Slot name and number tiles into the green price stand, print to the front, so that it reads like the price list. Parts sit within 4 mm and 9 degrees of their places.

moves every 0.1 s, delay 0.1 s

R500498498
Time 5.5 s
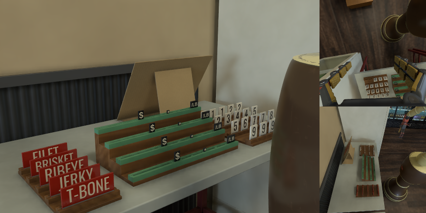C514 R651507465500600499415499448132e608371395

B502498503
B509491509
B517482518
R500500503 B526474527
B534467535
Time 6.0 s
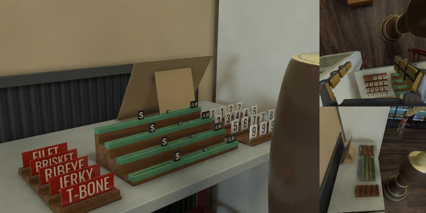C514 R648506472500600500417500445132e608372401

B540461542
B543457546
B545456547
B545457546
B542460543
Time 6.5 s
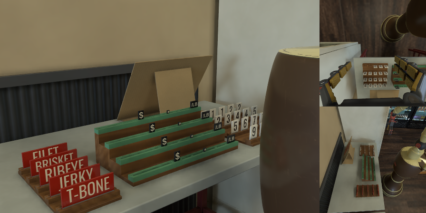C514 R633507513500600499427499432132e605371437

B537464538
B530470532
B522478524
B513487514
hold
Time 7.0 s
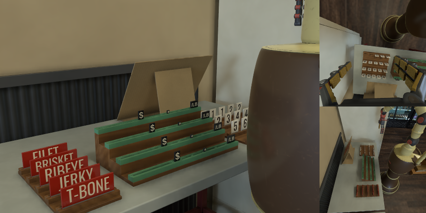C514 R620507536500600499434499425132e600371456

hold
hold
hold
hold
hold
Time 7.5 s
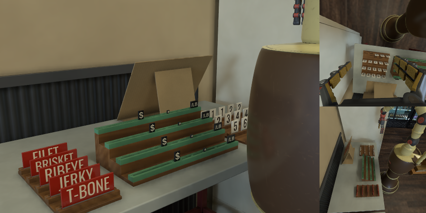C514 R620506535500600499434499425132e600371457

hold
hold
hold
hold
R493499504500497499500
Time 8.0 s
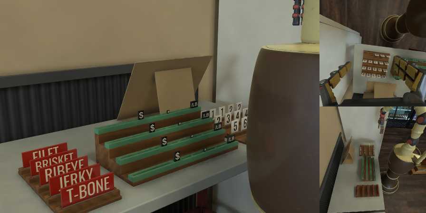C514 R620506535500600499434499425132e600371457

R485501511500494499500
R471502521500490498500
R462503528500486497500
R455504533500483497500
R454504534501483497500
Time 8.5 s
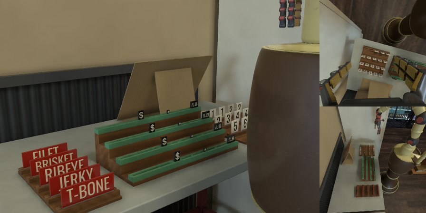C514 R606508547504600499450501414132e594375465

R455504534501483497500
R456504533501483497500
R455504533501483497500
R455504533501483497500
R454504533501483497500
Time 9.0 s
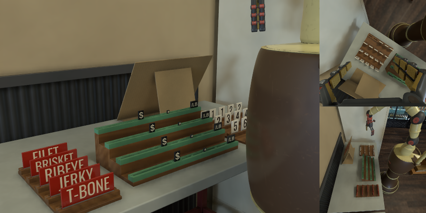C514 R583511565511599501478503403132e583382478

R455504534501483497500
R455504534501483497500
R455503534501483497500
R455504533501483497500
R454504534501483498500
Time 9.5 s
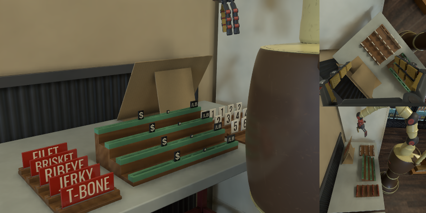C514 R562514581515599504505503400132e573391488

R455504533501483497500
R455504534502483497500
R455504534502483497500
R455504533501483497500
R455504533501482497500
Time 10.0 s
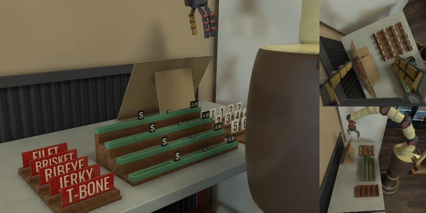C514 R536517600519598510537502407132e557410501

R456504533501483497500
R458504532502484498500
R462503529502486498500
R472502521502489498500
R482500513501492499500
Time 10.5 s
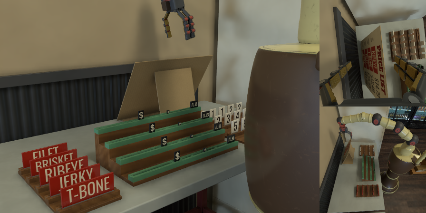C514 R516520616521597515560499420132e545434510

R492498505
hold
hold
hold
hold
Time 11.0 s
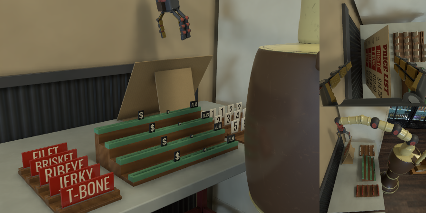C514 R514520618521597516563500422132e544438511

hold
hold
R501497495
hold
hold
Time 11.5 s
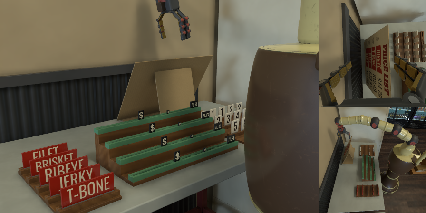C514 R513520618521597516563500422132e544437511

hold
R501498497
hold
R502498495500500500460
R507500488500500501460
R512503479499500502460
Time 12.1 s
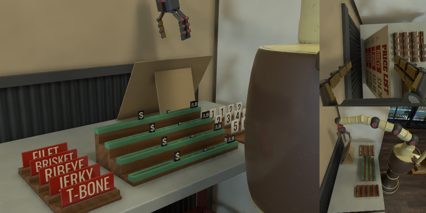C514 R514520617521597516563500422132e544434510

R520505467498500503500
R525508458497500504460
R528511452496500504460
R529513450496500504460
R530514449495500504460
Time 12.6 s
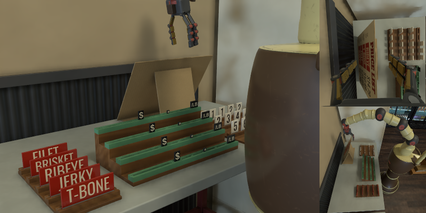C514 R525526599515598513563501422097e553411500

R531514448495500505460
R531517449495500505460
R531520450495500504460
R528526453495500504460
R526531456496500504460
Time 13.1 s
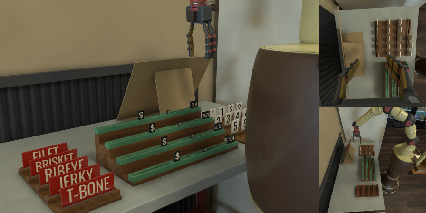C514 R539534577507600507563501422085e562401493

R523539461496500503460
R521544465497500503460
R516550471497500502461
R513553478498500502500
R509554484
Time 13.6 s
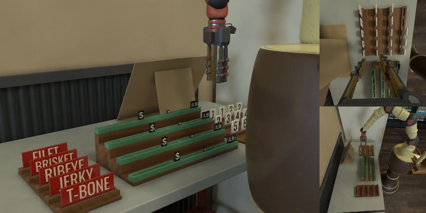C514 R551558557501600501563500422037e567407495

R506553489
R503541494
R501528496
R500511499
hold
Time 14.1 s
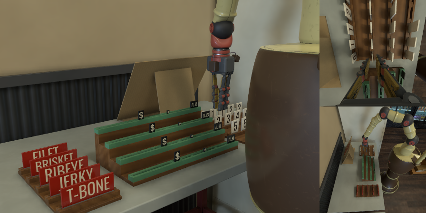C514 R553578554500600500563500422021e567419502

R500498499
hold
hold
hold
hold
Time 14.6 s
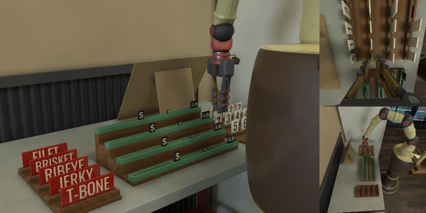C514 R553580554500600500563500422021e566420502

R500497500
hold
hold
hold
R500505498
R499513498
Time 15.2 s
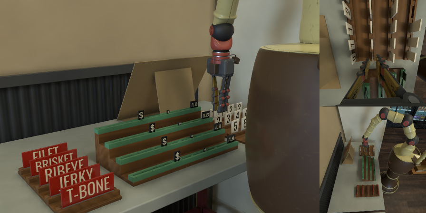C514 R553580554500600500563500422021e566420502

R499521497
R499523498500500501500
R500520497
R500513499
R500505499
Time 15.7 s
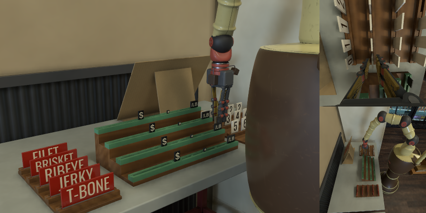C514 R553591554500600499563500422021e566429506

hold
hold
R500498498500500500479
hold
hold
hold
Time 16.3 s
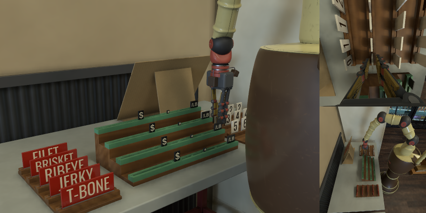C514 R553591554500600499563500422020e566429506

hold
hold
hold
hold
hold
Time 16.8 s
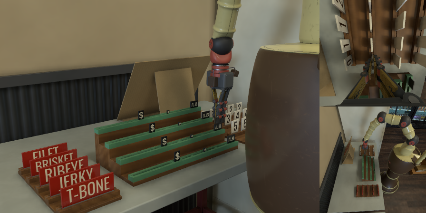C514 R553591554500600500563500422004e566429506

hold
R501497499
R501489499
R500478499
R499461497
R498448493
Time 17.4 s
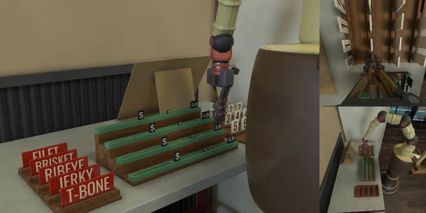C514 R553588554499600500563500422004e566426505

R494443485
R489447474
R482459462
R478470454
R475483447
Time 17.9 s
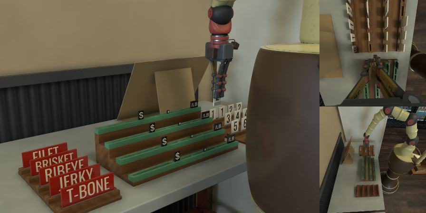C514 R548562543500600501563501422004e564402488

R474491446
R475500444
R475504444
R475508444
R474510445
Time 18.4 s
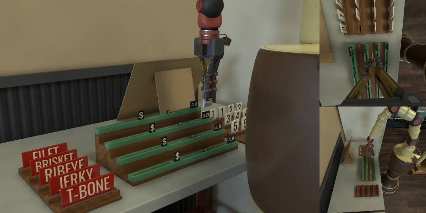C514 R535561516500600500563500422004e555396476

R475514445
R475516445
R476521447
R477525451
R481532457
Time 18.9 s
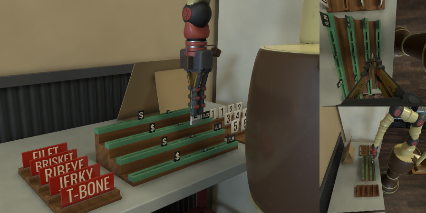C514 R523569490501600500563500422004e540400467

R485536466
R492532480
R497523492
R501511498
hold
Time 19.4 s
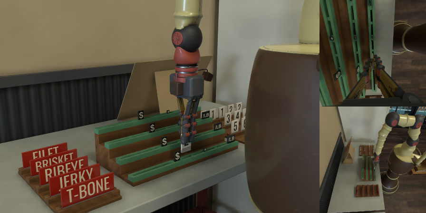C514 R517583478500600500563500422004e531411467

hold
hold
hold
hold
R501499501
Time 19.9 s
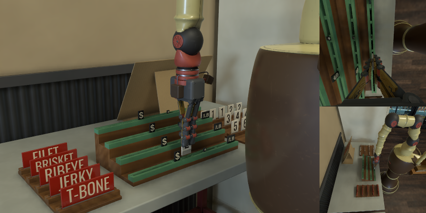C514 R518584478500600500563500422004e530412467

hold
R502499501
hold
hold
hold
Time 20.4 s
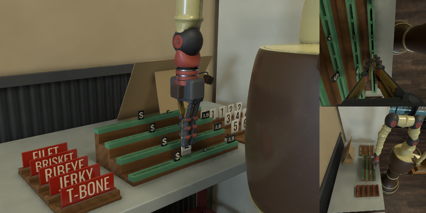C514 R518584478500600500563500422004e531412467

R502501500
R503503499
R503507499
R501510500
R501512500
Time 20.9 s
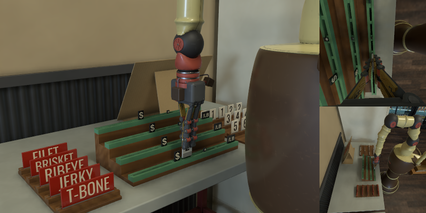C514 R518587478500600500563500422004e530415468

R501511500
R501506500
hold
hold
R502501499500500500514
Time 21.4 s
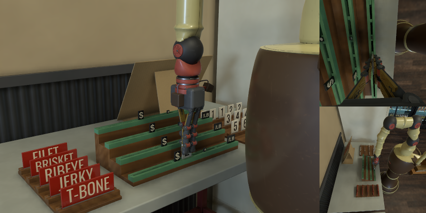C514 R518590478500600500563500422004e529417469

hold
hold
hold
hold
hold
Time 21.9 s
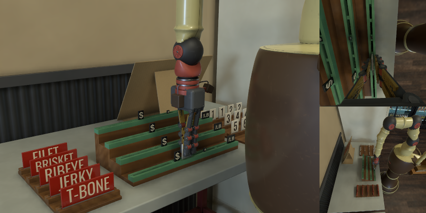C514 R518591478500600500563500422017e529418469

R501497500
R501490500
R502481501
R508470507
R515464516
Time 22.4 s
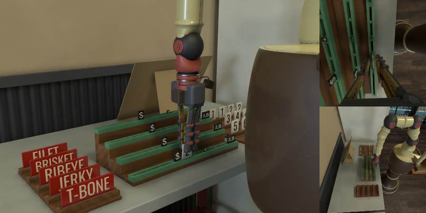C514 R519585479500600500563500422020e532412468

R525467527
R533475535
R538483541
R539488543
R539491543
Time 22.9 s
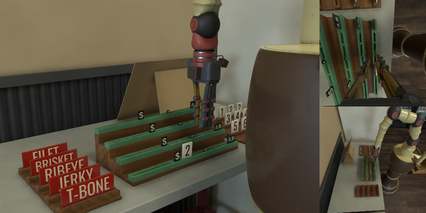C514 R534573496499600499563500422020e549402475

R539493542
R540494542
R540495542
R540497542
R539497543
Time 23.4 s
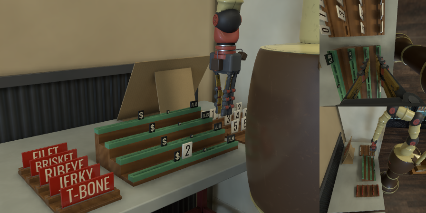C514 R551571515499600499563500422020e562402483

R539497542
R539497541
R539498541
R539499542
R538502542
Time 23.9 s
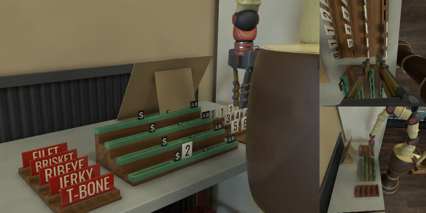C514 R572570539499600499563500422020e579407493

R537506540
R534513536
R528519529
R518520518
R508517507
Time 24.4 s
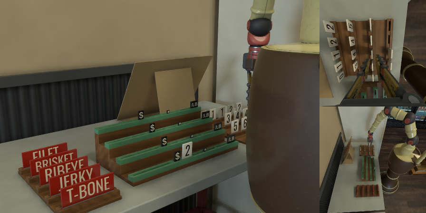C514 R587578556499600499563500422020e588418503

R501509500
hold
R500498499
hold
hold
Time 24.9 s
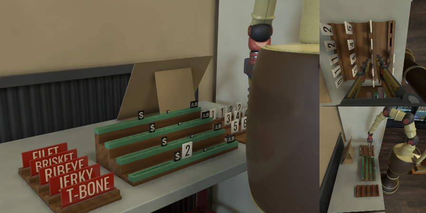C514 R587580556500600499563500422020e588420504

R500505499
R499512498
R499519498
R499521499
R500519499
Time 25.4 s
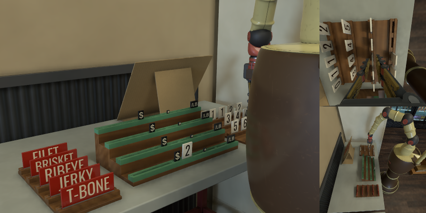C514 R587588557500600499563500422020e588426506

R500513498
R500505499
hold
hold
R500498499501500500480
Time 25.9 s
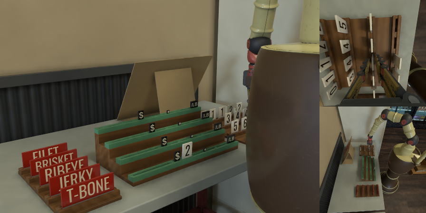C514 R587592556500600499563500422020e588429507

hold
hold
hold
hold
hold
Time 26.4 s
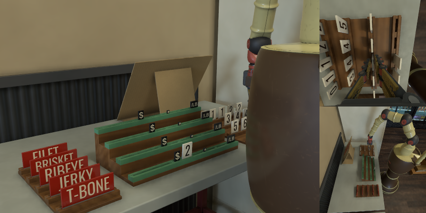C514 R587592556500600500563500422005e588429507

hold
R500498498
R500496498
R500488498
R500477499
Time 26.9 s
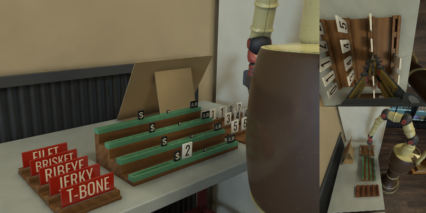C514 R587590556500600500563500422004e588428507

R499461497
R495449493
R486447483
R476456471
R468474460
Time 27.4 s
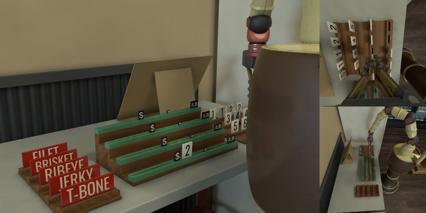C514 R582569550500600501563501422004e585409496

R462489456
R460500452
R460502453
R461503452
R461503452
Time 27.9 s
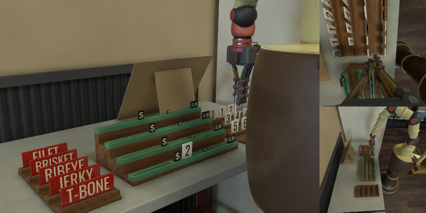C514 R565567530500600501563500422004e575403488

R460504451
R460504451
R460506452
R460508453
R461512453
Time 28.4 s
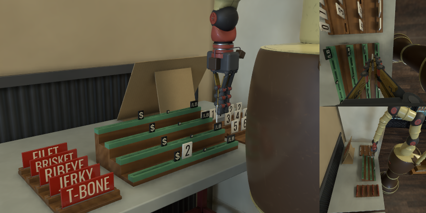C514 R543570504501600501563500422004e556401477

R462516454499500501500
R466523458
R472528464
R483526478
R493521489
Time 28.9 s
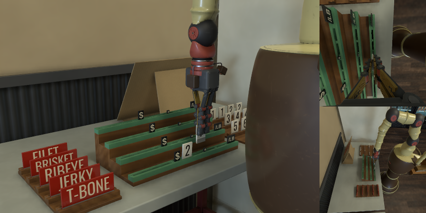C514 R528582486501600500563500422004e540410472

R499511498
hold
hold
hold
hold
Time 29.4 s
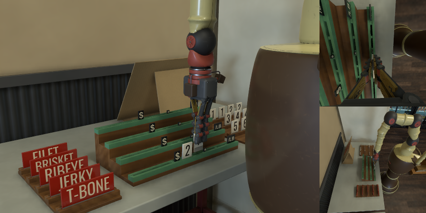C514 R528585485500600500563500422004e538412473

hold
R501501500
R501503500
R501507500
R501509500
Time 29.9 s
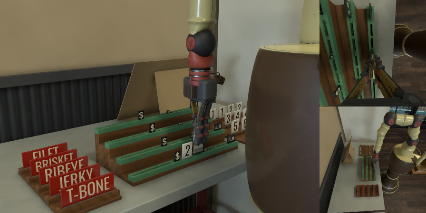C514 R527587486500600500563500422004e538414474

R501510499
R501509499
hold
hold
R501500499
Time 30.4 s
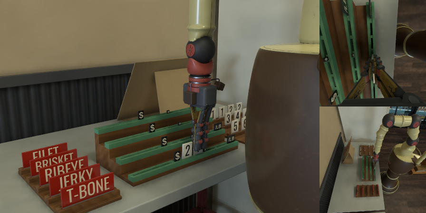C514 R527591486500600500563500422004e537417475

hold
hold
R501499500500500500514
hold
hold
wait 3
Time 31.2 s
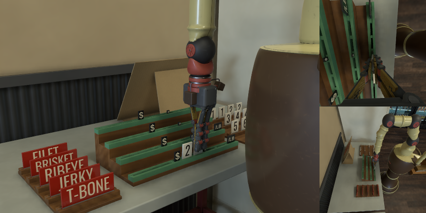C514 R527591486500600500563500422009e537418475

R501499499
hold
R501494499
R501484500
R504471505e513477491
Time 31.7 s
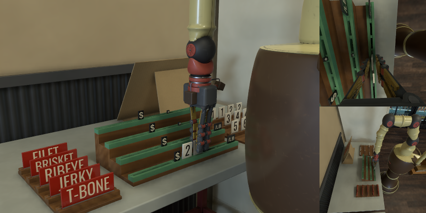C514 R527589485500600500563500422020e537416475

R510460514e525469490
R520460525
R529468538
R535480546
R536487550
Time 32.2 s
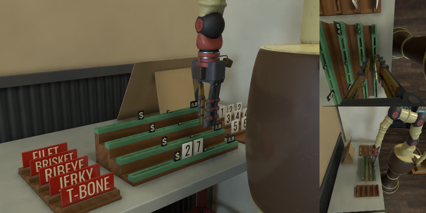C514 R536573497499600500563501422020e549404473

R537492550
R537495549
R538499549
R538502549
R536508547
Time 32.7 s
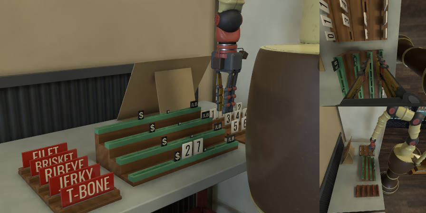C514 R555571525499600499563500422020e568405486

R532515543
R524521532
R514520518
R506515505
hold
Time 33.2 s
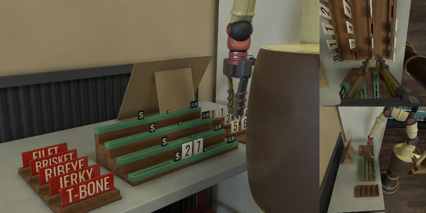C514 R565580539499600499563500422020e574415496

hold
hold
hold
hold
hold
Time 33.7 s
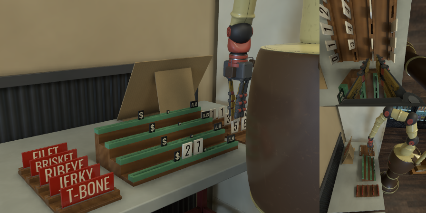C514 R565580539500600500563500422020e574416496

hold
R499498497
hold
hold
hold
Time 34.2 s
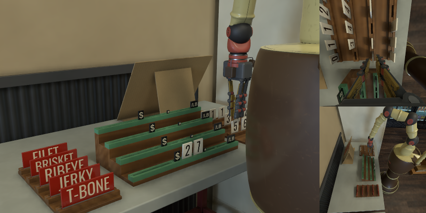C514 R565580538500600500563500422020e573415496

R501505499
R501512499
R501520498
R500521499
R500519498
R500512499
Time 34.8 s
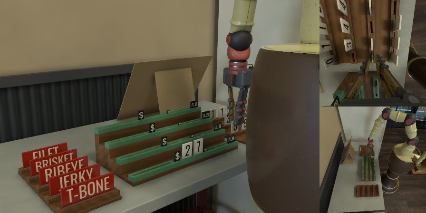C514 R565588538500600499563500422020e573422499

R501505498
hold
R500498499
R500498499500500500480
hold
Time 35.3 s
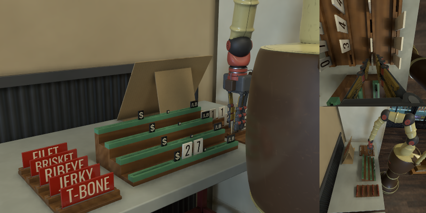C514 R565592538500600500563500422020e573425500

hold
hold
hold
hold
hold
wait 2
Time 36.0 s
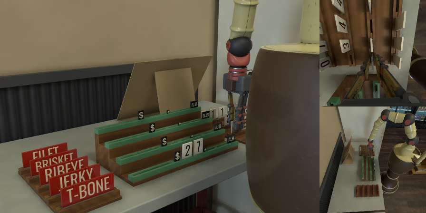C514 R565592538500600500563500422013e573425500

hold
hold
hold
R500497498
R500490498
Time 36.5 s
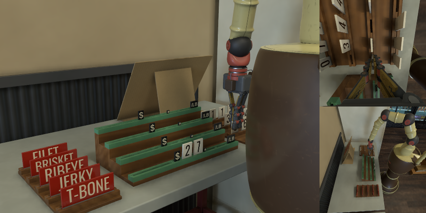C514 R565592538500600500563500422004e573425500

R499479498
R498463496
R495452490
R488452479
R480460467
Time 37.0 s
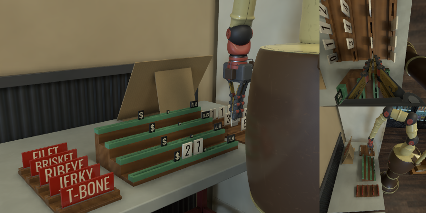C514 R564577536500600501563501422004e573409491

R474475457
R470487452
R469499450
R469505450
R470512450
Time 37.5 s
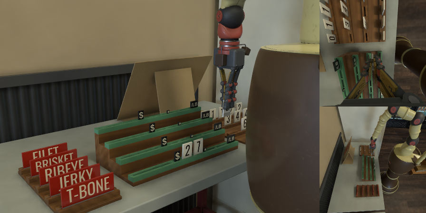C514 R551568515500600501563500422004e562401479

R472518452
R476527459
R482533469
R490530482
R496522492
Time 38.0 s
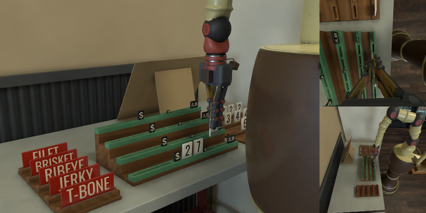C514 R539581495501600500563499422004e549410478

R500511497
hold
hold
hold
hold
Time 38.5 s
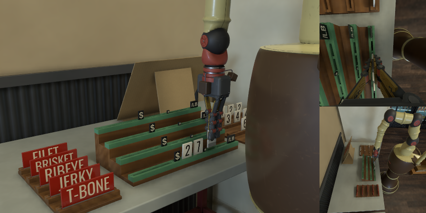C514 R539585494500600500563500422004e549413479

R500501500
R500503500
R500506499
R501508499
R501509499
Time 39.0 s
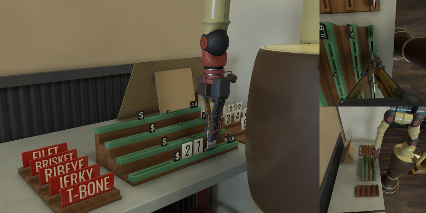C514 R538587494500600500563500422004e548415480

R501509500
R501505499
hold
R500499499
hold
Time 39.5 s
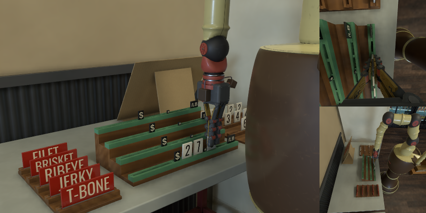C514 R538590494500600500563500422004e547418481

hold
R501499499500500500514
hold
hold
hold
hold
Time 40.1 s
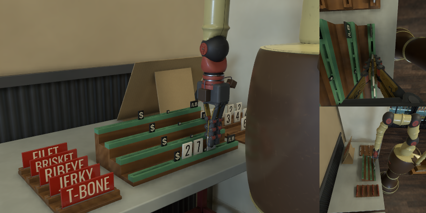C514 R538591494500600500563500422005e547418481

hold
hold
hold
R500494500
R500486500
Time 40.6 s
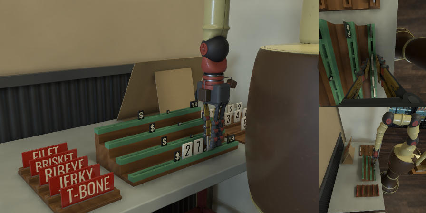C514 R538590494500600500563500422020e547417481

R504475504
R511466510
R521464521
R530471531
R536480539
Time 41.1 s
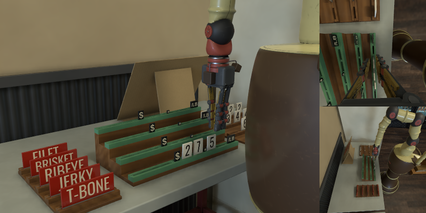C514 R545576502500600500563500422020e557405479

R539487542
R540490542
R540492541
R539493542
R539495542
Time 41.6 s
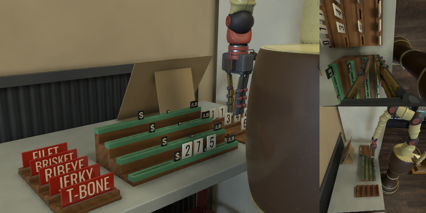C514 R564571523499600499563500422020e573404486

R540496542
R540497542
R540497542
R539498541
R539498541
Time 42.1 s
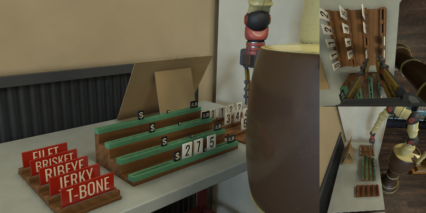C514 R583570545499600499563500422020e586409495

R539498541
R539499541
R538503541
R536509537
R532517533
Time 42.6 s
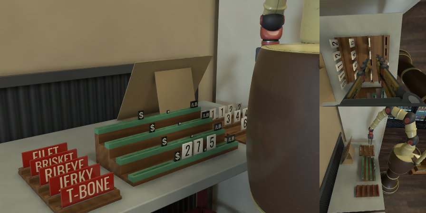C514 R601572565499600499563500422020e595417502

R523520524
R512519513
R504512504
R500505498
hold
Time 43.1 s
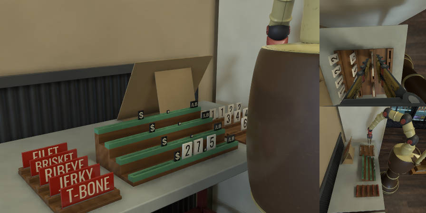C514 R609581574499600499563499422020e601429508

hold
hold
R500505500
R499512500
R499520499
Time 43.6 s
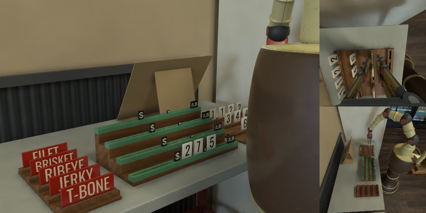C514 R609582574500600500563500422020e601430509

R499522499
R499518498
R500512498
R500505499
hold
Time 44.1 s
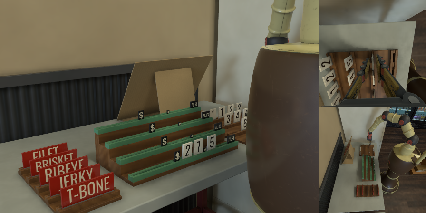C514 R608592574500600499563500422020e601438511

hold
R500497498501500500480
R500498498
hold
hold
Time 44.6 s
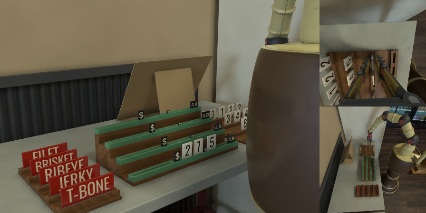C514 R608592574500600500563500422020e601438511

hold
hold
hold
hold
hold
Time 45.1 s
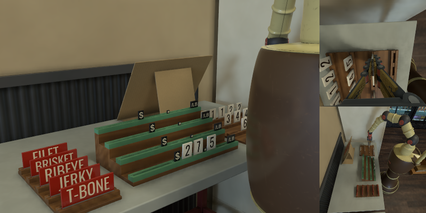C514 R608592574500600500563500422004e601438511

hold
R500496499
R500489499
R500478499
R499462497
R497450494
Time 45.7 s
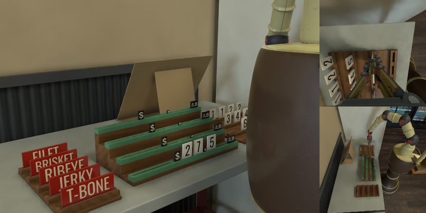C514 R608588574500600500563501422004e601435510

R488448484
R478456473499500500500
R468470463
R464480458
R461489454
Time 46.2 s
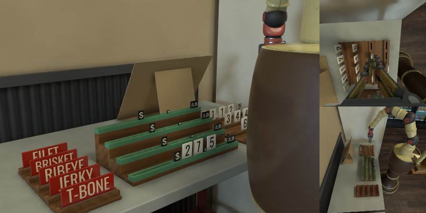C514 R599566562500600501563501422004e593411498

R462493454
R462497454
R462497454
R461497453
R461497454
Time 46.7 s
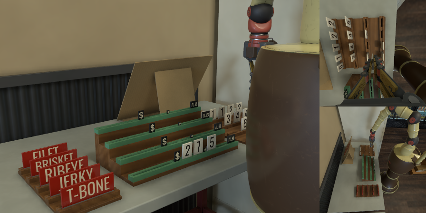C514 R582564542500600501563500422004e584404490

R461498454
R461498454
R462502454
R462507455
R464516457
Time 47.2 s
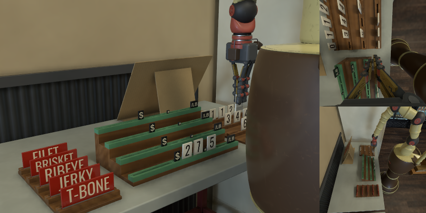C514 R562564519501600501563500422004e572398480

R467525461
R475536470
R484541480
R492535490
R498524496
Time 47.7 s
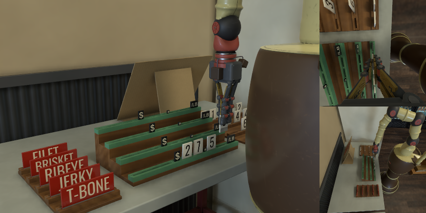C514 R548578503501600500563499422004e558407481

R500511500
hold
hold
hold
hold
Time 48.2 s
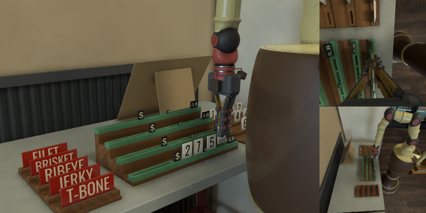C514 R547585502500600500563500422004e556413483

R500500499
R500503499
R500506499
R500509499
R500510499
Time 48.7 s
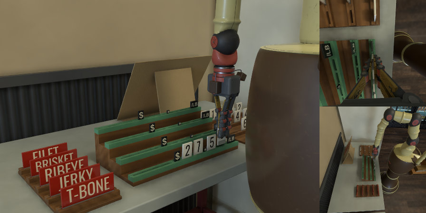C514 R547587502500600500563500422004e556414484

R500509499
R500505499
hold
hold
R501498499500500500514
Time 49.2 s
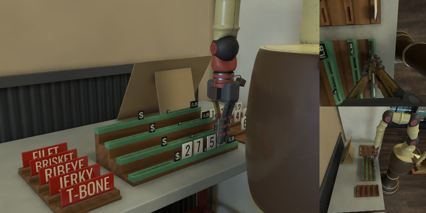C514 R547591502500600500563500422004e555418486

hold
hold
hold
R500499499
hold
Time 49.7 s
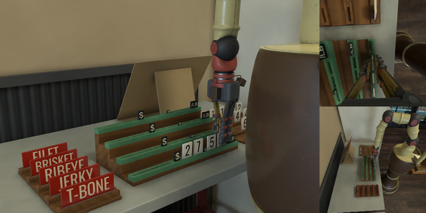C514 R547591502500600500563500422020e555418486

R500497499
R500489499
R501478500
R502464505
R505456513
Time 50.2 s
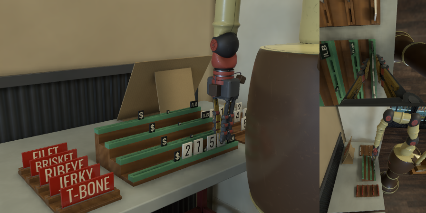C514 R547585502500600500563500422020e557411483

R509459530
R513470544
R515482555
R516489558
R517494558
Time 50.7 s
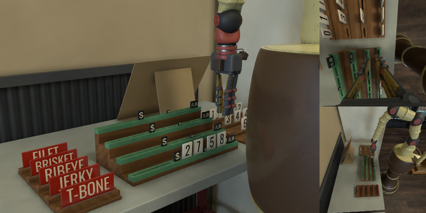C514 R552570521500600500563500422020e566404485

R517495557
R517497556
R517499556
R517501556
R516501556
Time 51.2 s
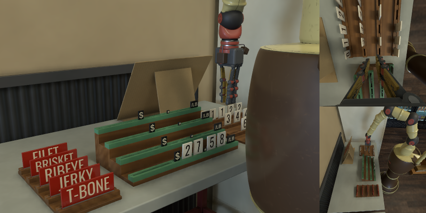C514 R560570551500600499563499422020e573413497

R515501557
R516501556
R516501556
R516504555
R514511551
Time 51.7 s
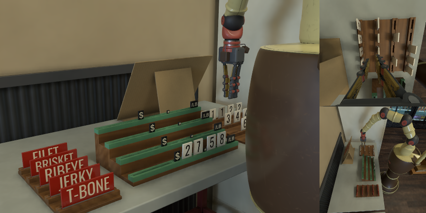C514 R568571580500600499563499422020e578428510

R513518543
R508520527
R504517512
R500509501
hold
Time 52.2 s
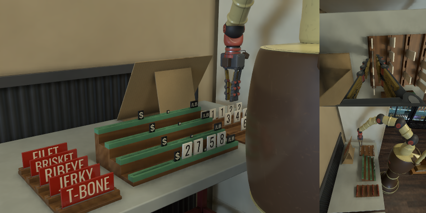C514 R572581596500600499563499422020e580443516

hold
hold
hold
R501505499
R501511498
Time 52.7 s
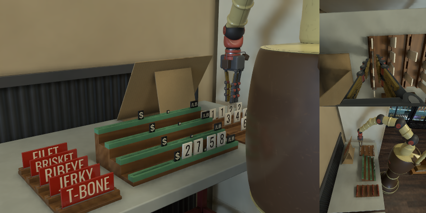C514 R572581596500600500563500422020e580443516

R500519497
R500521498
R500518498
R500512498
R500504499
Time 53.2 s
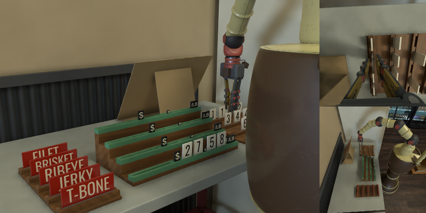C514 R572591596500600499563499422020e580451518

hold
hold
R500498499500500500480
hold
hold
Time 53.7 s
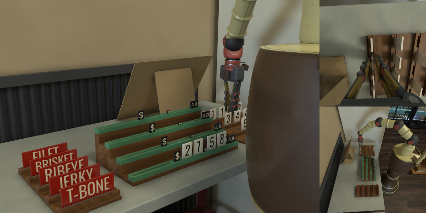C514 R572592596500600499563500422020e580452518

hold
hold
hold
hold
hold
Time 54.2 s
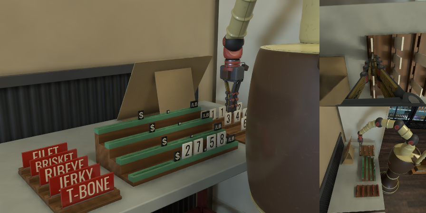C514 R572592596500600500563500422005e580451518

hold
hold
R500496498
R500488498
R500477498
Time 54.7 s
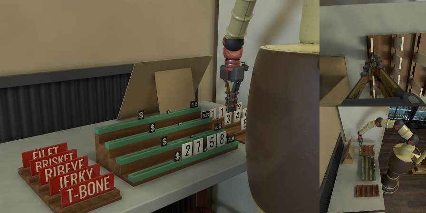C514 R572591596500600500563500422004e580450518

R499461496
R496450491
R490446482
R483452471
R476466459
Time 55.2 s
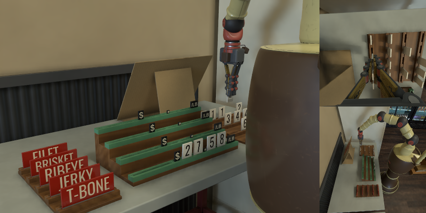C514 R570571592500600501563501422004e579434513

R471479452499500500500
R469490448
R469494448
R469496448
R469496447
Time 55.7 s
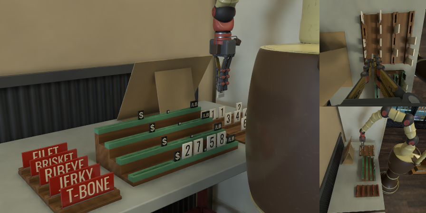C514 R554563566500600501563500422004e569413499

R469496447
R470495447
R470495448
R469496448
R469497448
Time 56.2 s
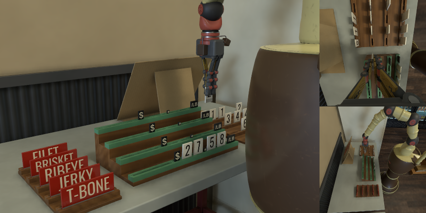C514 R540562542500600501563500422004e562405489

R469498448
R469499447
R469501447
R469503448
R470505448499500501500
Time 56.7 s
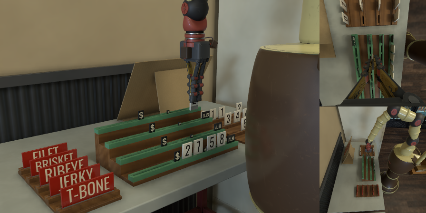C514 R525562516501600501563500422004e551400476

R470509449
R471515451
R475524458
R480530466
R488528480
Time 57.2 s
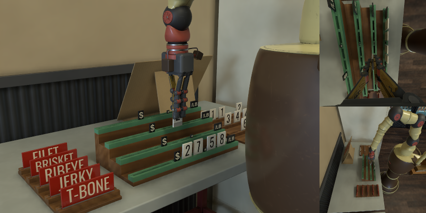C514 R510572491501600500563500422004e535404466

R495520491
R500510499
hold
hold
hold
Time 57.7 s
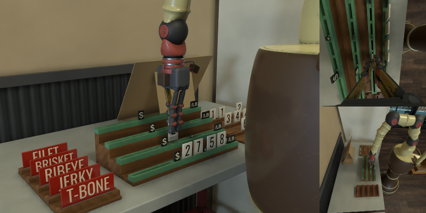C514 R509578489500600500563500422004e533409467

R501499500
hold
hold
R502499501
hold
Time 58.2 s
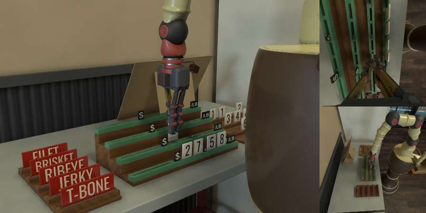C514 R509578489500600500563500422004e532409467

hold
hold
R502500500
R502503500
R502507500
R501509500
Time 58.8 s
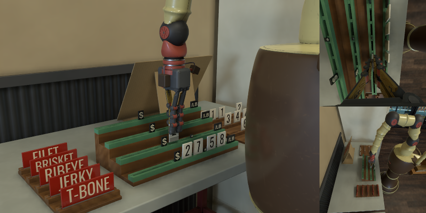C514 R509580489500600500563500422004e532410468

R501510500
R501509500
R502506500
hold
hold
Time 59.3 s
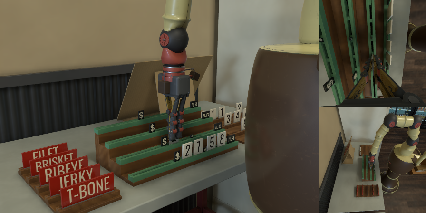C514 R509584490500600500563500422004e531414469

R501500499500500500514
hold
hold
hold
hold
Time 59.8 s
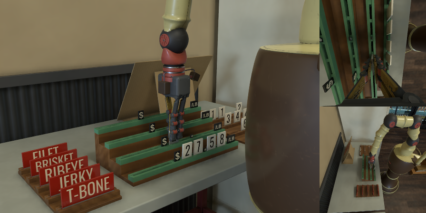C514 R509584489500600500563500422011e531414469

hold
R502496500
R502490500
R502481501
R506469507
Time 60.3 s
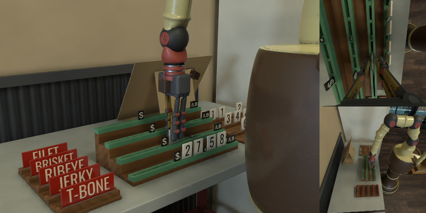C514 R509581490500600500563500422020e532411468

R512462515
R521465527
R529475536
R534486543
R534492546
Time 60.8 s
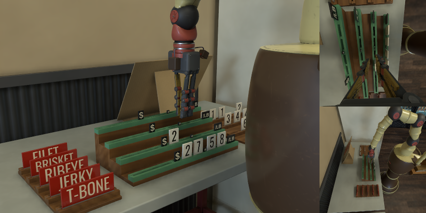C514 R518567501499600500563500422020e542402469

R535497546
R535500545
R536502545
R536503545
R536504544
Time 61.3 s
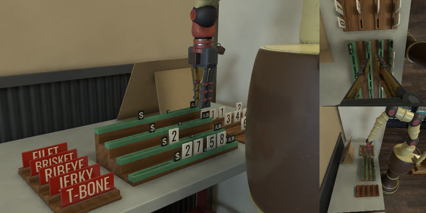C514 R536567526499600499563500422020e557404484

R535504545
R534504544
R534504544
R534506544
R534509542
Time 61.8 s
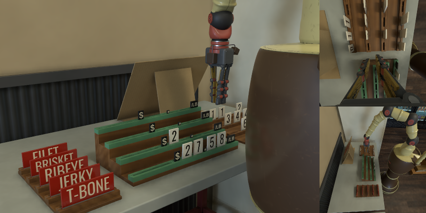C514 R553570549499600499563500422020e568412496

R530515538
R524521531
R515521519
R507517507
R501508500
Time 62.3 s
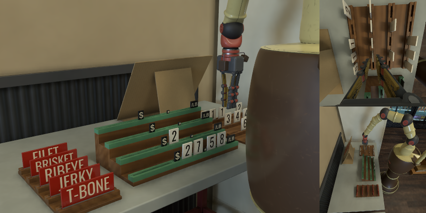C514 R564580563499600499563499422020e574424504

hold
R500498499
hold
hold
hold
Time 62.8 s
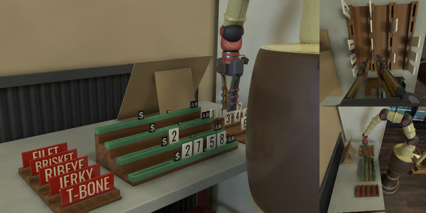C514 R564581563500600500563500422020e574424505

R500498498
R499497497
R499497497
hold
hold
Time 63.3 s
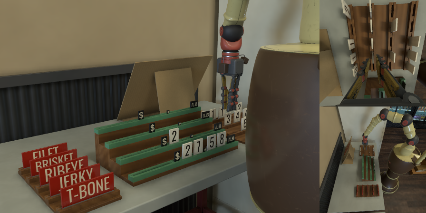C514 R563581563500600500563500422020e574424504

hold
R500505498
R500512498
R500519498
R500521499
R501519498
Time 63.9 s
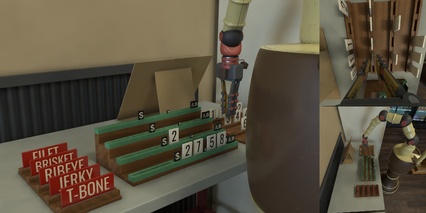C514 R563588563500600499563500422020e573430507

R501513498
R500505499
hold
R500498499
R500498498501500500480
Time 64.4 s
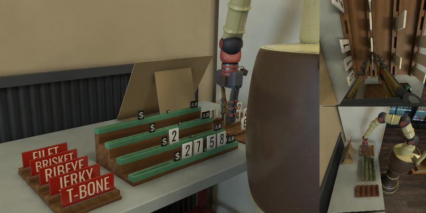C514 R563592563500600500563500422020e573433508

hold
R500498499
hold
hold
hold
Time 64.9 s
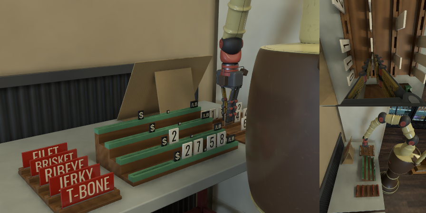C514 R563592563500600500563500422005e573433508

hold
hold
R500496498
R500488498
R500477498
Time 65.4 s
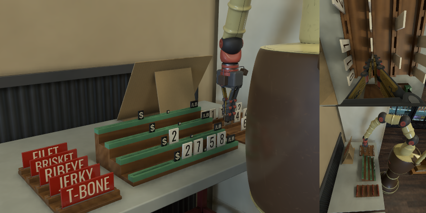C514 R563591563500600500563500422004e573432507

R498461496
R494449491
R487446481
R480452469
R473465460
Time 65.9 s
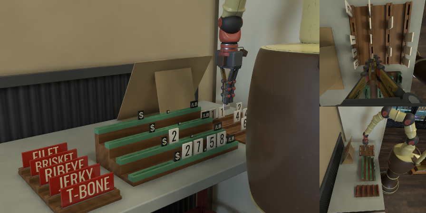C514 R560571558500600501563501422004e572417500

R468476454
R466487450
R466494449
R466499449
R465503448
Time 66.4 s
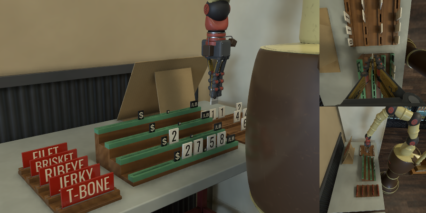C514 R542562532500600501563501422004e561401484

R465505449
R465509448
R465511449499500501500
R466515450
R469520455
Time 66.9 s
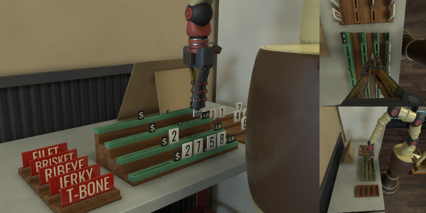C514 R525567508501600501563500422004e548401474

R475526461
R484525475
R493520488
R499511497
hold
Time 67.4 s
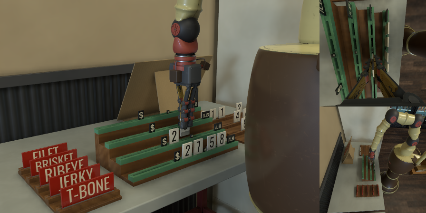C514 R518578496500600500563500422004e539409472

hold
R501498499
hold
R500500499
R500502500
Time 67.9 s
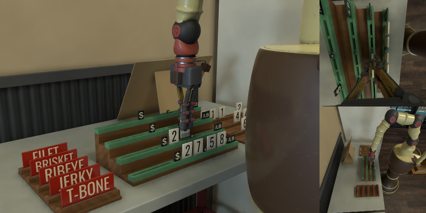C514 R518578496500600500563500422004e539409472

R501504500
R501507499
R502509499
R501510499
R501508499
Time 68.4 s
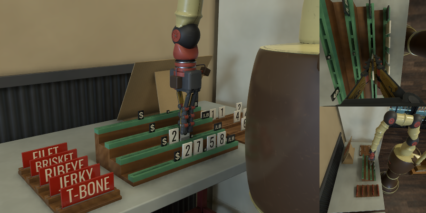C514 R518582496500600500563500422004e538412474

hold
hold
hold
hold
hold
R501499500
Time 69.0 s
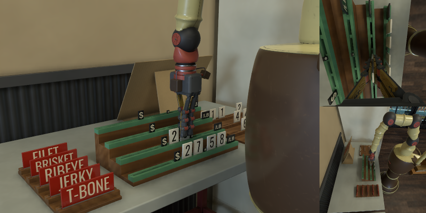C514 R518584496500600500563500422004e537413474

R502499500
hold
hold
hold
R501499500500500500514
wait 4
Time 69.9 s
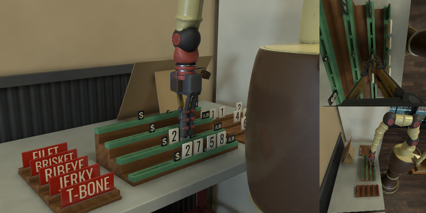C514 R518584497500600500563500422009e537414475

hold
hold
hold
R501494499
R501487499
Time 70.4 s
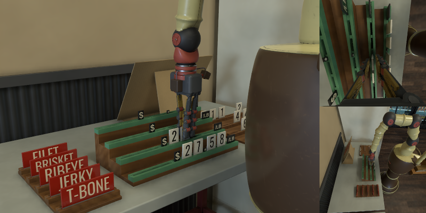C514 R518584497500600500563500422020e537414475

R504475501e510484492
R511464504e518475489
R523462509e527473492
R537470515e531478500
R547482519
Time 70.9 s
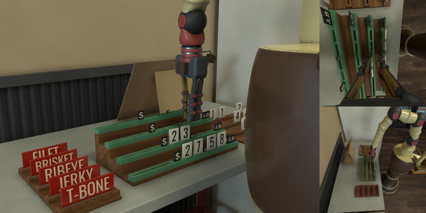C514 R526569500499600500563501422020e548401470

R551489523
R552495523
R553498522
R552500521
R552502521
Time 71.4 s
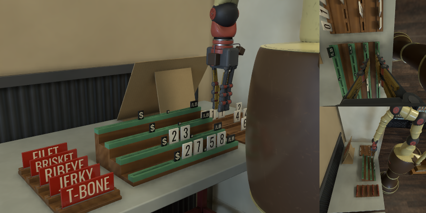C514 R551566511499600500563501422020e565399477

R552507520
R551511520
R546518518
R538524516
R527527510
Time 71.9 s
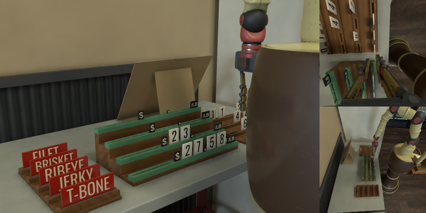C514 R574574522499600499563500422020e580406486

R514522504
R505514500
hold
hold
hold
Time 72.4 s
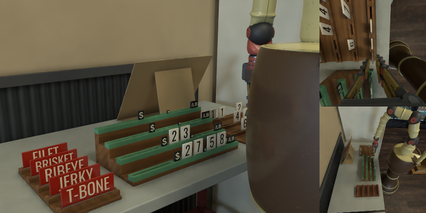C514 R578581523499600500563500422020e582412490

hold
R500505499
R500512499
R500520498
R500521500
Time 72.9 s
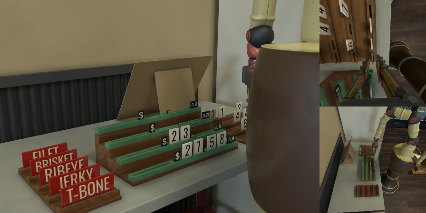C514 R578584523500600500563500422020e582414492

R501518499
R501512499
R500506498
hold
R500499498
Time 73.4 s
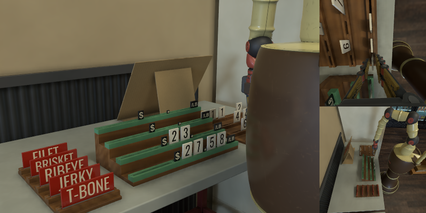C514 R578592523500600500563500422020e581421495

R500498498500500500480
hold
hold
hold
hold
hold
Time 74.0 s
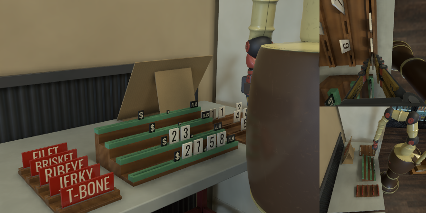C514 R578592523500600500563500422008e581421495

hold
hold
R501497499
R501489499
R499478498
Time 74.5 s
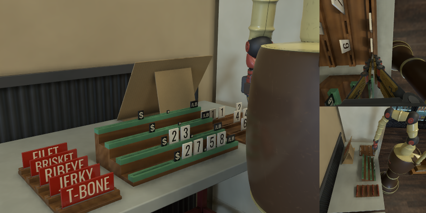C514 R578591523500600500563500422004e581420495

R491463496
R481454492
R466458487
R454470483
R445484481
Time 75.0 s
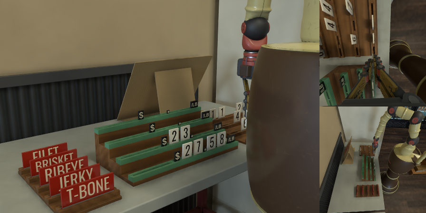C514 R569574519500600501563500422004e573405484

R442491480
R441496479
R442498479
R446505480
R452512482
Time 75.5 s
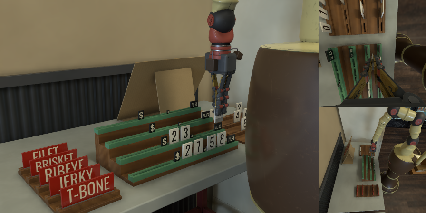C514 R543571511501600500563500422004e558403478

R468517487
R485517494
R497511498
hold
hold
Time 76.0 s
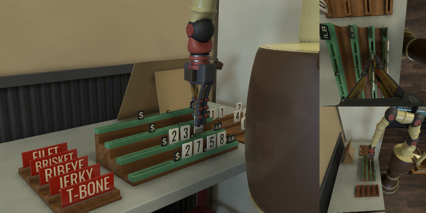C514 R529578506500600500563500422004e548409478

hold
hold
hold
hold
R500499499
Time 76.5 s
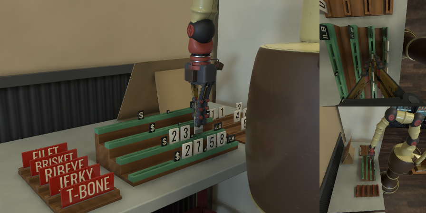C514 R529578506500600500563500422004e548409478

hold
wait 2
R500500499
R500503499
R500506499
R500509499
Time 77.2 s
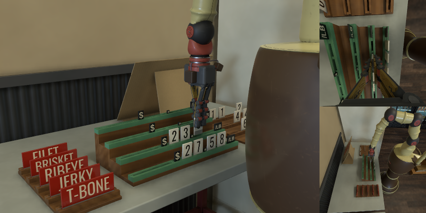C514 R529580506500600500563500422004e547411479

R500510500
R501509500
R501505499
hold
hold
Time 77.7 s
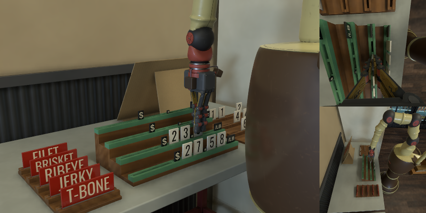C514 R529584506500600500563500422004e546414480

hold
R501499499500500500514
hold
hold
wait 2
R500499500
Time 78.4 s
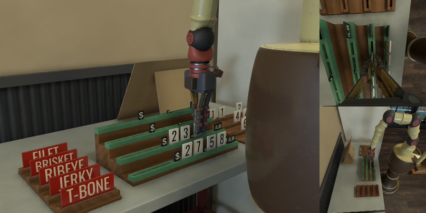C514 R529584506500600500563500422015e546414480

hold
hold
R501497499
R501490499
R502480500
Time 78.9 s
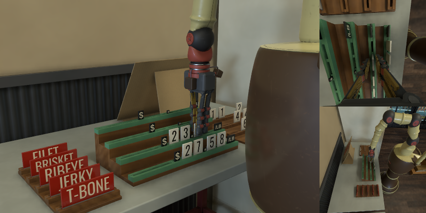C514 R529584506500600500563500422020e546413480

R506469507
R514464516
R524469528
R532478538
R537488544
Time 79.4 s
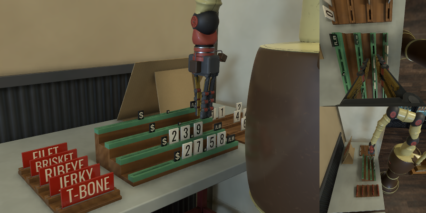C514 R535570514499600500563501422020e556403479

R538493546
R538497544
R538498544
R537498544
R537499544
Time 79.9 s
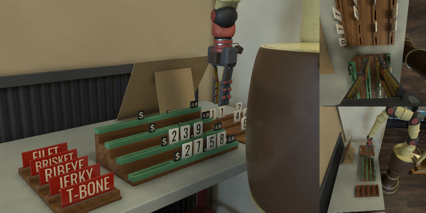C514 R552568534499600499563500422020e567406487

R537499543
R538499543
R537499544
R537501544
R536503543
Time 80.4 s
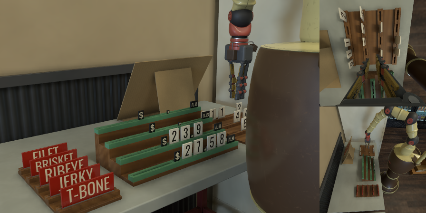C514 R572568559499600499563500422020e581414500

R536504543
R536506542
R536510541
R533516537
R527521531
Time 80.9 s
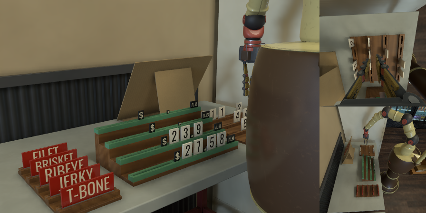C514 R588571580499600499563500422020e589425508

R517521519
R507516508
R501508501
hold
R500498498
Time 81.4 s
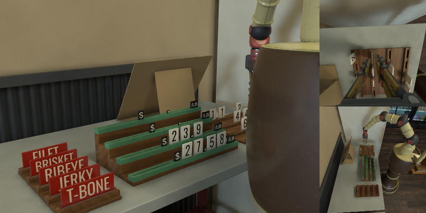C514 R596581589499600499563500422020e593438514

hold
hold
hold
hold
hold
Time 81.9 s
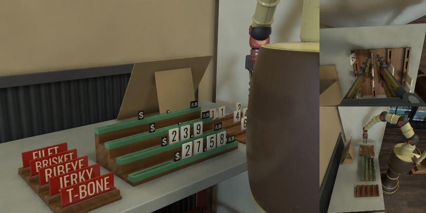C514 R596581589499600500563500422020e593438514

hold
R499504498
R499511499
R499519499
R500521499
R500518499
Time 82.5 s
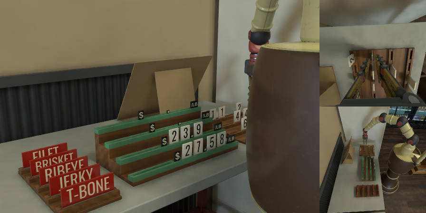C514 R596588589499600499563500422020e593444515

R500512498
R500504499
hold
hold
R500498499500500500480
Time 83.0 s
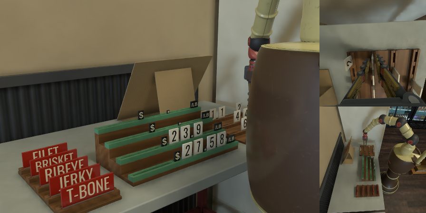C514 R596592589499600500563500422020e593446516

hold
hold
R500498498
hold
hold
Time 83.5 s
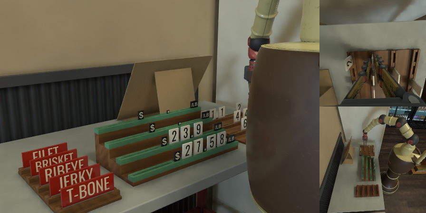C514 R596592589499600499563500422006e593447516

hold
hold
R500496499
R500489499
R500478498
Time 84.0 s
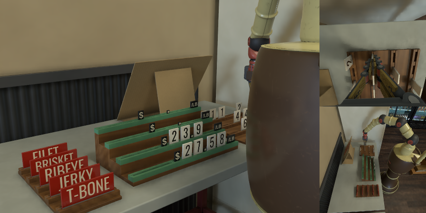C514 R596591589499600499563500422004e593446516

R499461497
R497449493
R488447483
R479455471
R470467460
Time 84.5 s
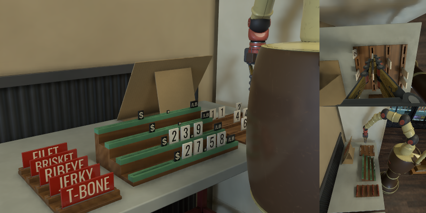C514 R592570584500600501563501422004e591425508

R466475456
R464484452
R464488452
R464492451
R464493452
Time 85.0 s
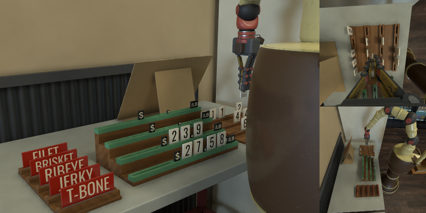C514 R576562563500600500563500422004e583411499

R463495451
R463496451
R463497450
R464497451
R464497451
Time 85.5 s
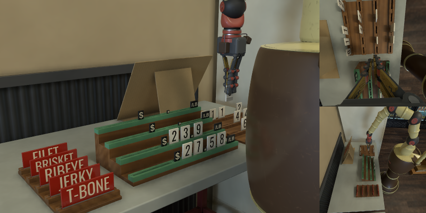C514 R558560539500600500563500422004e572402487

R464499452
R465507453
R467518457
R475532467
R484540478
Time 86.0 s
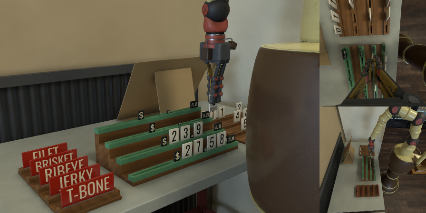C514 R540567515501600500563500422004e558401478

R493536489
R498524496
R501511499
hold
hold
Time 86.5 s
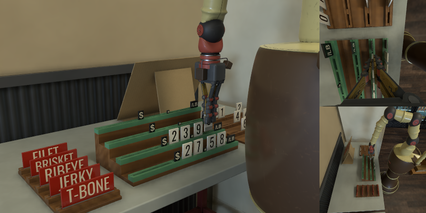C514 R538578513500600499563500422004e554410482

hold
hold
hold
hold
hold
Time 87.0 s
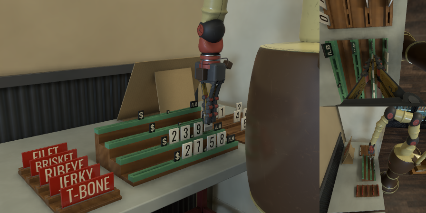C514 R538578513500600499563500422004e554410482

R501499500
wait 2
R500498499
hold
R500499499
R500501499
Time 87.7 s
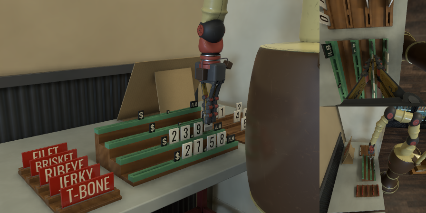C514 R538578513500600500563500422004e554410483

R500504499
R500507499
R500510499
R500510499
R500507499501500500500
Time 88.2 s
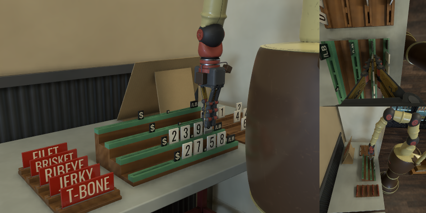C514 R538583513500600499563499422004e553414485

hold
R501499499
hold
hold
hold
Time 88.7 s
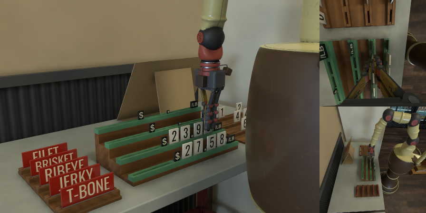C514 R538584513500600500563500422004e553414485

R500499499500500500514
hold
hold
hold
hold
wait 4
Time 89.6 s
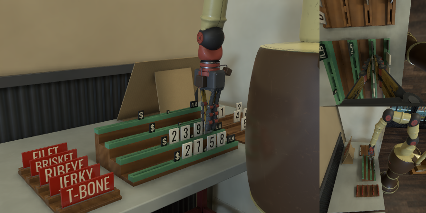C514 R538584513500600500563500422019e552415485

hold
R501497499
R501490499
R501480500
R501467503
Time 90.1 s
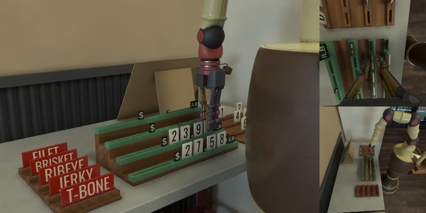C514 R538582513500600500563500422020e553414484

R503459509
R505462525
R509473540
R511486552
R512495556
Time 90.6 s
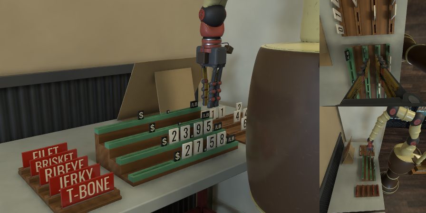C514 R540566525500600500563500422020e559403481

R512500556
R512501555
R512503553
R512505553
R512509552
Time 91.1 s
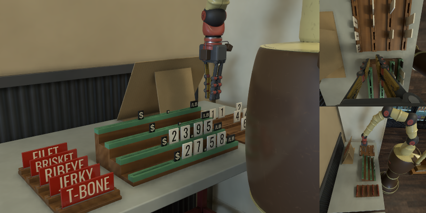C514 R546568557500600499563499422020e564414497

R511513551
R509520546
R508524538
R505522522
R502516509
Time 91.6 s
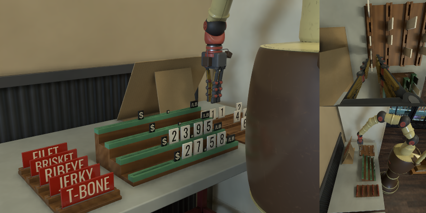C514 R550577578500600498563499422020e567429507

R500507500
hold
hold
hold
hold
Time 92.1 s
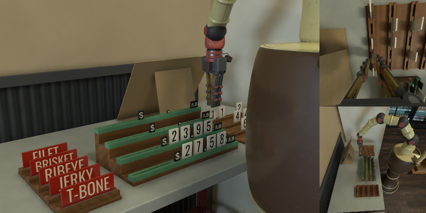C514 R551581578500600500563500422020e567433509

R500505499
R500512498
R501519497
R500521498
R500518498
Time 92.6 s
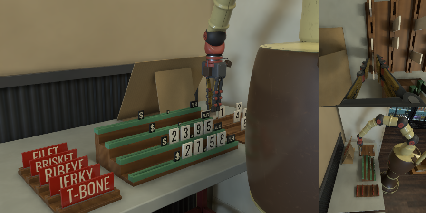C514 R551588579500600500563500422020e567439511

R500513498
R500505499
hold
hold
R500497499500500500480
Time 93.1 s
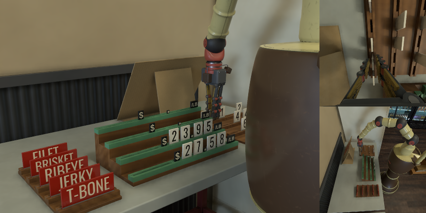C514 R551592578500600500563500422020e566442512

hold
hold
R501498498
hold
hold
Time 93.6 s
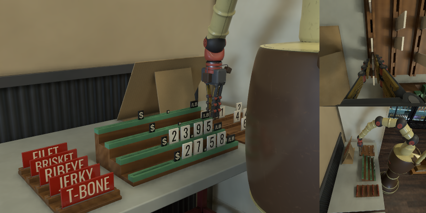C514 R551592578500600500563500422008e567442512

hold
hold
R500497499
R500490499
R500479498
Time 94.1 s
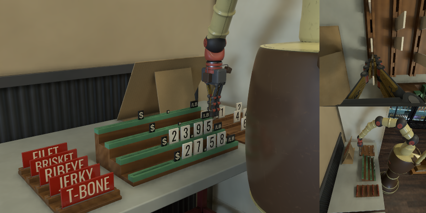C514 R551591578500600500563500422004e567441512

R498463496
R496451493
R492445487
R487447479
R480455470
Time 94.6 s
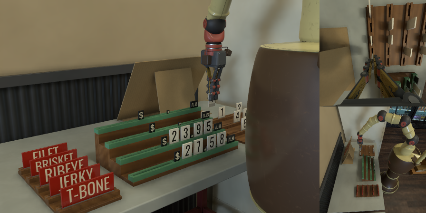C514 R549571575500600501563501422004e567427506

R476463463
R472473456
R470479454
R468487451
R468491451
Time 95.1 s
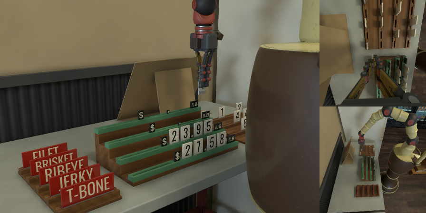C514 R534556553500600501563501422004e559406490

R468496450
R468498451
R468501450
R468503450
R468504451
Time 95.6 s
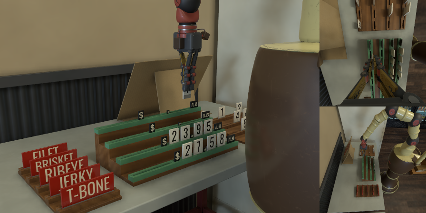C514 R518556529500600500563500422004e549400478

R468506451
R469510452
R470514454
R474521459
R478525467
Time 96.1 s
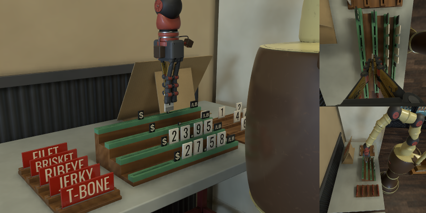C514 R503563506501600500563500422004e538402468

R488525479
R495519491
R500509499
hold
hold
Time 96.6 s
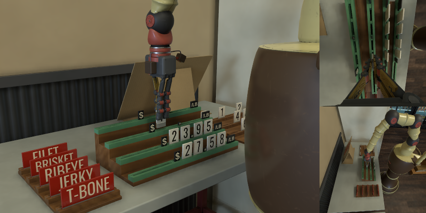C514 R499571501500600500563500422004e532407468

R501499499
R501499499
hold
hold
R502498501
hold
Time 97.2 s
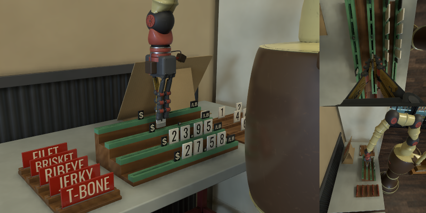C514 R499571500500600500563500422004e532407468

R502498500
hold
hold
R502501500
R502503500
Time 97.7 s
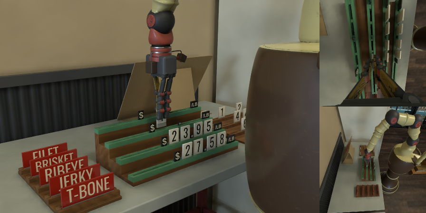C514 R500571501500600500563500422004e533407469

R502506500
R501508500
R501511499
R501510499
R502506500
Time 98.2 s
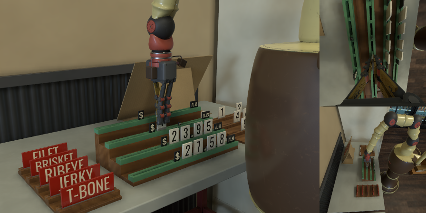C514 R500576501500600500563499422004e531410470

R502501500
hold
hold
R501499499500500500514
hold
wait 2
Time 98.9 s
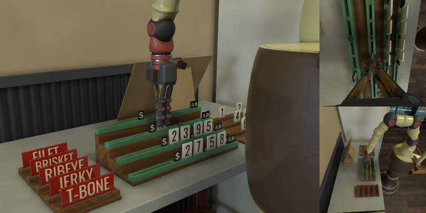C514 R500577501500600500563500422004e531411471

hold
hold
hold
hold
R501494500
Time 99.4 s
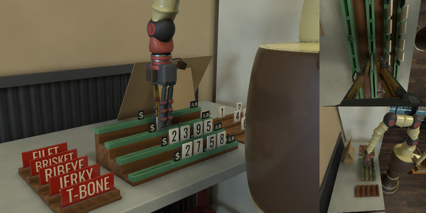C514 R500577501500600500563500422020e531412471

R501485500e504494496
R505473505e512485493
R512462512
R521462524
R529471535
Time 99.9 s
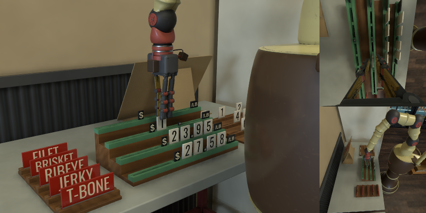C514 R502566504500600500563501422020e539402468

R536484543
R538491547
R539495547
R540499545
R539500546
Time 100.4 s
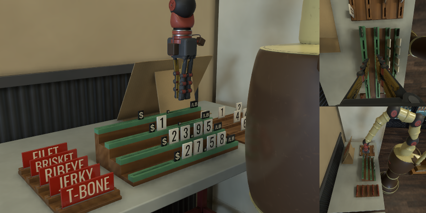C514 R520560525499600499563500422020e551402479

R539503545
R538504546
R538505545
R538505546
R538507544
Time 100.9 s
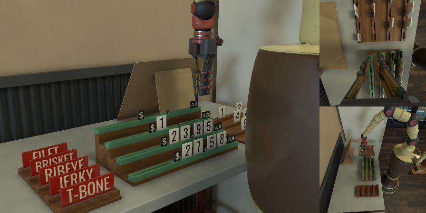C514 R537561547499600499563500422020e560407489

R538507545
R538507544
R538506545
R538506544
R538506544
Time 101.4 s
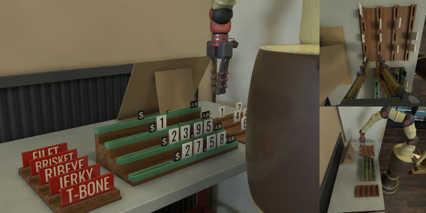C514 R557566572499600499563500422020e573420504

R537506544
R537508543
R537509543
R535513540
R531519536
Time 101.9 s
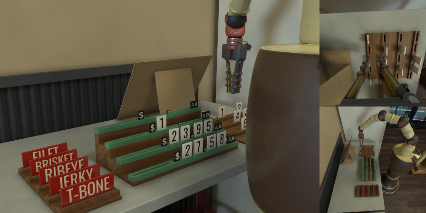C514 R576571595499600499563499422020e583437515

R522523526
R512521514
R504513504
hold
R500499498
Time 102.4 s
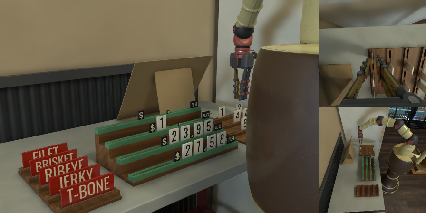C514 R584581605499600499563500422020e586450519

hold
hold
hold
hold
R499497497
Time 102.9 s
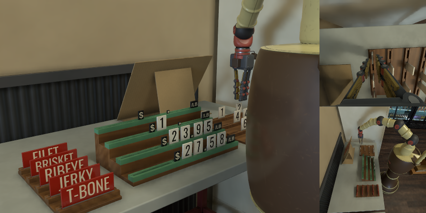C514 R584581605500600500563500422020e586450519

R498497496
hold
hold
hold
R500504499
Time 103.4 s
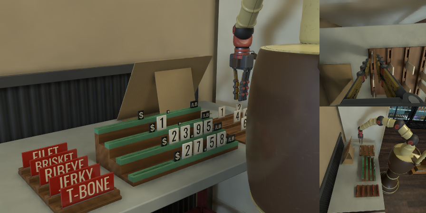C514 R583581605500600500563500422020e586449519

R500511499
R500519498
R500521499
R500519498
R500513498
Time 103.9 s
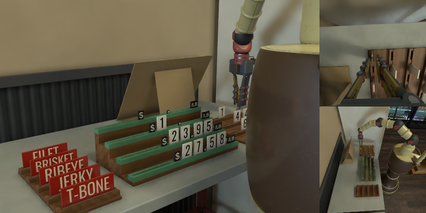C514 R583588605500600499563500422020e586456520

R500505498
hold
hold
R500497499501500500480
R500498499
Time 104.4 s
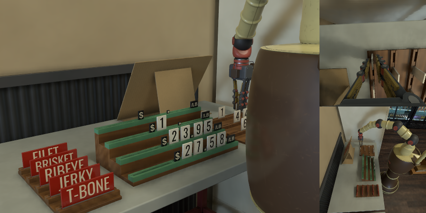C514 R583592605500600500563500422020e586459520

hold
hold
hold
hold
hold
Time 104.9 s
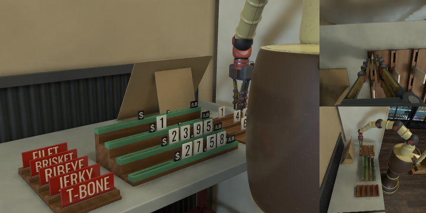C514 R583592605500600500563500422009e586458520

hold
hold
hold
R500496498
R500489498
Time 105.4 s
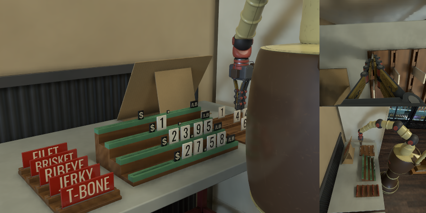C514 R583592605500600500563500422004e586458520

R500478498
R497463494
R492452487
R483449478
R476455469
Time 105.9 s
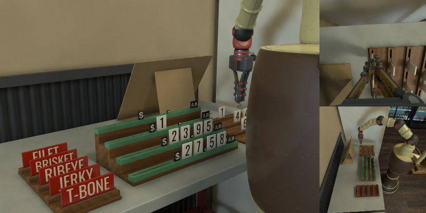C514 R582580603499600501563501422004e585446518

R470464462
R468471458
R466477456
R465481455
R465484453
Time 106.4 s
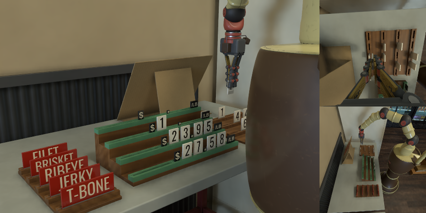C514 R566562583500600501563501422004e576418504

R464486452
R464488452
R464490453
R464491452
R463492453
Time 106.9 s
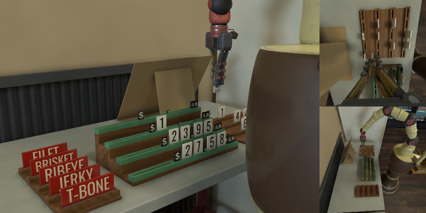C514 R549556560500600501563501422004e566406491

R463494452
R464495452
R464497452
R464498453
R464501453
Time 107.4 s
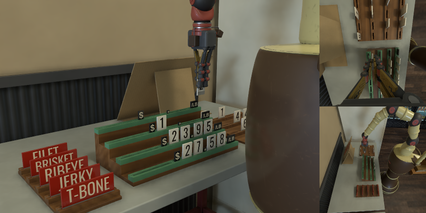C514 R530554536500600501563501422004e556399479

R464504452
R464510453
R466517455
R472527463
R479533472499500501500
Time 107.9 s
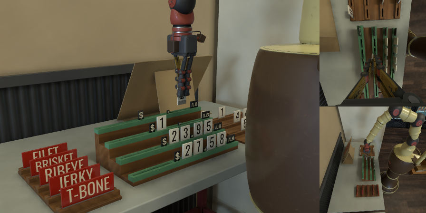C514 R513560513501600501563500422004e543400471

R489530484
R496521494
R500510499
hold
hold
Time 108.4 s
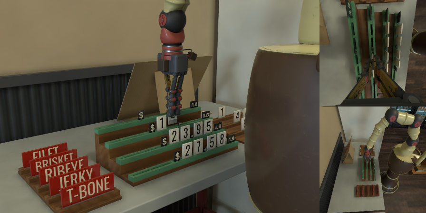C514 R508571508500600500563500422004e539407473

hold
hold
hold
R501499500
R502499501
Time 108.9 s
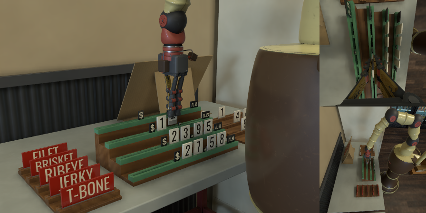C514 R509571508500600500563500422004e539407473

hold
hold
hold
R500501499
R500503499
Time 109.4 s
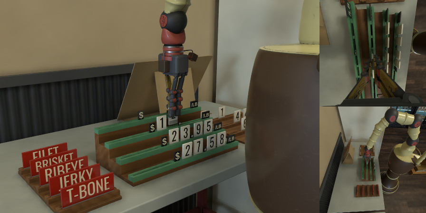C514 R509571508500600500563500422004e539407473

R500507499
R501508500
R501510500
R501509500
hold
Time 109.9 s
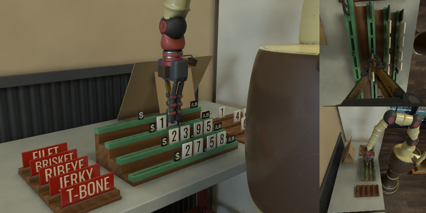C514 R509576508500600500563500422004e537410474

hold
R501500499
hold
hold
R501500499500500500514
hold
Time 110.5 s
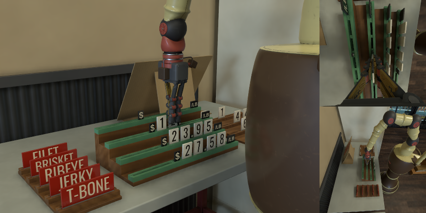C514 R509577508500600500563500422004e537412475

hold
hold
hold
hold
hold
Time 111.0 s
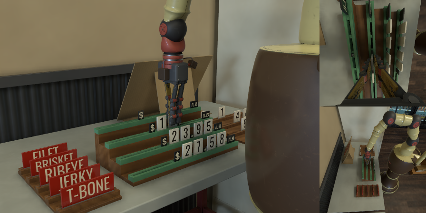C514 R509577508500600500563500422014e537412475

hold
R501493500
R501486500
R504476504
R511470509
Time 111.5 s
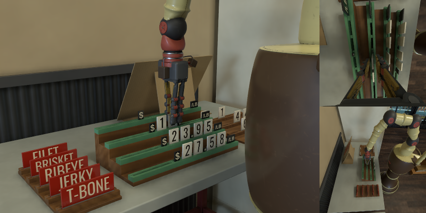C514 R509574508500600500563500422020e538408473

R521470520
R533479529
R539488537
R542494539
R542497540
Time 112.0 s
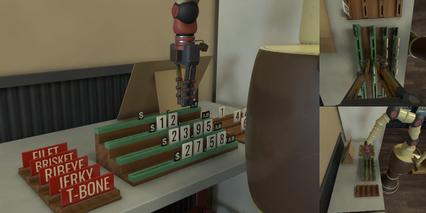C514 R522564521499600500563500422020e551403478

R542499538
R541501538
R541501538
R542503537
R541504538
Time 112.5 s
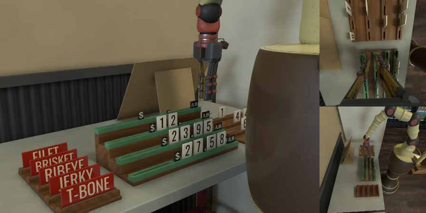C514 R542564541499600499563500422020e564407489

R540506538
R540508537
R540510536
R539513536
R536518533
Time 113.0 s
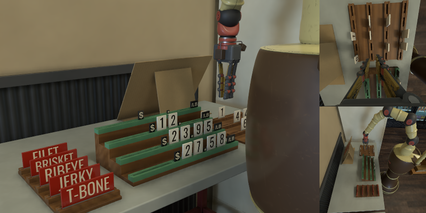C514 R563569561499600499563500422020e575416500

R531524529
R522525520
R512521510
R504512503
hold
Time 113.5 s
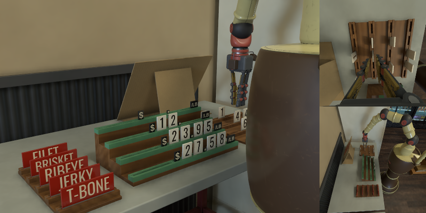C514 R574580572499600499563500422020e581428507

R500499498
hold
hold
R500505499
R500512498
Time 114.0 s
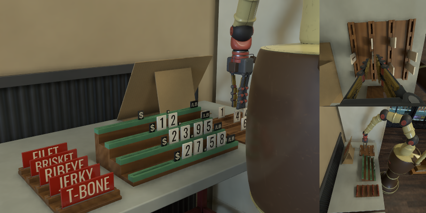C514 R574581572500600500563500422020e581429508

R500519497
R500521498
R500518498
R501513499
R501505499
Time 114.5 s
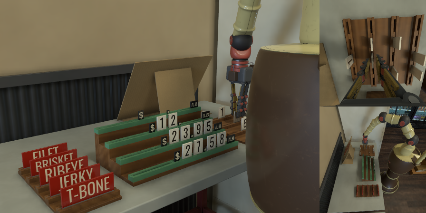C514 R574591572500600500563500422020e580436510

hold
hold
R500498499500500500480
hold
R500498499
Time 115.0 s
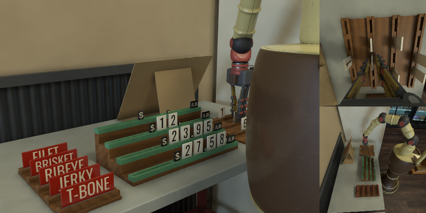C514 R574592572500600500563500422020e580437511

hold
hold
hold
hold
hold
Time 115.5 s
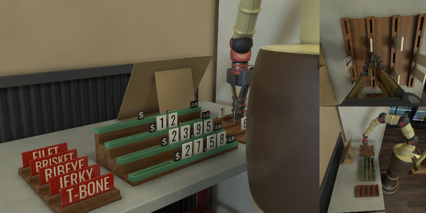C514 R574592572500600500563500422005e580437510

hold
hold
R500497499
R500490499
R499480498
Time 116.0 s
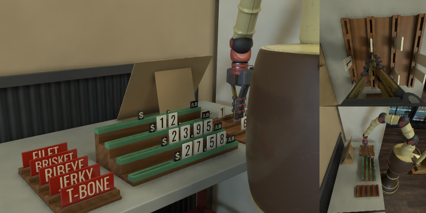C514 R574591572500600500563500422004e580436510

R497464495
R492454491
R482453482
R472462471
R464472463
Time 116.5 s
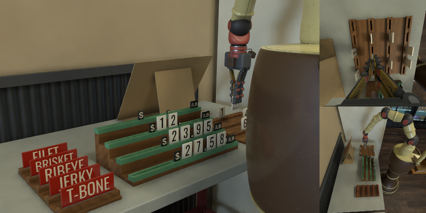C514 R570574567500600501563501422004e579422504

R461479461
R460483460
R460486460
R460488459
R460489459
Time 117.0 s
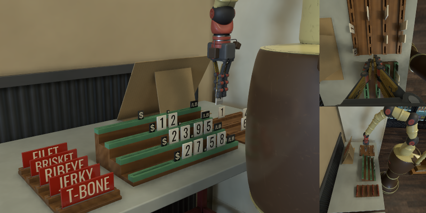C514 R550565548500600501563500422004e568409492

R460491458
R459493458
R459497458
R460502459
R464511464
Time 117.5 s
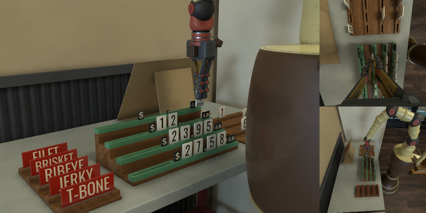C514 R530562527501600501563500422004e556402481

R470519470
R482522481
R493518491
R499510498
hold
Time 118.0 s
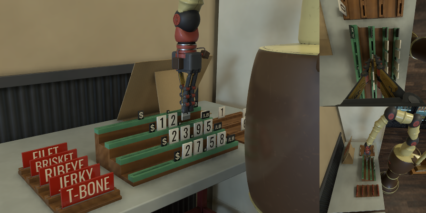C514 R520571517500600500563500422004e546407479

hold
hold
hold
hold
R501500499
R501503499
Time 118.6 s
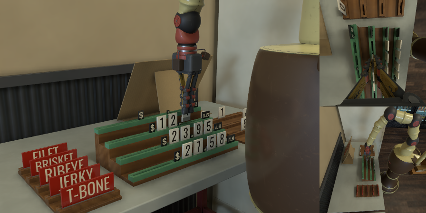C514 R520571517500600500563500422004e546408479

R501506499
R500508499
R500510499
R501510499
R501505499
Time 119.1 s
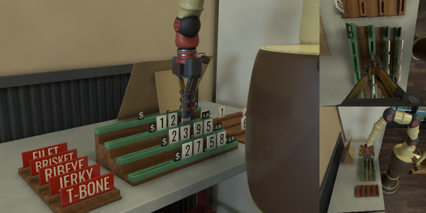C514 R520576517500600500563500422004e544411481

hold
hold
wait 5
R501499498500500500514
hold
hold
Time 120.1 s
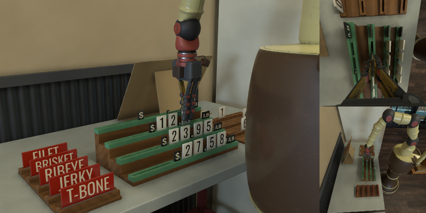C514 R520577517500600500563500422004e544412481

hold
hold
R500498500
hold
hold
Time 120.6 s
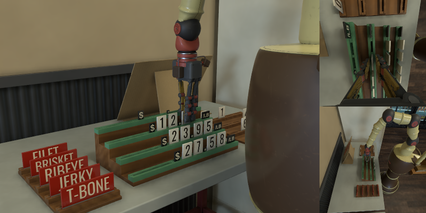C514 R520577517500600500563500422020e544412481

R501494499
R501485499
R504473500
R510462501
R524464504
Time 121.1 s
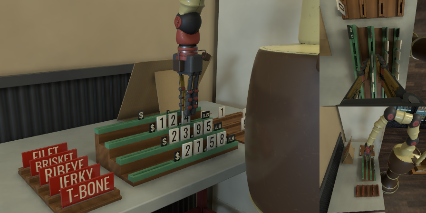C514 R522568517500600500563500422020e548405477

R540477508
R552494510
R557503511
R558506512
R558507511
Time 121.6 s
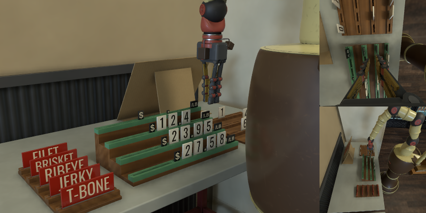C514 R543563522499600500563500422020e560400479

R558507510
R558508510
R558510510
R556514510
R552519509
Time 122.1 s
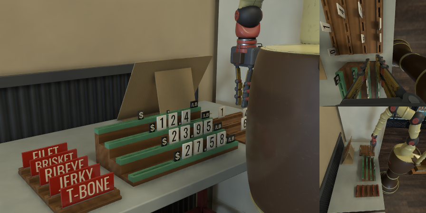C514 R574569528499600499563500422020e580404487

R547524508
R535525506
R520521503
R507514500
hold
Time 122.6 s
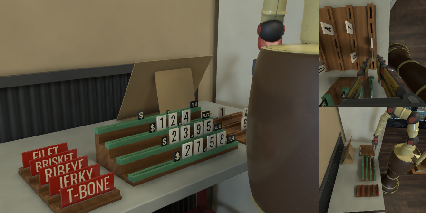C514 R589580531499600499563500422020e589413494

hold
hold
R501499499
hold
hold
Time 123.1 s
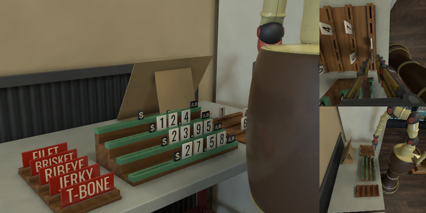C514 R589581531500600500563500422020e589413494

R500505499
R500512499
R500520498
R501521500
R501519498
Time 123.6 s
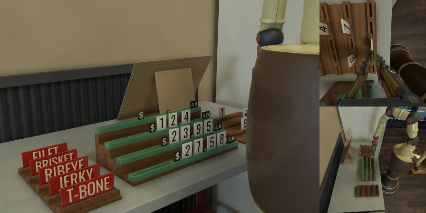C514 R589588531500600499563500422020e589420497

R500512499
R500505498
hold
hold
R500498499500500500480
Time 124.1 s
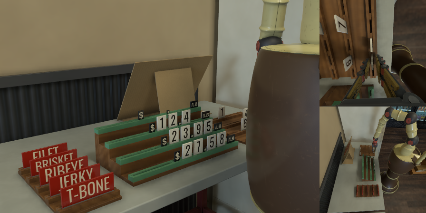C514 R589592531500600500563500422020e589423499

hold
hold
hold
hold
hold
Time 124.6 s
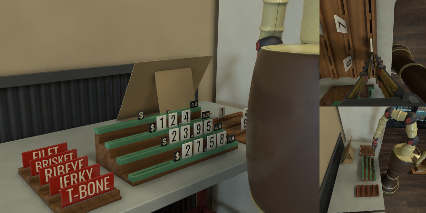C514 R589592532500600500563500422005e589423499

hold
hold
R500497498
R500490498
R499479498
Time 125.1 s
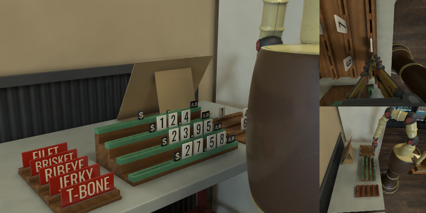C514 R589591532500600500563500422004e589422498

R493464498
R483454497
R470452496
R460457494
R453464494
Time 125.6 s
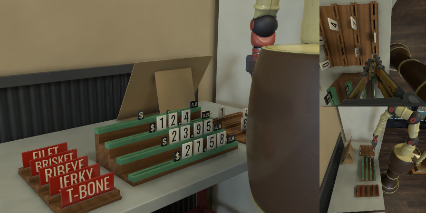C514 R578571530500600500563500422004e582405488

R450468494
R448471492
R446473492
R445478492
R444483492
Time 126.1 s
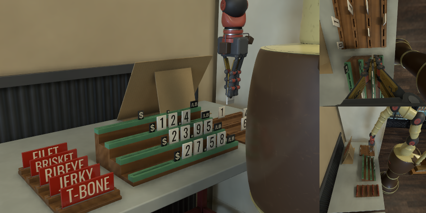C514 R555558527501600500563500422004e571397480

R443495492
R446508493
R459527494
R474537496
R488535497
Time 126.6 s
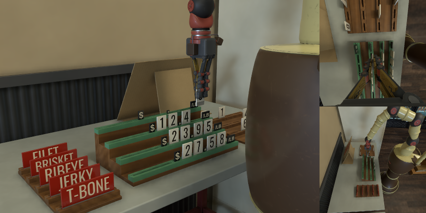C514 R530565524501600499563499422004e553403480

R496523498
R500511498
R501503498
hold
hold
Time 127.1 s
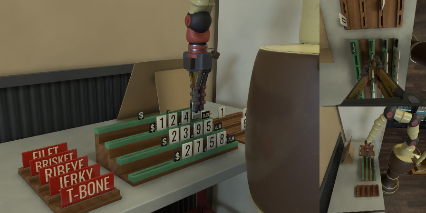C514 R529571524500600500563500422004e551408483

hold
hold
R501501499
R501503500
R501506500
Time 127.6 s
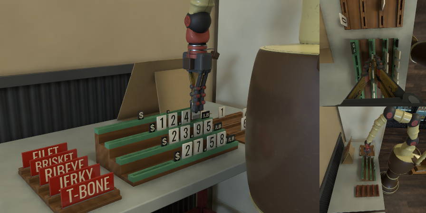C514 R529572524500600500563500422004e551409484

R500508500
R500510499
R500509498
R501506498
hold
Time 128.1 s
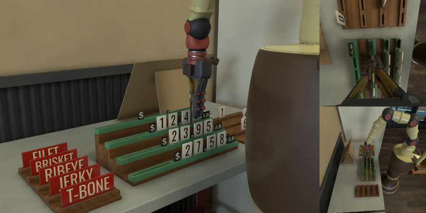C514 R529577524500600499563499422004e550412486

hold
R500499499500500500514
hold
hold
hold
hold
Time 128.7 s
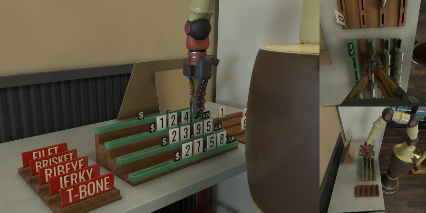C514 R529577524500600499563499422009e550412486

hold
R501496499
R501489499
R501479500
R504465506
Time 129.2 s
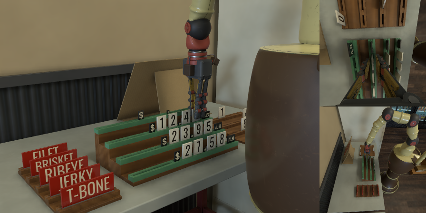C514 R529575525500600500563500422020e551410484

R509457514
R516463530
R524478542500500500500
R528494550
R528502552
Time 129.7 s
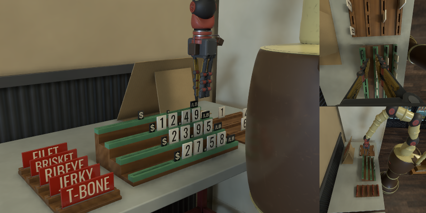C514 R535560535499600500563500422020e558402484

R528508551
R528510550
R528512548
R528513547
R527515548
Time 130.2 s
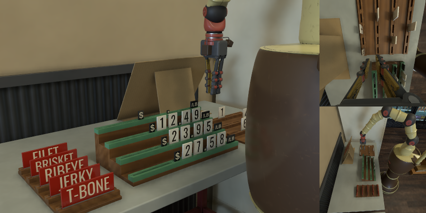C514 R550565564499600499563500422020e568416501

R526517548
R524523543
R520527535
R513526520
R505518508
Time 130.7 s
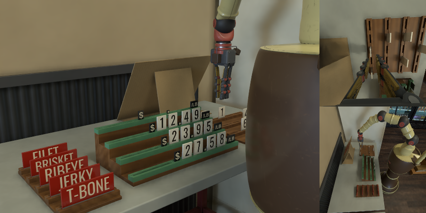C514 R561577586499600498563499422020e574435512

R501508501
hold
R500499498
R500499498
hold
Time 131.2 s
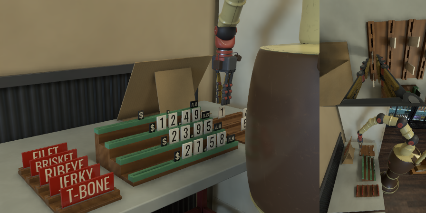C514 R562581587500600500563500422020e574437513

R500501499
R500508498
R500515498
R500521498
R499520499
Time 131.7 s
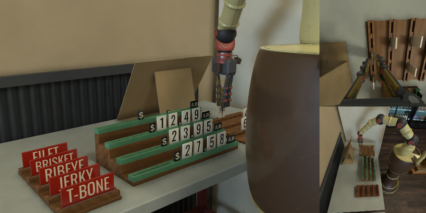C514 R562586587500600499563500422020e574442514

R500516498
R500508499
hold
R500499499
R500498498500500500480
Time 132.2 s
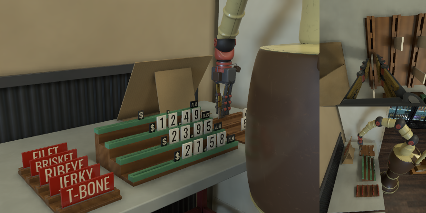C514 R562592587500600500563500422020e573446515

hold
hold
hold
hold
hold
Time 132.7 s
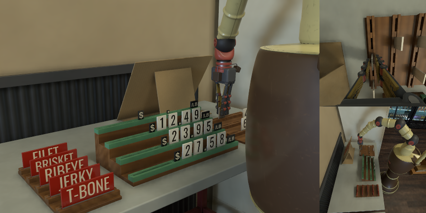C514 R562592587500600499563500422008e573446515

hold
hold
R500496499
R500489499
R499479498
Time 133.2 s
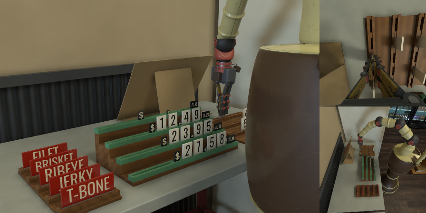C514 R562592587500600499563500422004e573445515

R495464493
R489454485e493467486
R479452477e488464481
R470459468
R464468463
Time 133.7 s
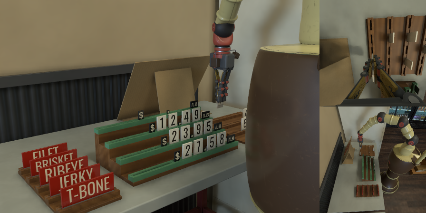C514 R556574581499600500563501422004e570427506

R462474461
R461478459
R461480458
R461482457
R460484457
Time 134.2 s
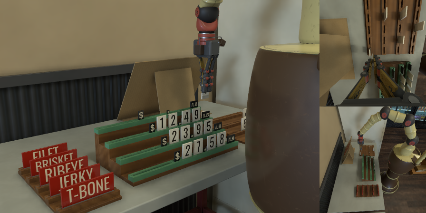C514 R537562561500600500563500422004e559412494

R459485457
R459487457
R459488456
R459490456
R459491456
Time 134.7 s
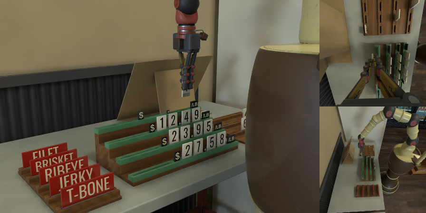C514 R517556540500600500563500422004e549404481

R459494456
R459498456
R460503457
R464513461
R470520468
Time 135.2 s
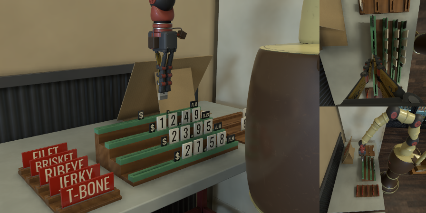C514 R497555519501600500563500422004e537402470

R482523480
R492518492
R500510499
hold
hold
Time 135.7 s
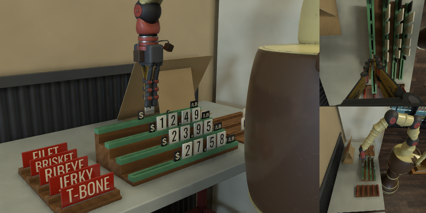C514 R490564512500600500563500422004e532407470

hold
hold
R501501500
R502503500
R502506500
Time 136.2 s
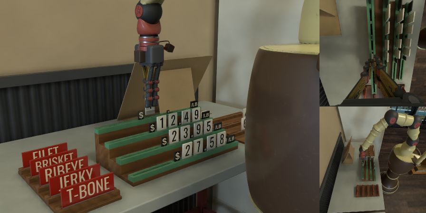C514 R490564512500600500563500422004e532408470

R502508500
R502510500
R501509500
R501505500
hold
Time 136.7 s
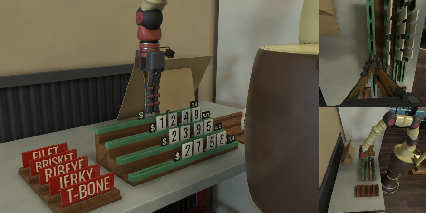C514 R491569512500600500563500422004e531411472

hold
hold
hold
hold
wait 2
R501498500500500500514
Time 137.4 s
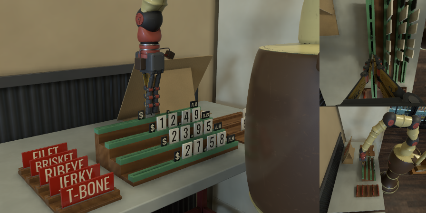C514 R491570512500600500563500422004e531411472

hold
hold
hold
hold
hold
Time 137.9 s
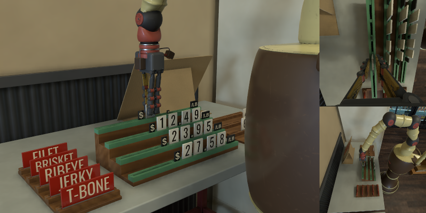C514 R491570512500600500563500422020e531411472

R502494500
R502486500
R506476503
R514468509
R526470517
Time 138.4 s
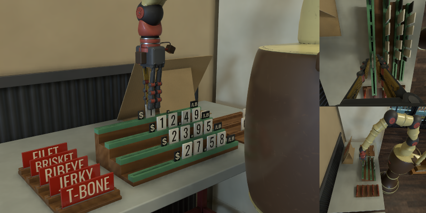C514 R492564513500600500563500422020e532408471

R538480526
R546491531
R548497534
R547500534
R547502534
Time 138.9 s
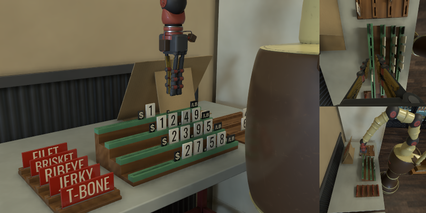C514 R514557529499600499563500422020e547402478

R548504533
R548505532
R547506532
R546506533
R547507532
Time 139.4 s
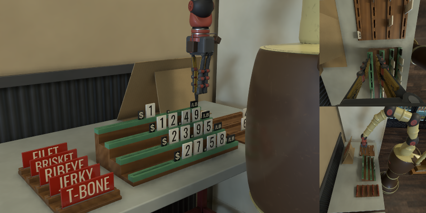C514 R535560544499600499563500422020e558405486

R547508532
R547508531
R546507532
R546507532
R546509531
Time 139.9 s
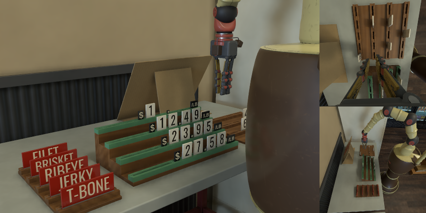C514 R560565563499600499563500422020e573414498

R546511531
R545514531
R541519528
R536525524
R525526517
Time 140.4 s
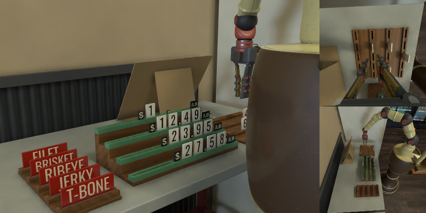C514 R582574578499600498563499422020e585427508

R514521509502500499500
R504513502
hold
R499499498
hold
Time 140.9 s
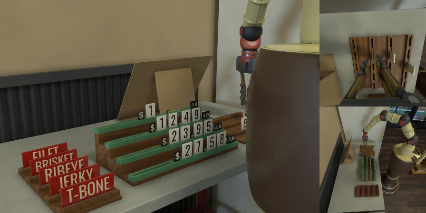C514 R585581581500600500563500422020e587433510

hold
hold
hold
hold
R499497498
hold
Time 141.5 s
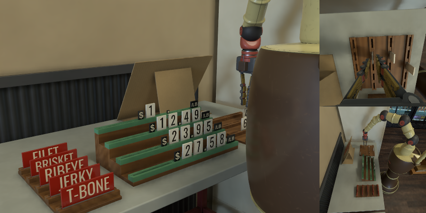C514 R585581581500600500563500422020e587433510

R499498498
hold
hold
R500504499
R500511499
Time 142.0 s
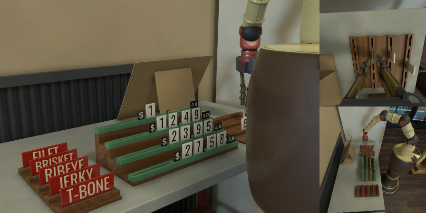C514 R585581580500600500563500422020e587433511

R500519498
R499521499
R499518499
R500512499
R501505498
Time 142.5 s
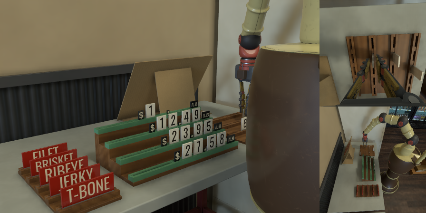C514 R585591581500600500563500422020e587441513

hold
R500498498
R500498498500500500480
hold
hold
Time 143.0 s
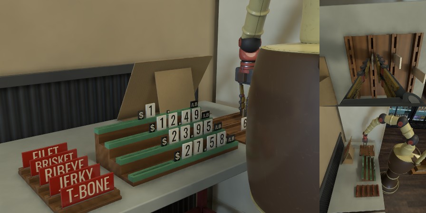C514 R585592580500600500563500422020e587441513

R500498499
hold
hold
hold
hold
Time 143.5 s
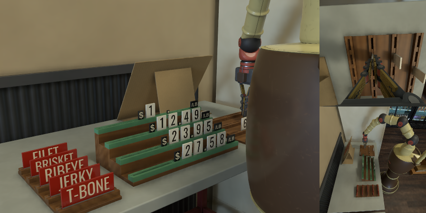C514 R585592581500600500563500422004e587441513

R500496499
R500489499
R499478498
R493463493
R485453487
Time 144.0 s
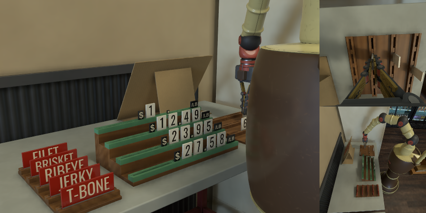C514 R585587580500600500563500422004e586435511

R474452480
R464458474
R458467469
R455473467
R454477466
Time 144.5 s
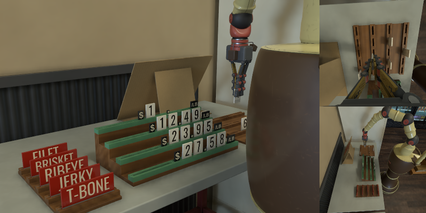C514 R571568571500600501563501422004e579418502

R453479466
R453481465
R452482465
R451484464
R451486464
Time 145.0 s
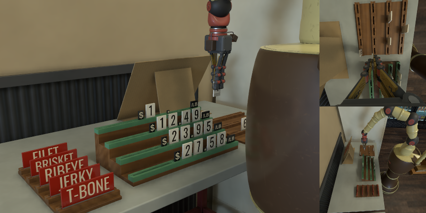C514 R546557552501600501563500422004e564404489

R451488464
R451489464
R450490464
R450493464
R450498464
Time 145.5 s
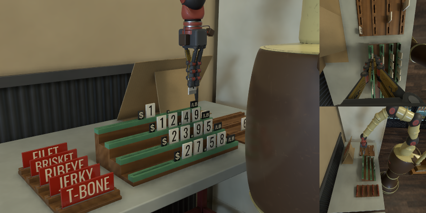C514 R521553535501600500563500422004e551399478

R452505464
R458516468
R466526475
R480527485
R491521493
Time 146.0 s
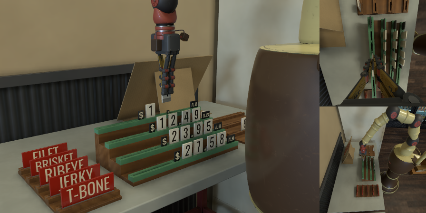C514 R501560520501600500563499422004e538405474

R499511498
hold
hold
hold
hold
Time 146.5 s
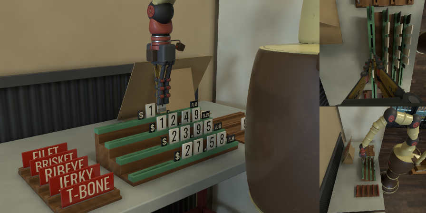C514 R500564519500600500563500422004e537407475

hold
hold
R501499500
hold
hold
R501498500
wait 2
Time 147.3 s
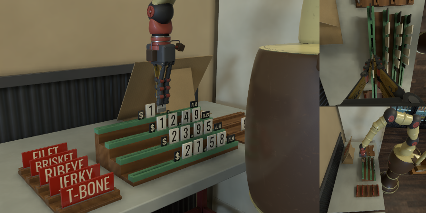C514 R499564519500600500563500422004e537407475

R501500499
R501503499
R501506499
R500509499
R501510499
R501509499
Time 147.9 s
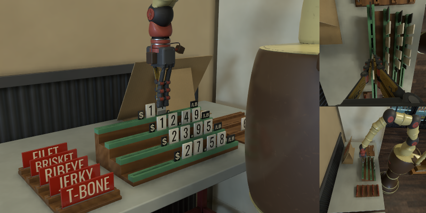C514 R499568519501600500563499422004e536410476

R501505500
hold
hold
hold
hold
R501499499500500501514
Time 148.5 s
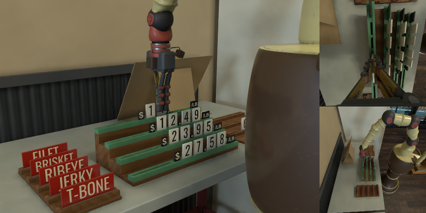C514 R499570519500600500563500422004e535411477

hold
hold
hold
hold
hold
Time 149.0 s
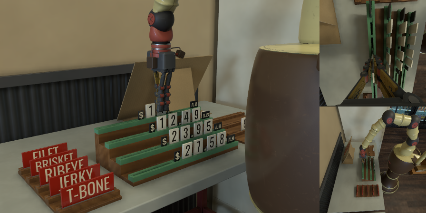C514 R499570519500600500563500422011e536411477

hold
hold
R501497500
R501489500
R502479500
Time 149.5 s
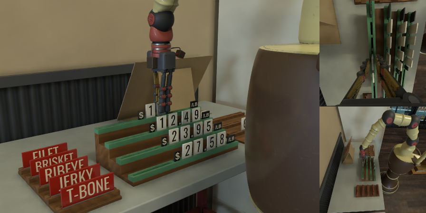C514 R499570519500600500563500422020e536410477

R510468503
R521463508
R536469516
R547483522
R554496524
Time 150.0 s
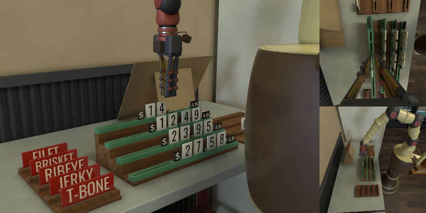C514 R506556523499600500563501422020e544401474

R555503525500500499500
R555507525
R555509524
R555509523
R555509523
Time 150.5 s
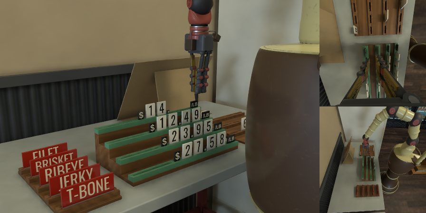C514 R533558535499600500563500422020e558401482

R554508524
R554509524
R554509523
R554509523
R554509523
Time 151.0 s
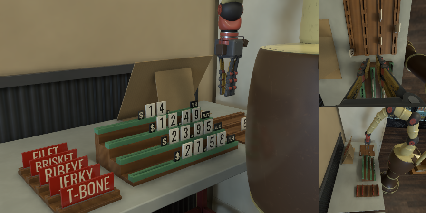C514 R563563549499600499563500422020e576407493

R553511523
R553514523
R551517522
R546523520
R538528516
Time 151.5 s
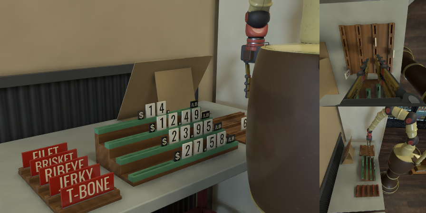C514 R589571561499600499563500422020e591417501

R524526509
R511519504
R502509501
R500503498
hold
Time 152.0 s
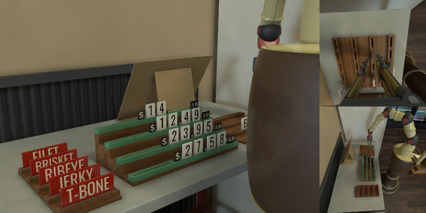C514 R597581565499600500563500422020e595425505

hold
hold
R501505499
R500511499
R500519498
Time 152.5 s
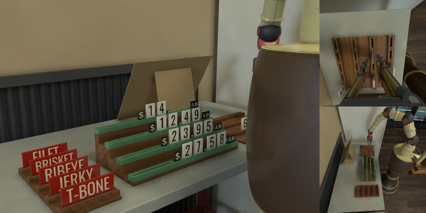C514 R598582565499600500563500422020e595427506

R500521499
R500518498
R500512499
R500505498
hold
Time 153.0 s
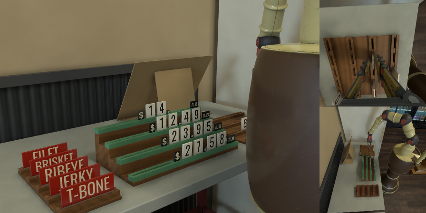C514 R598591565499600500563500422020e595433508

hold
R500497499500500500480
R500498499
hold
hold
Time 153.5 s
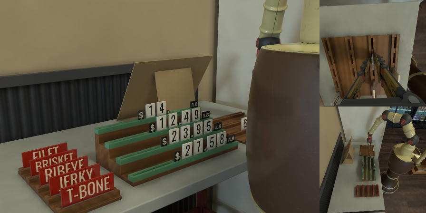C514 R598592565499600500563500422020e595434508

hold
hold
hold
hold
hold
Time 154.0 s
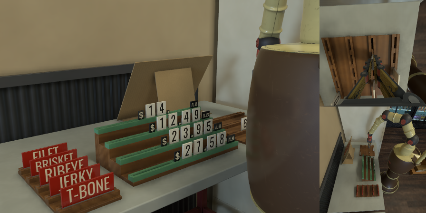C514 R598592565499600500563500422004e595434508

hold
R500497499
R500489499
R499479498
R492464495e493476489
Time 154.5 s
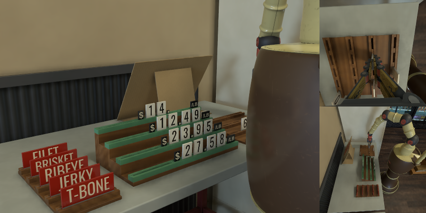C514 R597588565500600500563500422004e595431507

R483455491e488469483
R469456486
R459463482
R451473479
R449477479
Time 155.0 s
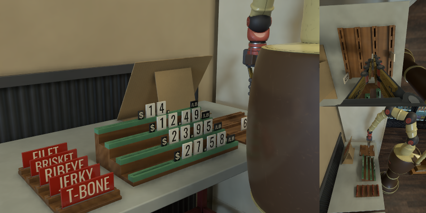C514 R582570559500600501563501422004e585414498

R447482477
R447483476
R447485476
R446485477
R446485477
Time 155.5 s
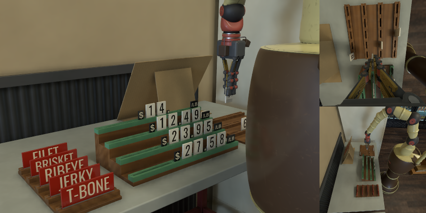C514 R556562547500600500563500422004e570406489

R446486476
R446487476
R445489476
R445492476
R446496476
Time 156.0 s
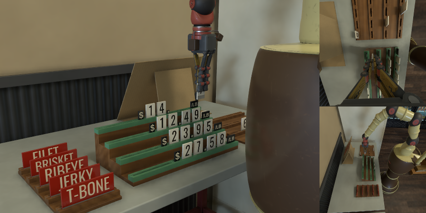C514 R529557536501600500563500422004e555402481

R450506478
R457514481
R473519487
R487516495
R498510498
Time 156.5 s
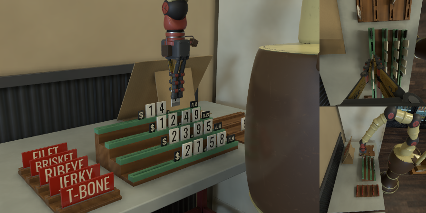C514 R511563529501600500563500422004e544407479

hold
hold
hold
hold
R500501500
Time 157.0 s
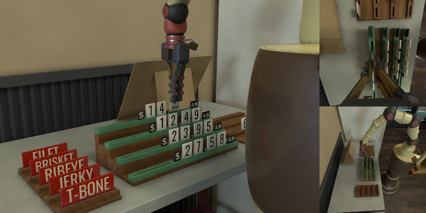C514 R511564528500600500563500422004e544408480

R500503500
R501506499
R501508499
R501509499
R501509499
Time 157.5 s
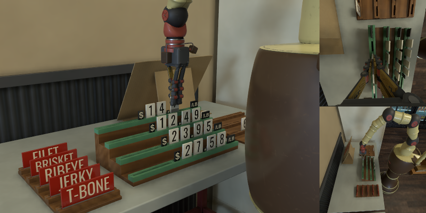C514 R511568529500600500563500422004e543410481

R501505499
hold
hold
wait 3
R501498498
hold
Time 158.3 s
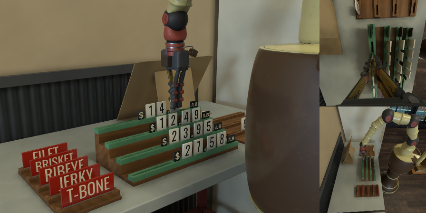C514 R511570528500600500563500422004e543411482

hold
hold
R501499499500500500514
hold
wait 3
R500498499
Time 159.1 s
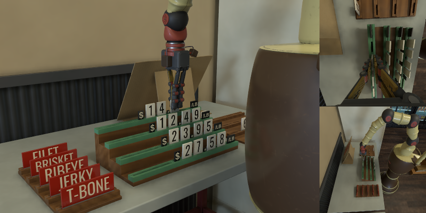C514 R511570528500600500563500422011e543411482

hold
hold
R501494499
R501486499
R504473500
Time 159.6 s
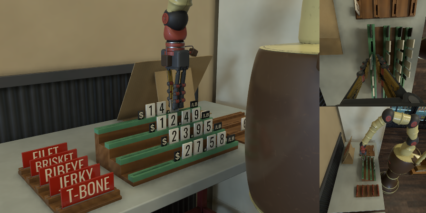C514 R511569528500600500563500422020e543411481

R509460501
R522458502
R538469504
R551486504
R556499507
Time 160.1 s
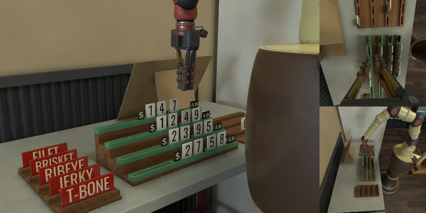C514 R524553530499600500563501422020e554398476

R557508507
R556513507
R555515506
R555516505
R556516504
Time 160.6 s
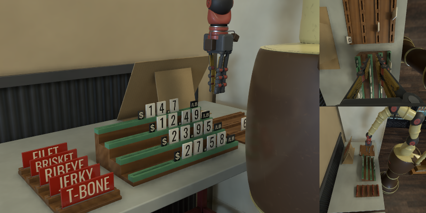C514 R552559534499600500563500422020e568400482

R555516505
R555516505
R555517505
R555517505
R554517506
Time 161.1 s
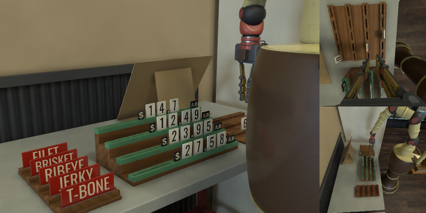C514 R577567537499600499563500422020e581404488

R551520505
R546524504
R535524503
R520520501
R508512500
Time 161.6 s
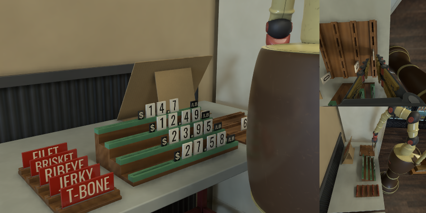C514 R599579540499600499563500422020e596415495

R501505499
hold
R500499498
hold
R501500499
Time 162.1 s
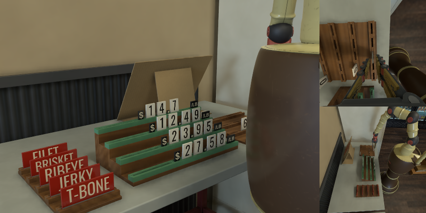C514 R599581541499600500563500422020e596416496

R500505499
R500511499
R500518498
R500521499
R500519498
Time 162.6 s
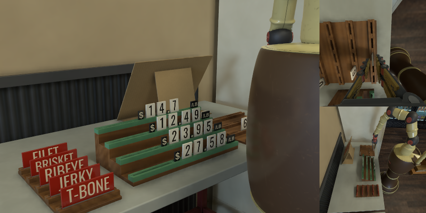C514 R599586541499600499563500422020e596420498

R500513498
R500505498
hold
R500498499
R500498499500500500480
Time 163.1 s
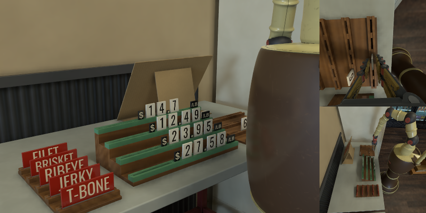C514 R599592540499600500563500422020e597425500

hold
hold
hold
hold
hold
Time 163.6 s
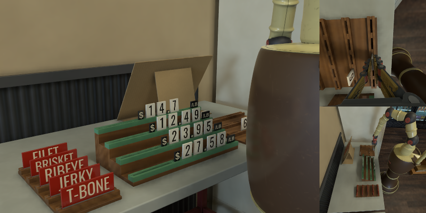C514 R599592541499600499563500422005e597426500

hold
hold
R500497499
R500490499
R500480499
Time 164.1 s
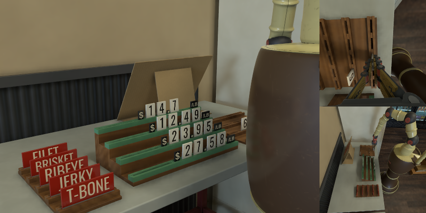C514 R599591541499600499563500422004e597425500

R496465499
R490454498
R476453497
R463460496
R452469496
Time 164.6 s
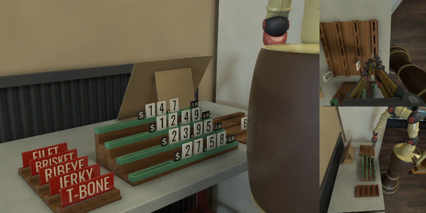C514 R591572540500600500563500422004e590409491

R448474497
R446478496
R446479496
R446480495
R445479496
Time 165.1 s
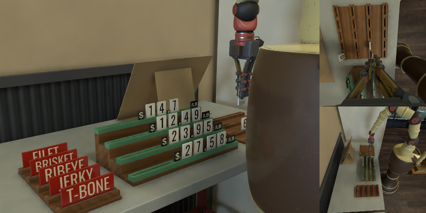C514 R565561538500600500563500422004e575401485

R445479495
R445480496
R445480496
R445482497
R446490496
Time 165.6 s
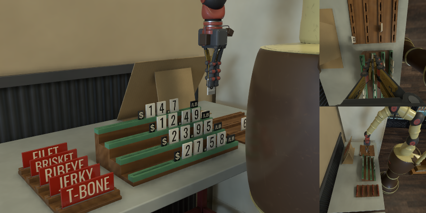C514 R540552537501600500563500422004e564398480

R449502495
R460520496
R474532497
R489532498
R497522499
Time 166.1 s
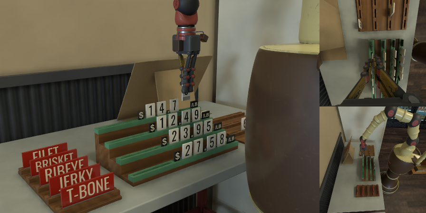C514 R520561536501600499563499422004e550406483

R501510499
hold
hold
hold
hold
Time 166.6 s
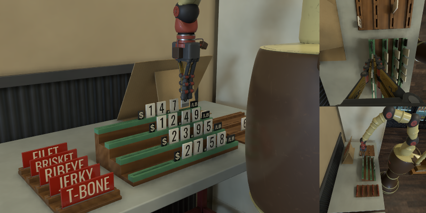C514 R520564536500600500563500422004e549408484

hold
R500500499
R500503499
R500506498
R500509498
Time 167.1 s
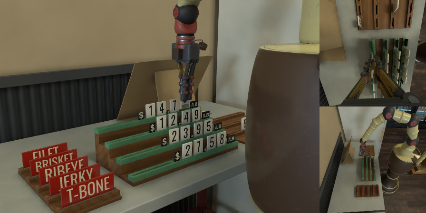C514 R520565536500600499563500422004e549408484

R500509499
R500509499
R500505499
R501502499501500500500
hold
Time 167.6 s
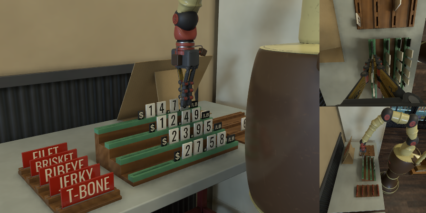C514 R520570536500600500563500422004e548412486

hold
R500498498500500500514
hold
hold
R501499499
hold
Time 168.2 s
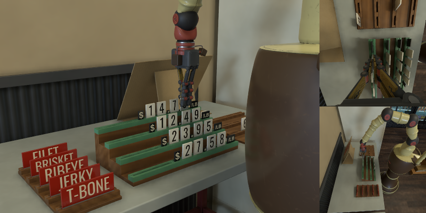C514 R520570536500600500563500422006e548412486

hold
hold
hold
R500496499
R500488499
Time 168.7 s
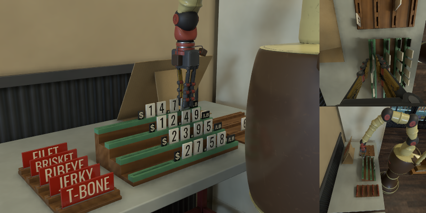C514 R520570536500600500563500422020e548412486

R499479497
R495468490
R488463481
R477470468
R470484457
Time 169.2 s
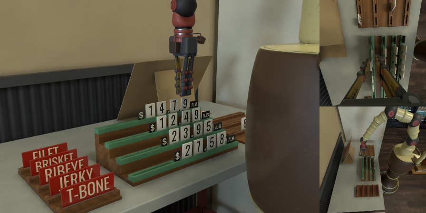C514 R515556529499600501563501422020e548401477

R465498450
R464503450
R465506450
R466506451
R466505451
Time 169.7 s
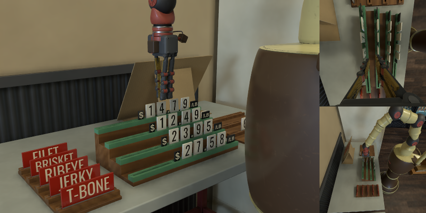C514 R498557505500600501563500422020e537399465

R466505450
R466505450
R466506450
R465506451
R465507451
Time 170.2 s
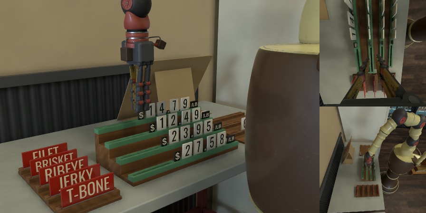C514 R480561480501600501563500422020e526401452

R466508452
R467509451
R467510452
R466511452
R467514452
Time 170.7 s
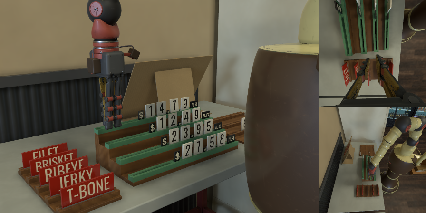C514 R465565458501600501563500422020e516404441

R468517453
R471522457
R475525464
R484524476
R493519488
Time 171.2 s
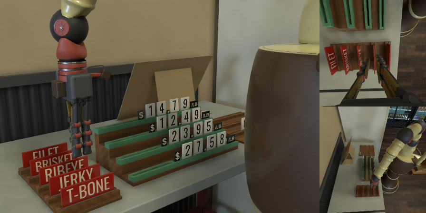C514 R449577436501600501563500422020e503417427

R499510497
hold
R502499501499500501500
R502499500
hold
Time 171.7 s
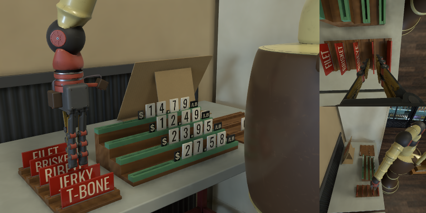C514 R449580436500600500563500422020e501419427

hold
R501505499
R501513497
R502521497
R501523498
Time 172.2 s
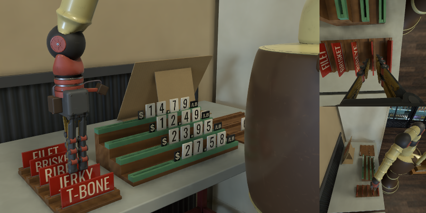C514 R449584435500600500563500422020e500422427

R502520499
R502514500
R501505500
hold
R501498500
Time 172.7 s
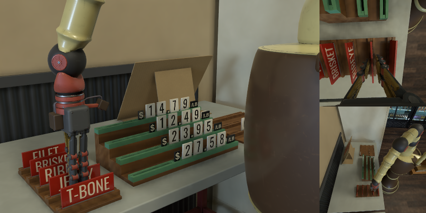C514 R449592435500600500563500422020e497429428

R502498500500500500480
hold
hold
hold
R501498500
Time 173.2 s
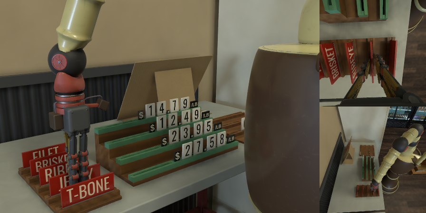C514 R449592435500600500563500422013e497429428

hold
hold
hold
R502497500
R502489500
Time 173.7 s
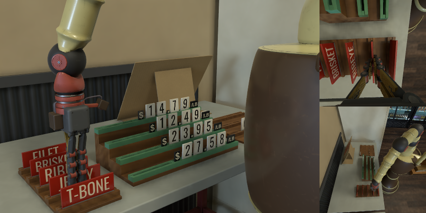C514 R449592435500600500563500422004e497429427

R503478501
R509463504
R519455509
R533461517e525467509
R546476524e525477514
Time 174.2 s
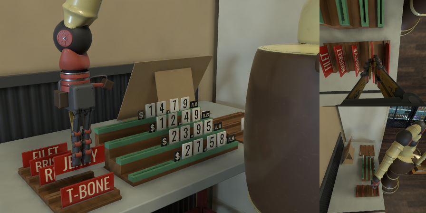C514 R455576438499600500563501422004e506414429

R553492528e523487519
R554500529
R554506528
R553509527
R551514526
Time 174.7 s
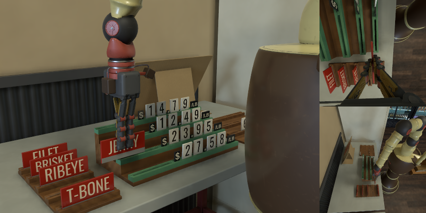C514 R481576452500600499563500422004e517409440

R545518523
R530519515
R515517507
R504510502
hold
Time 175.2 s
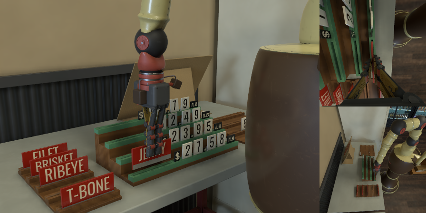C514 R494585459500600499563499422004e519414447

hold
hold
hold
R502499500
hold
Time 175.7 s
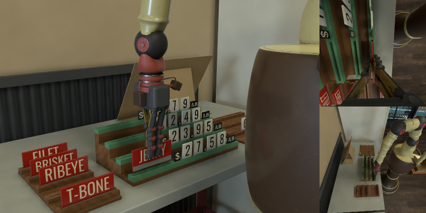C514 R494585459500600500563500422004e519414447

R503501500
R504502501
R504502501
R502502501
R501505500
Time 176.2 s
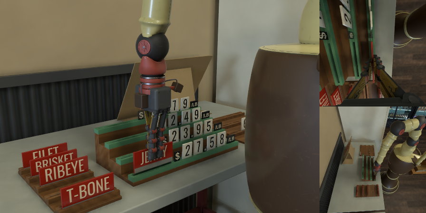C514 R495587459500600500563500422004e519416448

R501508500
R501508500
R501507500
R501503500
hold
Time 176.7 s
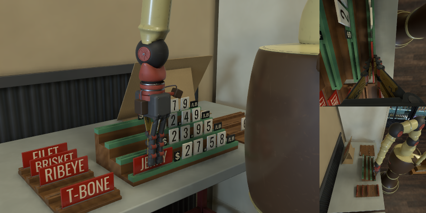C514 R495591459500600500563500422004e517419449

hold
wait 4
R502499501
hold
hold
hold
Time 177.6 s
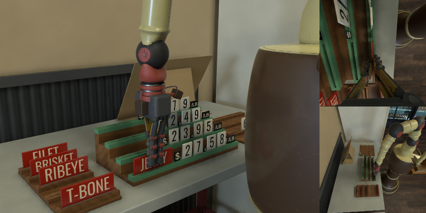C514 R495591459500600500563500422004e517420449

R501498500500500500514
hold
hold
hold
hold
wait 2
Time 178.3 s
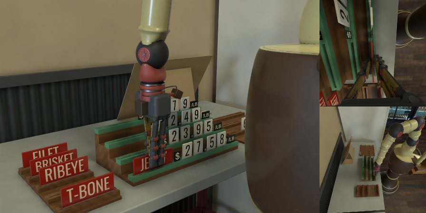C514 R495591459500600500563500422020e517419449

hold
R502494500
R502486500
R499474501
R495462501
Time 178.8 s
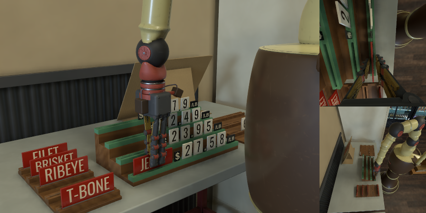C514 R495588459500600500563500422020e519415448

R484461503
R469470506
R454482510
R447491511
R445495510500500500500
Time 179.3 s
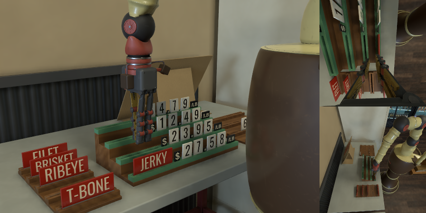C514 R480574462500600500563500422020e518409445

R446495510
R447493510
R448494510
R447495511
R446497511
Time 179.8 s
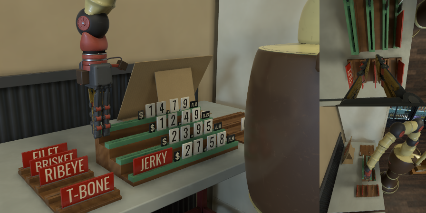C514 R455572466501600500563499422020e509415445

R445499511
R447502510
R450507510
R455514509
R467518506
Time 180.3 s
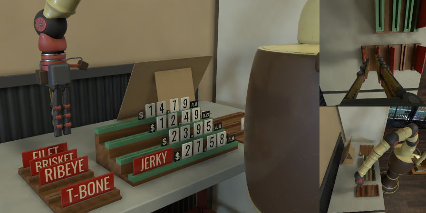C514 R425574472501600500563499422020e495434447

R483517503
R495510501
R501503500
hold
hold
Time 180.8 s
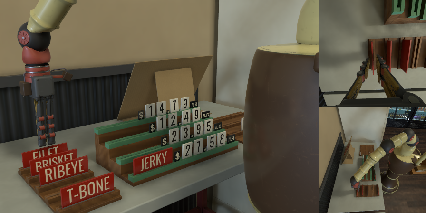C514 R417581473500600500563500422020e492441447

hold
R500505500
R500512500
R502519499
R502521500
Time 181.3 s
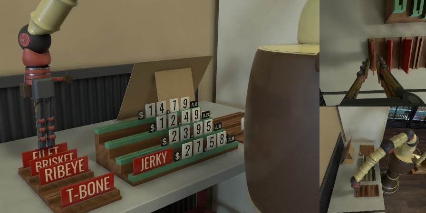C514 R417585473500600500563500422020e491445448

R502518500
R502512500
R501505500
hold
hold
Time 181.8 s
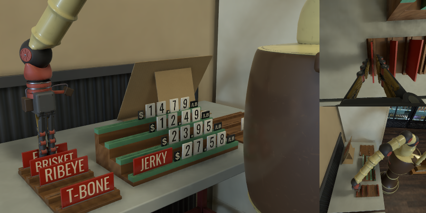C514 R417592473500600500563500422020e490450448

R502497500500500500480
hold
hold
hold
hold
hold
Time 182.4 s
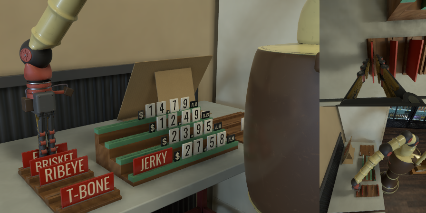C514 R417592473500600500563500422013e490450448

hold
hold
hold
hold
R501497499
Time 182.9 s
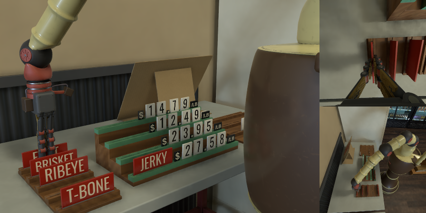C514 R417592473500600500563500422004e490450448

R501490499
R502479500
R504463500
R508452500
R516446499
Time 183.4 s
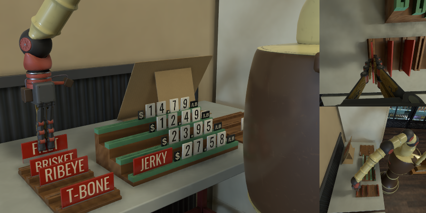C514 R418580473499600500563501422004e493439447

R526449499
R538458498
R547469499
R554482498
R557491498
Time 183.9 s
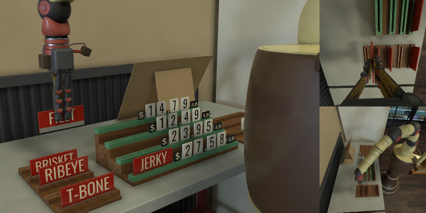C514 R437562472499600500563501422004e506416446

R558498497
R558502498
R558505498
R557507498
R556511497
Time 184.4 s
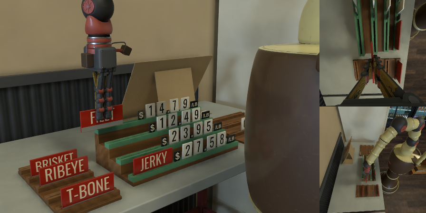C514 R465563471499600500563500422004e518406447

R554516497
R547524498
R536529499
R521526499
R510519499
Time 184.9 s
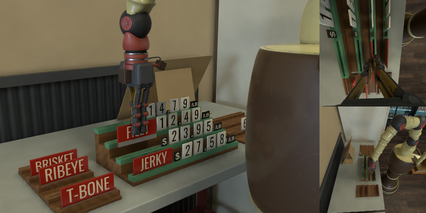C514 R485576470500600499563499422004e521410451

R503508500
hold
hold
R502498500
hold
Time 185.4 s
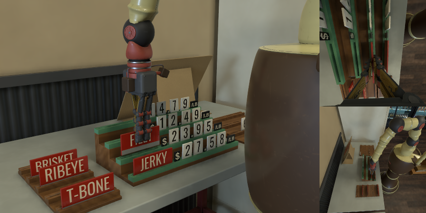C514 R486578470500600500563500422004e520411452

R501500500
R500501500
R500504500
R501507501
R501509501
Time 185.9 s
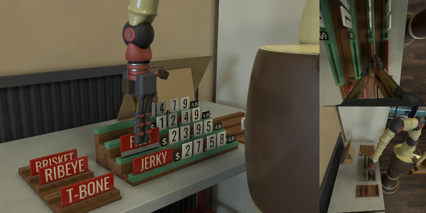C514 R486580470500600500563500422004e519413452

R501509500
R502506500
R502502500
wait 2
R501498500500500500514
hold
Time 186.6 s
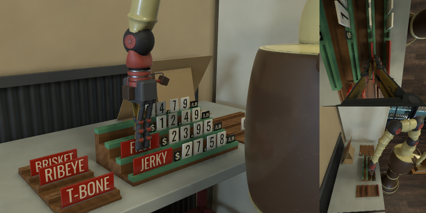C514 R486584471500600500563500422004e518416453

R501499500
hold
hold
hold
hold
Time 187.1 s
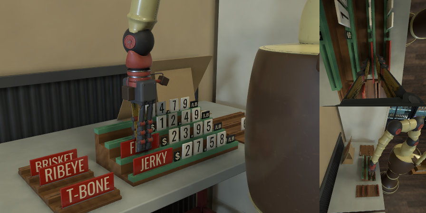C514 R486584471500600500563500422020e518416453

hold
R501494500
R501486500
R499475497
R497464491
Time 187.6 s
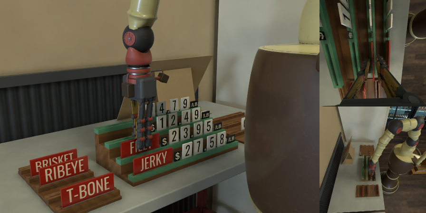C514 R485579470500600500563500422020e519412452

R490464479
R483472465
R477486455
R473494452
R473500452
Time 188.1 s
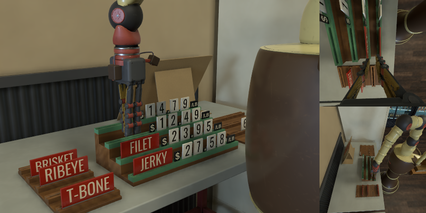C514 R476568453500600501563500422020e519404438

R474504452
R476507452
R475509452499500501500
R477513455
R479520461
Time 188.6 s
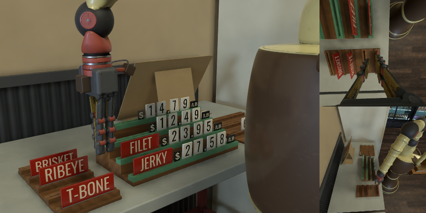C514 R463572430501600501563500422020e510409423

R486523472
R493520485
R499513495
R501505500
hold
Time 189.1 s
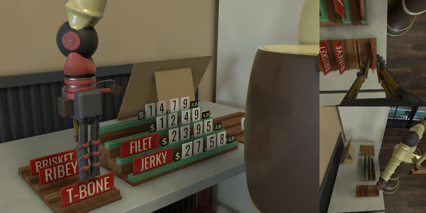C514 R459581422500600500563500422020e505417419

hold
hold
R501505500
R502512501
R503519502
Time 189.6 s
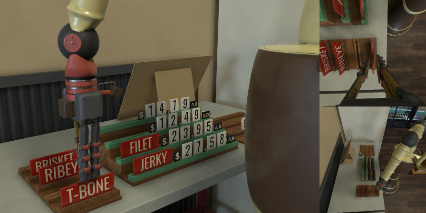C514 R459582422500600500563500422020e504417419

R502521502
R501518501
R502513500
R501505500
R502501500
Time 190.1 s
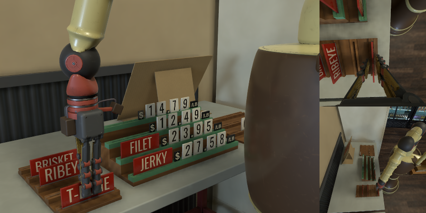C514 R459592422500600500563500422020e500426420

hold
R502498500500500500480
hold
hold
hold
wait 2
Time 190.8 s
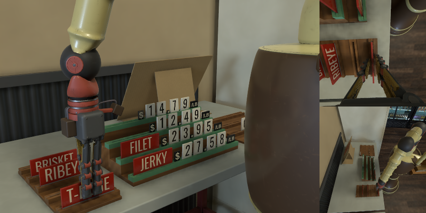C514 R459592422500600500563500422012e500426420

hold
hold
hold
hold
R501497500
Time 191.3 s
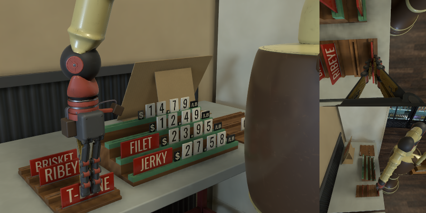C514 R459592422500600500563500422004e500426420

R501489500
R502477501
R503462508
R507452518
R511453533
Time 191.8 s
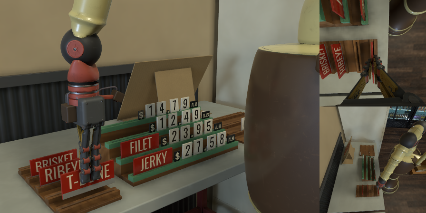C514 R460579425500600500563500422004e506415421

R514461544
R517472552
R517479556
R519485558
R519487558
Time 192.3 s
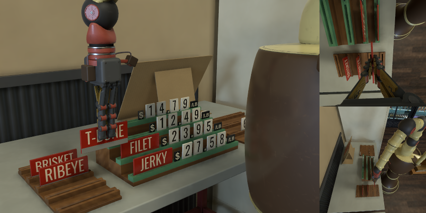C514 R466566448500600499563500422004e515405433

R519491559
R519495558
R518504555
R515513548
R511519531
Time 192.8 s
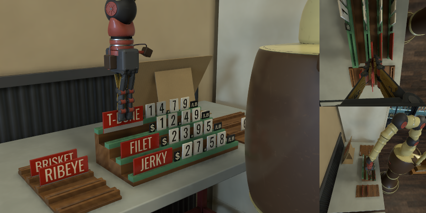C514 R475565476500600499563499422004e521404449

R505518515
R503511503
hold
hold
hold
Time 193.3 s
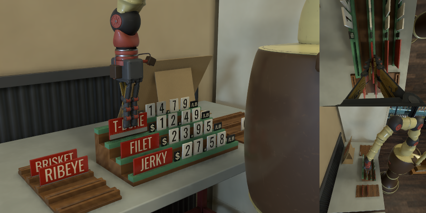C514 R476571481500600500563500422004e520410455

hold
hold
R500500501
R501503501
R501506500
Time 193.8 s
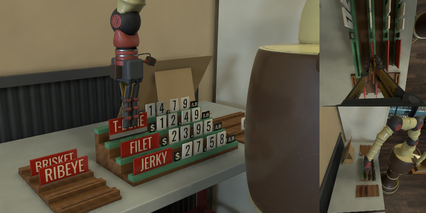C514 R476572482500600500563500422004e520410456

R502509500
R502510500
R502510500
R501505500
R501501500
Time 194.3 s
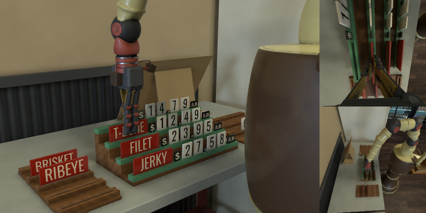C514 R476577482500600500563500422004e518414457

hold
hold
R501499500500500501514
hold
hold
R501499500500500500500
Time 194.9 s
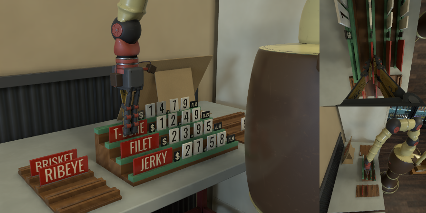C514 R476577482500600500563500422004e518414457

hold
hold
hold
hold
R502493500
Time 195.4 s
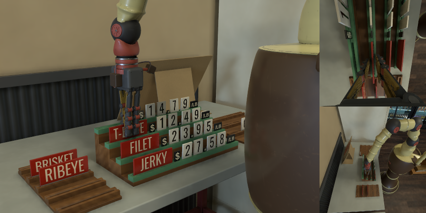C514 R476577482500600500563500422020e518414457

R501484500
R496474496
R488466489
R477470478
R465481468
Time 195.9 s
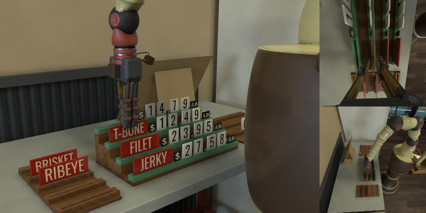C514 R473567479500600500563500422020e520406451

R458496461
R454504460
R457510461
R458514462
R462519464
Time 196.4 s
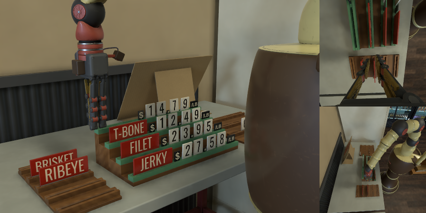C514 R451567460501600501563500422020e507413439

R466527468
R475528477
R488525487
R497515496
R502506500
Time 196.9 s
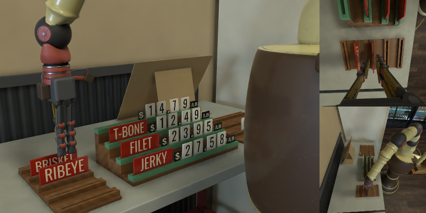C514 R438580448501600500563500422020e498425434

hold
hold
hold
R500505500
R500512500
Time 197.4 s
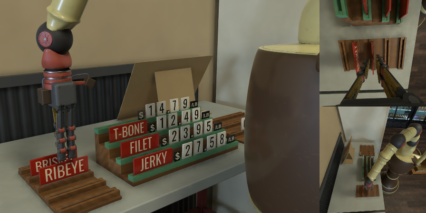C514 R438581448500600500563500422020e498426434

R502519500
R502521500
R502518500
R502513500
R501505500
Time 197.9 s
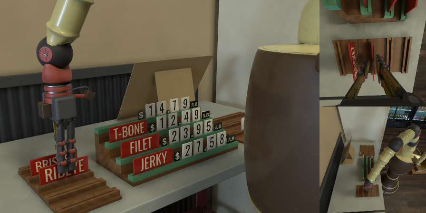C514 R438590448501600500563500422020e495433435

hold
hold
R502498500500500500480
hold
hold
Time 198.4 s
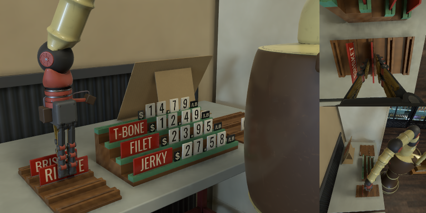C514 R438592448500600500563500422020e495434435

hold
R501498500
hold
hold
hold
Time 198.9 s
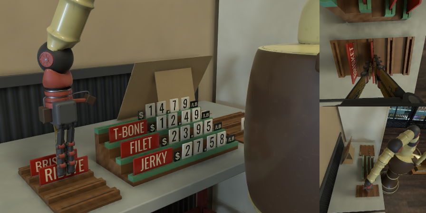C514 R438592448500600500563500422004e495434435

R501496500
R501488500
R502477500
R503460502
R506447506
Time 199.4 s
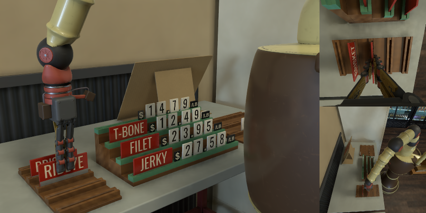C514 R438588448500600500563500422004e496431435

R510441514e521463505
R516445522e523466509
R522455533e523473515
R527464541
R532478547
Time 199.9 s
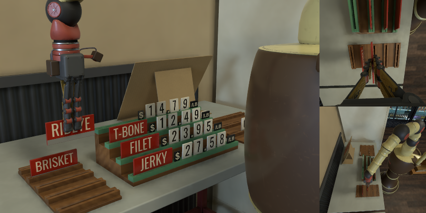C514 R445561458499600500563500422004e510409440

R534486550
R534493552
R534498551
R532506548
R529513542
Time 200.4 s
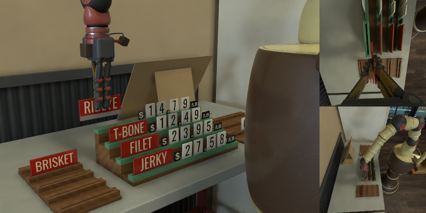C514 R461557483500600499563499422004e519406453

R520518527
R510516513
R504510503
hold
hold
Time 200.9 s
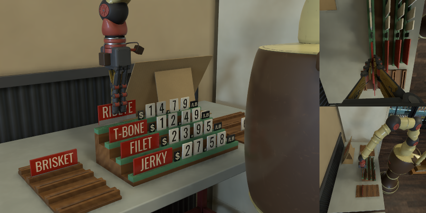C514 R467564493500600500563499422004e520410459

R502498500
hold
hold
R501500500
R502503500
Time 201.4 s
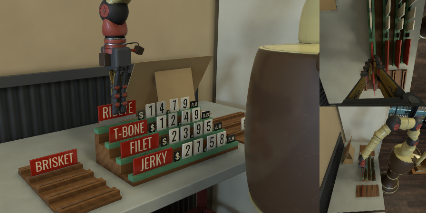C514 R467564493500600500563500422004e520410459

R502506500
R502508500
R502509500
R502508500
R501504500
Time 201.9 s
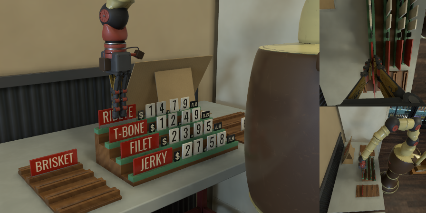C514 R467568493501600500563499422004e518413460

R501500500
hold
hold
R502499500500500501514
hold
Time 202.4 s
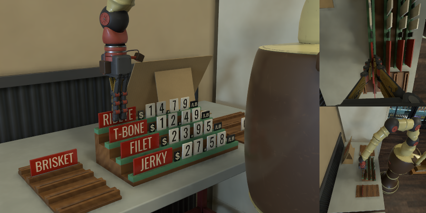C514 R467570493500600500563500422004e518414460

R501498500500500500500
R501498500
hold
hold
hold
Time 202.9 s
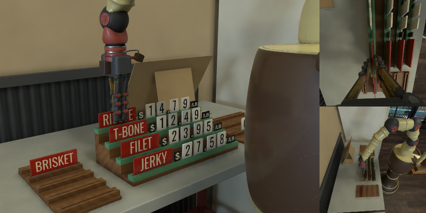C514 R467570493500600500563500422020e518414460

hold
R502494500
R501486500
R503472499
R508459496
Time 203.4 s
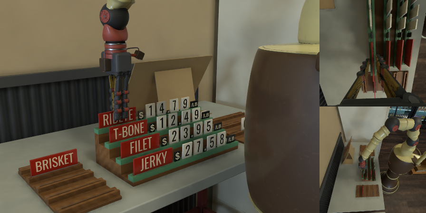C514 R467565493500600500563500422020e520410459

R516452491500500500534
R526453484
R534458479
R539463477
R539467477
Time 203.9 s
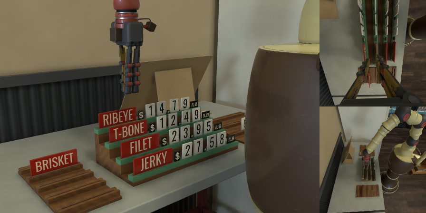C514 R480544485499600501563501422027e535391449

R537470477
R531475481
R523483486
R513490493
hold
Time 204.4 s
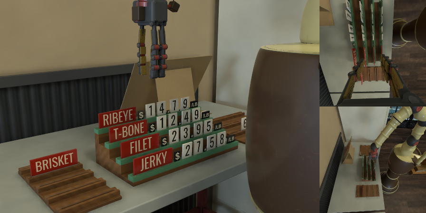C514 R493533477499600501563501422054e546381441

R502498500
hold
hold
hold
hold
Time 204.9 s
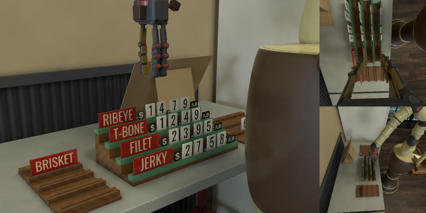C514 R493533477500600500563500422054e547381441

hold
hold
R502498500
hold
hold
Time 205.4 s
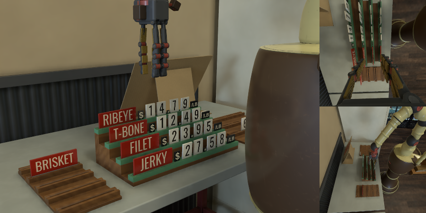C514 R494533477500600500563500422054e547381441

hold
hold
hold
hold
hold
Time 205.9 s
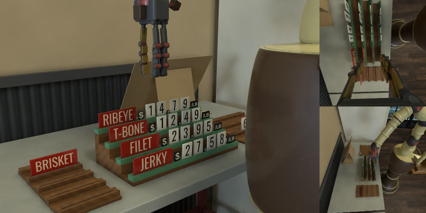C514 R494533477500600500563500422054e547381441

hold
hold
hold
hold
hold
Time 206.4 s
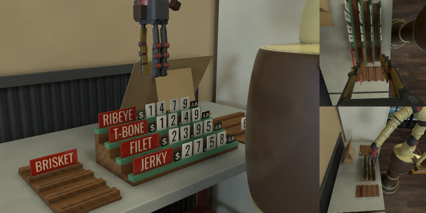C514 R494533477500600500563500422054e547381441

done
